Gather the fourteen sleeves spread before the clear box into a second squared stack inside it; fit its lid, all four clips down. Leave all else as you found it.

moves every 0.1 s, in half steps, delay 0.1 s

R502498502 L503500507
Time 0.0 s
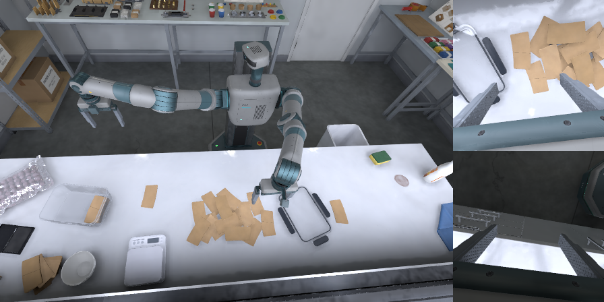C556 R361719429500600500600500510128e445658418 L558716331500600500400500490128e584679406

R502494502 L503496507
R502486502e498494498 L503490507e498494498
R503476504e498482498 L503478507e500480498
R503462504e497468496 L503464507e502466498
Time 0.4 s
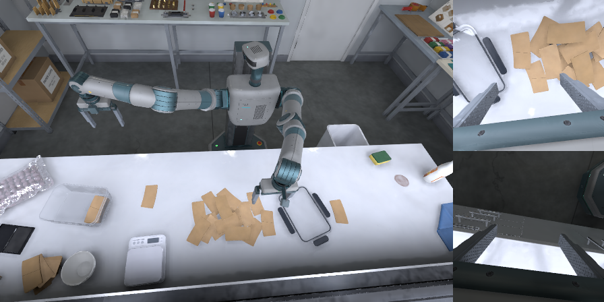C556 R361718429500600500600500510128e445657418 L558715331500600500400500490128e584679406

R503452504e497458496 L503452507e498458498
R502440502e498450498 L503442506e496454499
R500430502e498444500 L503434506e492448500
R500428502e498442502 L503430506e494446501
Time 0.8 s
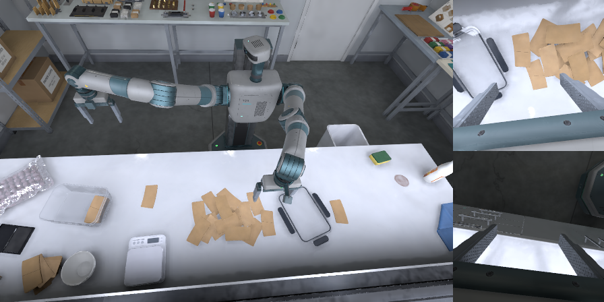C556 R361710429500600500600500510128e445650418 L558707331500600500400500490128e584672406

R503432504e498444500 L501436508e496446501
R503436504e498446498 L503438507e498446500
R502438502e498446498 L503442506e500446498
R502440502e498446498 L503442506e500446498
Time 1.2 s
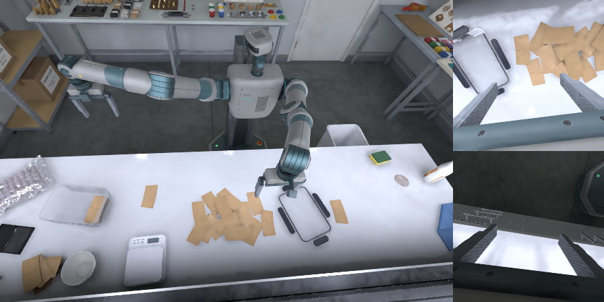C556 R361699429500600500600500510128e445640418 L558696331500600500400500490128e583662406

R502440502e498446498 L503442506e500446498
R503440504e498448498 L503442507e500446498
R501438504e498446498 L503440507e500446500
R501438504e498446498 L503442507e500446500
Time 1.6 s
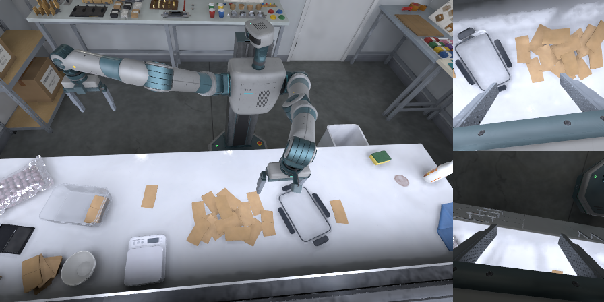C556 R361689429500600500600500510128e445630418 L558686331500600500400500490128e583652406

R502438502e498446498 L503440506e500444500
R502440502e498448498 L503442506e500446498
R502438502e498446498 L503440506e500446500
R503440504e498446498 L503442507e500446498
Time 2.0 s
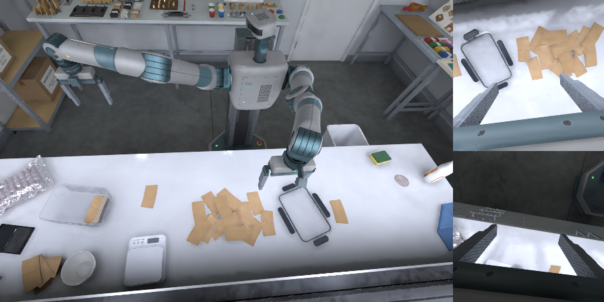C556 R361679429500600500600500510128e445620418 L558676331500600500400500490128e583642406

R503438504e498446498 L503442507e500446498
R503440504e498446498 L503442507e500446498
R502442502e497448496 L503446507e500446498
R502452502e499452494 L503454507e506446497
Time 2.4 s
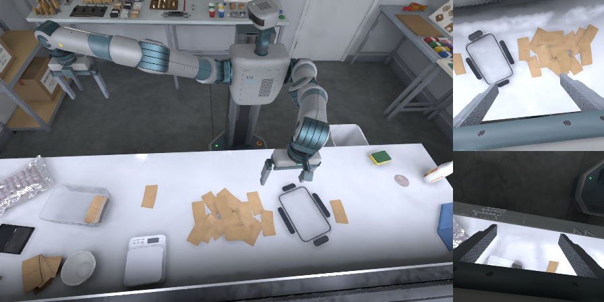C556 R361669429500600500600500510128e445610418 L558666331500600500400500490128e583632406

R502464502e497464494 L503466507e506458497
R503478504 L503478507e504476497
R503488504 Le500494500
hold
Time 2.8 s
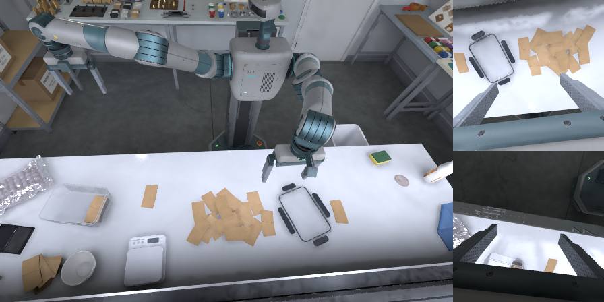C556 R361664429500600500600500510128e445602418 L558660330500600500400500490128e584624406

hold
hold
B500499501
B498495507
B496487519
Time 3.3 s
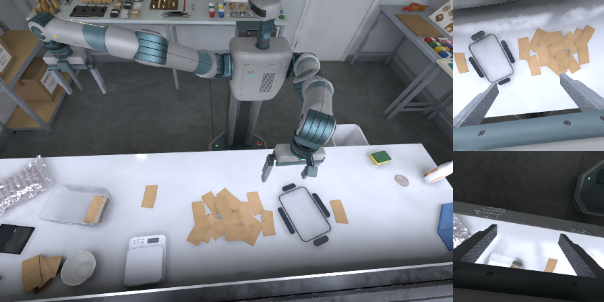C556 R361663429500600500600500510128e445602418 L558660330500600500400500490128e584623406

B493476534
L500500508 B491467547
Le506502499 B489459558
B487453567
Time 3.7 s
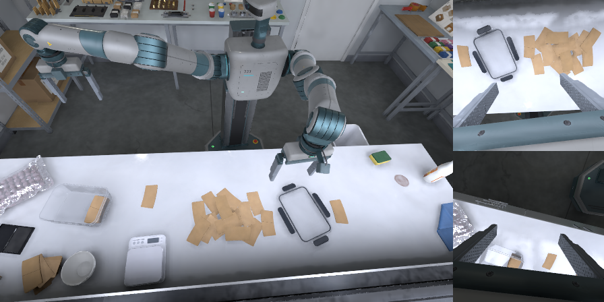C556 R361663414500600500598500519128e445602410 L566660333500600500402500481128e584624411

B486449573
B487447576
B487447576
B487449573
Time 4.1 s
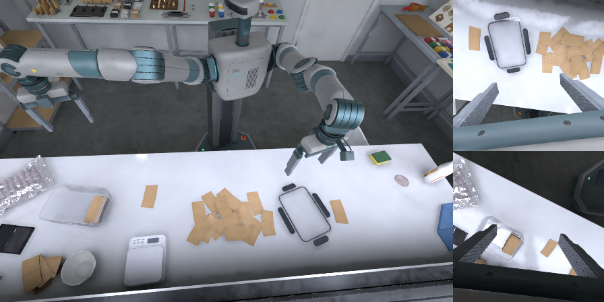C556 R363663379500600500592500539128e447602393 L580660343500600500408500461128e584623423

B488454566
B489460558
B491467547
B493476535
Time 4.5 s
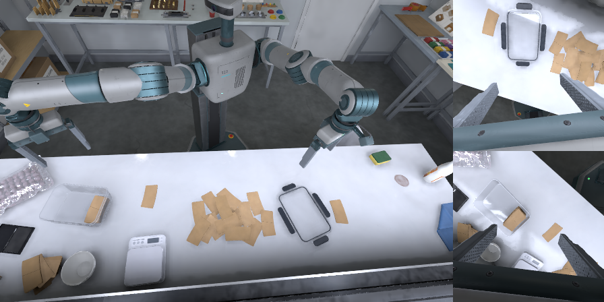C556 R372664347500600500583500556128e452602377 L592660353500600500417500444128e581623433

B496486521
hold
hold
hold
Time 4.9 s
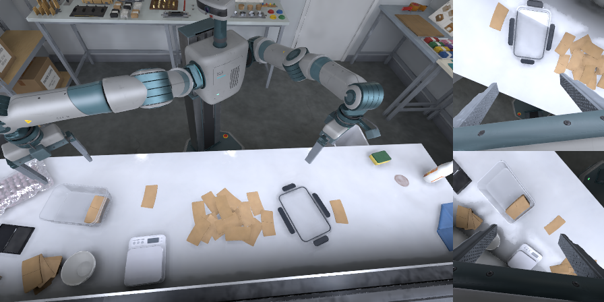C556 R378663336500600500579500562128e455602371 L597660358500600500421500438128e579623437

hold
hold
hold
hold
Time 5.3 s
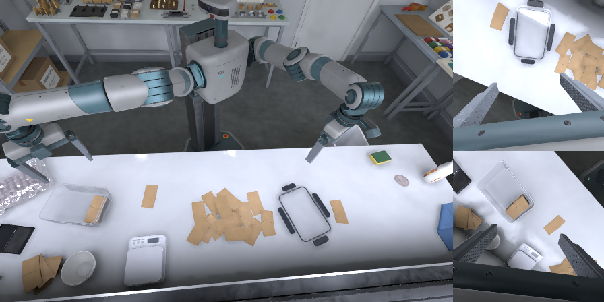C556 R378663336500600500579500562128e455602372 L597660358500600500421500438128e579623436

hold
hold
L505504517
L508506529
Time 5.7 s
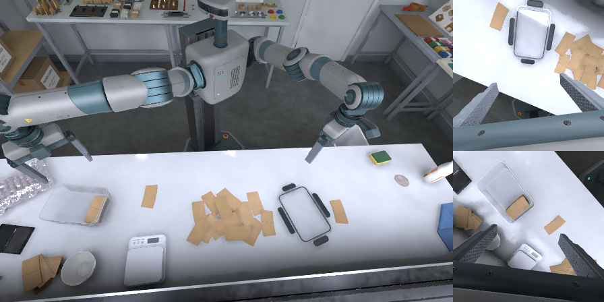C556 R378663336500600500579500562128e455602372 L597660358500600500421500438128e579623436

L512508541
L513506546
L512506542
L511506539
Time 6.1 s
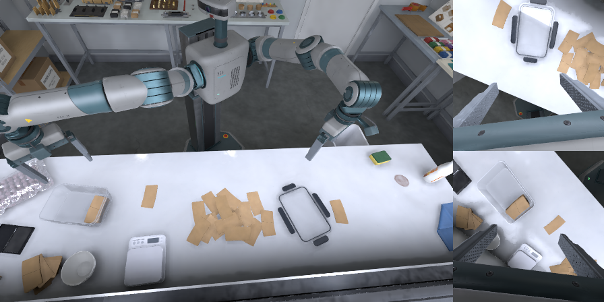C556 R378663336500600500579500562128e455602372 L599662363501600501421501438128e592614446

L511508537
L518512554
R501498504 L532520581e578470579
L544526612e595464604
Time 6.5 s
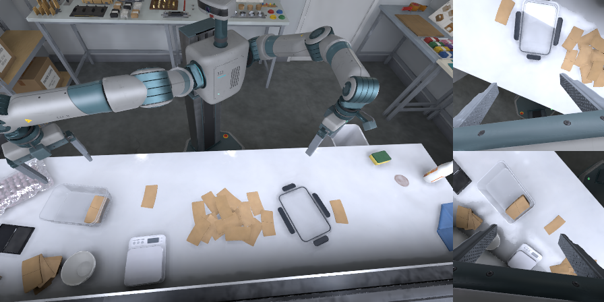C556 R377663336500600500579500562128e455602371 L601664369501600500421501438128e601610454

L554532632e600468621
L556536644e600480628
L559538648e594490631
L557538648e586498632
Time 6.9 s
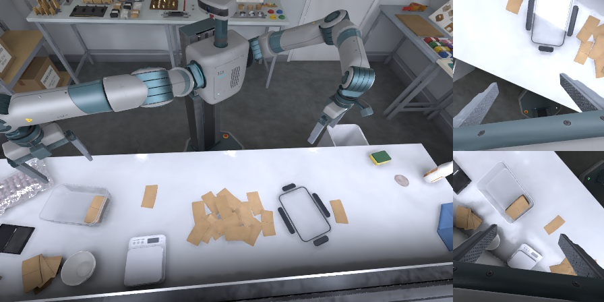C556 R378663336500600500579500562128e455602371 L609669389501600500421500438128e619604474

L559540650e578506634
L559540650e572514633
L561540651e566520634
L561540651e558528635
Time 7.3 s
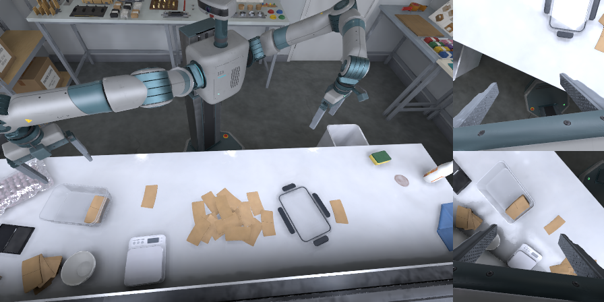C556 R378663336500600500579500562128e454602371 L619676413501600499421500438128e633603498

L561540649e552534637
L559540650e545542638
L559538648e541554639
L559540650e543580640
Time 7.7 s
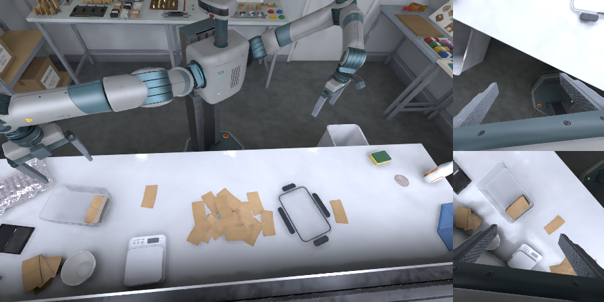C556 R378663336500600500579500562128e454602371 L630683438500600499421500438128e643608523

L561540649
L561540649
L561540649
L559540648
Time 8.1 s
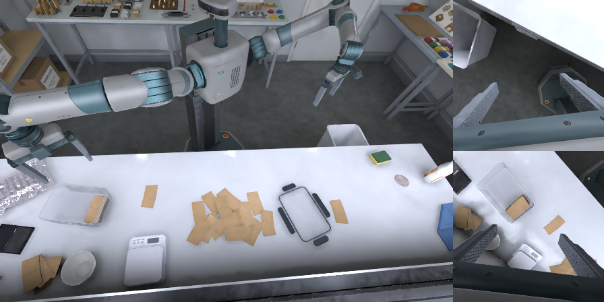C556 R378663336500600500579500562128e454602371 L640690462500600499421499439128e649622548

L558538642
L550534625e486586609
L535522585
hold
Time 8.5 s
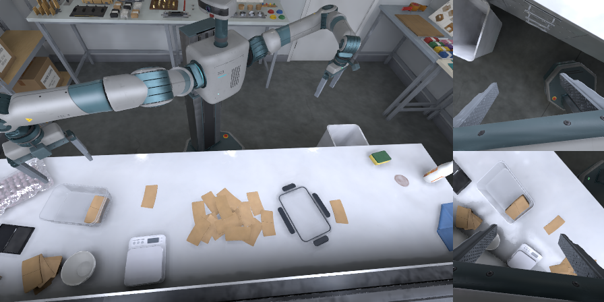C556 R378663336500600500579500562128e454602371 L650697486500600499421499439128e649640571

hold
hold
L500498502
hold
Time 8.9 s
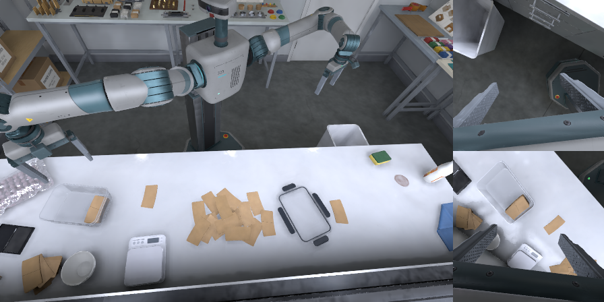C556 R378663336500600500579500562128e454602371 L652698491500600500421500439128e648643575

R503488507503502506500
R509476515511502516500
R521460523522506530500
R532446530533508545500
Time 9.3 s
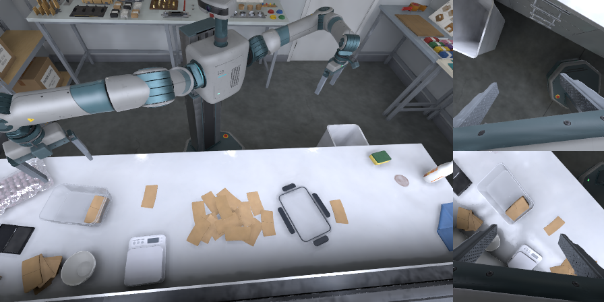C556 R378662337497600502579501561128e457602371 L652698491500600500421500438128e648643575

R540436537543512557500
R544432540551514566500
R544430538554518571500
R542432537555520573500e601634464
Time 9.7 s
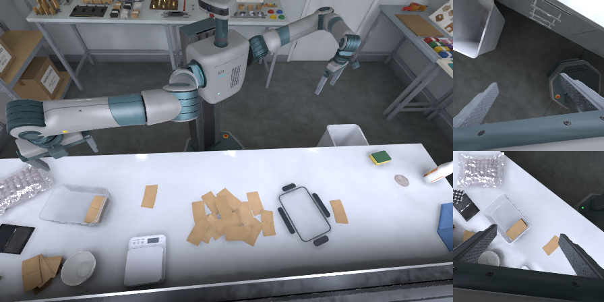C556 R385652342469592525581512558128e476613365 L653698491500600500421500438128e648643575

R541432533555520573500
R541432531552522571500
R544430526552524571500
R547428524550526572500
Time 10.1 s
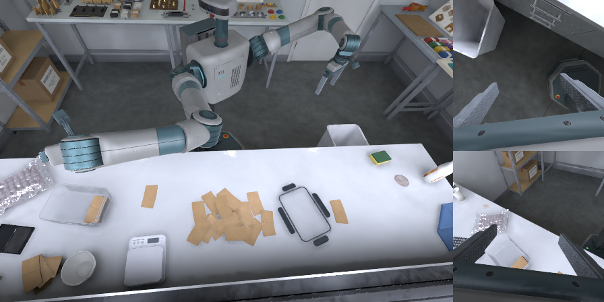C556 R392641348441560554579528555128e491636360 L653698491500600500421500438128e648643575

R552426519548528572500e504644481
R558426513546528571500e488634482
R565426510544532571500e475624486
R573426507542534569500e461618489
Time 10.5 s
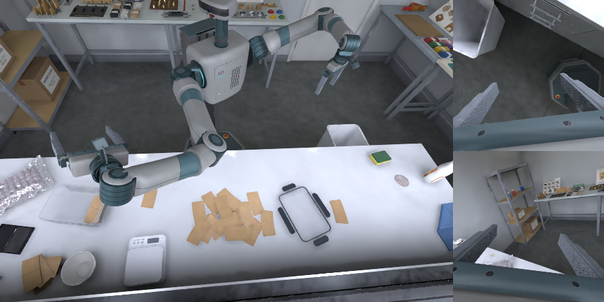C556 R401629351435515575572545553128e493660356 L652698491500600500421500438128e648643575

R582432503538536570500
R591436499534536571500
R601444497530538570500
R609450495528540570500
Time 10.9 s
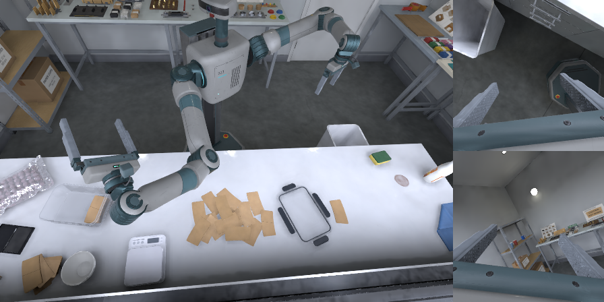C556 R415617351454473584561560552128e486678355 L652698491500600500421500438128e648643575

R617460492523542569500
R620472491517542570500e426552498
R624484489513542569500
R624496489509542568500
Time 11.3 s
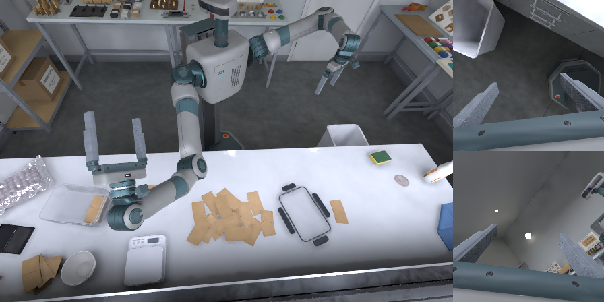C556 R435610349490449585545574550128e474691354 L652698491500600500421500438128e648643575

R624510487504542566500
R620522487501540567500
R613534487496540566500e397516503
R607546486492538567500e373510506
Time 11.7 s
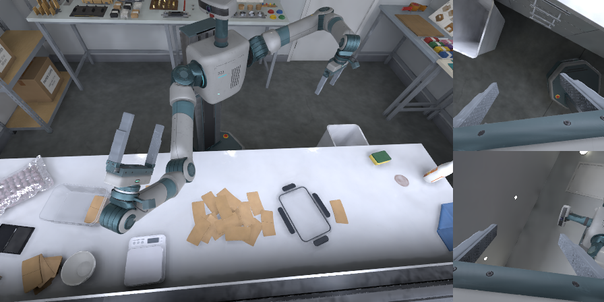C556 R456611347529449581524586545128e462696354 L652698491500600500421500438128e648643575

R597558486488538565500e358500511
R589568485486536564500e360488514
R579576485483534562500e369474517
R570582483481532561500e377460517
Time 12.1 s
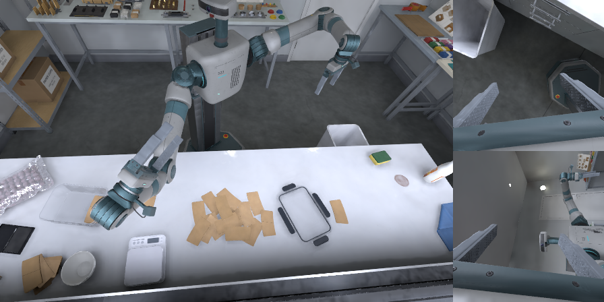C556 R474620344561470573499592538128e441697356 L652698491500600500421500438128e648643575

R560588482481530561500e386454520
R551592480479528561500e398444519
R541596480479526559500e408438520 L498498502
R533598480477524559500e426436516
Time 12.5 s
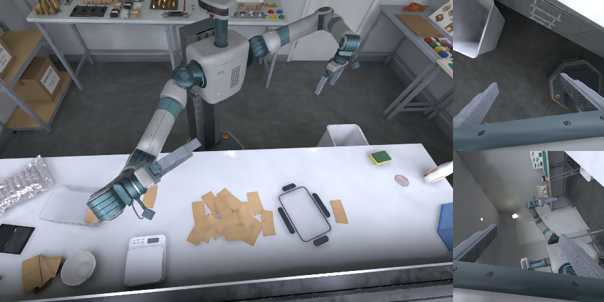C556 R485635340578502563471590532128e422690359 L652698491500600500421500438128e648643575

R524600477476522557500e442444515
R518602478476520557500e459450510
R516602477476518555500e474456505
R514600477476516555500e484460503
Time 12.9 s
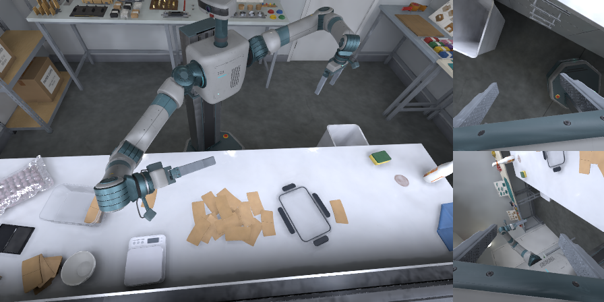C556 R491652336578537551445580526128e411681362 L652698491500600500421500438128e648643575

R514600475474514556500e499464496
R512600475474512556500e505468495
R514600475474510556500e515472491
R514598475474510556500e522472488
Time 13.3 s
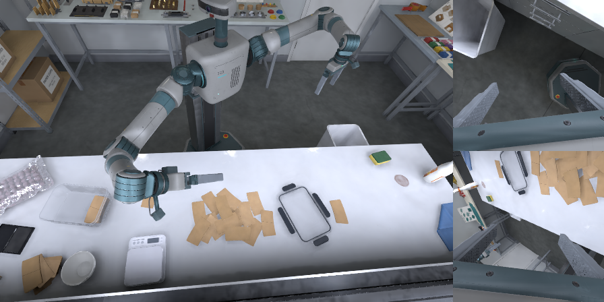C556 R493670332564567538424561522128e410675362 L652698491500600500421500438128e648643575

R516596475472508556500e530468484
R516594475472508556500e535472483
R516590475470506555500e543470480
R514584475469504553500e545472479
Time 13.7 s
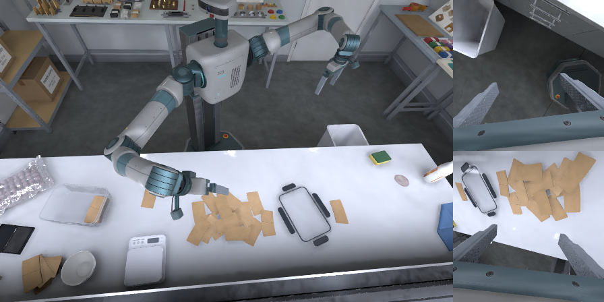C556 R496687327540589524409536519128e414670360 L652698491500600500421500438128e648643575

R510574476471502548500e546470483 Le501498496
R506562478473502542500e540472486
R503550481478502533500e536478487
R501536485483502526500e531484490
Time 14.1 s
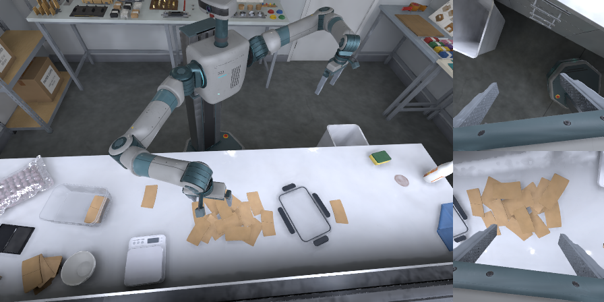C556 R498701323512599508402511517128e421665357 L652698491500600500421500438128e648643575

R500522490489500516500e521486494
R499512496e515496495
Re504498499
hold
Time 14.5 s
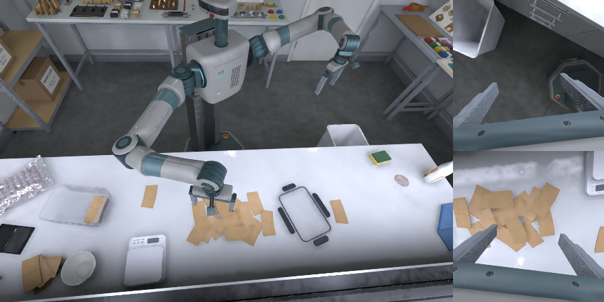C556 R498706320500600500401500517128e425662355 L652698491500600500421500438128e648643575

hold
hold
hold
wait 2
R496498503
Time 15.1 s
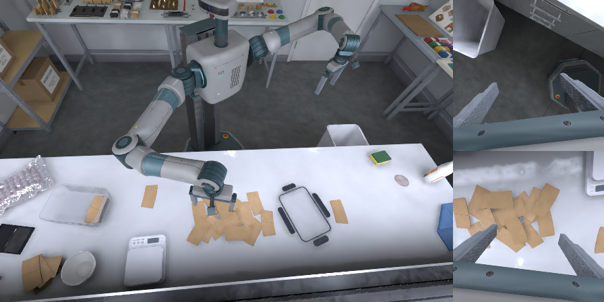C556 R498706320500600500401500517128e424662355 L652698491500600500421500438128e648643575

hold
hold
hold
R488530492500508498490
R476562482501516496477
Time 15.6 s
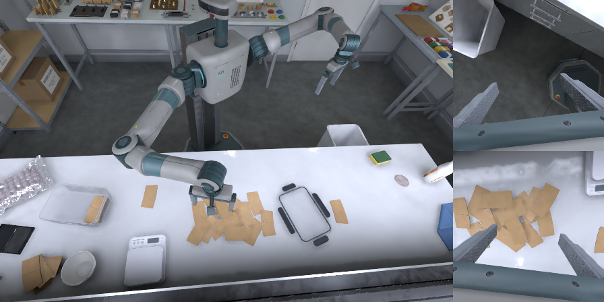C556 R498706320500600500401500517128e424662356 L652698491500600500421500438128e648643575

R464594472501522496500
R461606467503526493465
R459610465503526493500
R459612465500528492478
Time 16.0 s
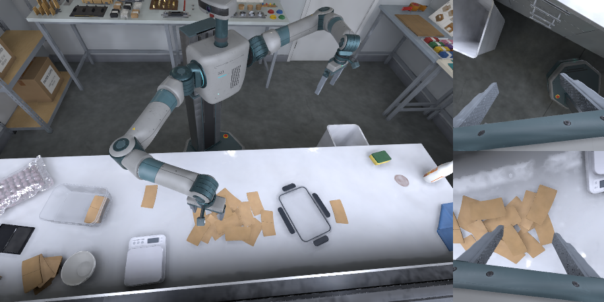C556 R493721316503600501404502529093e419668357 L652698491500600500421500438128e648643575

R459612465500528492500
R459610467501526494492
R464602470501524494500
R471592475501520496500
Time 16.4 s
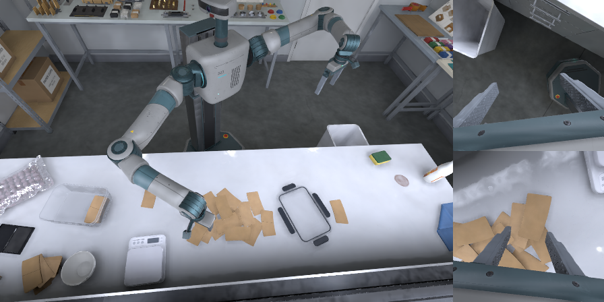C556 R486741310507600502410506544072e414674360 L652698491500600500421500438128e648643575

R481576483499514496500
R488560492
R496536499
R498516502498500500480
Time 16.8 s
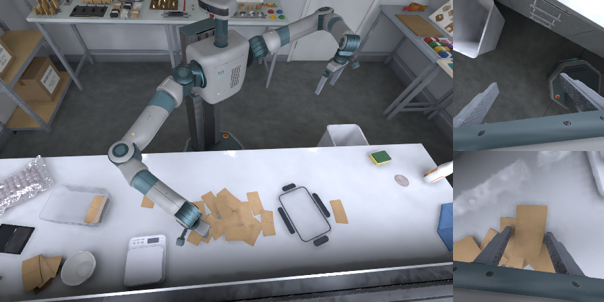C556 R483754307509600502414507551072e412679361 L652698491500600500421500438128e648643575

hold
hold
hold
R502502502
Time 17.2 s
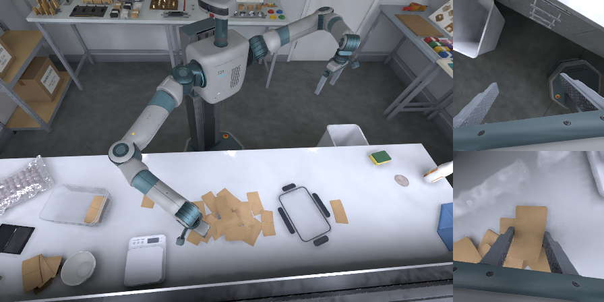C556 R482754307508600501414507551060e412680361 L652698491500600500421500438128e648643575

R504480501
R513458504500504498500
R545452514502528502500e532484484
R581462527505556507500
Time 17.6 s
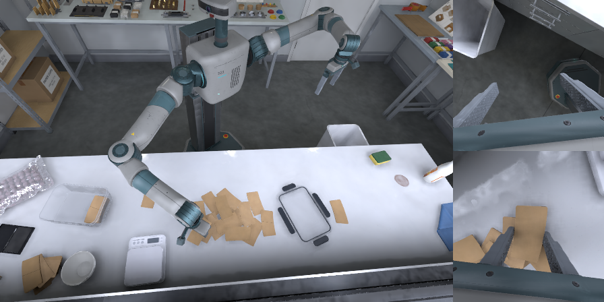C556 R484751307509600501415507552060e412679361 L652698491500600500421500438128e648643575

R617478537506580511500
R634490542507590515500
R641496544507594515500
R639496545507594513500
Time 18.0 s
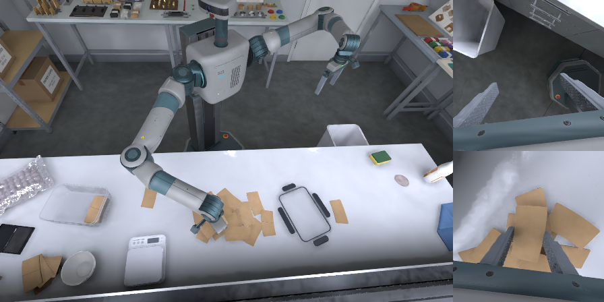C556 R503747312503600502446500584060e425678356 L652698491500600500421500438128e648643575

R626496541506588511500
R609496536506574509500
R570496525503550506500
R535498514
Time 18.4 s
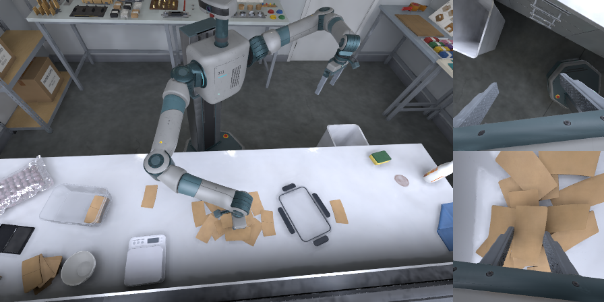C556 R524747319498600506492494600060e446680352 L652698491500600500421500438128e648643575

R509498504
hold
hold
hold
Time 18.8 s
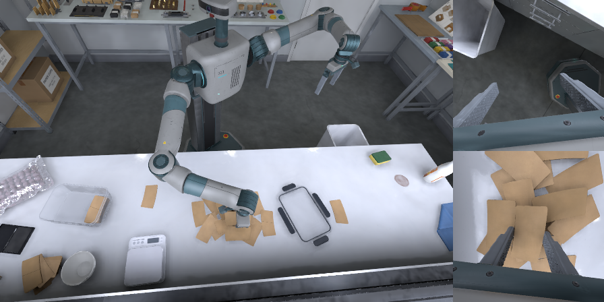C556 R527747320498600506499494600060e451681351 L652698491500600500421500438128e648643575

hold
R498502480
R498504458500500502500
R499508433
R500512425498500502500
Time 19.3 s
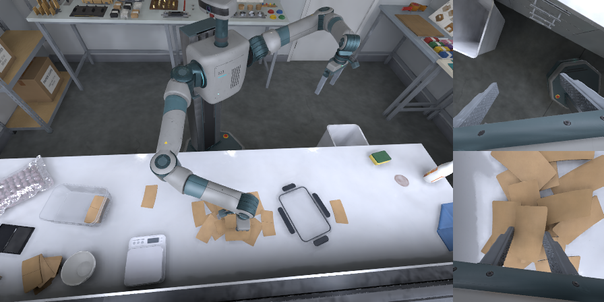C556 R527747315497600507499493600060e452681351 L652698491500600500421500438128e648643575

R499518433
R499522453
R497518474
R498512490498500500512
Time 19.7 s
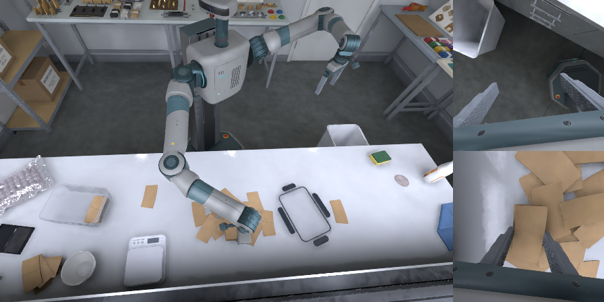C556 R527751305496600506499494600060e460681351 L652698491500600500421500438128e648643575

hold
R498500500
hold
hold
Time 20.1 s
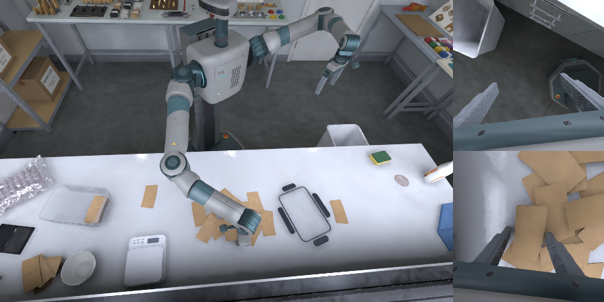C556 R527752304496600506499494600072e461682351 L652698491500600500421500438128e648643575

R496508503
R496514503
R496516503
R498508500500500500480
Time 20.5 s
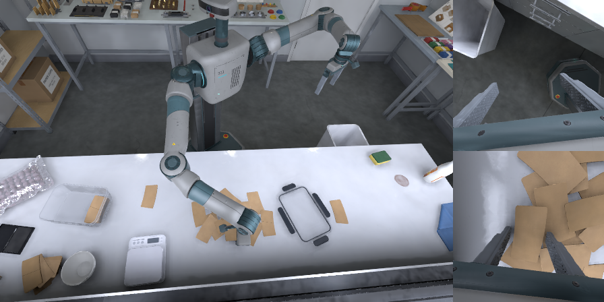C556 R527754304496600506499494600072e461682351 L652698491500600500421500438128e648643575

hold
hold
hold
R498498500
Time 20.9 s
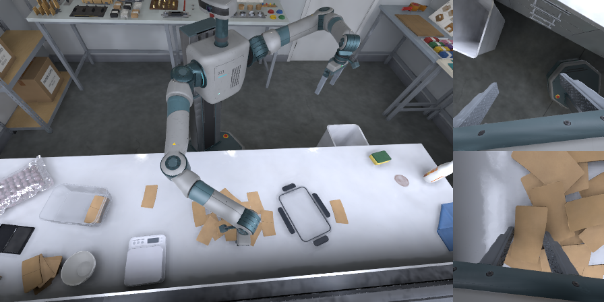C556 R527754304496600506499494600060e461683351 L652698491500600500421500438128e648643575

R497478505
R496456511500494500500
R494452532498458500500
R492464554498416500500e471476495
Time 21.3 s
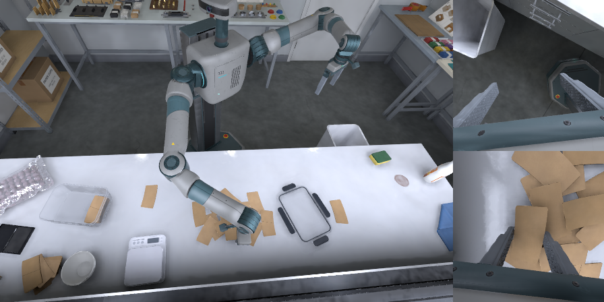C556 R527750305496600505497494600060e460681351 L652698491500600500421500438128e648643575

R490484573498384500500
R489492581500372502500
R489496583500370502500
R490498585500370502500
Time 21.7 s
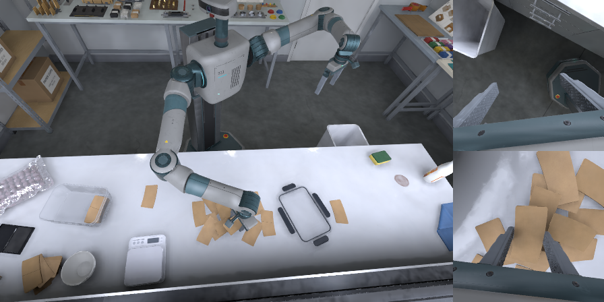C556 R526747317493600500437496578060e453678351 L652698491500600500421500438128e648643575

R490498585500370500500
R490498587500370500500
R490498585498372500500
R493498579498382502500
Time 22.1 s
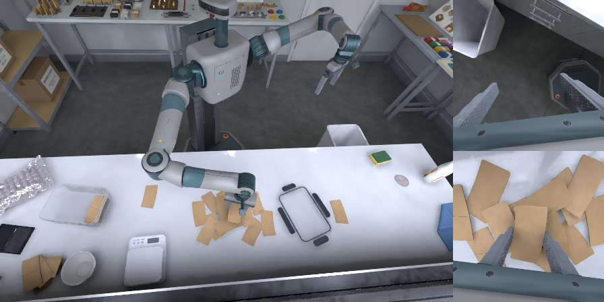C556 R524747331495600494401496512060e445678351 L652698491500600500421500438128e648643575

R494498554500416502500
R497498529
R498498509
hold
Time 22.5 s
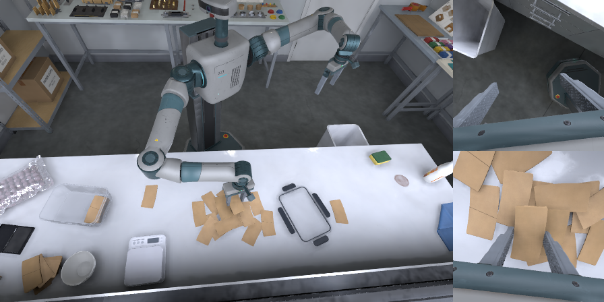C556 R524747339497600492406495467060e441678352 L652698491500600500421500438128e648643575

hold
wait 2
R479500496499500496500
R459502487501500494500e455496509
R439506481502500491500e425492514
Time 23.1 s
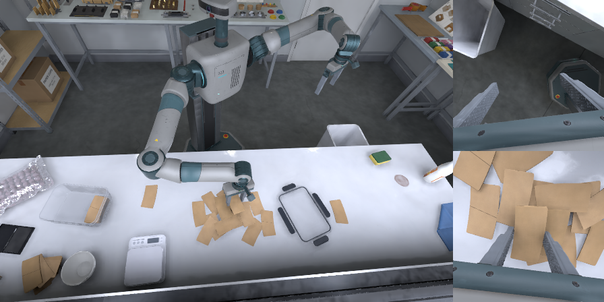C556 R523747339498600492406495467060e440678352 L652698491500600500421500438128e648643575

R433508478504500489500e422498519
R441516481e436502516
R457520486503500493500
R476518492
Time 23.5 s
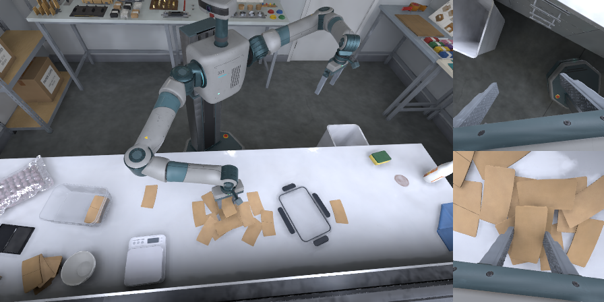C556 R513748336503600493406501467060e427677355 L652698491500600500421500438128e648643575

R489510498500500498512
R496504501
hold
hold
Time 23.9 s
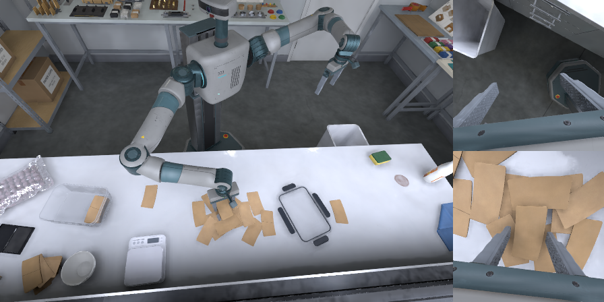C556 R510751335505600494406502467072e424678356 L652698491500600500421500438128e648643575

R498500500
R498512500
R498522498
R498520500
R498512500500500500479
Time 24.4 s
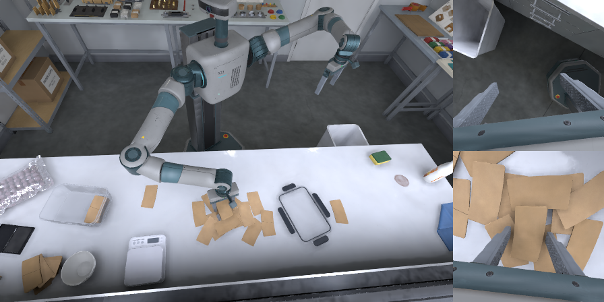C556 R510753335504600494406502467072e424678356 L652698491500600500421500438128e648643575

hold
hold
hold
R498502500
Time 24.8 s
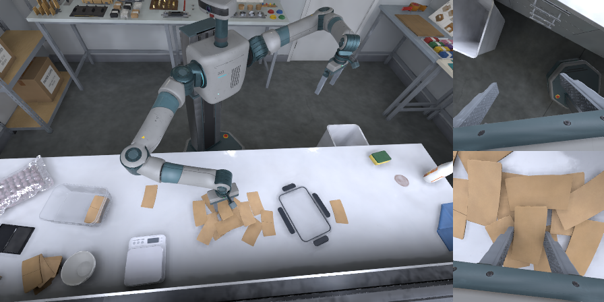C556 R510753335505600494406502467061e424679356 L652698491500600500421500438128e648643575

R498486500
R498468502500498500500
R494458503500482502500
R491460506500460502500
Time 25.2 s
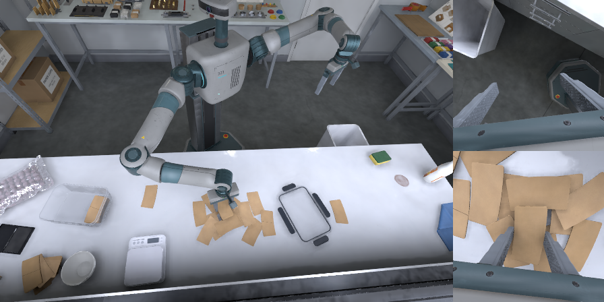C556 R510751335505600494406502466061e424678356 L652698491500600500421500438128e648643575

R489474506501434506500
R489484506501418506500
R491492504501434504500
hold
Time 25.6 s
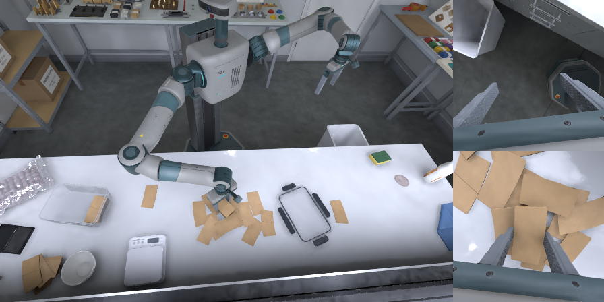C556 R509747336503600496425500434061e423676356 L652698491500600500421500438128e648643575

hold
R498498502
hold
hold
R511504516498500502500
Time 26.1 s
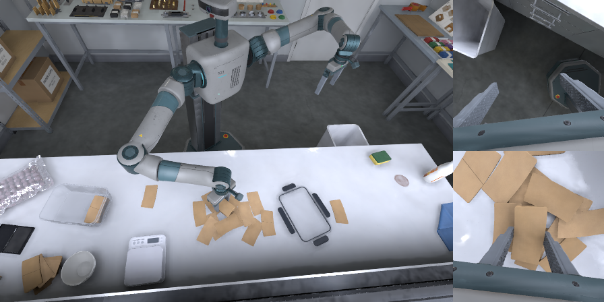C556 R508746336504600496432500427061e423676356 L652698491500600500421500438128e648643575

R522510532
R538516548497500505500
R540520551e546506487
R535524544498502502500e543510490
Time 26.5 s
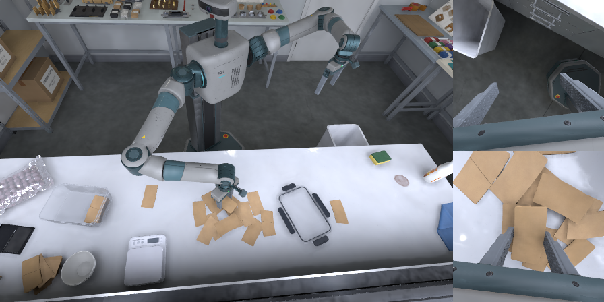C556 R513748341502600495432498427061e426677355 L652698491500600500421500438128e648643575

R522526528
R511522516500500500500
R501514508500500500511
R498504502
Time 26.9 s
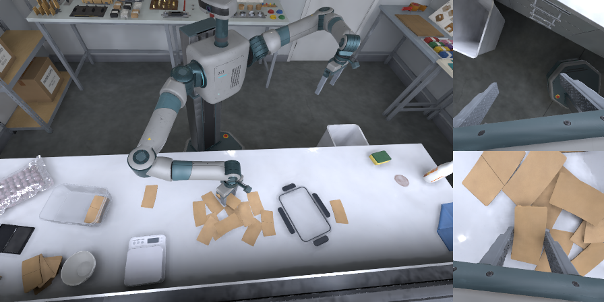C556 R517753345501600495431497427061e431679354 L652698491500600500421500438128e648643575

R498500500
hold
R498500500
R498508500
R498516500
hold
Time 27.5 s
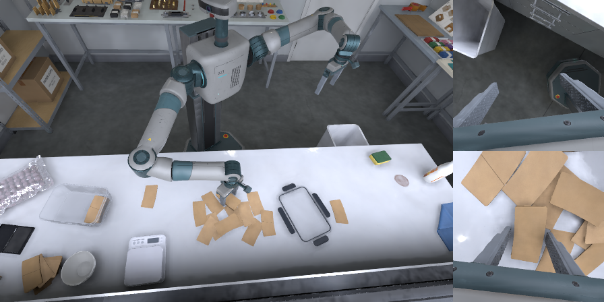C556 R517753345501600495431497427072e431679354 L652698491500600500421500438128e648643575

R500508500500500500480
hold
hold
hold
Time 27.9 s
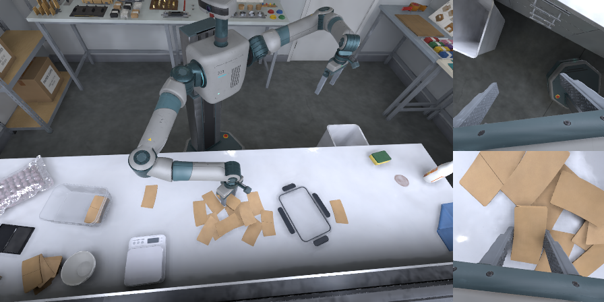C556 R517754345501600495431497427061e432680354 L652698491500600500421500438128e648643575

R498504500
R498484500
R498464498500494500500
R493456487502470502500
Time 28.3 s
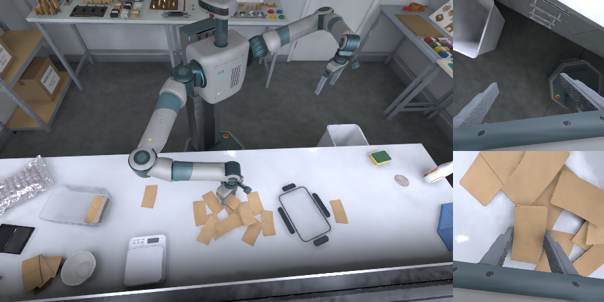C556 R517754345501600495431497427061e432680354 L652698491500600500421500438128e648643575

R485462474505440503500
R480478459507414507500
R475490452508398509500
R473494446508390509500e507484497
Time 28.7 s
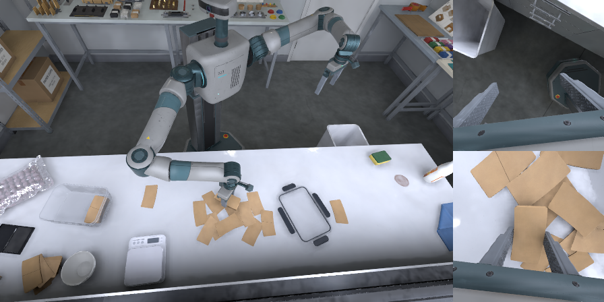C556 R515748342500600497454497411061e431677354 L652698491500600500421500438128e648643575

R473496446510386508500
R475494446509386506500
R474496450507394507500
R481496465505424505500
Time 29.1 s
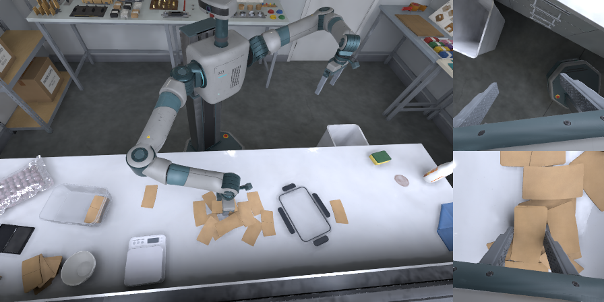C556 R511748332496600502517502402061e432675354 L652698491500600500421500438128e648643575

R488498482
hold
hold
hold
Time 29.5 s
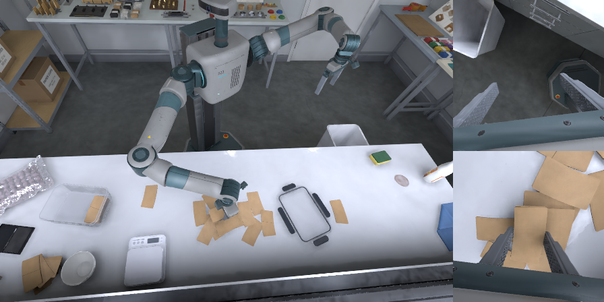C556 R509748328493600502548506413061e433674353 L652698491500600500421500438128e648643575

hold
R511500482500500498500
R522504463
R534508443502500498500
R539512436500502498500
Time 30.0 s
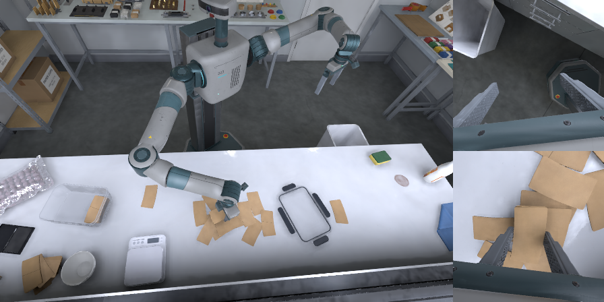C556 R510748325493600502549505413061e435674353 L652698491500600500421500438128e648643575

R532516445
R521520461
R508518480498500498500
R503512493500500498511
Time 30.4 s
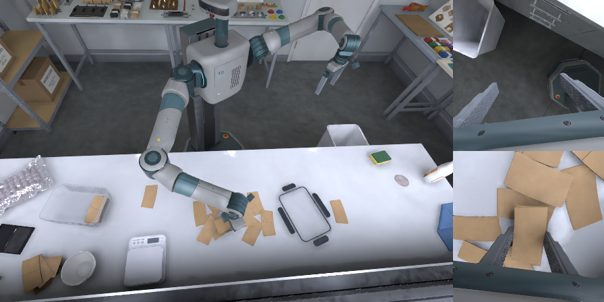C556 R516751316494600503548506412061e443676351 L653698491500600500421500438128e648643575

hold
hold
hold
R498500500
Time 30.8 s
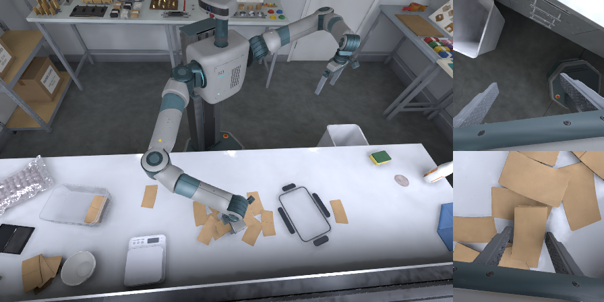C556 R516752315495600503548505412072e444677351 L652698491500600500421500438128e648643575

R498510500
R496518501
R496518503
R496510503500500500480
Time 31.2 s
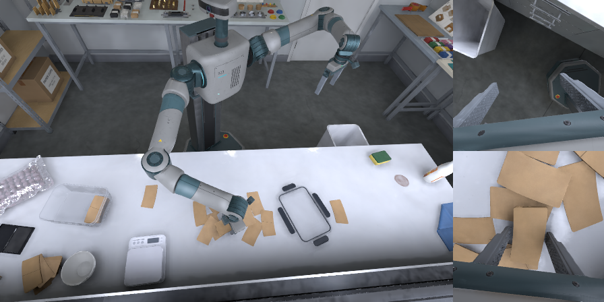C556 R516754315495600503548505412071e444678351 L652698491500600500421500438128e648643575

hold
hold
hold
R496502503
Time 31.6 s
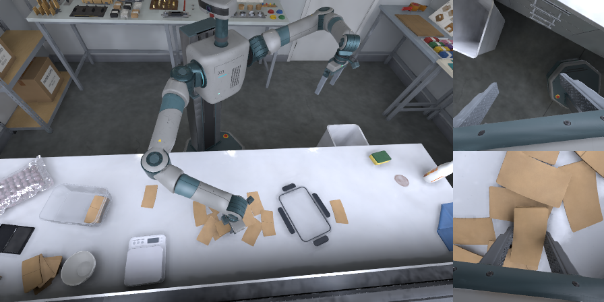C556 R516754315495600502548504412061e444678352 L652698491500600500421500438128e648643575

R498482502
R503462504502504502500
R517452503498532500500
R534460506496566501500
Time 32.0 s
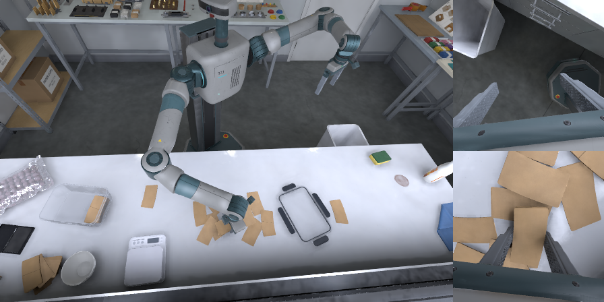C556 R517751315495600503546505412061e444677351 L652698491500600500421500438128e648643575

R550478507494594501500e548492495
R560490507493610503500e564492494
R566496506493616503500e565498498
R566498506492620501500
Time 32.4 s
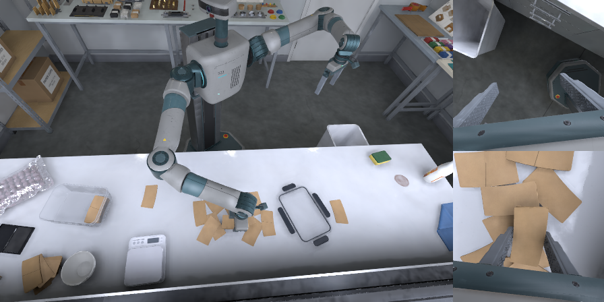C556 R525748315495600503494502400061e450675351 L652698491500600500421500438128e648643575

R566496506492620500500
R564498506492620501500
R564498506492620501500
R564498506492620501500
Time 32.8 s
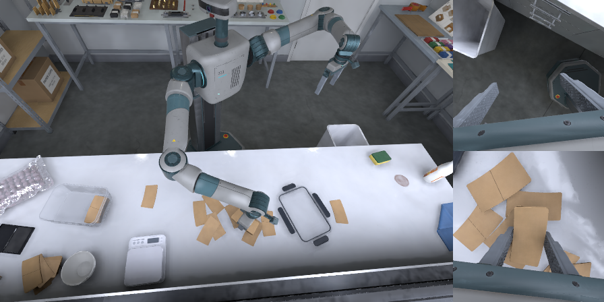C556 R537747316495600502431498428061e461676350 L652698491500600500421500438128e648643575

R564498506492618501500
R560496507492612501500
R542496504494578501500
R519498503496542501500
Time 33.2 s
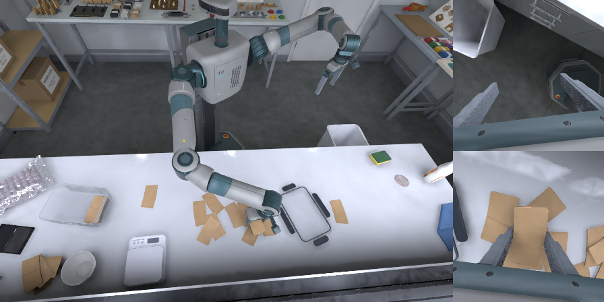C556 R548747317495600501401495487061e472677351 L652698491500600500421500438128e648643575

hold
R496498501
hold
hold
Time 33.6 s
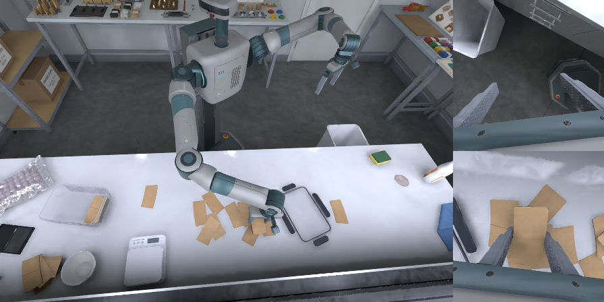C556 R549747317495600501400495498061e475677352 L652698491500600500421500438128e648643575

hold
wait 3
R516502499
R538508499
R561512499
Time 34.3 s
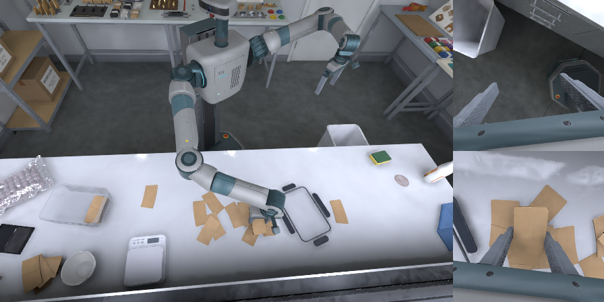C556 R550747317495600501400495498061e475677352 L652698491500600500421500438128e648643575

R571516501500502500500
R559520501
R541524500
R518520499
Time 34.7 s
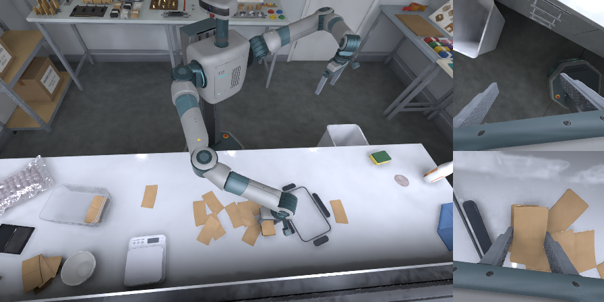C556 R562751316494600502400494499061e489678355 L653698491500600500421500438128e648643575

R506512501499500496511
R500504500
R498500500500500498500
hold
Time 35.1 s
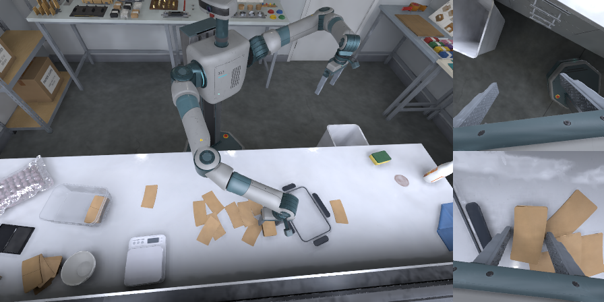C556 R563753316496600501400496499072e491679356 L652698491500600500421500438128e648643575

hold
R496506501
R496514501
hold
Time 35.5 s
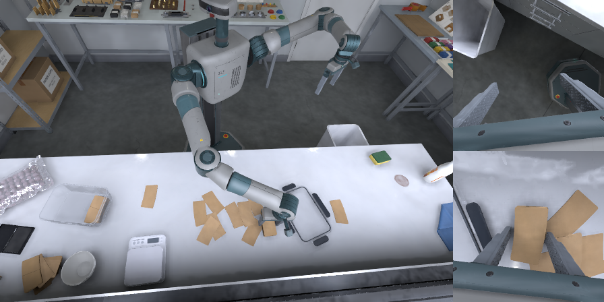C556 R563754316495600501400495499072e491680356 L653698491500600500421500438128e648643575

R496508501500500500480
hold
hold
R496506501
R496502501
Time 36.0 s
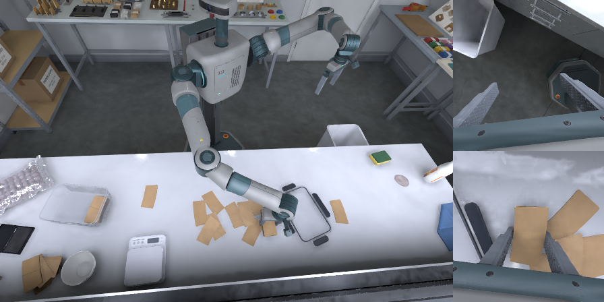C556 R563754316496600501400496499061e491680356 L652698491500600500421500438128e648643575

R494482503
R490460510500498500500
R474454533500484498500
R453462562501470494500
R440480579501462494500
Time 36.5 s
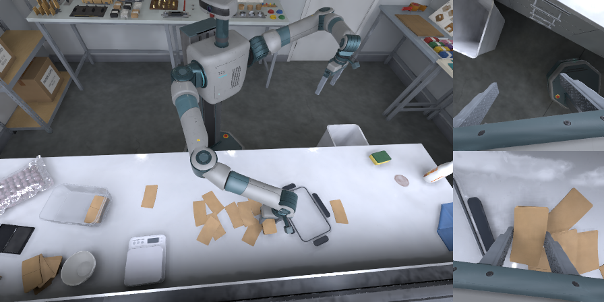C556 R561749319496600500400496494061e488678355 L653698491500600500421500438128e648643575

R438490579503460493500
R453496562503470495500
hold
R489498516502494500500
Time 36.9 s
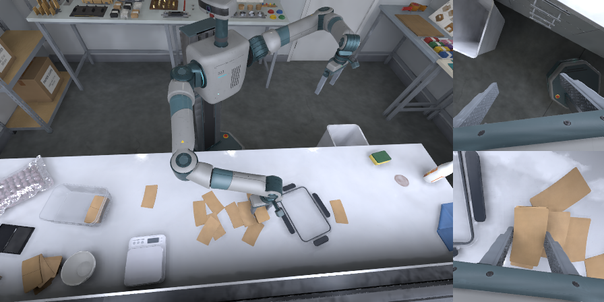C556 R552748331500600499403500474061e471678351 L652698491500600500421500438128e648643575

R497498505
hold
hold
R478500494
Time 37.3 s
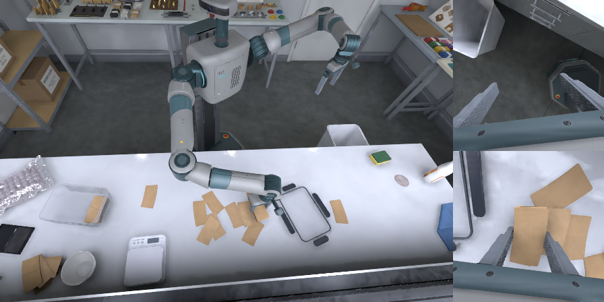C556 R552748332499600500404500473061e469678351 L653698491500600500421500438128e648643575

R459504487
R437510481
R429514479
R437520481
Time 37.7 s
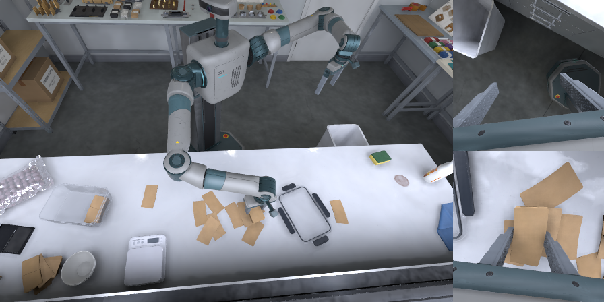C556 R545749330500600500404500473061e464679351 L652698491500600500421500438128e648643575

R455522488
R477518494
R489512498500500500511
hold
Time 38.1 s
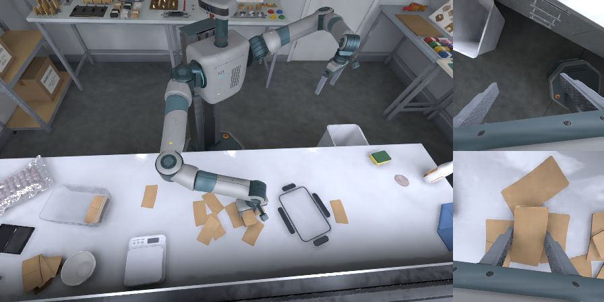C556 R538752328500600500404500473061e457680351 L652698491500600500421500438128e648643575

hold
hold
hold
R498506500e506496499
R498514500
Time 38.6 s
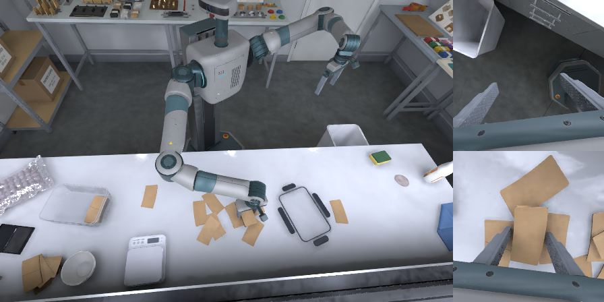C556 R538753327500600500404500473072e456681351 L652698491500600500421500438128e648643575

hold
R498506502
R498506502500500500480
hold
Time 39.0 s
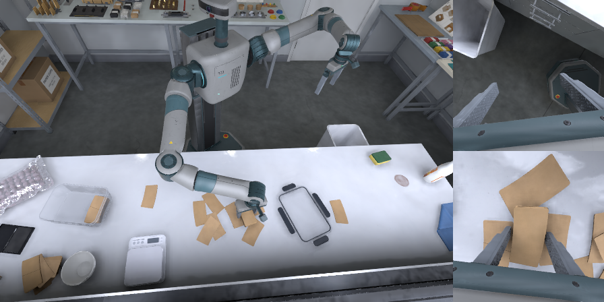C556 R538754327500600500404500473071e457680351 L652698491500600500421500438128e648643575

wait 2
R498496500
R498480500
R496466511
R494458532
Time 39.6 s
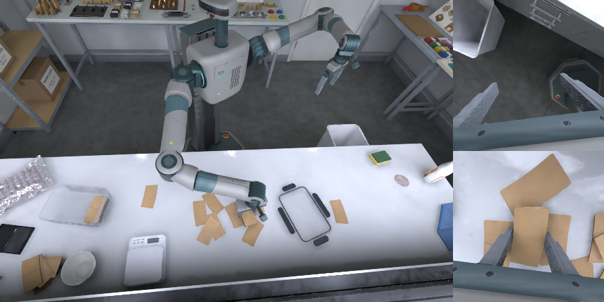C556 R538754328500600500404500473061e457680351 L652698491500600500421500438128e648643575

R491464551498502500500
R491478559498504500500
R493490548
R495496529
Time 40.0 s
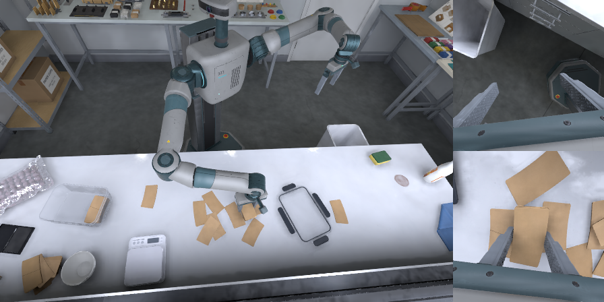C556 R538748334500600499404499473061e454677351 L652698491500600500421500438128e648643575

hold
hold
hold
R515504505
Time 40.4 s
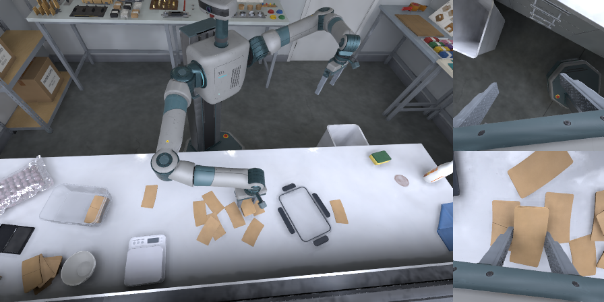C556 R537748338500600499403499474061e453678351 L652698491500600500421500438128e648643575

R536508509
R558514515
R567518518
R556522516
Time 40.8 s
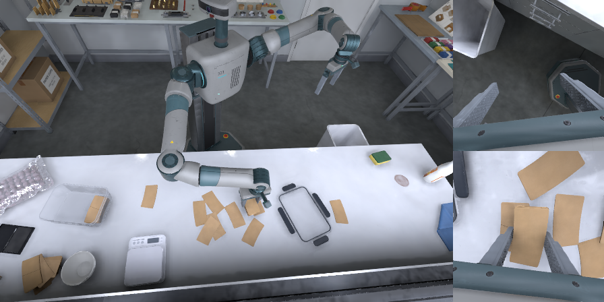C556 R544749339499600500403499474061e458678351 L652698491500600500421500438128e648643575

R537524511
R518520507
R505512503500500498511
hold
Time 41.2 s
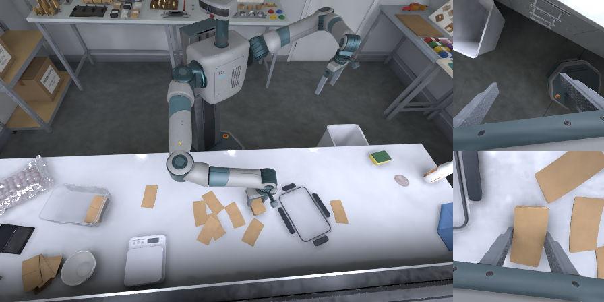C556 R550753341499600499403499474061e466681351 L653698491500600500421500438128e648643575

R498500500
hold
R498500500
R498506500
R498514500
R498514500
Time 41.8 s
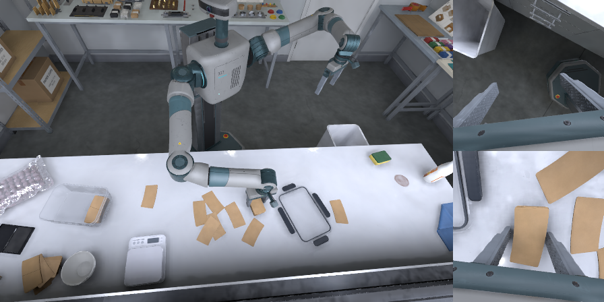C556 R551754341500600499403500474072e466681351 L652698491500600500421500438128e648643575

R496508501500500500480
hold
R496508501
hold
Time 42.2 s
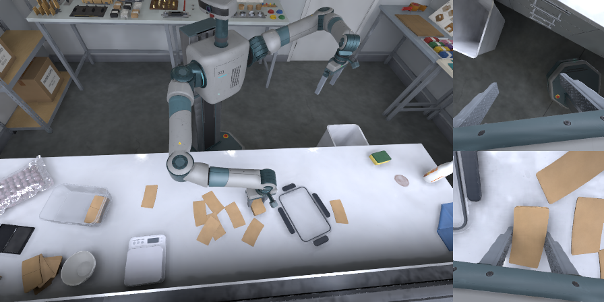C556 R551755341500600499403500474060e466682351 L652698491500600500421500438128e648643575

R496504501
R496482499
R493462493500506500500
R475452464500532500500
R452460432500562500500
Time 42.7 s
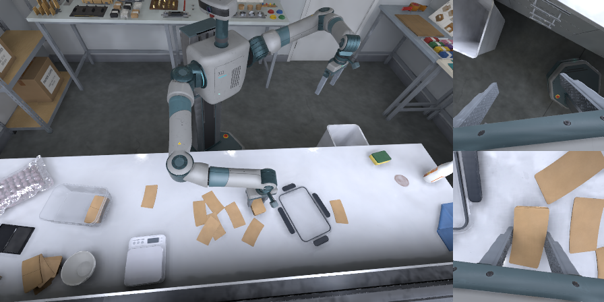C556 R550752340500600499403500476061e466681351 L653698491500600500421500438128e648643575

R432476401502590498500
R421490387502602498500
R426494390500596500500
R437496406498582500500
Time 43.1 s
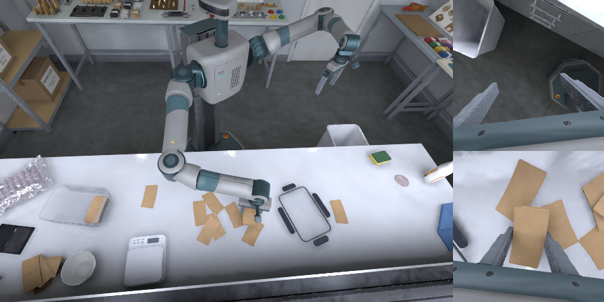C556 R540748324500600501404500526061e459679351 L652698491500600500421500438128e648643575

R458496441498554500500
hold
R493498493
hold
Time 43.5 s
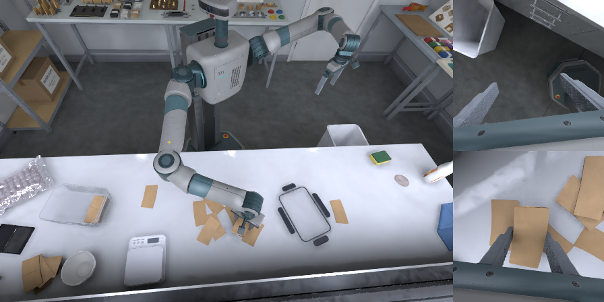C556 R533748314500600500416500554061e455679351 L652698491500600500421500438128e648643575

hold
R517504491
R533508480
R553514468
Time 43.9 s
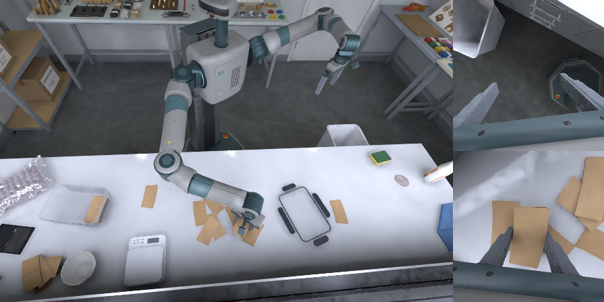C556 R534748313500600500416500554061e456679351 L652698491500600500421500438128e648643575

R558518461
R551522466498500500500
R534524477
R516520489
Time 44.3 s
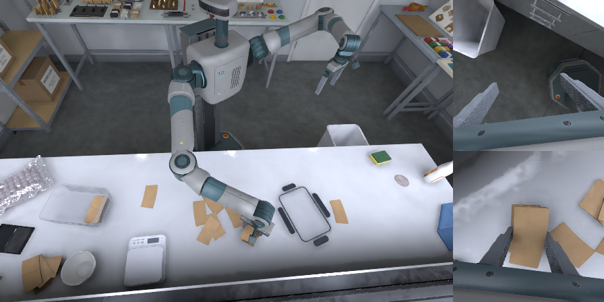C556 R543751307500600501416499554061e469680351 L653698491500600500421500438128e648643575

R505512495498500498511
hold
R498500500500500500500
hold
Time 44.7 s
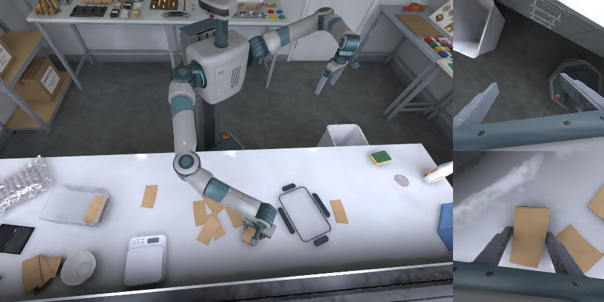C556 R545754306500600500416500554072e473681352 L652698491500600500421500438128e648643575

R498498500
R492498491
R487498484
R487506484
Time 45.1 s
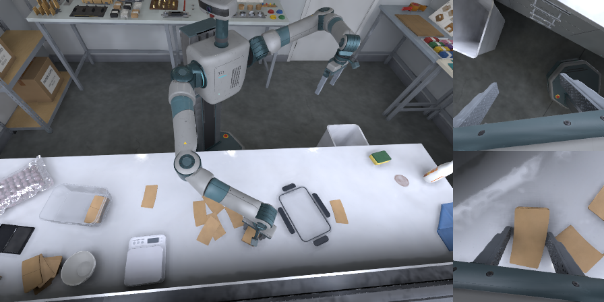C556 R545754305500600500416500554072e473681352 L652698491500600500421500438128e648643575

R490512492
R496514499
hold
hold
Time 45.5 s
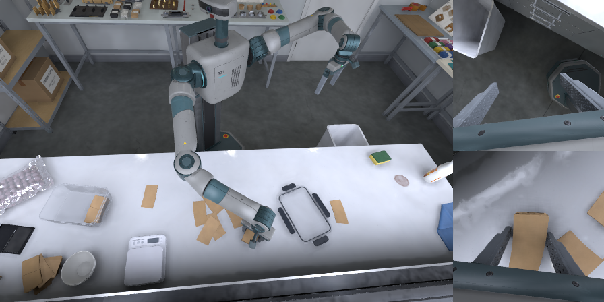C556 R543755304500600500416500554071e473681352 L652698491500600500421500438128e648643575

hold
R498508500500500500480
hold
hold
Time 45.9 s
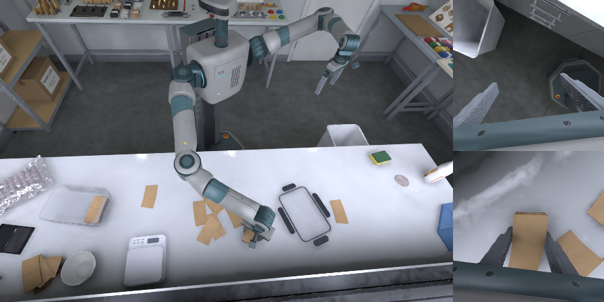C556 R543755304500600500416500554060e473681352 L652698491500600500421500438128e648643575

hold
R496504501
R496484501
R490464500
R465454497502498498500
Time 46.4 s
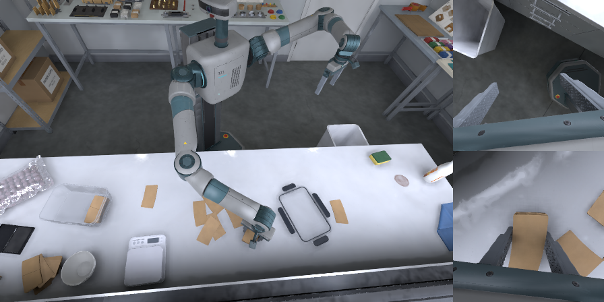C556 R543754304500600500416500554061e473681352 L653698491500600500421500438128e648643575

R431458493504498497500
R396474487506496497500e413486492
R377488485507496497500e403488494
R366494483510496498500e400494501
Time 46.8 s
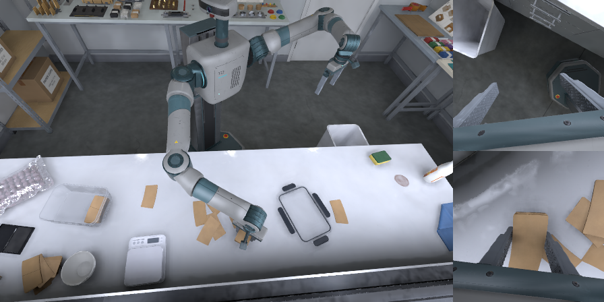C556 R532748302501600501415500553061e464678351 L652698491500600500421500438128e648643575

R366498483510496498500e407500503
R379496484508496499500e416500508
R400496489506496499500
R436496494
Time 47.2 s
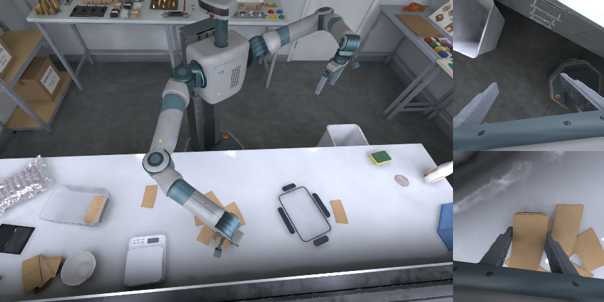C556 R511748299503600506414499551061e446677351 L652698491500600500421500438128e648643575

R467498498
hold
R496498501500500500500
hold
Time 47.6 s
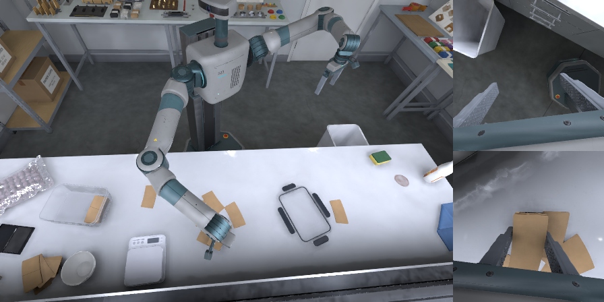C556 R505748299502600507413498550061e441677352 L652698491500600500421500438128e648643575

hold
R481500510
R463504519
R442508527500500498500
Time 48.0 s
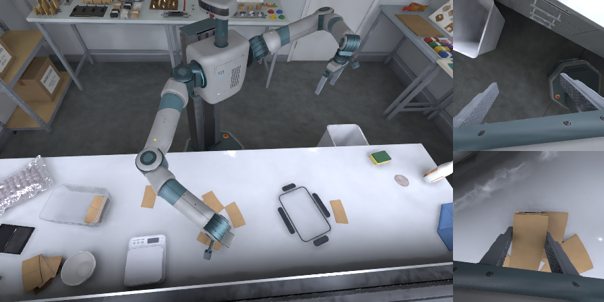C556 R503748299502600507413498550061e440677352 L652698491500600500421500438128e648643575

R435512531
R444518527
R463522519
R482518512
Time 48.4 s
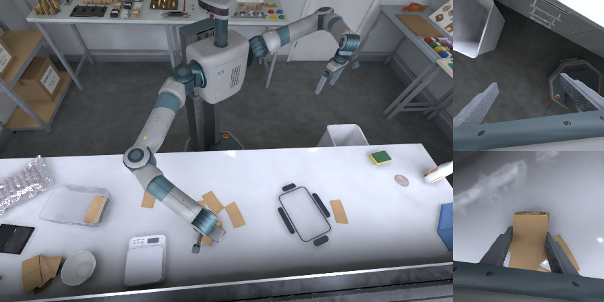C556 R494750304504600507413500550061e428678355 L652698491500600500421500438128e648643575

R491512506500500500511
hold
R498500502
hold
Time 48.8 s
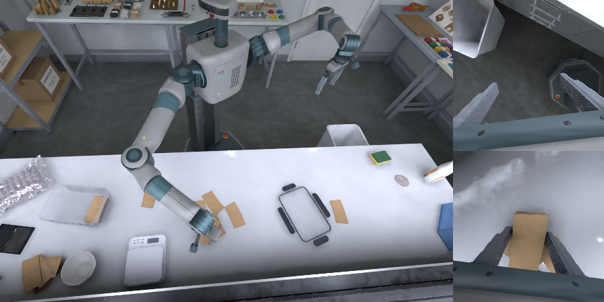C556 R492753305504600507413499550072e426679356 L652698491500600500421500438128e648643575

R501498508
R519496533
R532494559
R531502557
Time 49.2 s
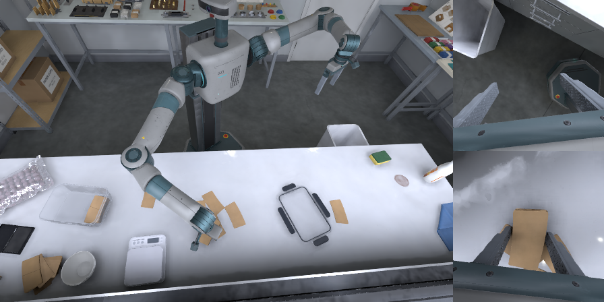C556 R494753307504600507413500550072e425679356 L652698491500600500421500438128e648643575

R517510537
R505512513
R499508504502500500480
hold
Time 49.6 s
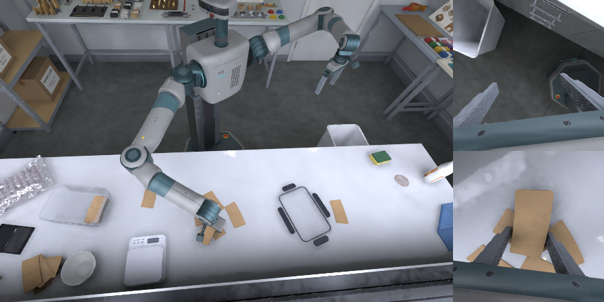C556 R497753313503600507413500550072e424679356 L652698491500600500421500438128e648643575

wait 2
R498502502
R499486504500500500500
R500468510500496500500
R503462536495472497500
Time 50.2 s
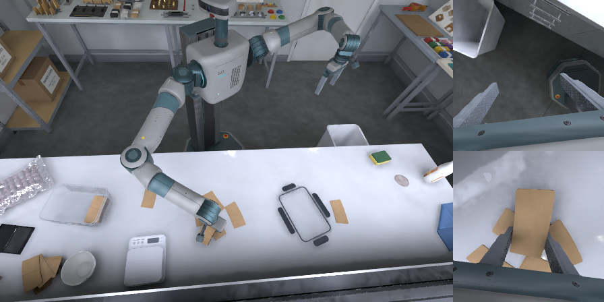C556 R497753313503600507413499550061e424679356 L652698491500600500421500438128e648643575

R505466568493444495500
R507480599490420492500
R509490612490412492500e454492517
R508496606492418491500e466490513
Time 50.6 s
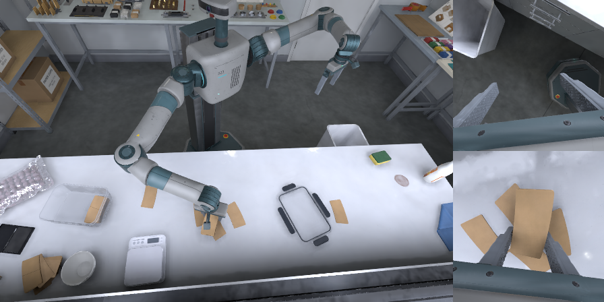C556 R498748324504600503402504520061e419677358 L652698491500600500421500438128e648643575

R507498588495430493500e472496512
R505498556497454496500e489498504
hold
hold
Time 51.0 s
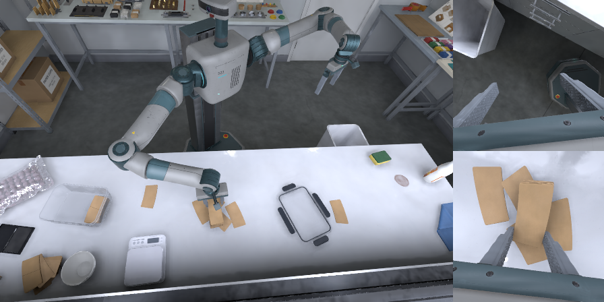C556 R500748338507600501402507482060e413676360 L652698491500600500421500438128e648643575

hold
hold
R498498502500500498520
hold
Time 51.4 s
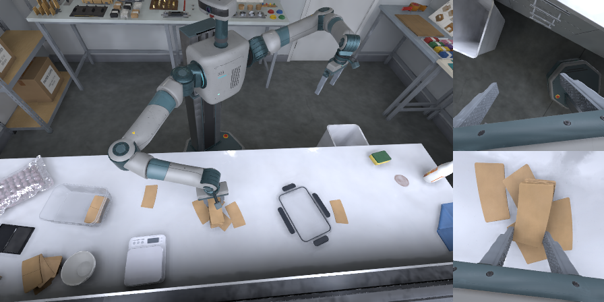C556 R500748338507600502402507481060e413676360 L652698491500600500421500438128e648643575

hold
hold
R499500504500502502500
R497508519499508504500
R495518540498514509500
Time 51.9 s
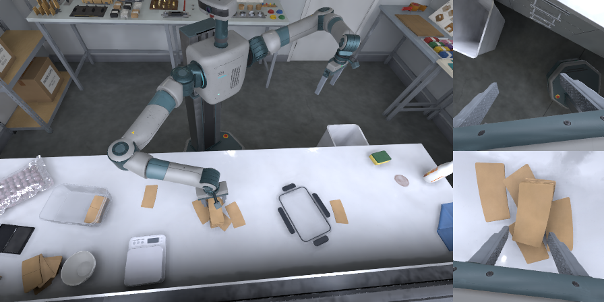C556 R500748339507600502402507481080e413676360 L652698491500600500421500438128e648644575

R494526554498518511500
R492528556498520511500
R494518542498514509500
R496508523499508504500
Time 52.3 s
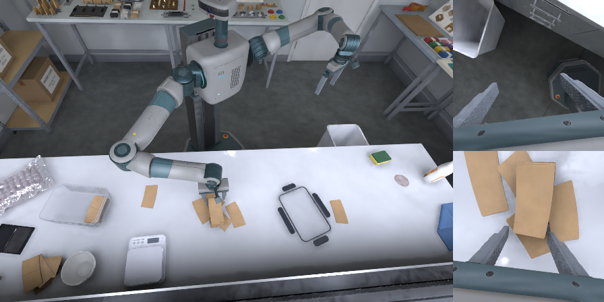C556 R499751346502600500401502490080e414678360 L652698491500600500421500438128e648644575

hold
R498500502500500500460
R498498500500500500460
R498498500500500500463
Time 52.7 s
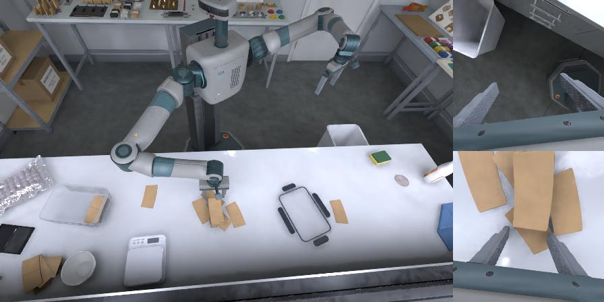C556 R499753349500600500400500494063e415678360 L652698491500600500421500438128e648644575

hold
hold
R499498494
R499500486
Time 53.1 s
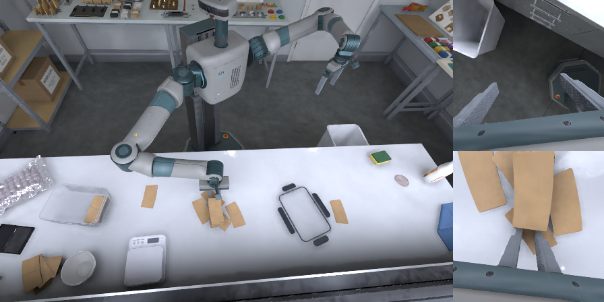C556 R499753348500600500400500494026e415678360 L652698491500600500421500438128e648644575

R500500480
R502498477
R502498477
R500498480
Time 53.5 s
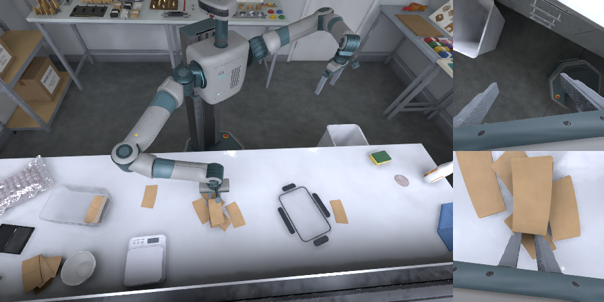C556 R499753345500600500400500494026e415678360 L652698491500600500421500438128e648644575

R500496490
R498492500500500500540
R499492506500500500540
R499494506500500500540
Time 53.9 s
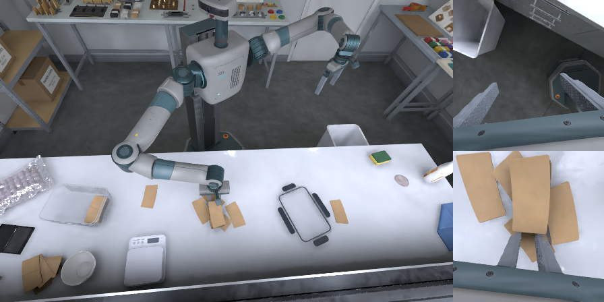C556 R499752343500600500400500494043e416678359 L652698491500600500421500438128e648644575

R499498504500500500531
hold
hold
R500498498
R502496479500496500500
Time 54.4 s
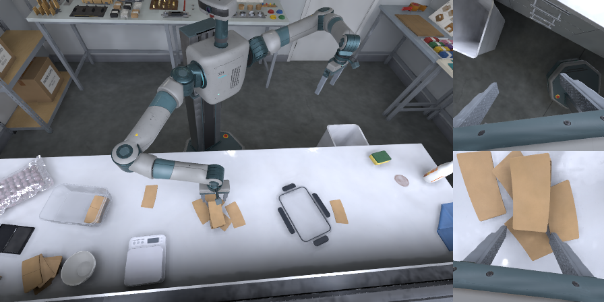C556 R499752344500600500400500494089e416678359 L652698491500600500421500438128e648644575

R504494456500492498500
R508494437500488498500
R509492427500488500500
R509492427498488500500
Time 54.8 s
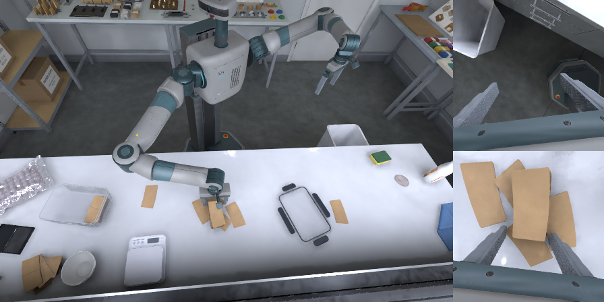C556 R500751338500600500401500490089e417678359 L652698491500600500421500438128e648644575

R507492431498488500500
R506494454
hold
R499498494
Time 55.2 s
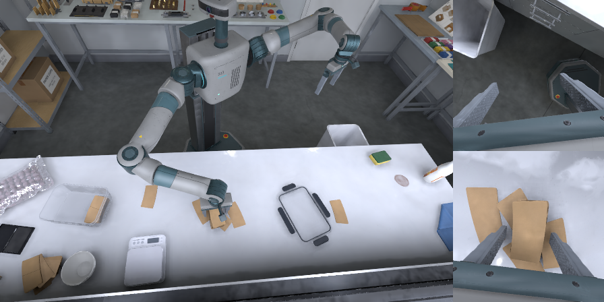C556 R501751326500600500401500483089e422678357 L652698491500600500421500438128e648644575

hold
hold
R498506500502498502494
R498514500503498504488
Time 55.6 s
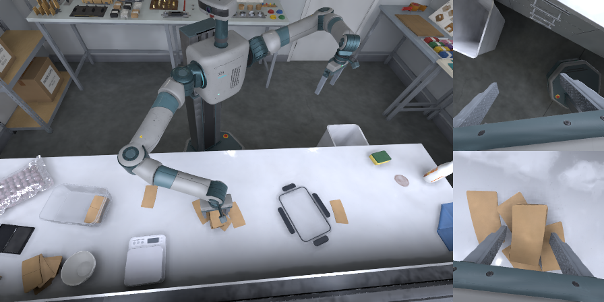C556 R501750325500600500402500483089e422678357 L652698491500600500421500438128e648644575

R500520500505496503500
R500520502503496504500
hold
R498508502500498502475
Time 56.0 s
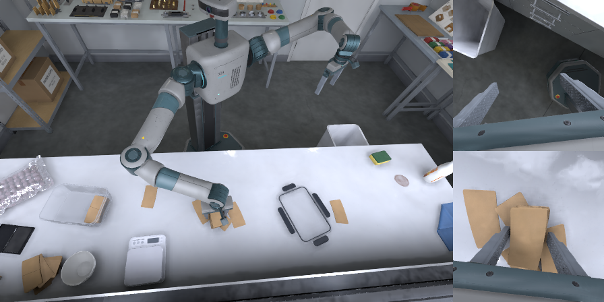C556 R502753325498600502402498481077e424679356 L652698491500600500421500438128e648644575

hold
hold
hold
R496504501
R494490503
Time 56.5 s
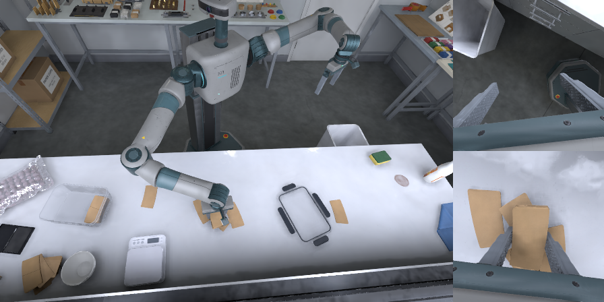C556 R502753325498600502402498480061e425679356 L652698491500600500421500438128e648643575

R494474509500498500500
R488468533501480496500
R482470556504462489500e454482515
R477482572506452487500
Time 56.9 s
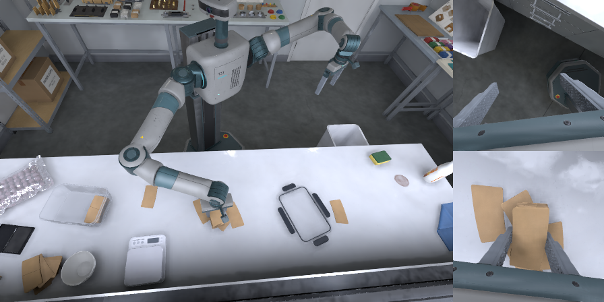C556 R501750328499600502403499474061e423678356 L652698491500600500421500438128e648644575

R478492567506456487500
R485498548504470491500
hold
hold
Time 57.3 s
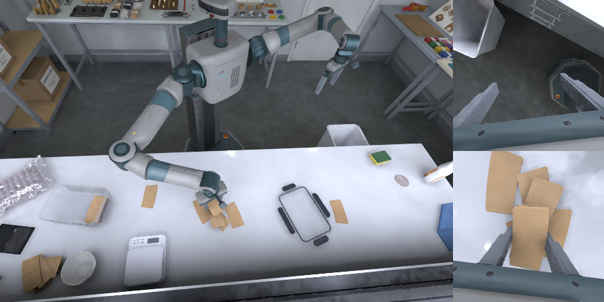C556 R498749338505600505412506453061e414676360 L652698491500600500421500438128e648643575

hold
hold
hold
R505498483498512502500
R509498464497524507500
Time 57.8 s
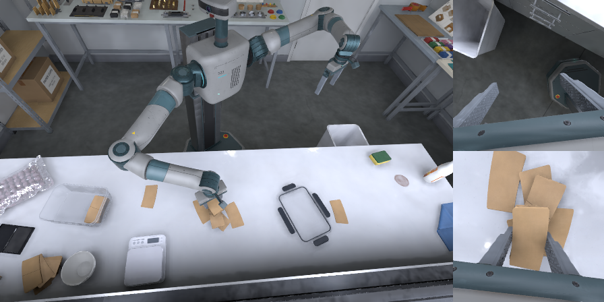C556 R498749338505600505412507452061e413676360 L652698491500600500421500438128e648643575

R514498446496534509500
R516500444494536511500
R513504453494532509500
R510510466496524509500
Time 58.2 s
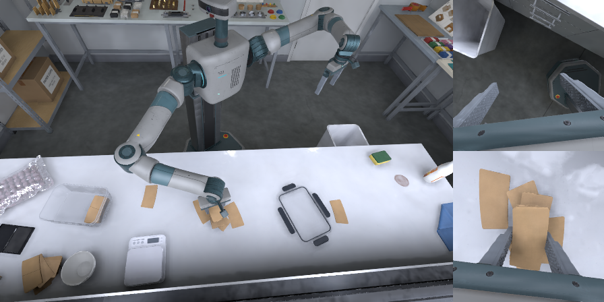C556 R500749330500600503405501469061e419677358 L652698491500600500421500438128e648643575

R504518479497514505500
R500522490
R500516498
R498510500498502500514
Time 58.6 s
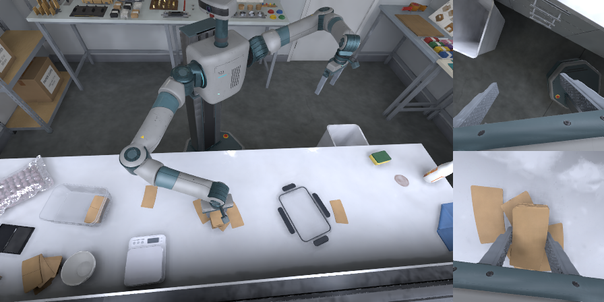C556 R502751326498600502403499477061e424678356 L652698491500600500421500438128e648643575

hold
R498504500
hold
R498496498
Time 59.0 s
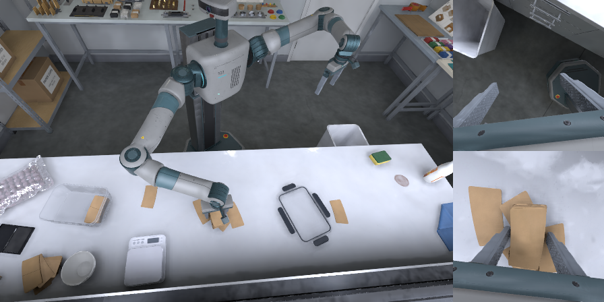C556 R501753326498600501403498478075e424679356 L652698491500600500421500438128e648643575

R503496483
R507498464
R513500449
R512500447
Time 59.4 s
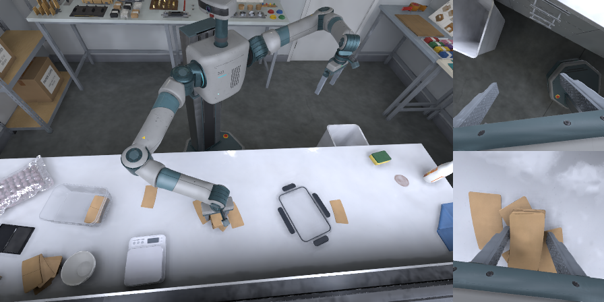C556 R502753322498600501403498478075e425679356 L652698491500600500421500438128e648643575

R509500462
hold
hold
R500498500500500500494
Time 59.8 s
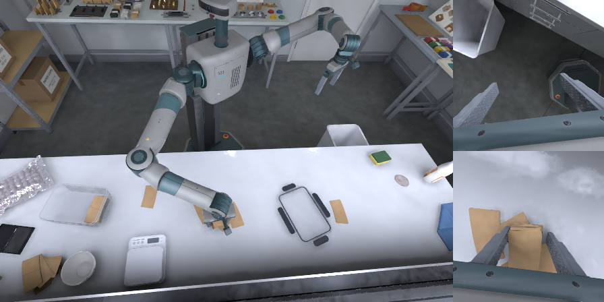C556 R504753316497600502403498478075e430679355 L652698491500600500421500438128e648643575

R500498500500500500500
R500498500500500500490
hold
R498498502500500500515
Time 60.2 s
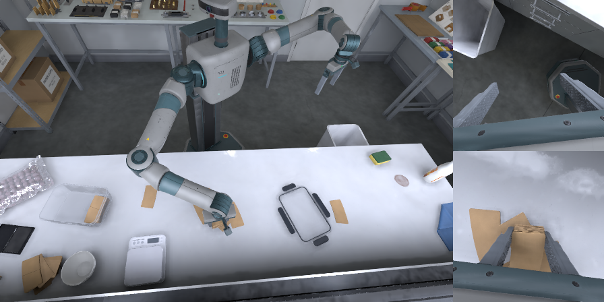C556 R504753316497600502403498478060e430679355 L652698491500600500421500438128e648643575

hold
hold
hold
R497498505
R492498524
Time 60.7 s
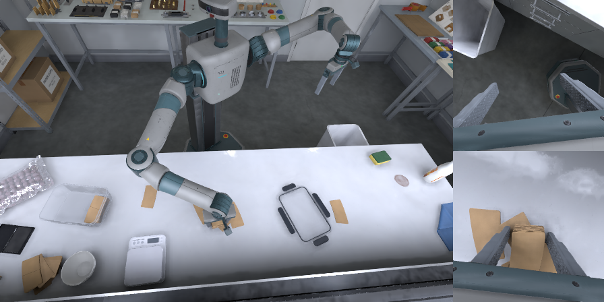C556 R504753316497600502403498478075e430679355 L652698491500600500421500438128e648643575

R487498547
R483498570
R479496581e459492512
R479496581
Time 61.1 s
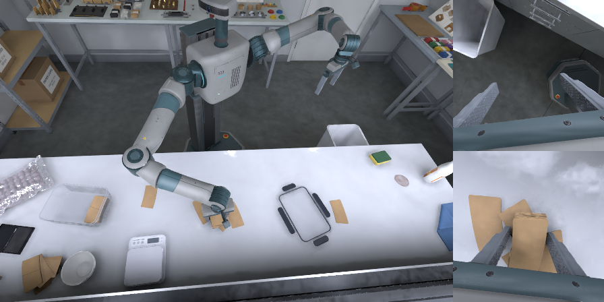C556 R502753324497600501403498478075e426679356 L652698491500600500421500438128e648643575

R482496575
R487498551
hold
hold
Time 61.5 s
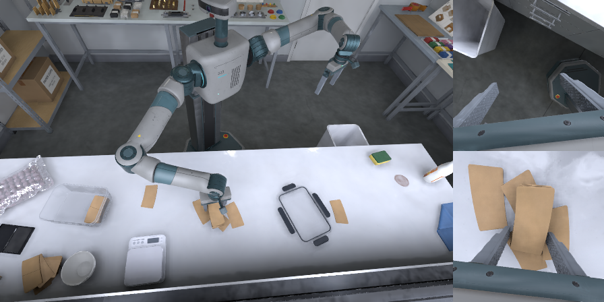C556 R499752335497600501403498478075e420678358 L652698491500600500421500438128e648643575

R499498504500500500494
hold
R498498502
hold
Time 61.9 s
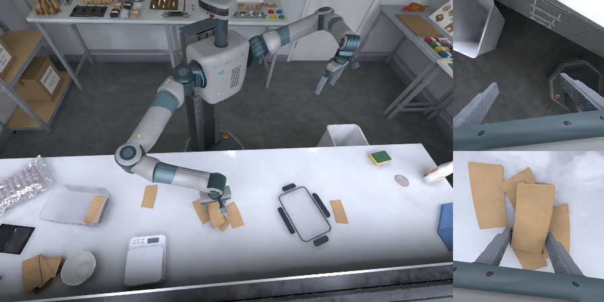C556 R499752336497600501403498478069e419678358 L652698491500600500421500438128e648643575

R498498500500500500490
hold
R498500500500500500514
hold
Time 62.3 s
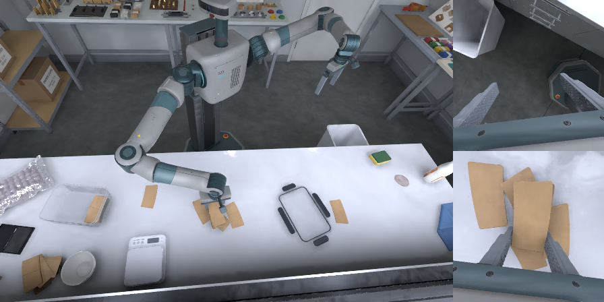C556 R499752336497600501403498478065e419678358 L652698491500600500421500438128e648643575

hold
hold
R500498500
R503496483
R507496464
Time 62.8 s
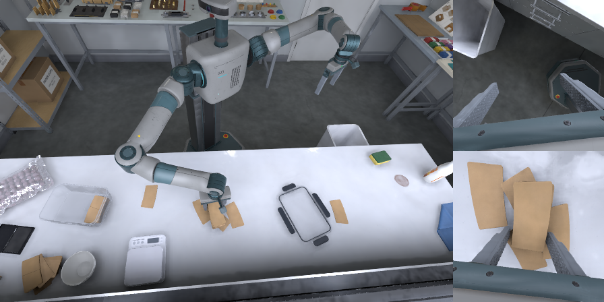C556 R499753335497600501403498478074e419678358 L652698491500600500421500438128e648643575

R511494449
R510494447
R507496462
hold
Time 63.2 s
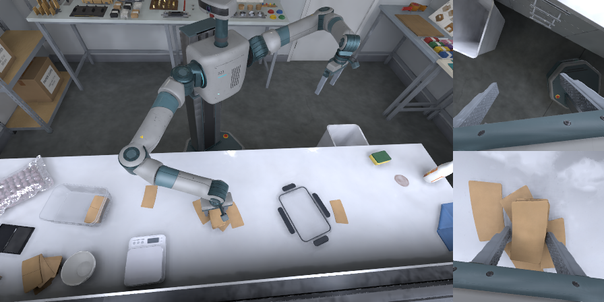C556 R501752327497600502403498478074e423678357 L652698491500600500421500438128e648643575

hold
hold
hold
R498498500
R498502500500500500497
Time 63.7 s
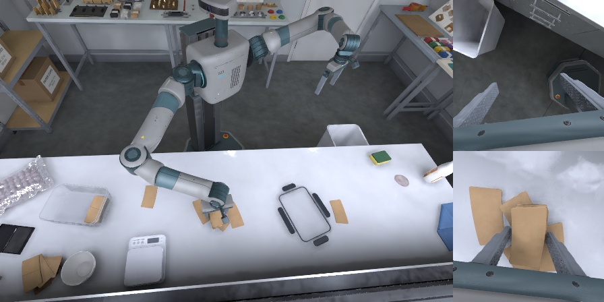C556 R501752326497600501403498478074e424678356 L652698491500600500421500438128e648643575

R498510500
R500512500498500498500
hold
hold
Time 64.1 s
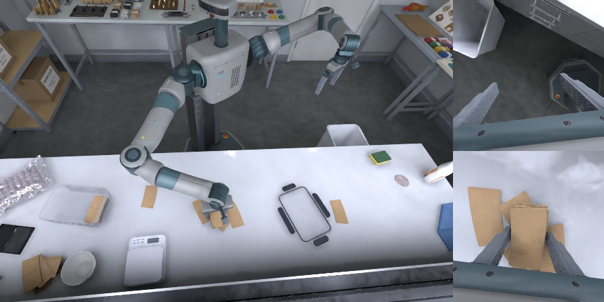C556 R501753326497600501403498478071e424679356 L652698491500600500421500438128e648643575

R498504500
hold
R498504500500500500480
hold
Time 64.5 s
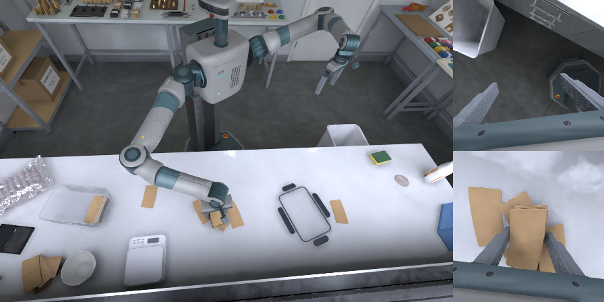C556 R501753326498600500403498478071e424679357 L652698491500600500421500438128e648643575

hold
R498504500
hold
hold
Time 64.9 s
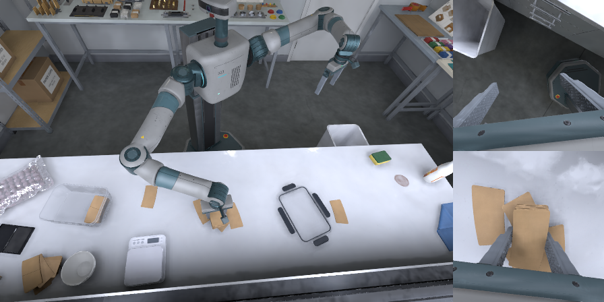C556 R501753326498600500403498478061e424679357 L652698491500600500421500438128e648643575

R500488502
R507472505500494502500
R528468517500466500500
R548472529502434498500
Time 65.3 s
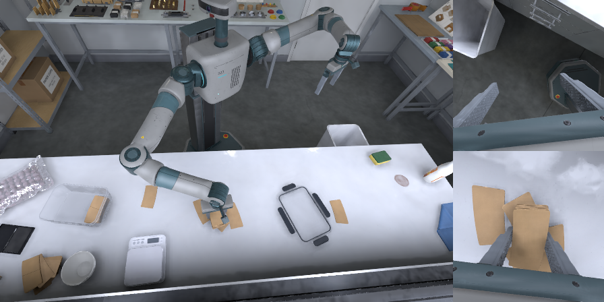C556 R502752326498600500403498477061e424678356 L652698491500600500421500438128e648643575

R560486537502416498500
R560492537503418495500e544498487
R542496527502444498500
R521498514502470498500
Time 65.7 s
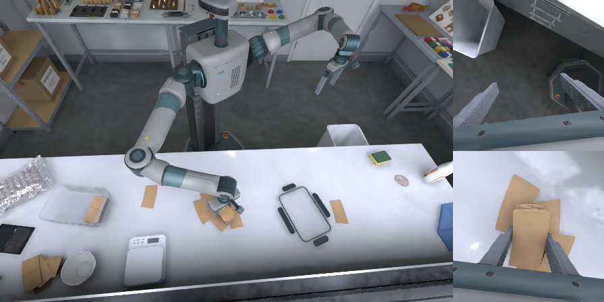C556 R511749331499600501420499440061e430678354 L652698491500600500421500438128e648643575

hold
hold
hold
hold
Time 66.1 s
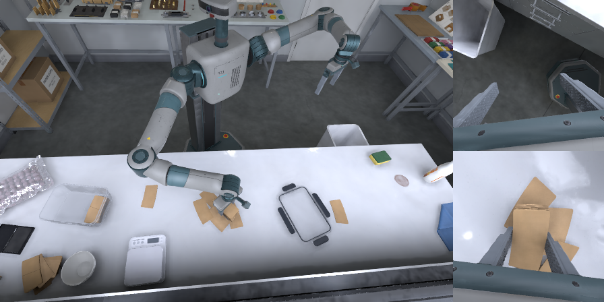C556 R513749332499600501429500430061e432677354 L652698491500600500421500438128e648643575

R471500499500508500500
R443502499500516498500
R414502498502526498500
R400502499501530496500
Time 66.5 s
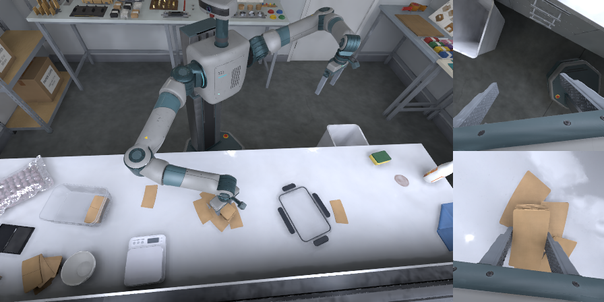C556 R508749332500600501425500434061e428677355 L653698491500600500421500438128e648643575

R394504498504532497500
R398506497504530497500
R416512498502524500500
R439518499500518500500
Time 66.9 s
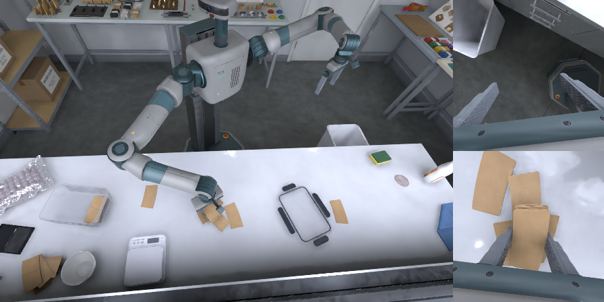C556 R491750332502600502414503449061e412676361 L652698491500600500421500438128e648643575

R465518500500510500500
R484512501500504500511
hold
hold
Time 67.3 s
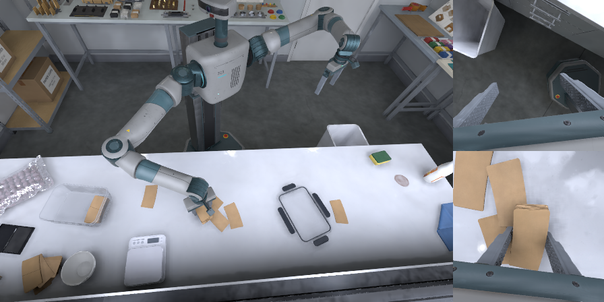C556 R485753331502600502411503454072e406676364 L652698491500600500421500438128e648643575

hold
R498498502
R494498511
R489500518
R489508518
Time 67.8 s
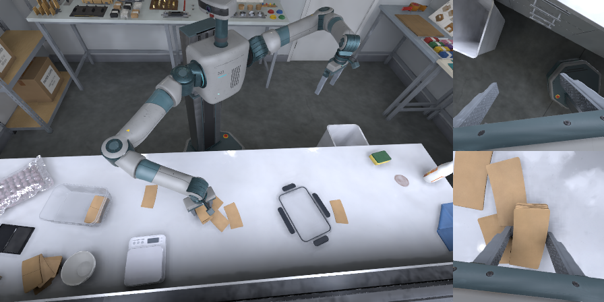C556 R485753332502600502411503454072e406676364 L652698491500600500421500438128e648643575

R494514511
R499514506
hold
hold
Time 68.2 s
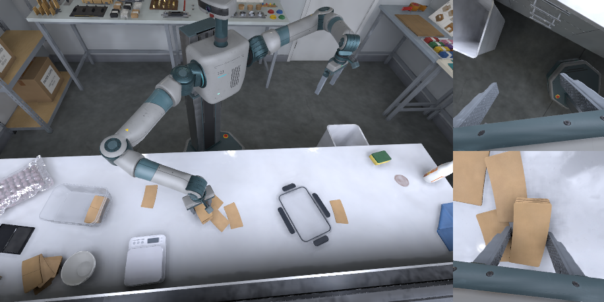C556 R484754334503600502411503454071e404677365 L652698491500600500421500438128e648643575

R500506502500500500480
hold
hold
hold
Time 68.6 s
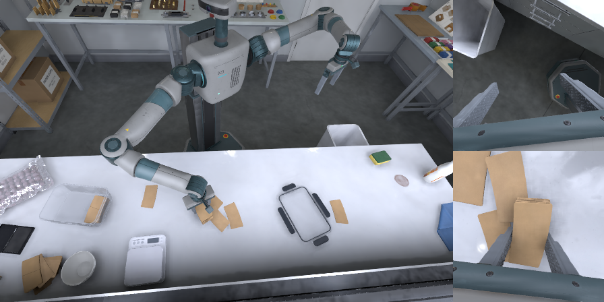C556 R484754334503600502411503454061e404677365 L652698491500600500421500438128e648643575

R498504502
R500486502
R509470502500498500500
R541464502500490500500
R576470504502478498500e563500468
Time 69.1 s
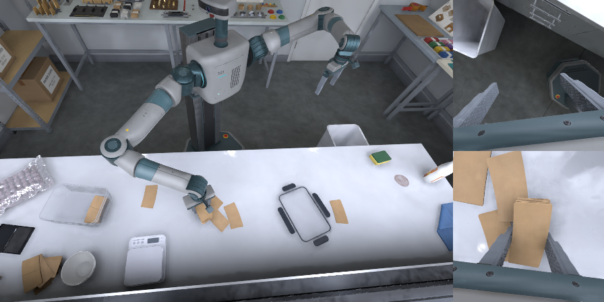C556 R485753334502600502412503454061e405676365 L652698491500600500421500438128e648643575

R605484504502470498500e593502456
R619492504500466498500e606506455
R609494504500470498500
R588496504500474498500
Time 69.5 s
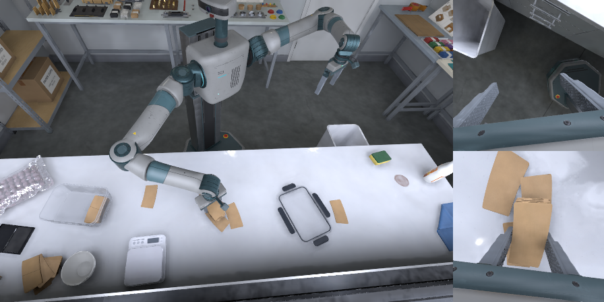C556 R500749334503600503419504441061e417677359 L652698491500600500421500438128e648643575

R554496504500484498500
R527496503
hold
R500498500
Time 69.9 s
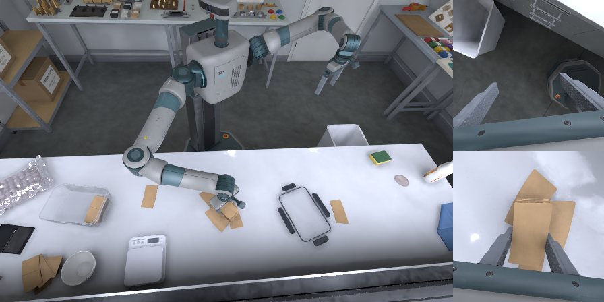C556 R511749334503600504427505432061e427678355 L652698491500600500421500438128e648643575

hold
hold
hold
R483500487
R468502471
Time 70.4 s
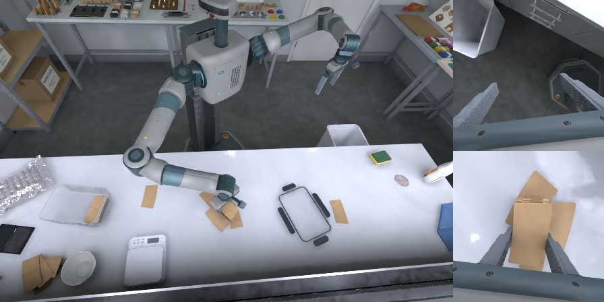C556 R512749334503600504427505432061e428678355 L652698491500600500421500438128e648643575

R451504456
R446506449498500500500
R453512458
R466518470498500502500
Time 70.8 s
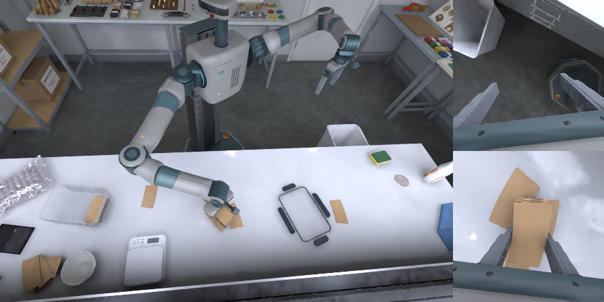C556 R504750327503600504427505432061e424678356 L652698491500600500421500438128e648643575

R481516485
R491510494498500500511
R498504498
R498500500500500500500
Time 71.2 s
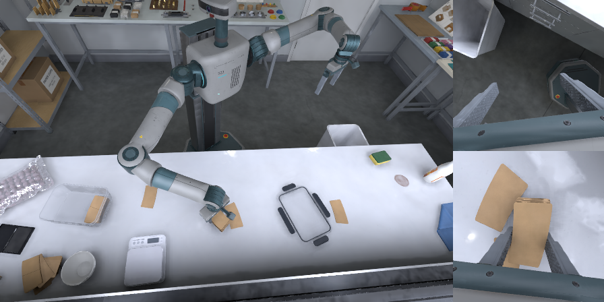C556 R501753324502600503427504432072e422678357 L652698491500600500421500438128e648643575

hold
R498500502
R500508502
R500514502
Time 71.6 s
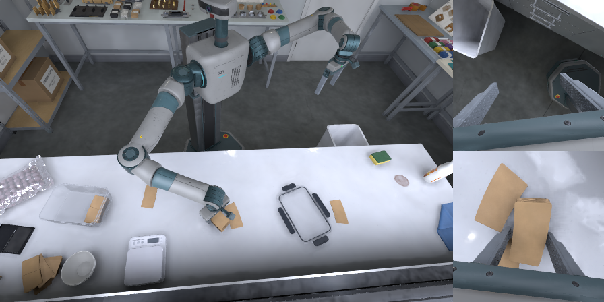C556 R501753324502600503427504432072e422678357 L652698491500600500421500438128e648643575

R500514502
hold
R498506502500500500480
hold
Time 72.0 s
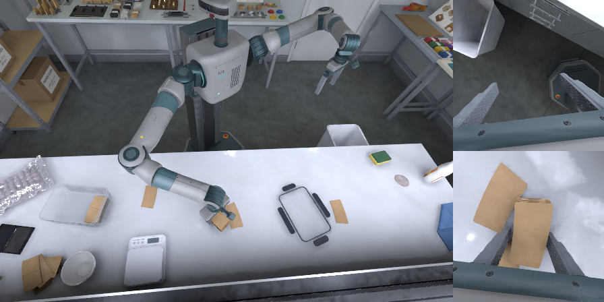C556 R501754324502600503427503432072e422679357 L652698491500600500421500438128e648643575

hold
hold
R495494505
R490472510
R466462527500498500500
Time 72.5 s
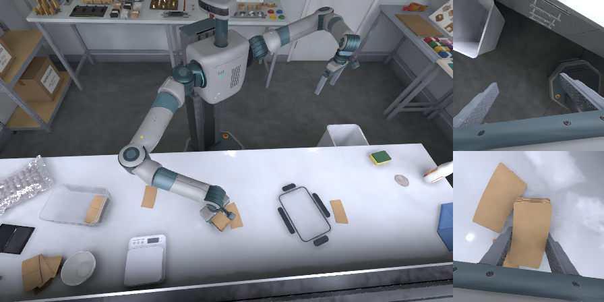C556 R501754324502600502427503432061e422679357 L652698491500600500421500438128e648643575

R434464551496496501500
R409478568494496503500
R406490571497496505500
R427494555499496504500
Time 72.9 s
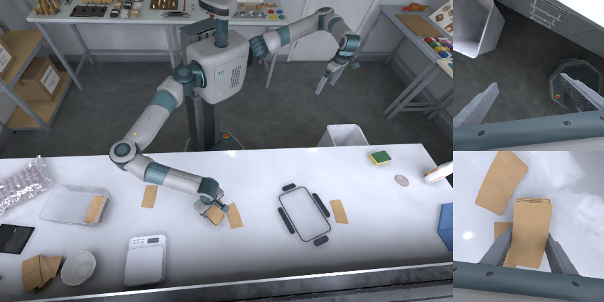C556 R492750331501600500428501431061e412676361 L652698491500600500421500438128e648643575

R457498531
hold
hold
hold
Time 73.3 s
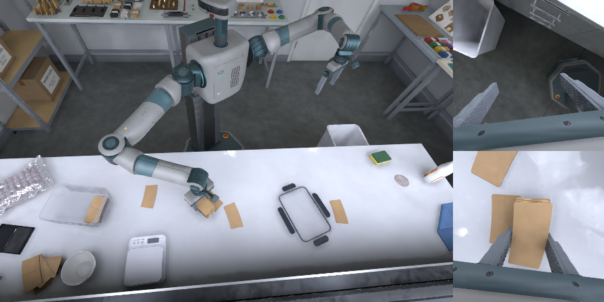C556 R483749338500600500429500430061e403675365 L652698491500600500421500438128e648643575

R498498502
hold
hold
R513500516
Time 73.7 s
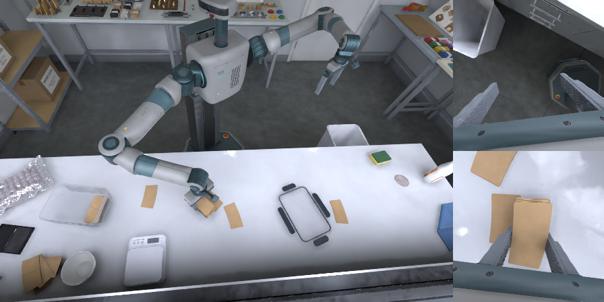C556 R483749338499600500429500430061e403675365 L652698491500600500421500438128e648643575

R526504530e517502491
R541506545500502500500e528504485
R549510552e535504481
R541516545e532510484
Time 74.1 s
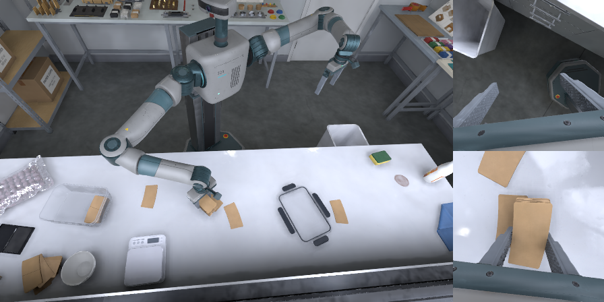C556 R487750341499600500429500430061e405675364 L652698491500600500421500438128e648643575

R529520533
R514516518
R505512507500502498511
hold
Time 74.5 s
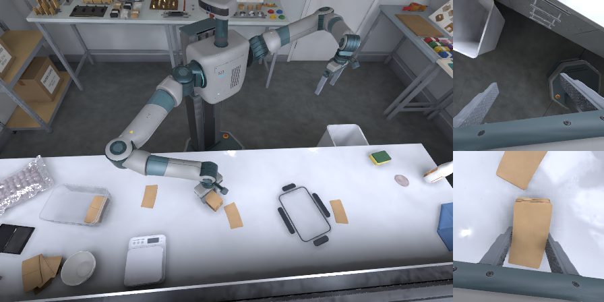C556 R493753347499600500428499430061e410677362 L652698491500600500421500438128e648643575

hold
R498498502
R498500502
R498506502
R498514502
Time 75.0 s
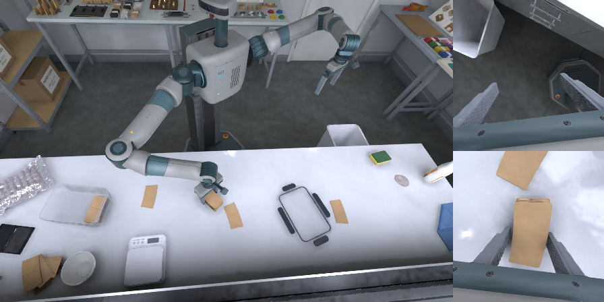C556 R493754348500600500428500431072e410677362 L652698491500600500421500438128e648643575

hold
R498508500500500500480
hold
hold
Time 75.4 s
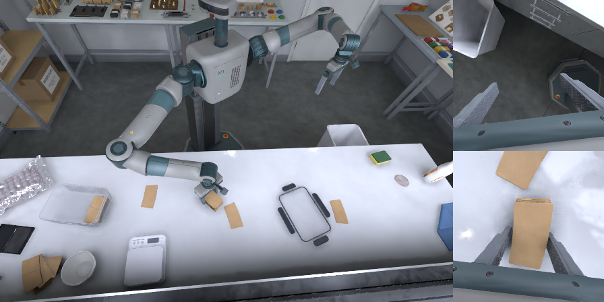C556 R493755348500600500428500431061e410677362 L652698491500600500421500438128e648643575

hold
R498504500500498500500
R500488498500494500500
R502472491500482500500
R508468478500446500500
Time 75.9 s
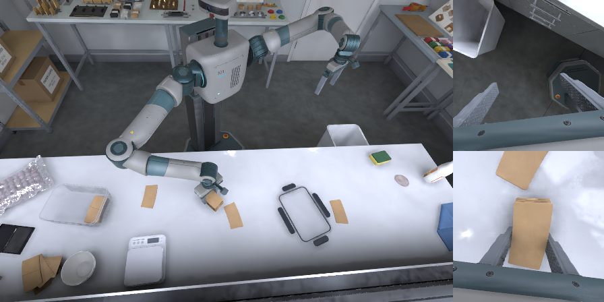C556 R493755347500600500428500430061e410678362 L652698491500600500421500438128e648643575

R514474467500410500500
R518486458500384500500
R521494451498376500500
R523496449498372500500e535492483
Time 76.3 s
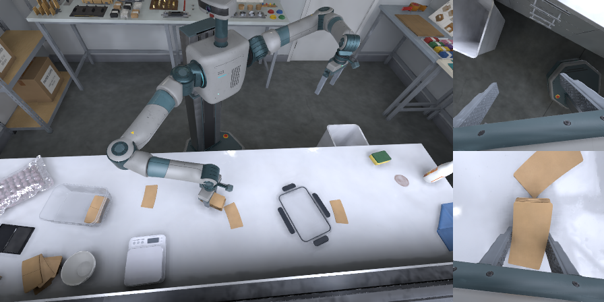C556 R495751343500600500464500407061e412677361 L652698491500600500421500438128e648643575

R523498449498372500500
R521496449500372500500
R521496449500372500500
R521496451500370500500
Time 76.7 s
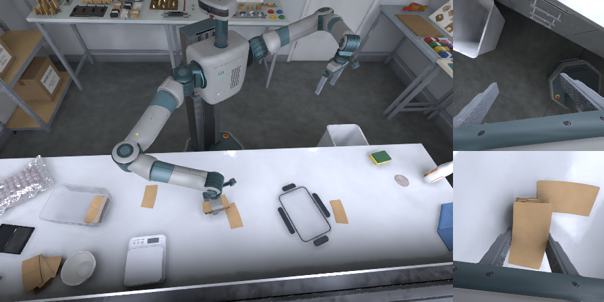C556 R499751334500600500537500407061e418676358 L652698491500600500421500438128e648644575

R521496451498370500500
R523496451498370500500
R521496449500370500500
R523496449500370500500e542496488
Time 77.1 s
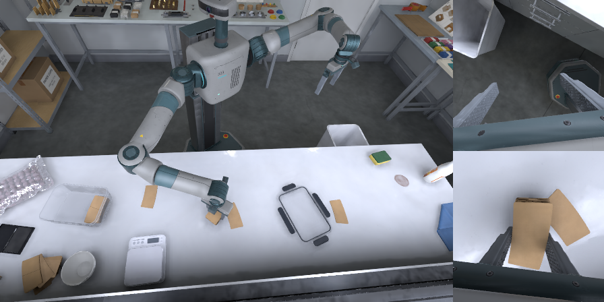C556 R503750325500600500591500458061e424676356 L652698491500600500421500438128e648643575

R519498452500378500500e542494488
R514498467498414498500
R505498483498454500500
R501498496
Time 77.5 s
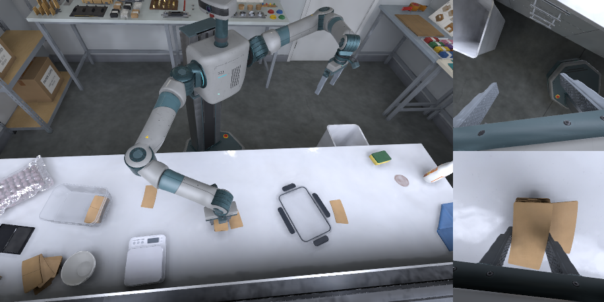C556 R506750317500600501597500526061e430675354 L652698491500600500421500438128e648643575

hold
hold
hold
R522500510
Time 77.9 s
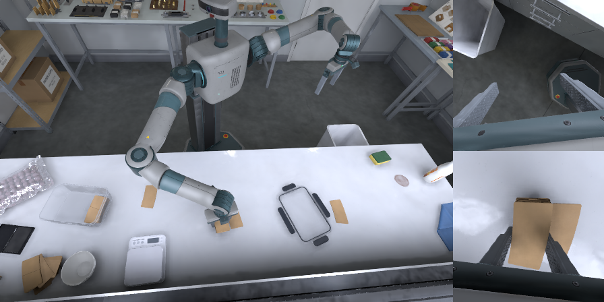C556 R507750316499600500595501532061e431675354 L652698491500600500421500438128e648643575

R546500518
R572500527
R581502529
R572510525
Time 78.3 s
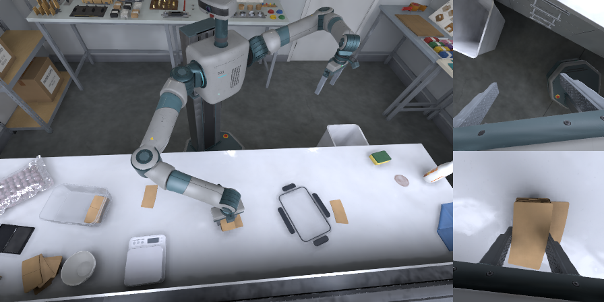C556 R515751319499600500595501532061e436676353 L652698491500600500421500438128e648643575

R552518519500500498500
R527518511
R509512506500500498516
hold
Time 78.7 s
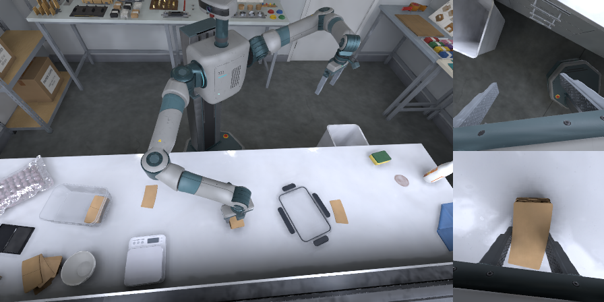C556 R523753322500600500595500532065e444678352 L652698491500600500421500438128e648643575

hold
hold
R500498498
R504498481500504500500
R511498461500508500500
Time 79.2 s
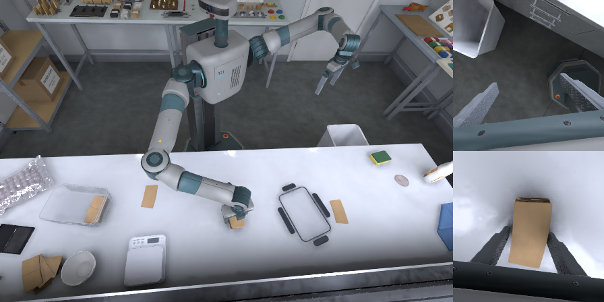C556 R524754321500600500595500532077e444678352 L652698491500600500421500438128e648643575

R515498442500512500500
R520498433500514500500
R519498431500514500500
R517498440498512500500
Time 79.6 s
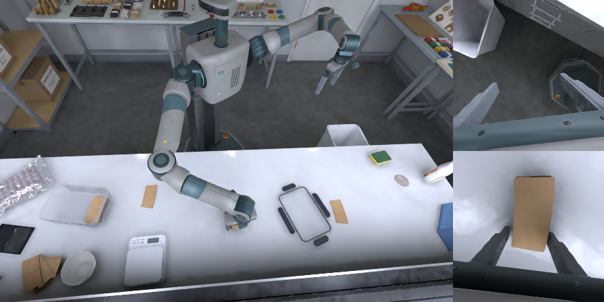C556 R526754312500600500597500526077e450678351 L652698491500600500421500438128e648643575

R509498460
R503498481498504498500
hold
R498498500500500498460
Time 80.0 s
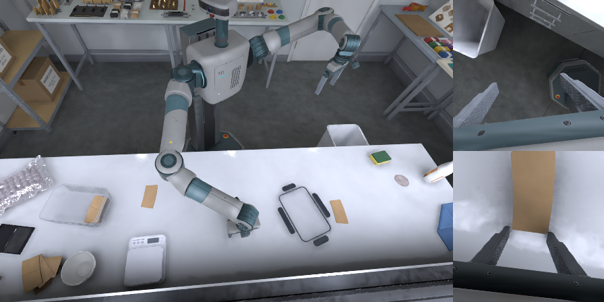C556 R528754305500600500598500521077e457678351 L652698491500600500421500438128e648643575

R498500500500500500460
R500500500500500500460
R500500502500500500478
hold
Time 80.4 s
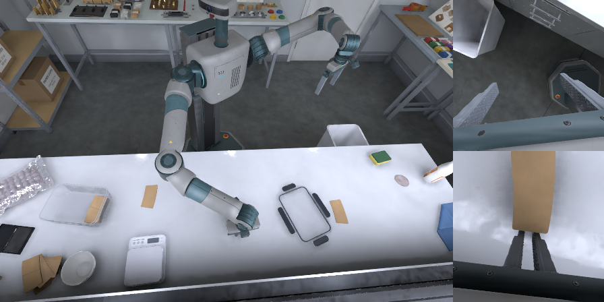C556 R528754305500600500598500521015e457679351 L652698491500600500421500438128e648643575

hold
hold
R495498507
R494498513
R493498518
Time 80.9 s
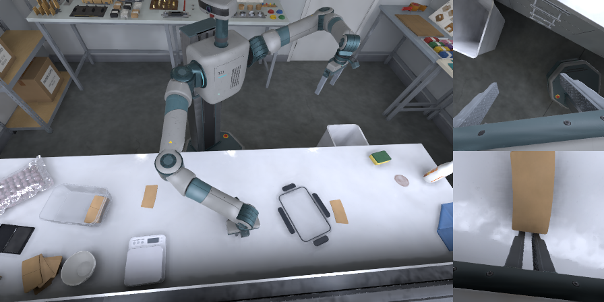C556 R528754305500600500598500521015e456679351 L652698491500600500421500438128e648643575

R494498520
R495498515
R498498509
R500498498
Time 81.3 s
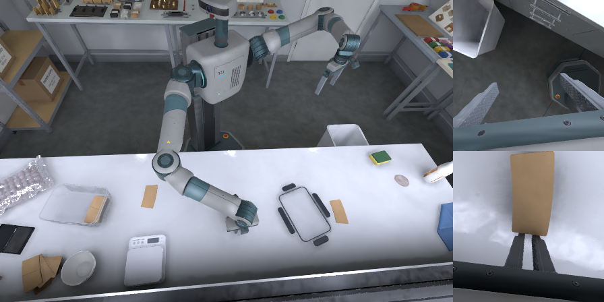C556 R528754308500600500598500521015e454679351 L652698491500600500421500438128e648643575

R500498492500500500540
R500498492500500500540
R499498496500500500540
R498498500500500500523
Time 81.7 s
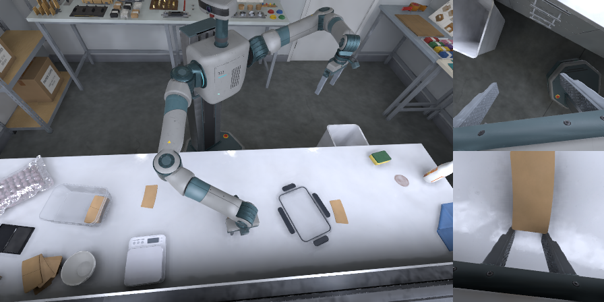C556 R528754307500600500598500521055e455679351 L652698491500600500421500438128e648643575

hold
hold
R497498505
R492498522500496500500
R486498543500492500500
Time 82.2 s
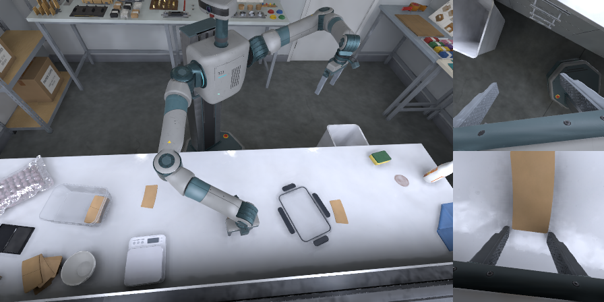C556 R528754307500600500598500521078e455679351 L652698491500600500421500438128e648643575

R478498565500488500500
R474498576500486500500
R474496576500486500500e454492503
R476498568500488500494
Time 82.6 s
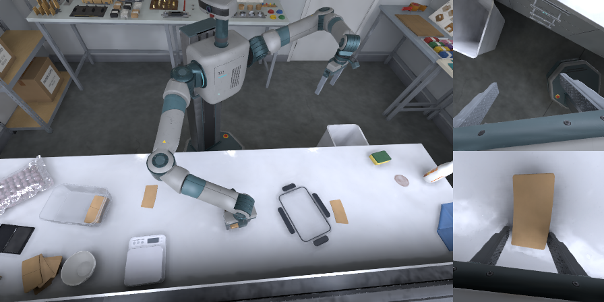C556 R525754316500600500596500527078e448679351 L652698491500600500421500438128e648643575

R484506546
R490514524502496500500
R496514509
R498508502
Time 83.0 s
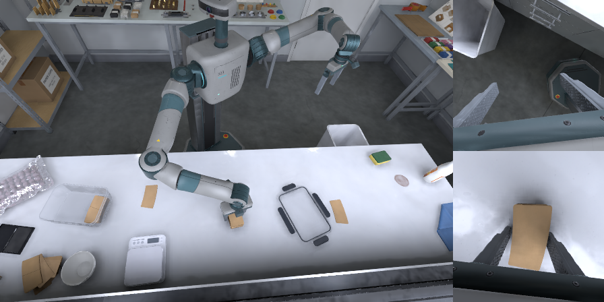C556 R523755325500600499595500532072e442678352 L652698491500600500421500438128e648644575

hold
hold
R498508502500500500480
hold
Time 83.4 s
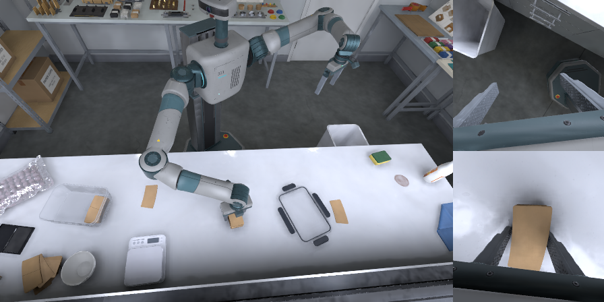C556 R523755325500600500595500532071e442678352 L652698491500600500421500438128e648644575

hold
R498508500
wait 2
R490482502
R478456502
R445428502
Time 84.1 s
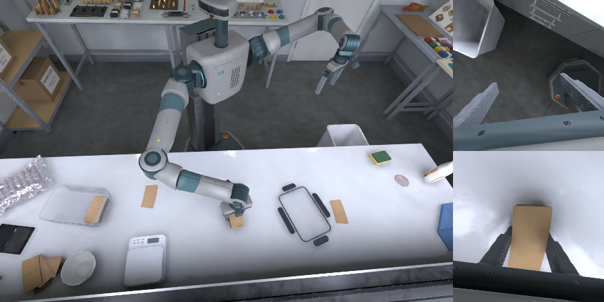C556 R522755325500600500595500532061e442678352 L652698491500600500421500438128e648644575

R413412504
R389408507
R381410506
R379412505
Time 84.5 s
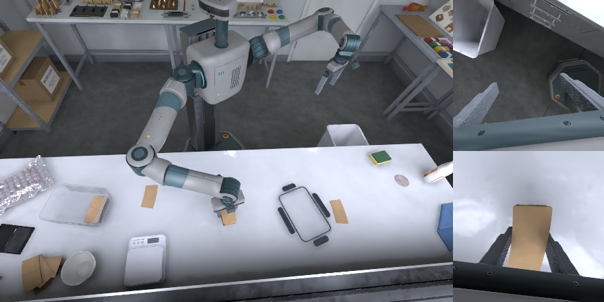C556 R511742326500600499595500532061e430672354 L652698491500600500421500438128e648644575

R379416505502502502500
R379428505502514502500
R379442507500530502500
R379462507500552500500
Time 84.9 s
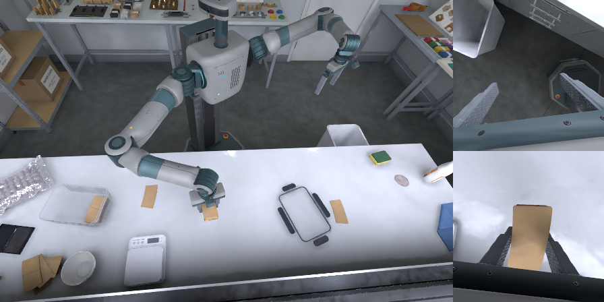C556 R490728326500600499595500530061e412667360 L652698491500600500421500438128e648644575

R377476507500568500500e412488553
R379488505502578500500
R379492505502582500500
R379496507500584500500
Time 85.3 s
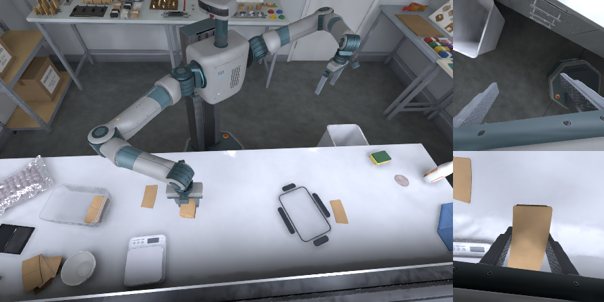C556 R470723327500600499600499496061e396665370 L652698491500600500421500438128e648643575

R377494507500584502500
R377494507500584502500
R377494507500584500500
R379494507500584500500
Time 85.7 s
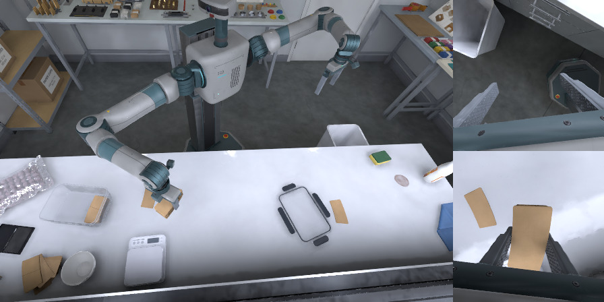C556 R450722328500600500586500449061e383665381 L652698491500600500421500438128e648643575

R379494507500584500500
R379494507500584500500
R377496507500584500500
R379494507500584500500e456504559
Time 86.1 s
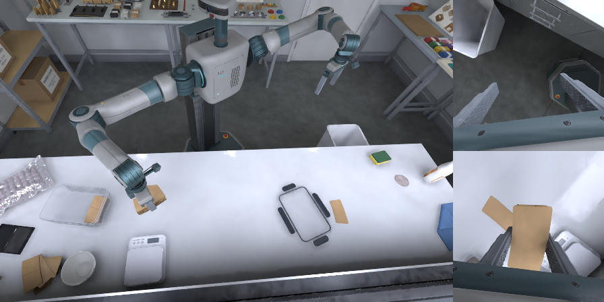C556 R429722329500600500551500414061e373665392 L652698491500600500421500438128e648643575

R377494507500584500500e461506554
R379494507500584502500e467506553
R377496507500584502500e469504551
R379496507500584502500
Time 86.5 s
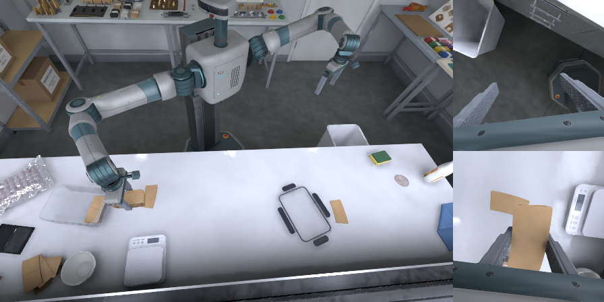C556 R408721330501600500503500400061e366665403 L652698491500600500421500438128e648643575

R379494505498584500500
R379494505498582500500
R377494507498582500500
R379494507500584502500e487500527
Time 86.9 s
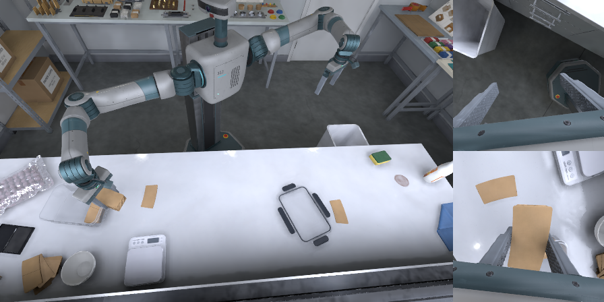C556 R388721331501600500455500411061e361665411 L652698491500600500421500438128e648643575

R379494507500584502500e490502522
R379494507500584502500e493502518
R377496507500584502500e494500513
R378494509498584502500e496500509
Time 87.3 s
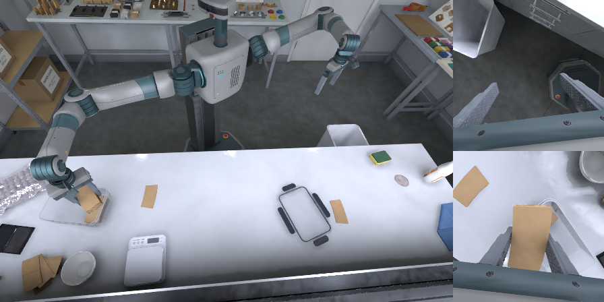C556 R367720332501600500418501443061e359665416 L652698491500600500421500438128e648643575

R380494509498582502500
R385494508498580502500
R395494506500572502500
R427496504500550502500
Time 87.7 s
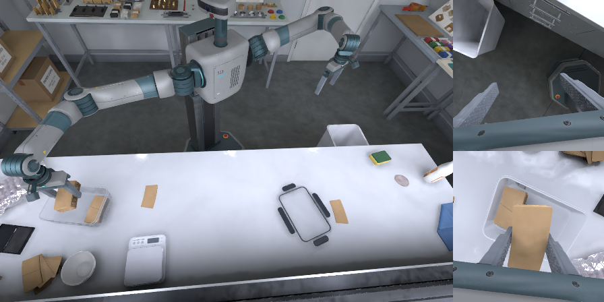C556 R347720333501600500401501488061e359665417 L652698491500600500421500438128e648643575

R464496503500526502500
hold
hold
hold
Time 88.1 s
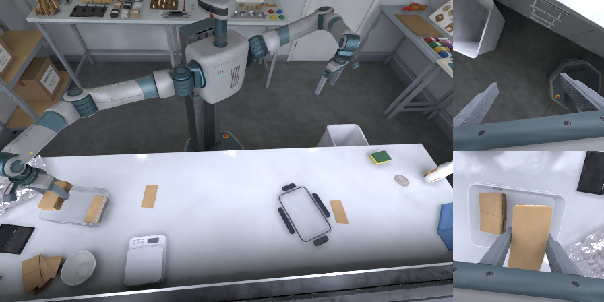C556 R338720334500600500401500511061e360664415 L652698491500600500421500438128e648643575

hold
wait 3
R503496504
hold
hold
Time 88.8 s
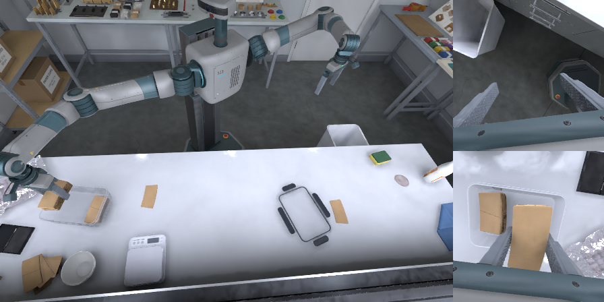C556 R338720334500600500401500510061e360664415 L652698491500600500421500438128e648643575

hold
R502526502
R506556499498498500500e497516505 Le500500500
R508584499e495520507
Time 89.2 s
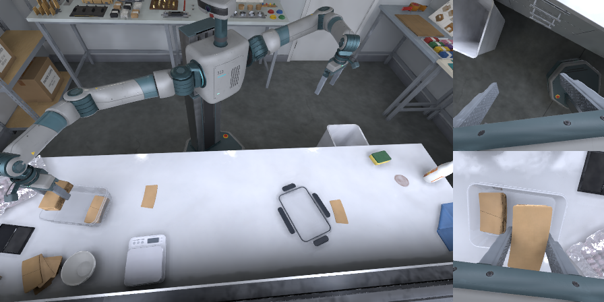C556 R338722334500600500401500510061e360664415 L652698491500600500421500438128e648643575

R508596499e499524504 Le500502500
R504602501500498498500e502522498
R504602501e503520493
R500592502e503518495
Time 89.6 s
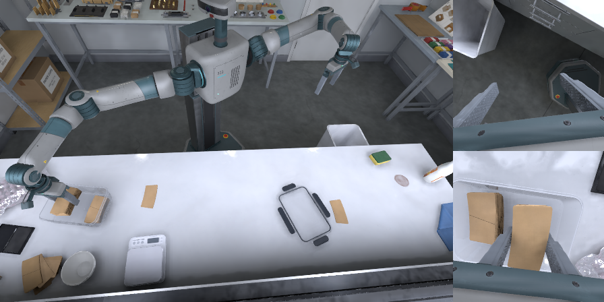C556 R339739333500600500400500509061e359668416 L652698491500600500421500438128e648643575

R500578502
R498558502
R500538502
R500522502
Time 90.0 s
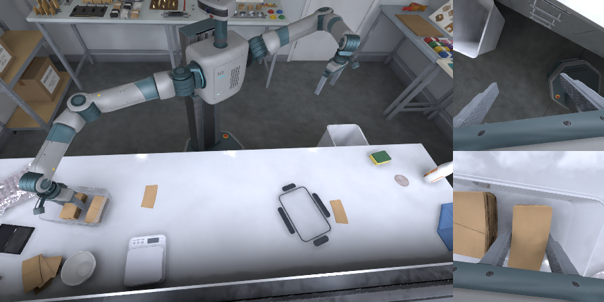C556 R339752333500600500400500509061e360670414 L652698491500600500421500438128e648644575

R500508502498500500510
R501500504500500500509
hold
R500500502500500500500
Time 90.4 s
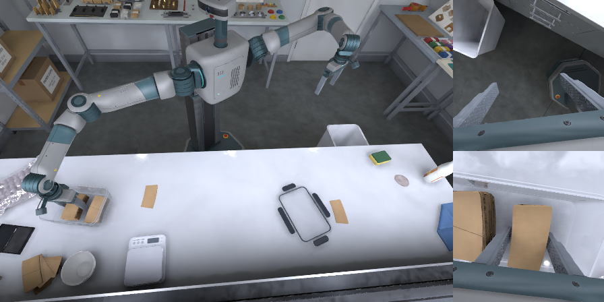C556 R339754333500600500400500509070e360671414 L652698491500600500421500438128e648643575

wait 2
R500468502 L503502495500498500500
R500436502 L508504488500496500500
R501398504e494482511 L515506481500492500500
R503378506e494482513 L518508478500490500497
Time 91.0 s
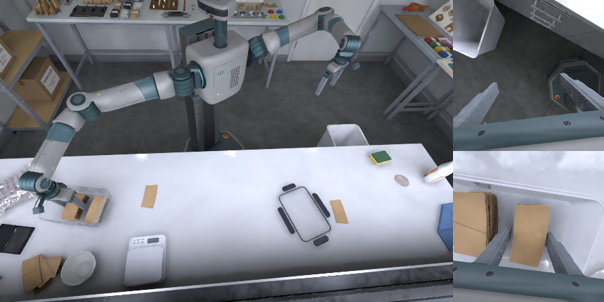C556 R339748333500600500400500509070e360670414 L653698489500600500422500437128e648643574

R514368508500498500500e494482511 L519510474500490500500
R533374514500496500500e492484514 L521512470498490500500
R574408527500488500500 L522512465498488498500
R613446539500482500503 L522512465498488498497e512496465
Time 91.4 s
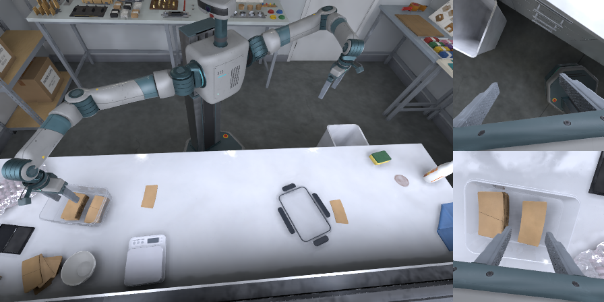C556 R343727334500600499400500507070e359667417 L656700484500600501426500433125e649640569

R642478550502476500500 L522512465500488498500e513500463
R655492554502474500500 L522512465500488500500e513498461
R659496555502474500500 L523512463498486500500e509490464
R660498557502474498503 L523514463498486500500
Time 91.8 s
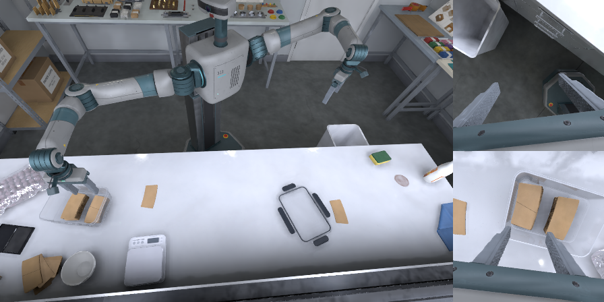C556 R365723341499600499400499494073e356666424 L660702478500600501431501428122e651639563

R660498557502474498500e500504502 L522512465498486500500
R660500557502474498500e504504489 L522512465500488500496
R661500555502474498500e509502472 L522512465500488498500
R661500555501474496500e513500463 L522512463500488498500
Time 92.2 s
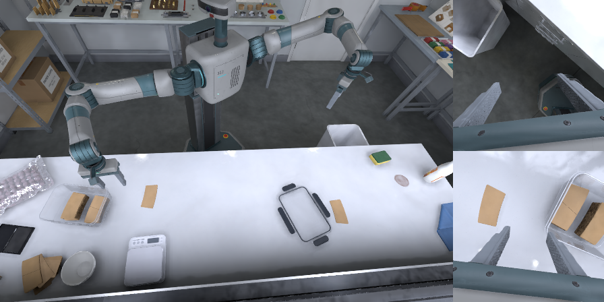C556 R392723350498600499402498479076e355667426 L664705472499600501437500422118e653637556

R659500555501474496500e519500450 L523512463498488498500
R660498557502474498504e526500434 L522512465498488500500e509504462
R660498557502474498500e535498418 L522512465498488500500
R659498555502472498500e545496404 L522512465500486500496
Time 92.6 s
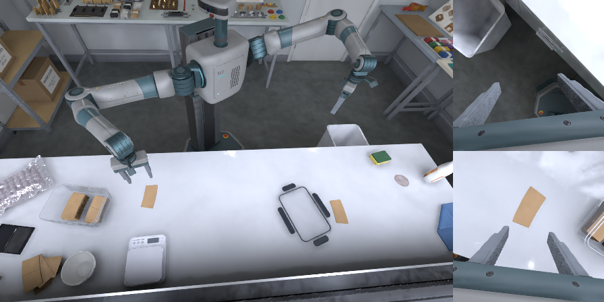C556 R419723358499600499406498465080e358667419 L667707465500600500443500418118e654635550

R659500555502472498500e557494393 L523512463500486498500
R659500555504474497500e571494381 L522512463500486498500
R657500556502474498500 L522512465498488498500
R659498555502474498504 L522512465498488500500
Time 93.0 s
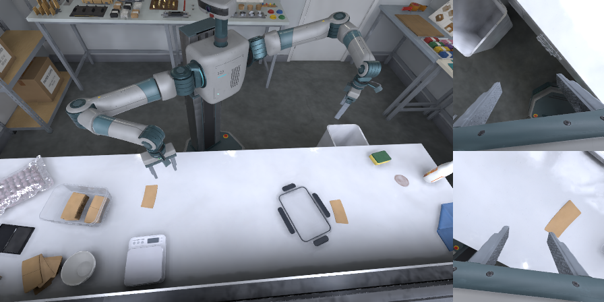C556 R445723366499600499413499451080e366666402 L671710459500600501450501414114e655635542

R660498557502474498500 L522512465498488500500
R660498557502474500500 L522512465500488500496
R659500555502474500500e658490368 L523512463500488498500
R657500556502474498500 L522512463500488498495
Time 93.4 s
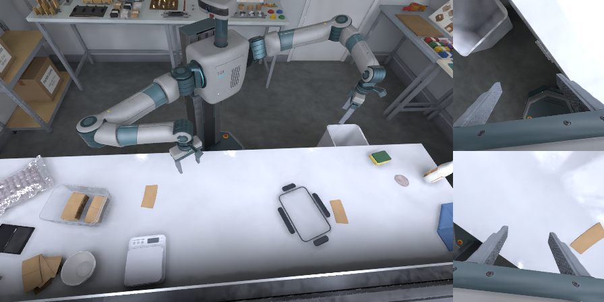C556 R472723375499600499421499438084e385665379 L675712452499600500456500410114e655636536

R657498556502474498500 L522512463500486498500
R655498556502474498504 L522510465500486500500
R655498556502474498500 L522510465498486500500
R655498554500474498500e697494442 L522512465498488500497
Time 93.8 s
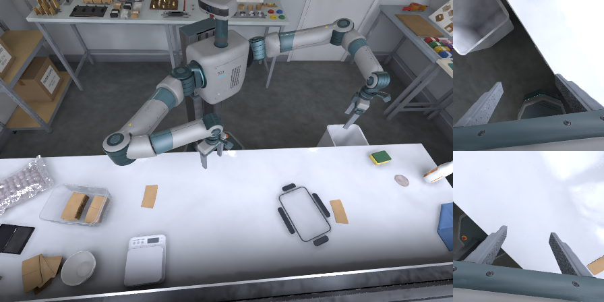C556 R499723383499600500431499427088e415663359 L679714446500600501463500407109e656636528

R657498556500474498500e698494458 L520512464498488498500
R657498554500474498500e695492475 L522510463500488498500
R655498554500474498500e688494491 L522510463500488498500
R655500554500474498503 L522510463500488500500
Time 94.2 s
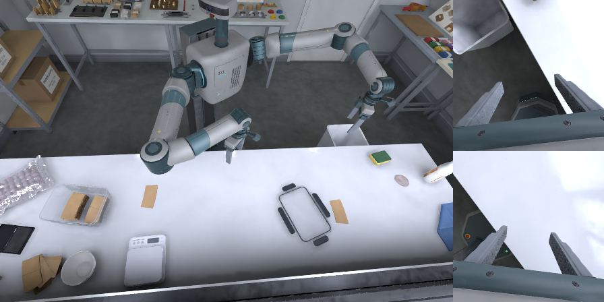C556 R526723392499600500443499418088e449662350 L683716439500600500470500405106e656637521

R655500554500474498500 L520512464500488500500
R654498552502474498500 L520512464500486500496e491508445
R654498552502474498500 L520510464498486498500
R654498552502474498503 L520510464500486498496
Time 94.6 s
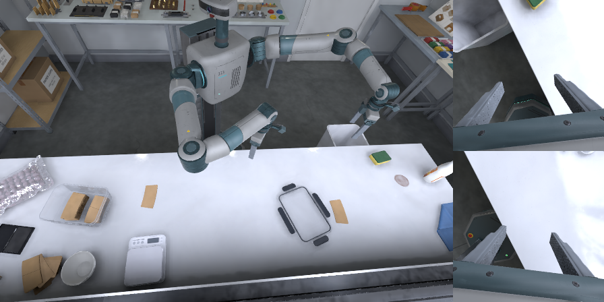C556 R552723400499600500457499410091e480661352 L687719433499600500478500403102e655639512

R654498552500474498500 L520510464500488498500
R654498550499474496500 L520510464500488498500
R654498550499476496500 L520510464500488500500
R654498550499476496503 L518510464500488500500
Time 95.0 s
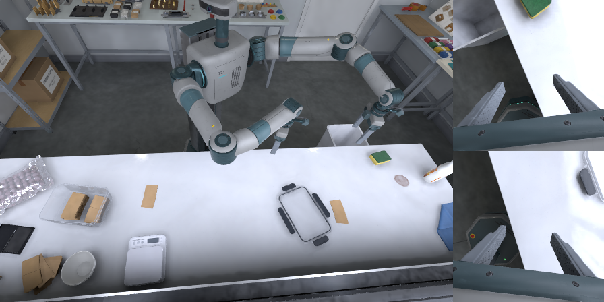C556 R579723409499600500471500404094e506661361 L691721427500600500485500401101e653641504

R654498550500474498500 L516508466500488498500
R654498548500474498500 L514508469500490498497
R652498548499474496500 L513506473500492498500
R641498544499476496500 L510506478500492498500
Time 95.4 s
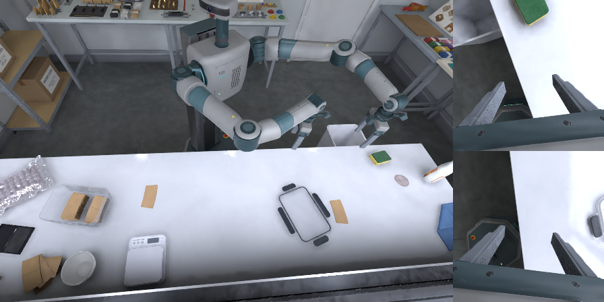C556 R606723417498600500485500401097e529661376 L694723421500600500492500400098e651645495

R597498530
R549498513
hold
R499498496499498496500 L494496499500500500500
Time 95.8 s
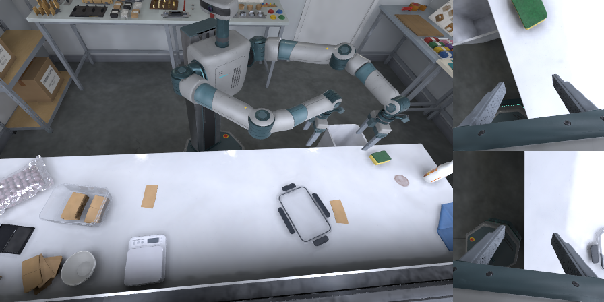C556 R622723423498600500494500400097e543661391 L696724418500600500494500400098e650646491

hold
hold
R498498500
hold
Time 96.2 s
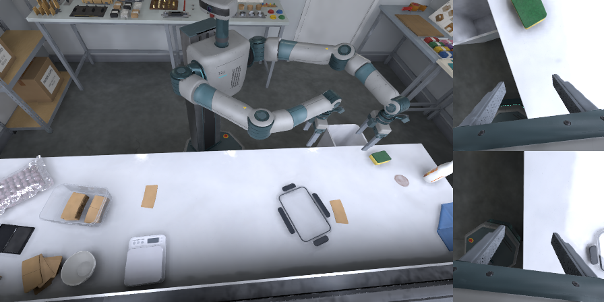C556 R622723422500600500495500400097e543661391 L695724418500600500494500400098e650647491

hold
R493496497 L494494501
L492492501
hold
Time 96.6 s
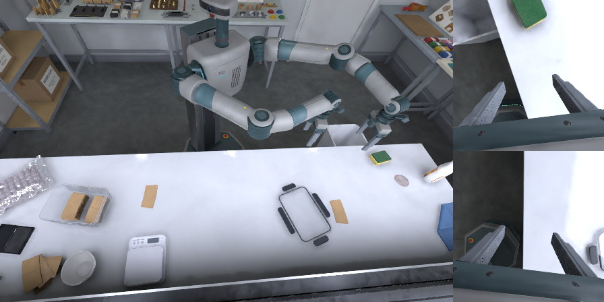C556 R622723422500600500495500400097e542661391 L695724418500600500494500400098e650647491

hold
hold
hold
B500502497
L496498503 B500508491
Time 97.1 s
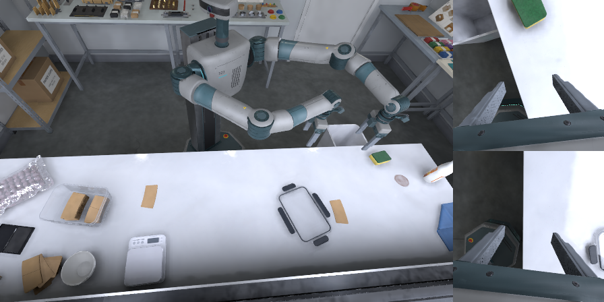C556 R622723422500600500495500400097e542661391 L695723418500600500494500400098e650646491

B501515482
B502522472
B503529464
B503536456
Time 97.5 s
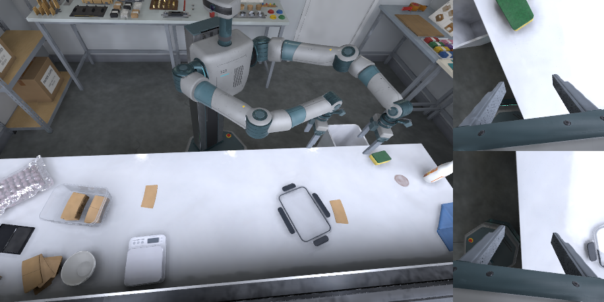C556 R622723418500600500489500401097e541661392 L695723410500600500488500401098e654646487

B504542449
B505548442
B506553435
L498498500 B506557429
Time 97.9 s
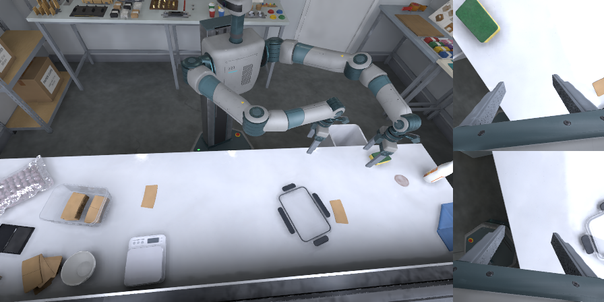C556 R622723409500600500473500404097e539661395 L693723389500600500473500404098e664646472

B507560425
R496498501 B508563422
B508566419
B508568416
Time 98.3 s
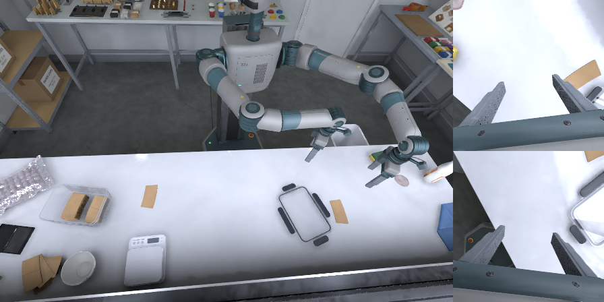C556 R620723395500600500452500412097e535661400 L685723361500600500452500412098e674646449

B509568415
B509568416
B508567417
B508565419
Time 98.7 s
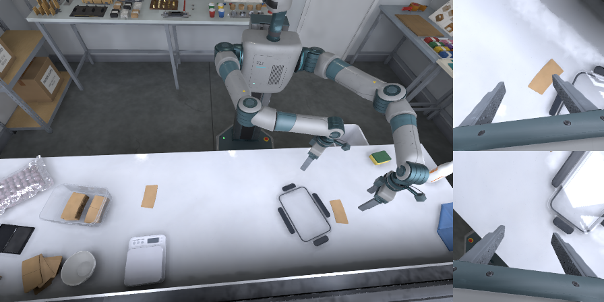C556 R614723382500600500432500427097e533661407 L668724332500600500432500427098e680646420

B508563422
B507560426
B506556431
B506551437
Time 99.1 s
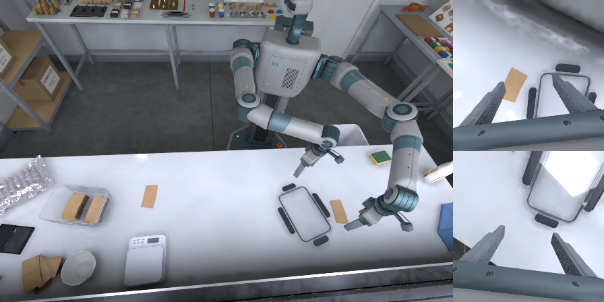C556 R605723371500600500417500444097e532661414 L647724310500600500417500444098e678646393

B505546443
B504540449
B503534457
B502528466
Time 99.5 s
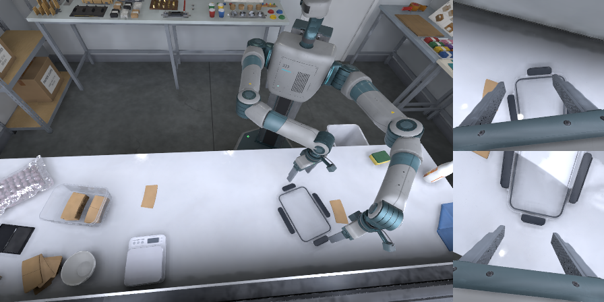C556 R598723364500600500409500458097e533661419 L629724297500600500409500458098e673646373

B501521475
B501514483
B501506492
hold
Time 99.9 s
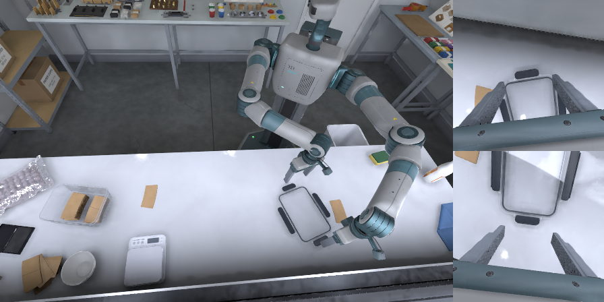C556 R595723362500600500407500464097e533661422 L621724293500600500407500465098e670646364

hold
hold
hold
hold
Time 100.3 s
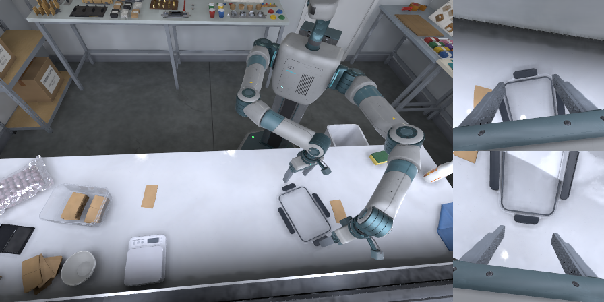C556 R594723362500600500407500464097e533660422 L621723293500600500406500465098e669646364

hold
hold
hold
R499532506 L501530508
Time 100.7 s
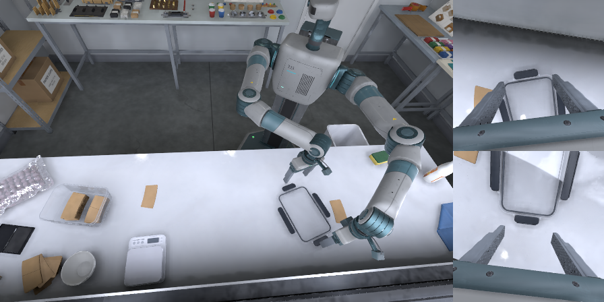C556 R594723362500600500407500464097e534661422 L621724293500600500407500465098e669646364

R502568510500498500500 L506566511500498500497
R502604512 L509604515500496500500
R504618511500496500497 L509616515e507560493
R502610512500496500497 L507608515498496500500e503554493
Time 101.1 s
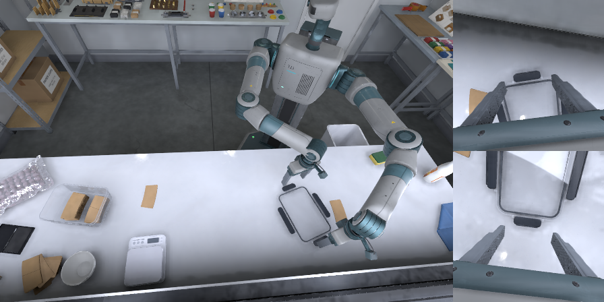C556 R595735363500600500407500463097e533666422 L622735294500600500407500463095e671651363

R502594512 L505592513e495546495
R500574510 L504570509
R499558506498500498497 L501556508
R499536504 L501534504
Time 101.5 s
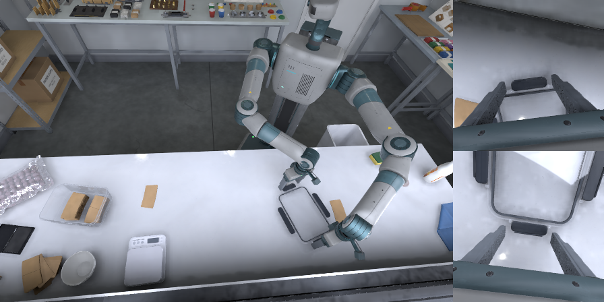C556 R595751364500600501408500462094e533676422 L623751296500600500408500462095e672658362

R500516502 L499516504
hold
hold
hold
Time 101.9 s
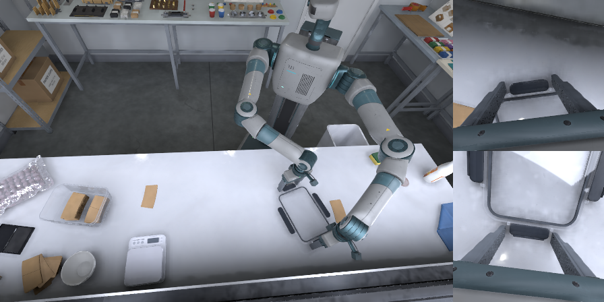C556 R595755364500600500408500462094e533679422 L623755296500600500407500462095e672661362

R498498502500500500472 L500496502500500500472
hold
hold
hold
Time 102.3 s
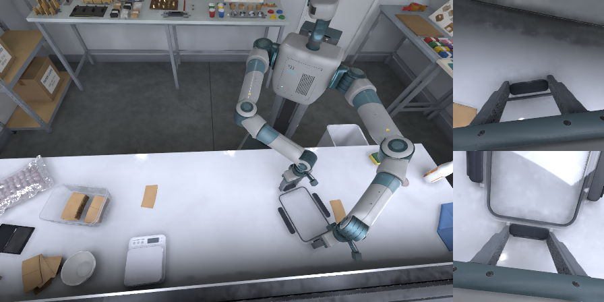C556 R595755364500600500407500462077e533679422 L623755296500600500407500462077e672661362

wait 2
R499478504 L501478504
R499456504 L501456504
R499422504 L499422504
R499398504 L499396504
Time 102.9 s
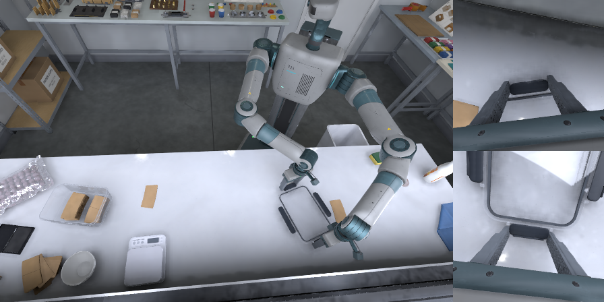C556 R595751364500600500407500462077e533677422 L623751296500600500407500462077e672660362

R495380505 L495378505e495442507
R486376511 L488374510
R456392525500496500500 L465390529500496500500
R420416540500492500500 L438414548500492500500
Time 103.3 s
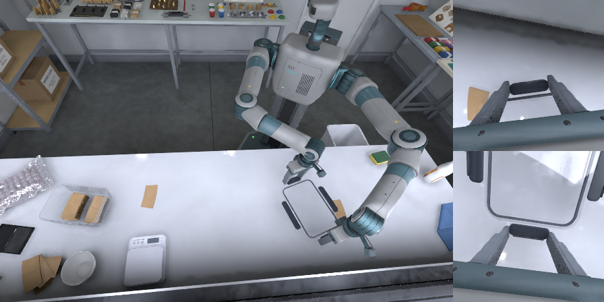C556 R594732365500600499407500462077e531667422 L622732297500600500407500462077e674650363

R388450554502490500500 L413448565500490500500e466464504
R372474563502488500500 L396474575502488500500e452474503
R364492567502488500500 L391490580502490500500e443480503
R364498567502488500500 L389496582502490500500
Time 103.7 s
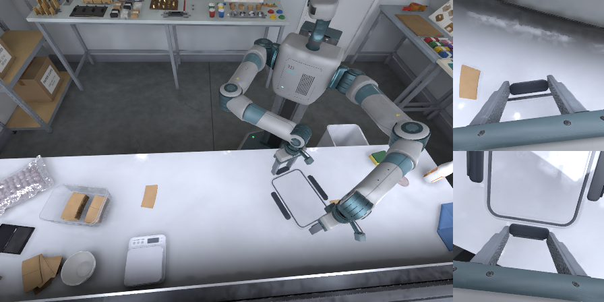C556 R576723373500600499410500457077e515661429 L608723307500600500410500456077e671642365

R366500566502488500500 L391498582500490502500
R366498566500488502500 L391498582500490502500
R366498566500488500500 L391498582500490502500e426490506
R364498567500488500500 L390496584500490502500
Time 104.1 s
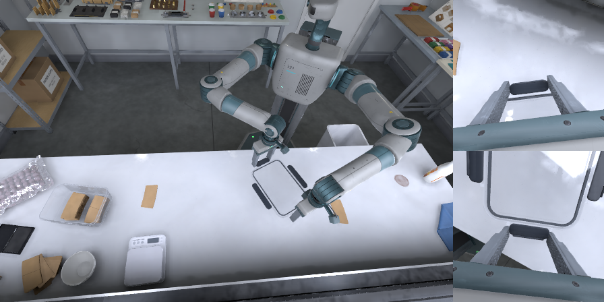C556 R553723384500600499413500450077e494662441 L590723320501600500414500450077e661639365

R364498567502488500500 L390496584500490502500
R364498565502488500500 L388496584500490502500
R366498564502488500500 L389498582500490502500e412498517
R365498562500488500500 L389498582500490502500e411496523
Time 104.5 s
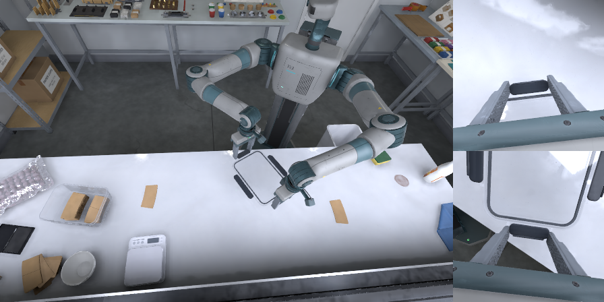C556 R530723395500600500417500444077e477662458 L571723334501600500417501444077e649636367

R367498562500488500500 L389498582498490502500e407498526
R367498562500488500500 L390496584498490502500e406504528
R369498562500488500500 L389496582500490502500e402508533
R369498562502488500500 L389498582501490504500e403508537
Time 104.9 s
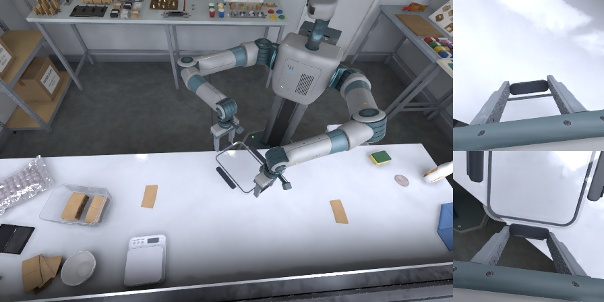C556 R507723406500600499421500438077e465663477 L552723347502600500422501438077e633635372

R369498562502488500500 L391498582501490504500e402512541
R371498559502488502500 L392498584499490504500e403514545
R376496556500490500500 L397498579499490504500e405518547
R389496550500492500500 L408498571499492504500e415518547
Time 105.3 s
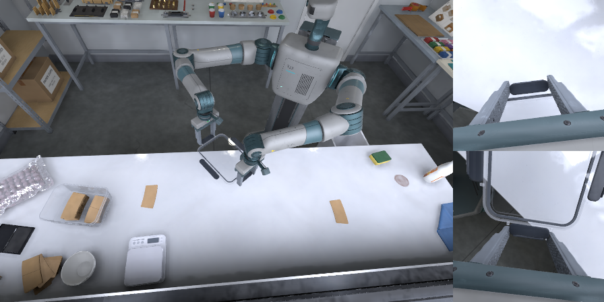C556 R484724416500600500426500433077e458664495 L534723361502600500426501433077e616636379

R427496534500494500500 L438498548
R465496517 L470498526
hold
hold
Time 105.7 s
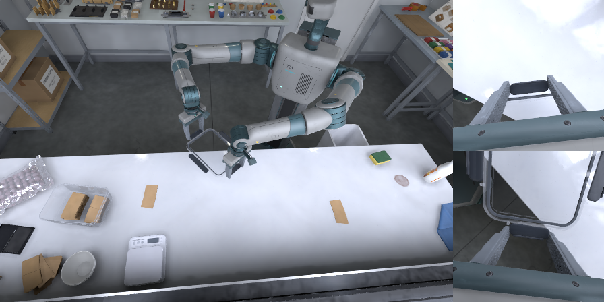C556 R472724423500600499429499430077e455664506 L523723369501600500429501430077e605638385

hold
hold
R502498500 B500499500
B501496501
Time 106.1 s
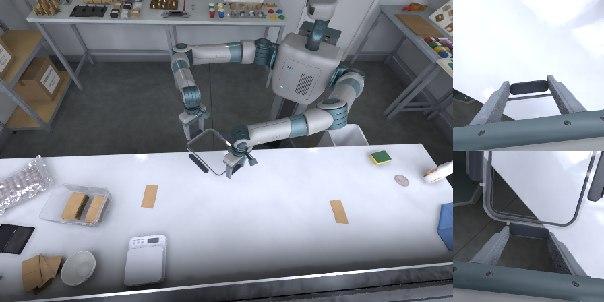C556 R472723422499600499429499430077e455664506 L523723369501600501429501430077e605638385

B502492503
B502488505
B503484507
L500498502 B504479508
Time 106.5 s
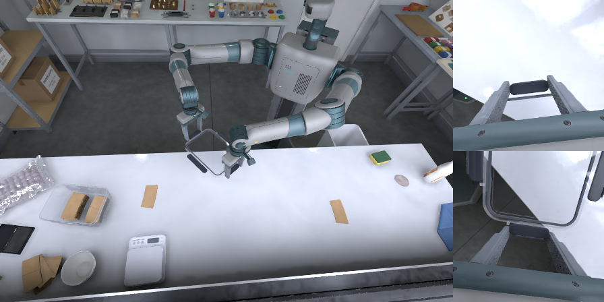C556 R469723422499600499429499429077e452664505 L521723369501600501430501429077e603638386

B505475510
B505471511
B506467513
B507463514
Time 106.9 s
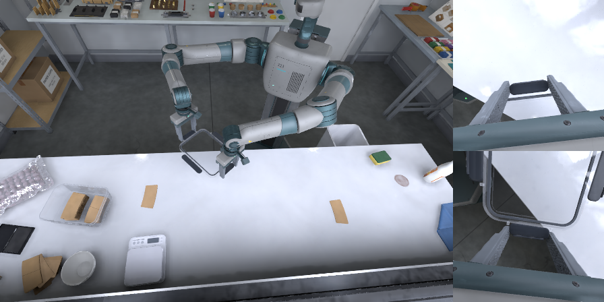C556 R461724421499600499431499427077e442664504 L515723369501600501432501427077e597638389

B508460516
B508457517
B509453518
B510450520
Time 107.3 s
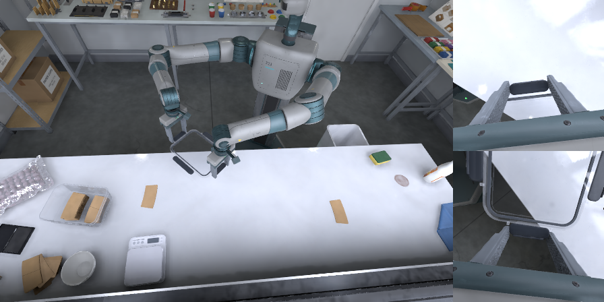C556 R449724418499600499435499424077e427664500 L505723370501600501435501424077e586638393

B511447521
B511444522
B512441523
B512439524
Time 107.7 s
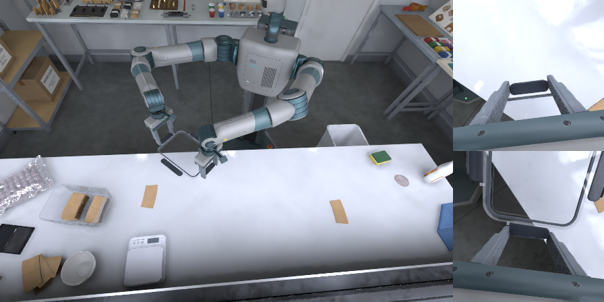C556 R432723414499600499440499420077e406664495 L491723369501600501440501420077e572638397

B513437524
B513435525
B514433527
B514432527
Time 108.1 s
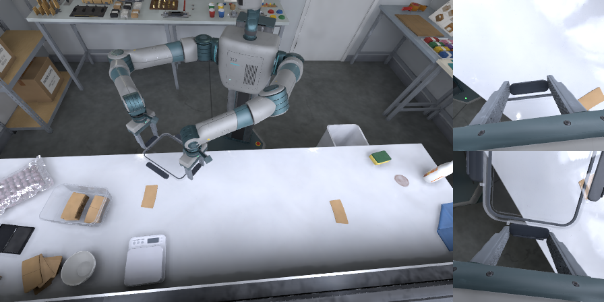C556 R414723408499600499446499416077e382664487 L476723367500600501446501416077e554638401

B514431527
B514430528
B515428528
B515428528
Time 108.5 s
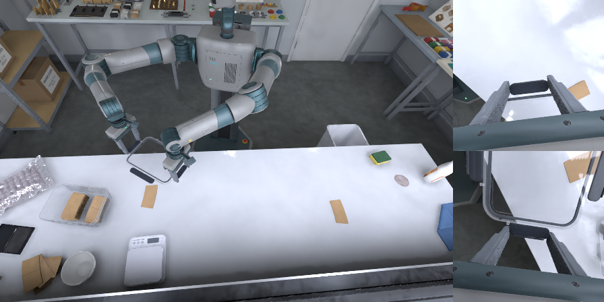C556 R394723399499600499453499412077e356664475 L459723364500600501453501412077e535638404

B515428528
B515428528
B515428528
B514428529
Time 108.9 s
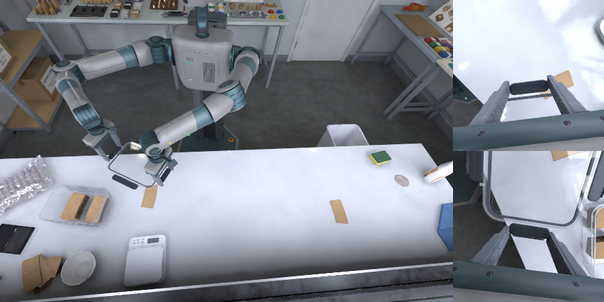C556 R374724389500600499461499408077e330664461 L442723359500600501461501408077e514638406

B514429528
B514430527
B514432527
B514433527
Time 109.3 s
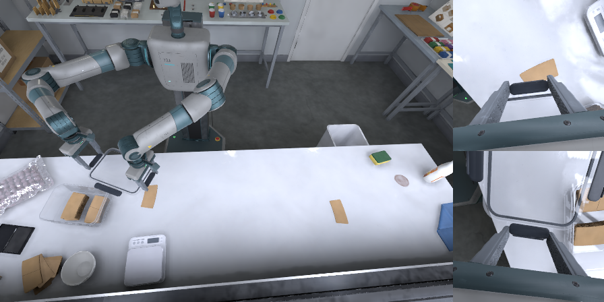C556 R355723377500600499468499405077e306664446 L425723353500600501469501405077e494638405

B514435526
B513436525
B512439524
L501496504498502500500 B512441523
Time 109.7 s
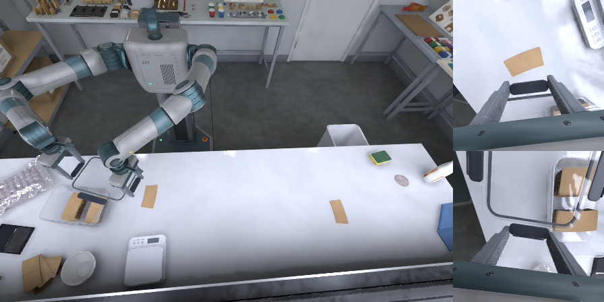C556 R340724365500600499476499403077e284664429 L411723346500600501476501403077e475638404

B511444522
B510446521
B510449520
B510452518
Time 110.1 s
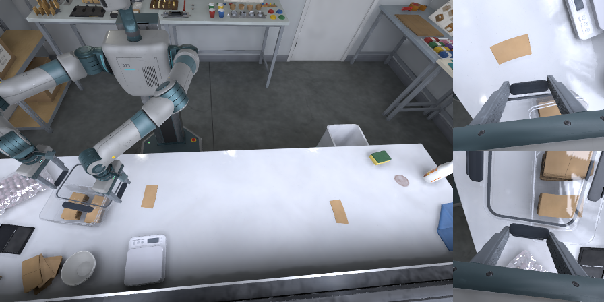C556 R326724354500600499482499402077e267664414 L399723340501600501482501402077e459638401

B509456517
B508460516
B507463515
B506467513
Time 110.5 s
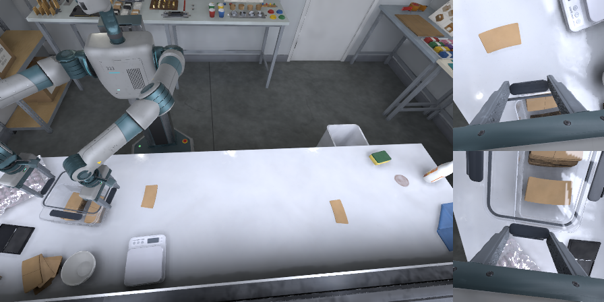C556 R317724344500600499487499401077e254664401 L390723334501600501487501401077e446638398

B505471511
B505475510
B504478509
B503482507
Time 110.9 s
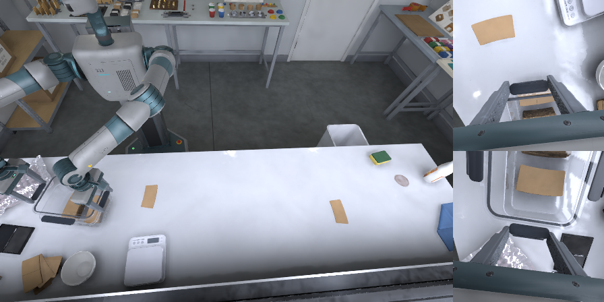C556 R311723338500600499490499400077e246664392 L385723330501600501490501400077e438638396

B502487505
B502492503
B501496502
hold
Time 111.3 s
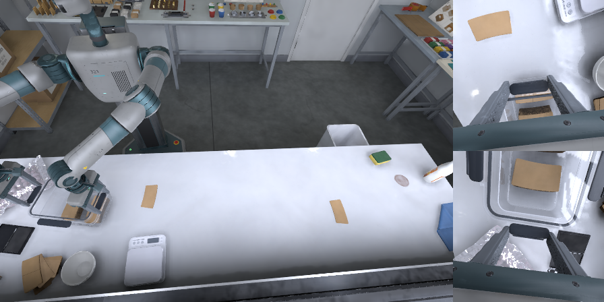C556 R308724336500600499491499400077e242664388 L382723329501600501492501400077e434638395

hold
hold
hold
R500502502500500500500 L500502502500500500500
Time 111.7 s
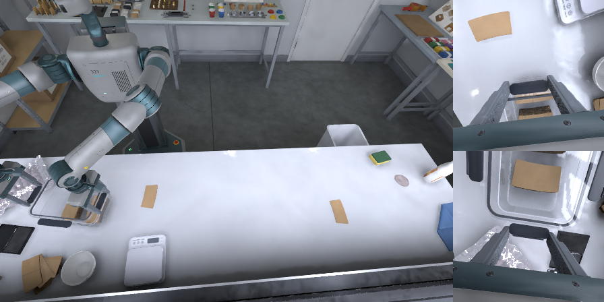C556 R309723336500600499492499400077e242664388 L383723329500600501492501400077e434638395

R502518500 L500520502
R504538499502500500500 L502540502498502500500
R504548497 L502550502
R504546499 L500546502
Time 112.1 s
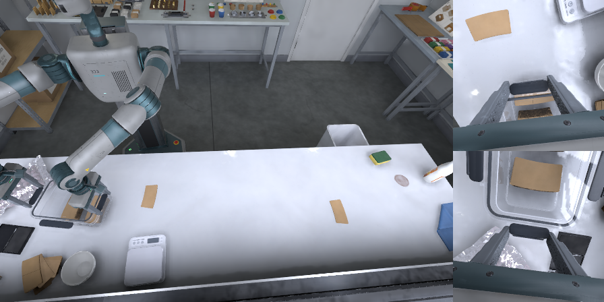C556 R309727335500600499492499400077e242666388 L383727329501600501492501400077e434640394

R502536500 L500536502
R503528504 L501528504
R503522504 L501524504
R503518504 L501522504
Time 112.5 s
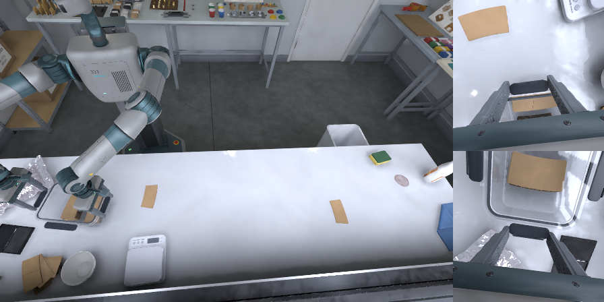C556 R309734335500600499492499400077e242669388 L383734328501600501492501400077e434644393

R502512502 L501514504498502502500
hold
hold
R502500502502502500510 L500500502498502500510
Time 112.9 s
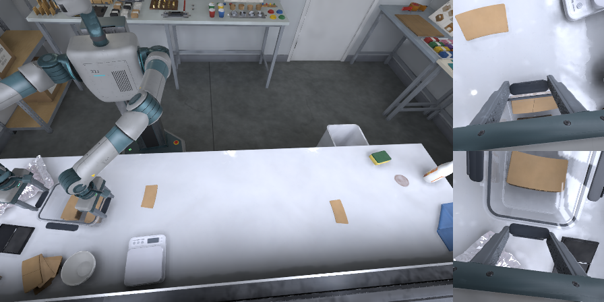C556 R309736335500600499492499400077e242670388 L383736328500600501492501400077e434646393

R502498502502502500511 L500498502498502500511
L500496502
R501490504 L505490503
R499474506 L509474504e496484503
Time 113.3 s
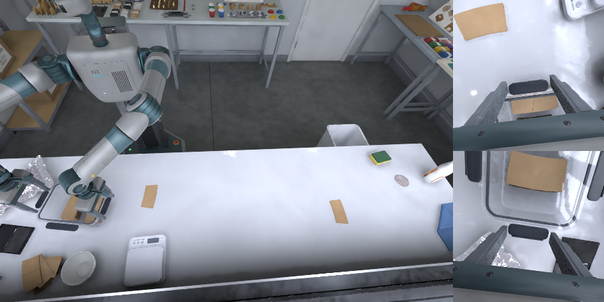C556 R309736334501600500491500400088e242670388 L382736328500600501492501400088e434646393

R495460505 L513460502e499480504
R493464503 L515464501
R490478502498500502460 L515480501500500500460
R494492501500500502460 L511494502500500500460
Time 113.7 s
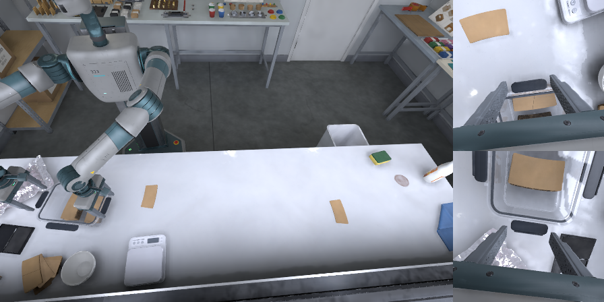C556 R308731335501600500491500400088e241668388 L384731328500600500492500400086e435642394

R498496502500500502460 L506496501500500500467
R500498502500500500482
hold
hold
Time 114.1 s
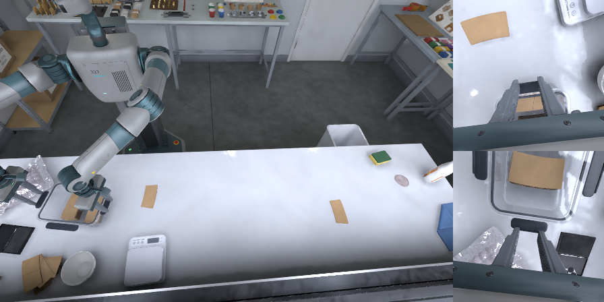C556 R307731335500600500491500400037e241668388 L385731328500600500492500400038e436642394

R501500504 L503500504
R503512504 L503514504
R503526504 L501528504
R505534503 L499534504
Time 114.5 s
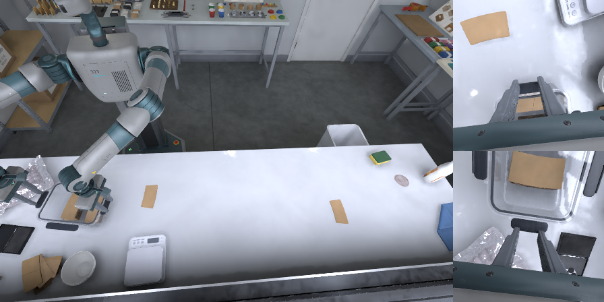C556 R307732335500600500491500400037e241668388 L385732328500600500492500400038e436642394

R506532501 L494532503
R511526502 L493528503
R513522502 L491522504
R515516501 L489518504
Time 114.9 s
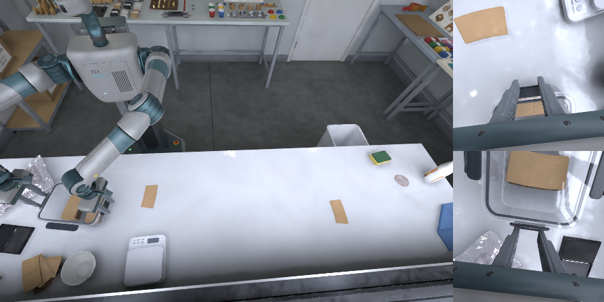C556 R308737335500600500491500400037e241671388 L384737328500600500491500400038e435646393

R515516501 L487516505
R511516502 L489516504500500500500
R500510502 L500508502
R492494501 L507494503
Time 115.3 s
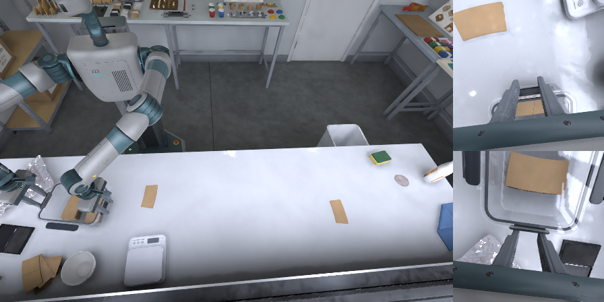C556 R310738335500600500491500400037e243671387 L382738328500600500491500400038e434647393

R486474501 L513474504500502500500
R486448492500508502500 L512448512500508500500e514464510
R498428480498522500503 L503426528500520500503
R518438454498546500500 L485438560500546500500
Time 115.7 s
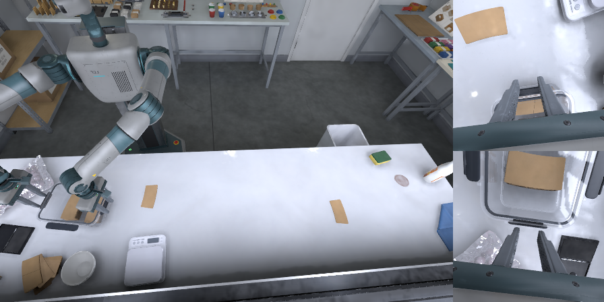C556 R308734333500600500489500401038e242670388 L384734329500600500489500401039e435645393

R532464425500570500500e566482453 L471466585500570500500
R544486402500584500500e590490440 L460488601500586500500
R551496395500592502504e601494440 L455496604500592500504
R560498407498594502500e603498444 L445496596500592500500
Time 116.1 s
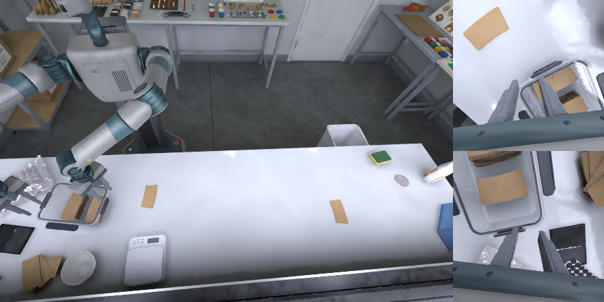C556 R313728321500600501452501412045e250666381 L379728342500600500451500413045e440637396

R569496422498594500500e604498448 L435496586502594500500
R581496442496594501500e601500454 L421498566502594500500
R589498456496594501505e600500461 L410500550502594500504
R600500469498594500500e601502464 L403502537502592500500
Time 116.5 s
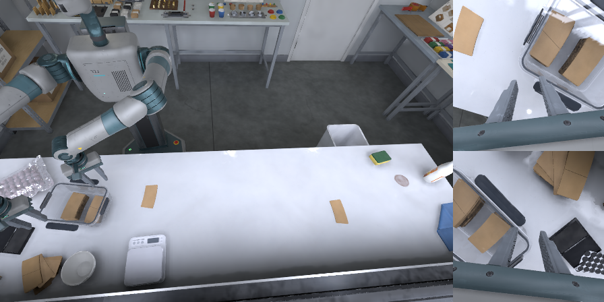C556 R325728307500600501413501451050e267666373 L367728356500600500413500451049e439634396

R601504475498590500500 L402502531500590500500
R586514482498576500500 L417512524500574502500
R565522488498556500500 L438522518500556502500
R538520495498532500500 L465522511500532502500
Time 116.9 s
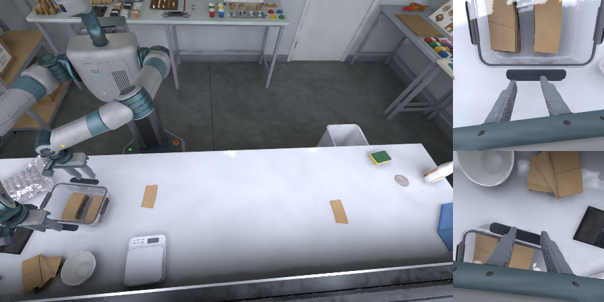C556 R340729303500600501400500499049e283666367 L352729360500600500400500498049e428639394

hold
R507500503498504500500
R503498504 L501498504
hold
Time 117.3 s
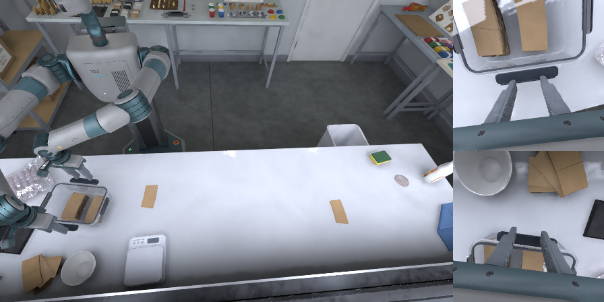C556 R344731302500600500400500509049e287667366 L348731361500600500400500509049e425642393

hold
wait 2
R505498503 L504500501
L506500501
hold
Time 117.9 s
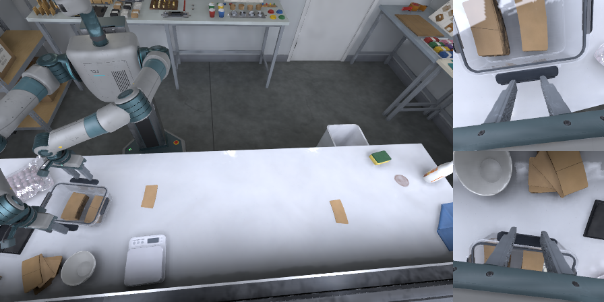C556 R344732302500600500400500509049e287667366 L349731361500600500400500508049e425642393

hold
hold
R501512506 L503512504e494506499
R501524508 L503524504
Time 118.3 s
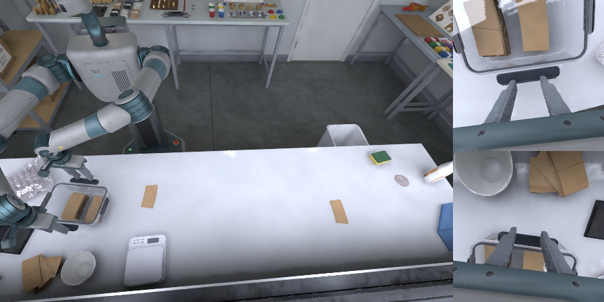C556 R344732302500600500400500509049e288667366 L349732361500600500400500508049e425642393

R502532510 L502532500
R504528509 L501528496
R502524512 L501524494
R502518512 L500518492
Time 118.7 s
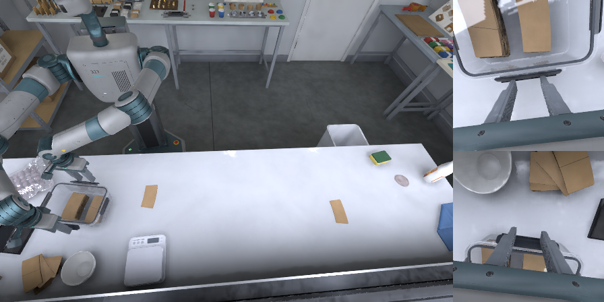C556 R344737303500600500400500508049e287670367 L349737360500600501400500508049e424644393

R503516516 L500516492
R503518516 L500518490
R502516512 L500516492500500500500
hold
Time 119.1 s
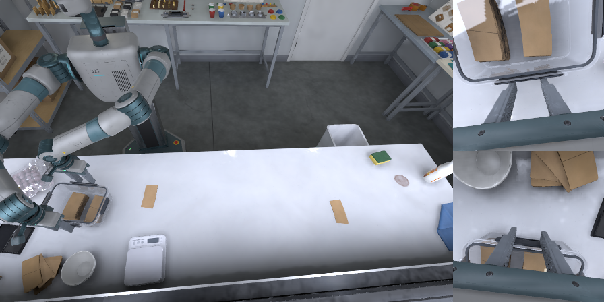C556 R345738305500600499400500509050e286671367 L349738358500600500400500508049e424646392

hold
hold
R499494494 L501494508
R499470486 L503470518
R494432481 L506432523
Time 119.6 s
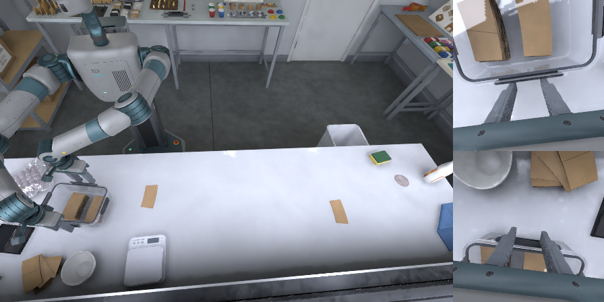C556 R345738305500600500400500509050e286671367 L349738358500600500400500508049e423646392

R487396486500500500519 L517396523500500500520e525434516
R461384487 L546386528e548428519
R428394485500500500520 L575394529500500500521e576432524
R402410478 L599410528e599444528
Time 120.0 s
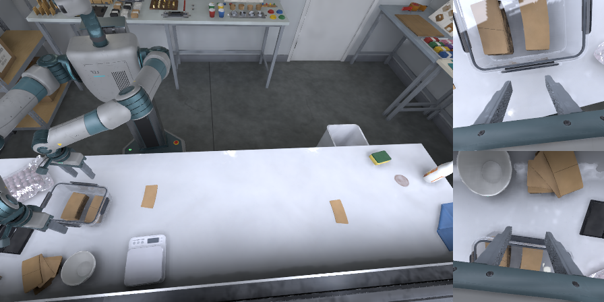C556 R342725301500600500400500508068e287664366 L352725362500600500400500508069e428637395

R394420475500500500513 L609420526502500500513e606452533
R398428477 L606430525e600460534
R411438482 L592440525e586468533
R441456491 L563460519
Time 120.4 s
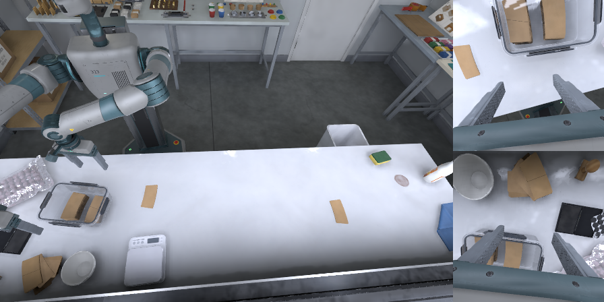C556 R325711297500600500400500508100e279657369 L369711365500600499400500508100e445627400

hold
L511494504
hold
L503500504500500500500
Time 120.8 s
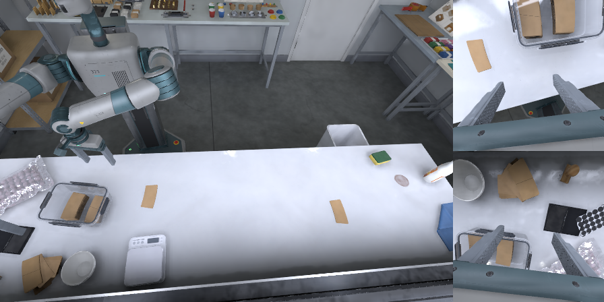C556 R317706296500600500400500508100e277654370 L376706367500600500400500508100e452624403

hold
hold
hold
L500498502
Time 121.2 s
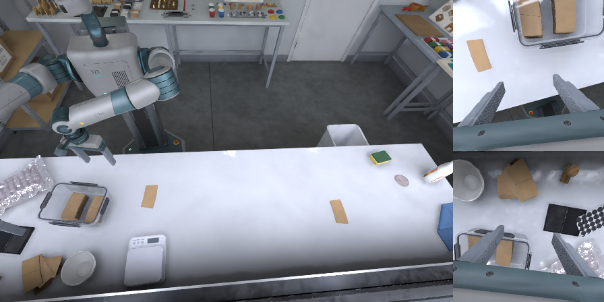C556 R317706296500600500400500508100e277654370 L376706368500600500400500509100e453624403

hold
hold
hold
hold
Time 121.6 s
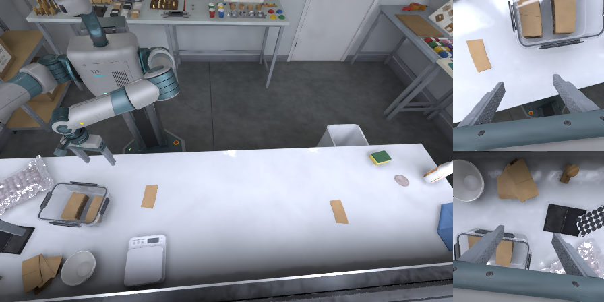C556 R317706296500600500400500508100e277654370 L376706367500600500400500508100e452624403

hold
hold
hold
hold
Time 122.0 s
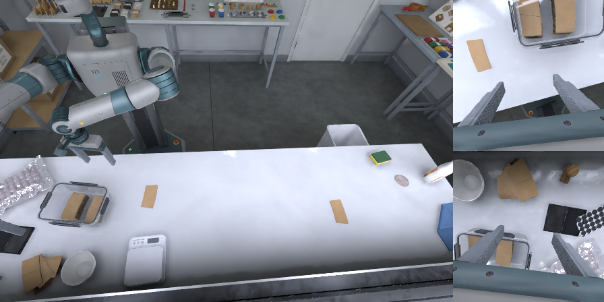C556 R317706296500600500400500508100e277654370 L376706368500600500400500509100e452624403

hold
hold
hold
hold
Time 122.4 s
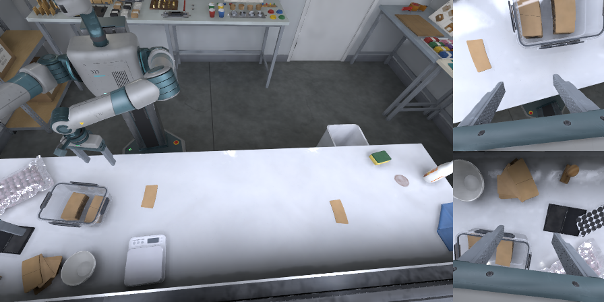C556 R317706296500600500400500508100e277654370 L376706367500600500400500508100e452624403

done
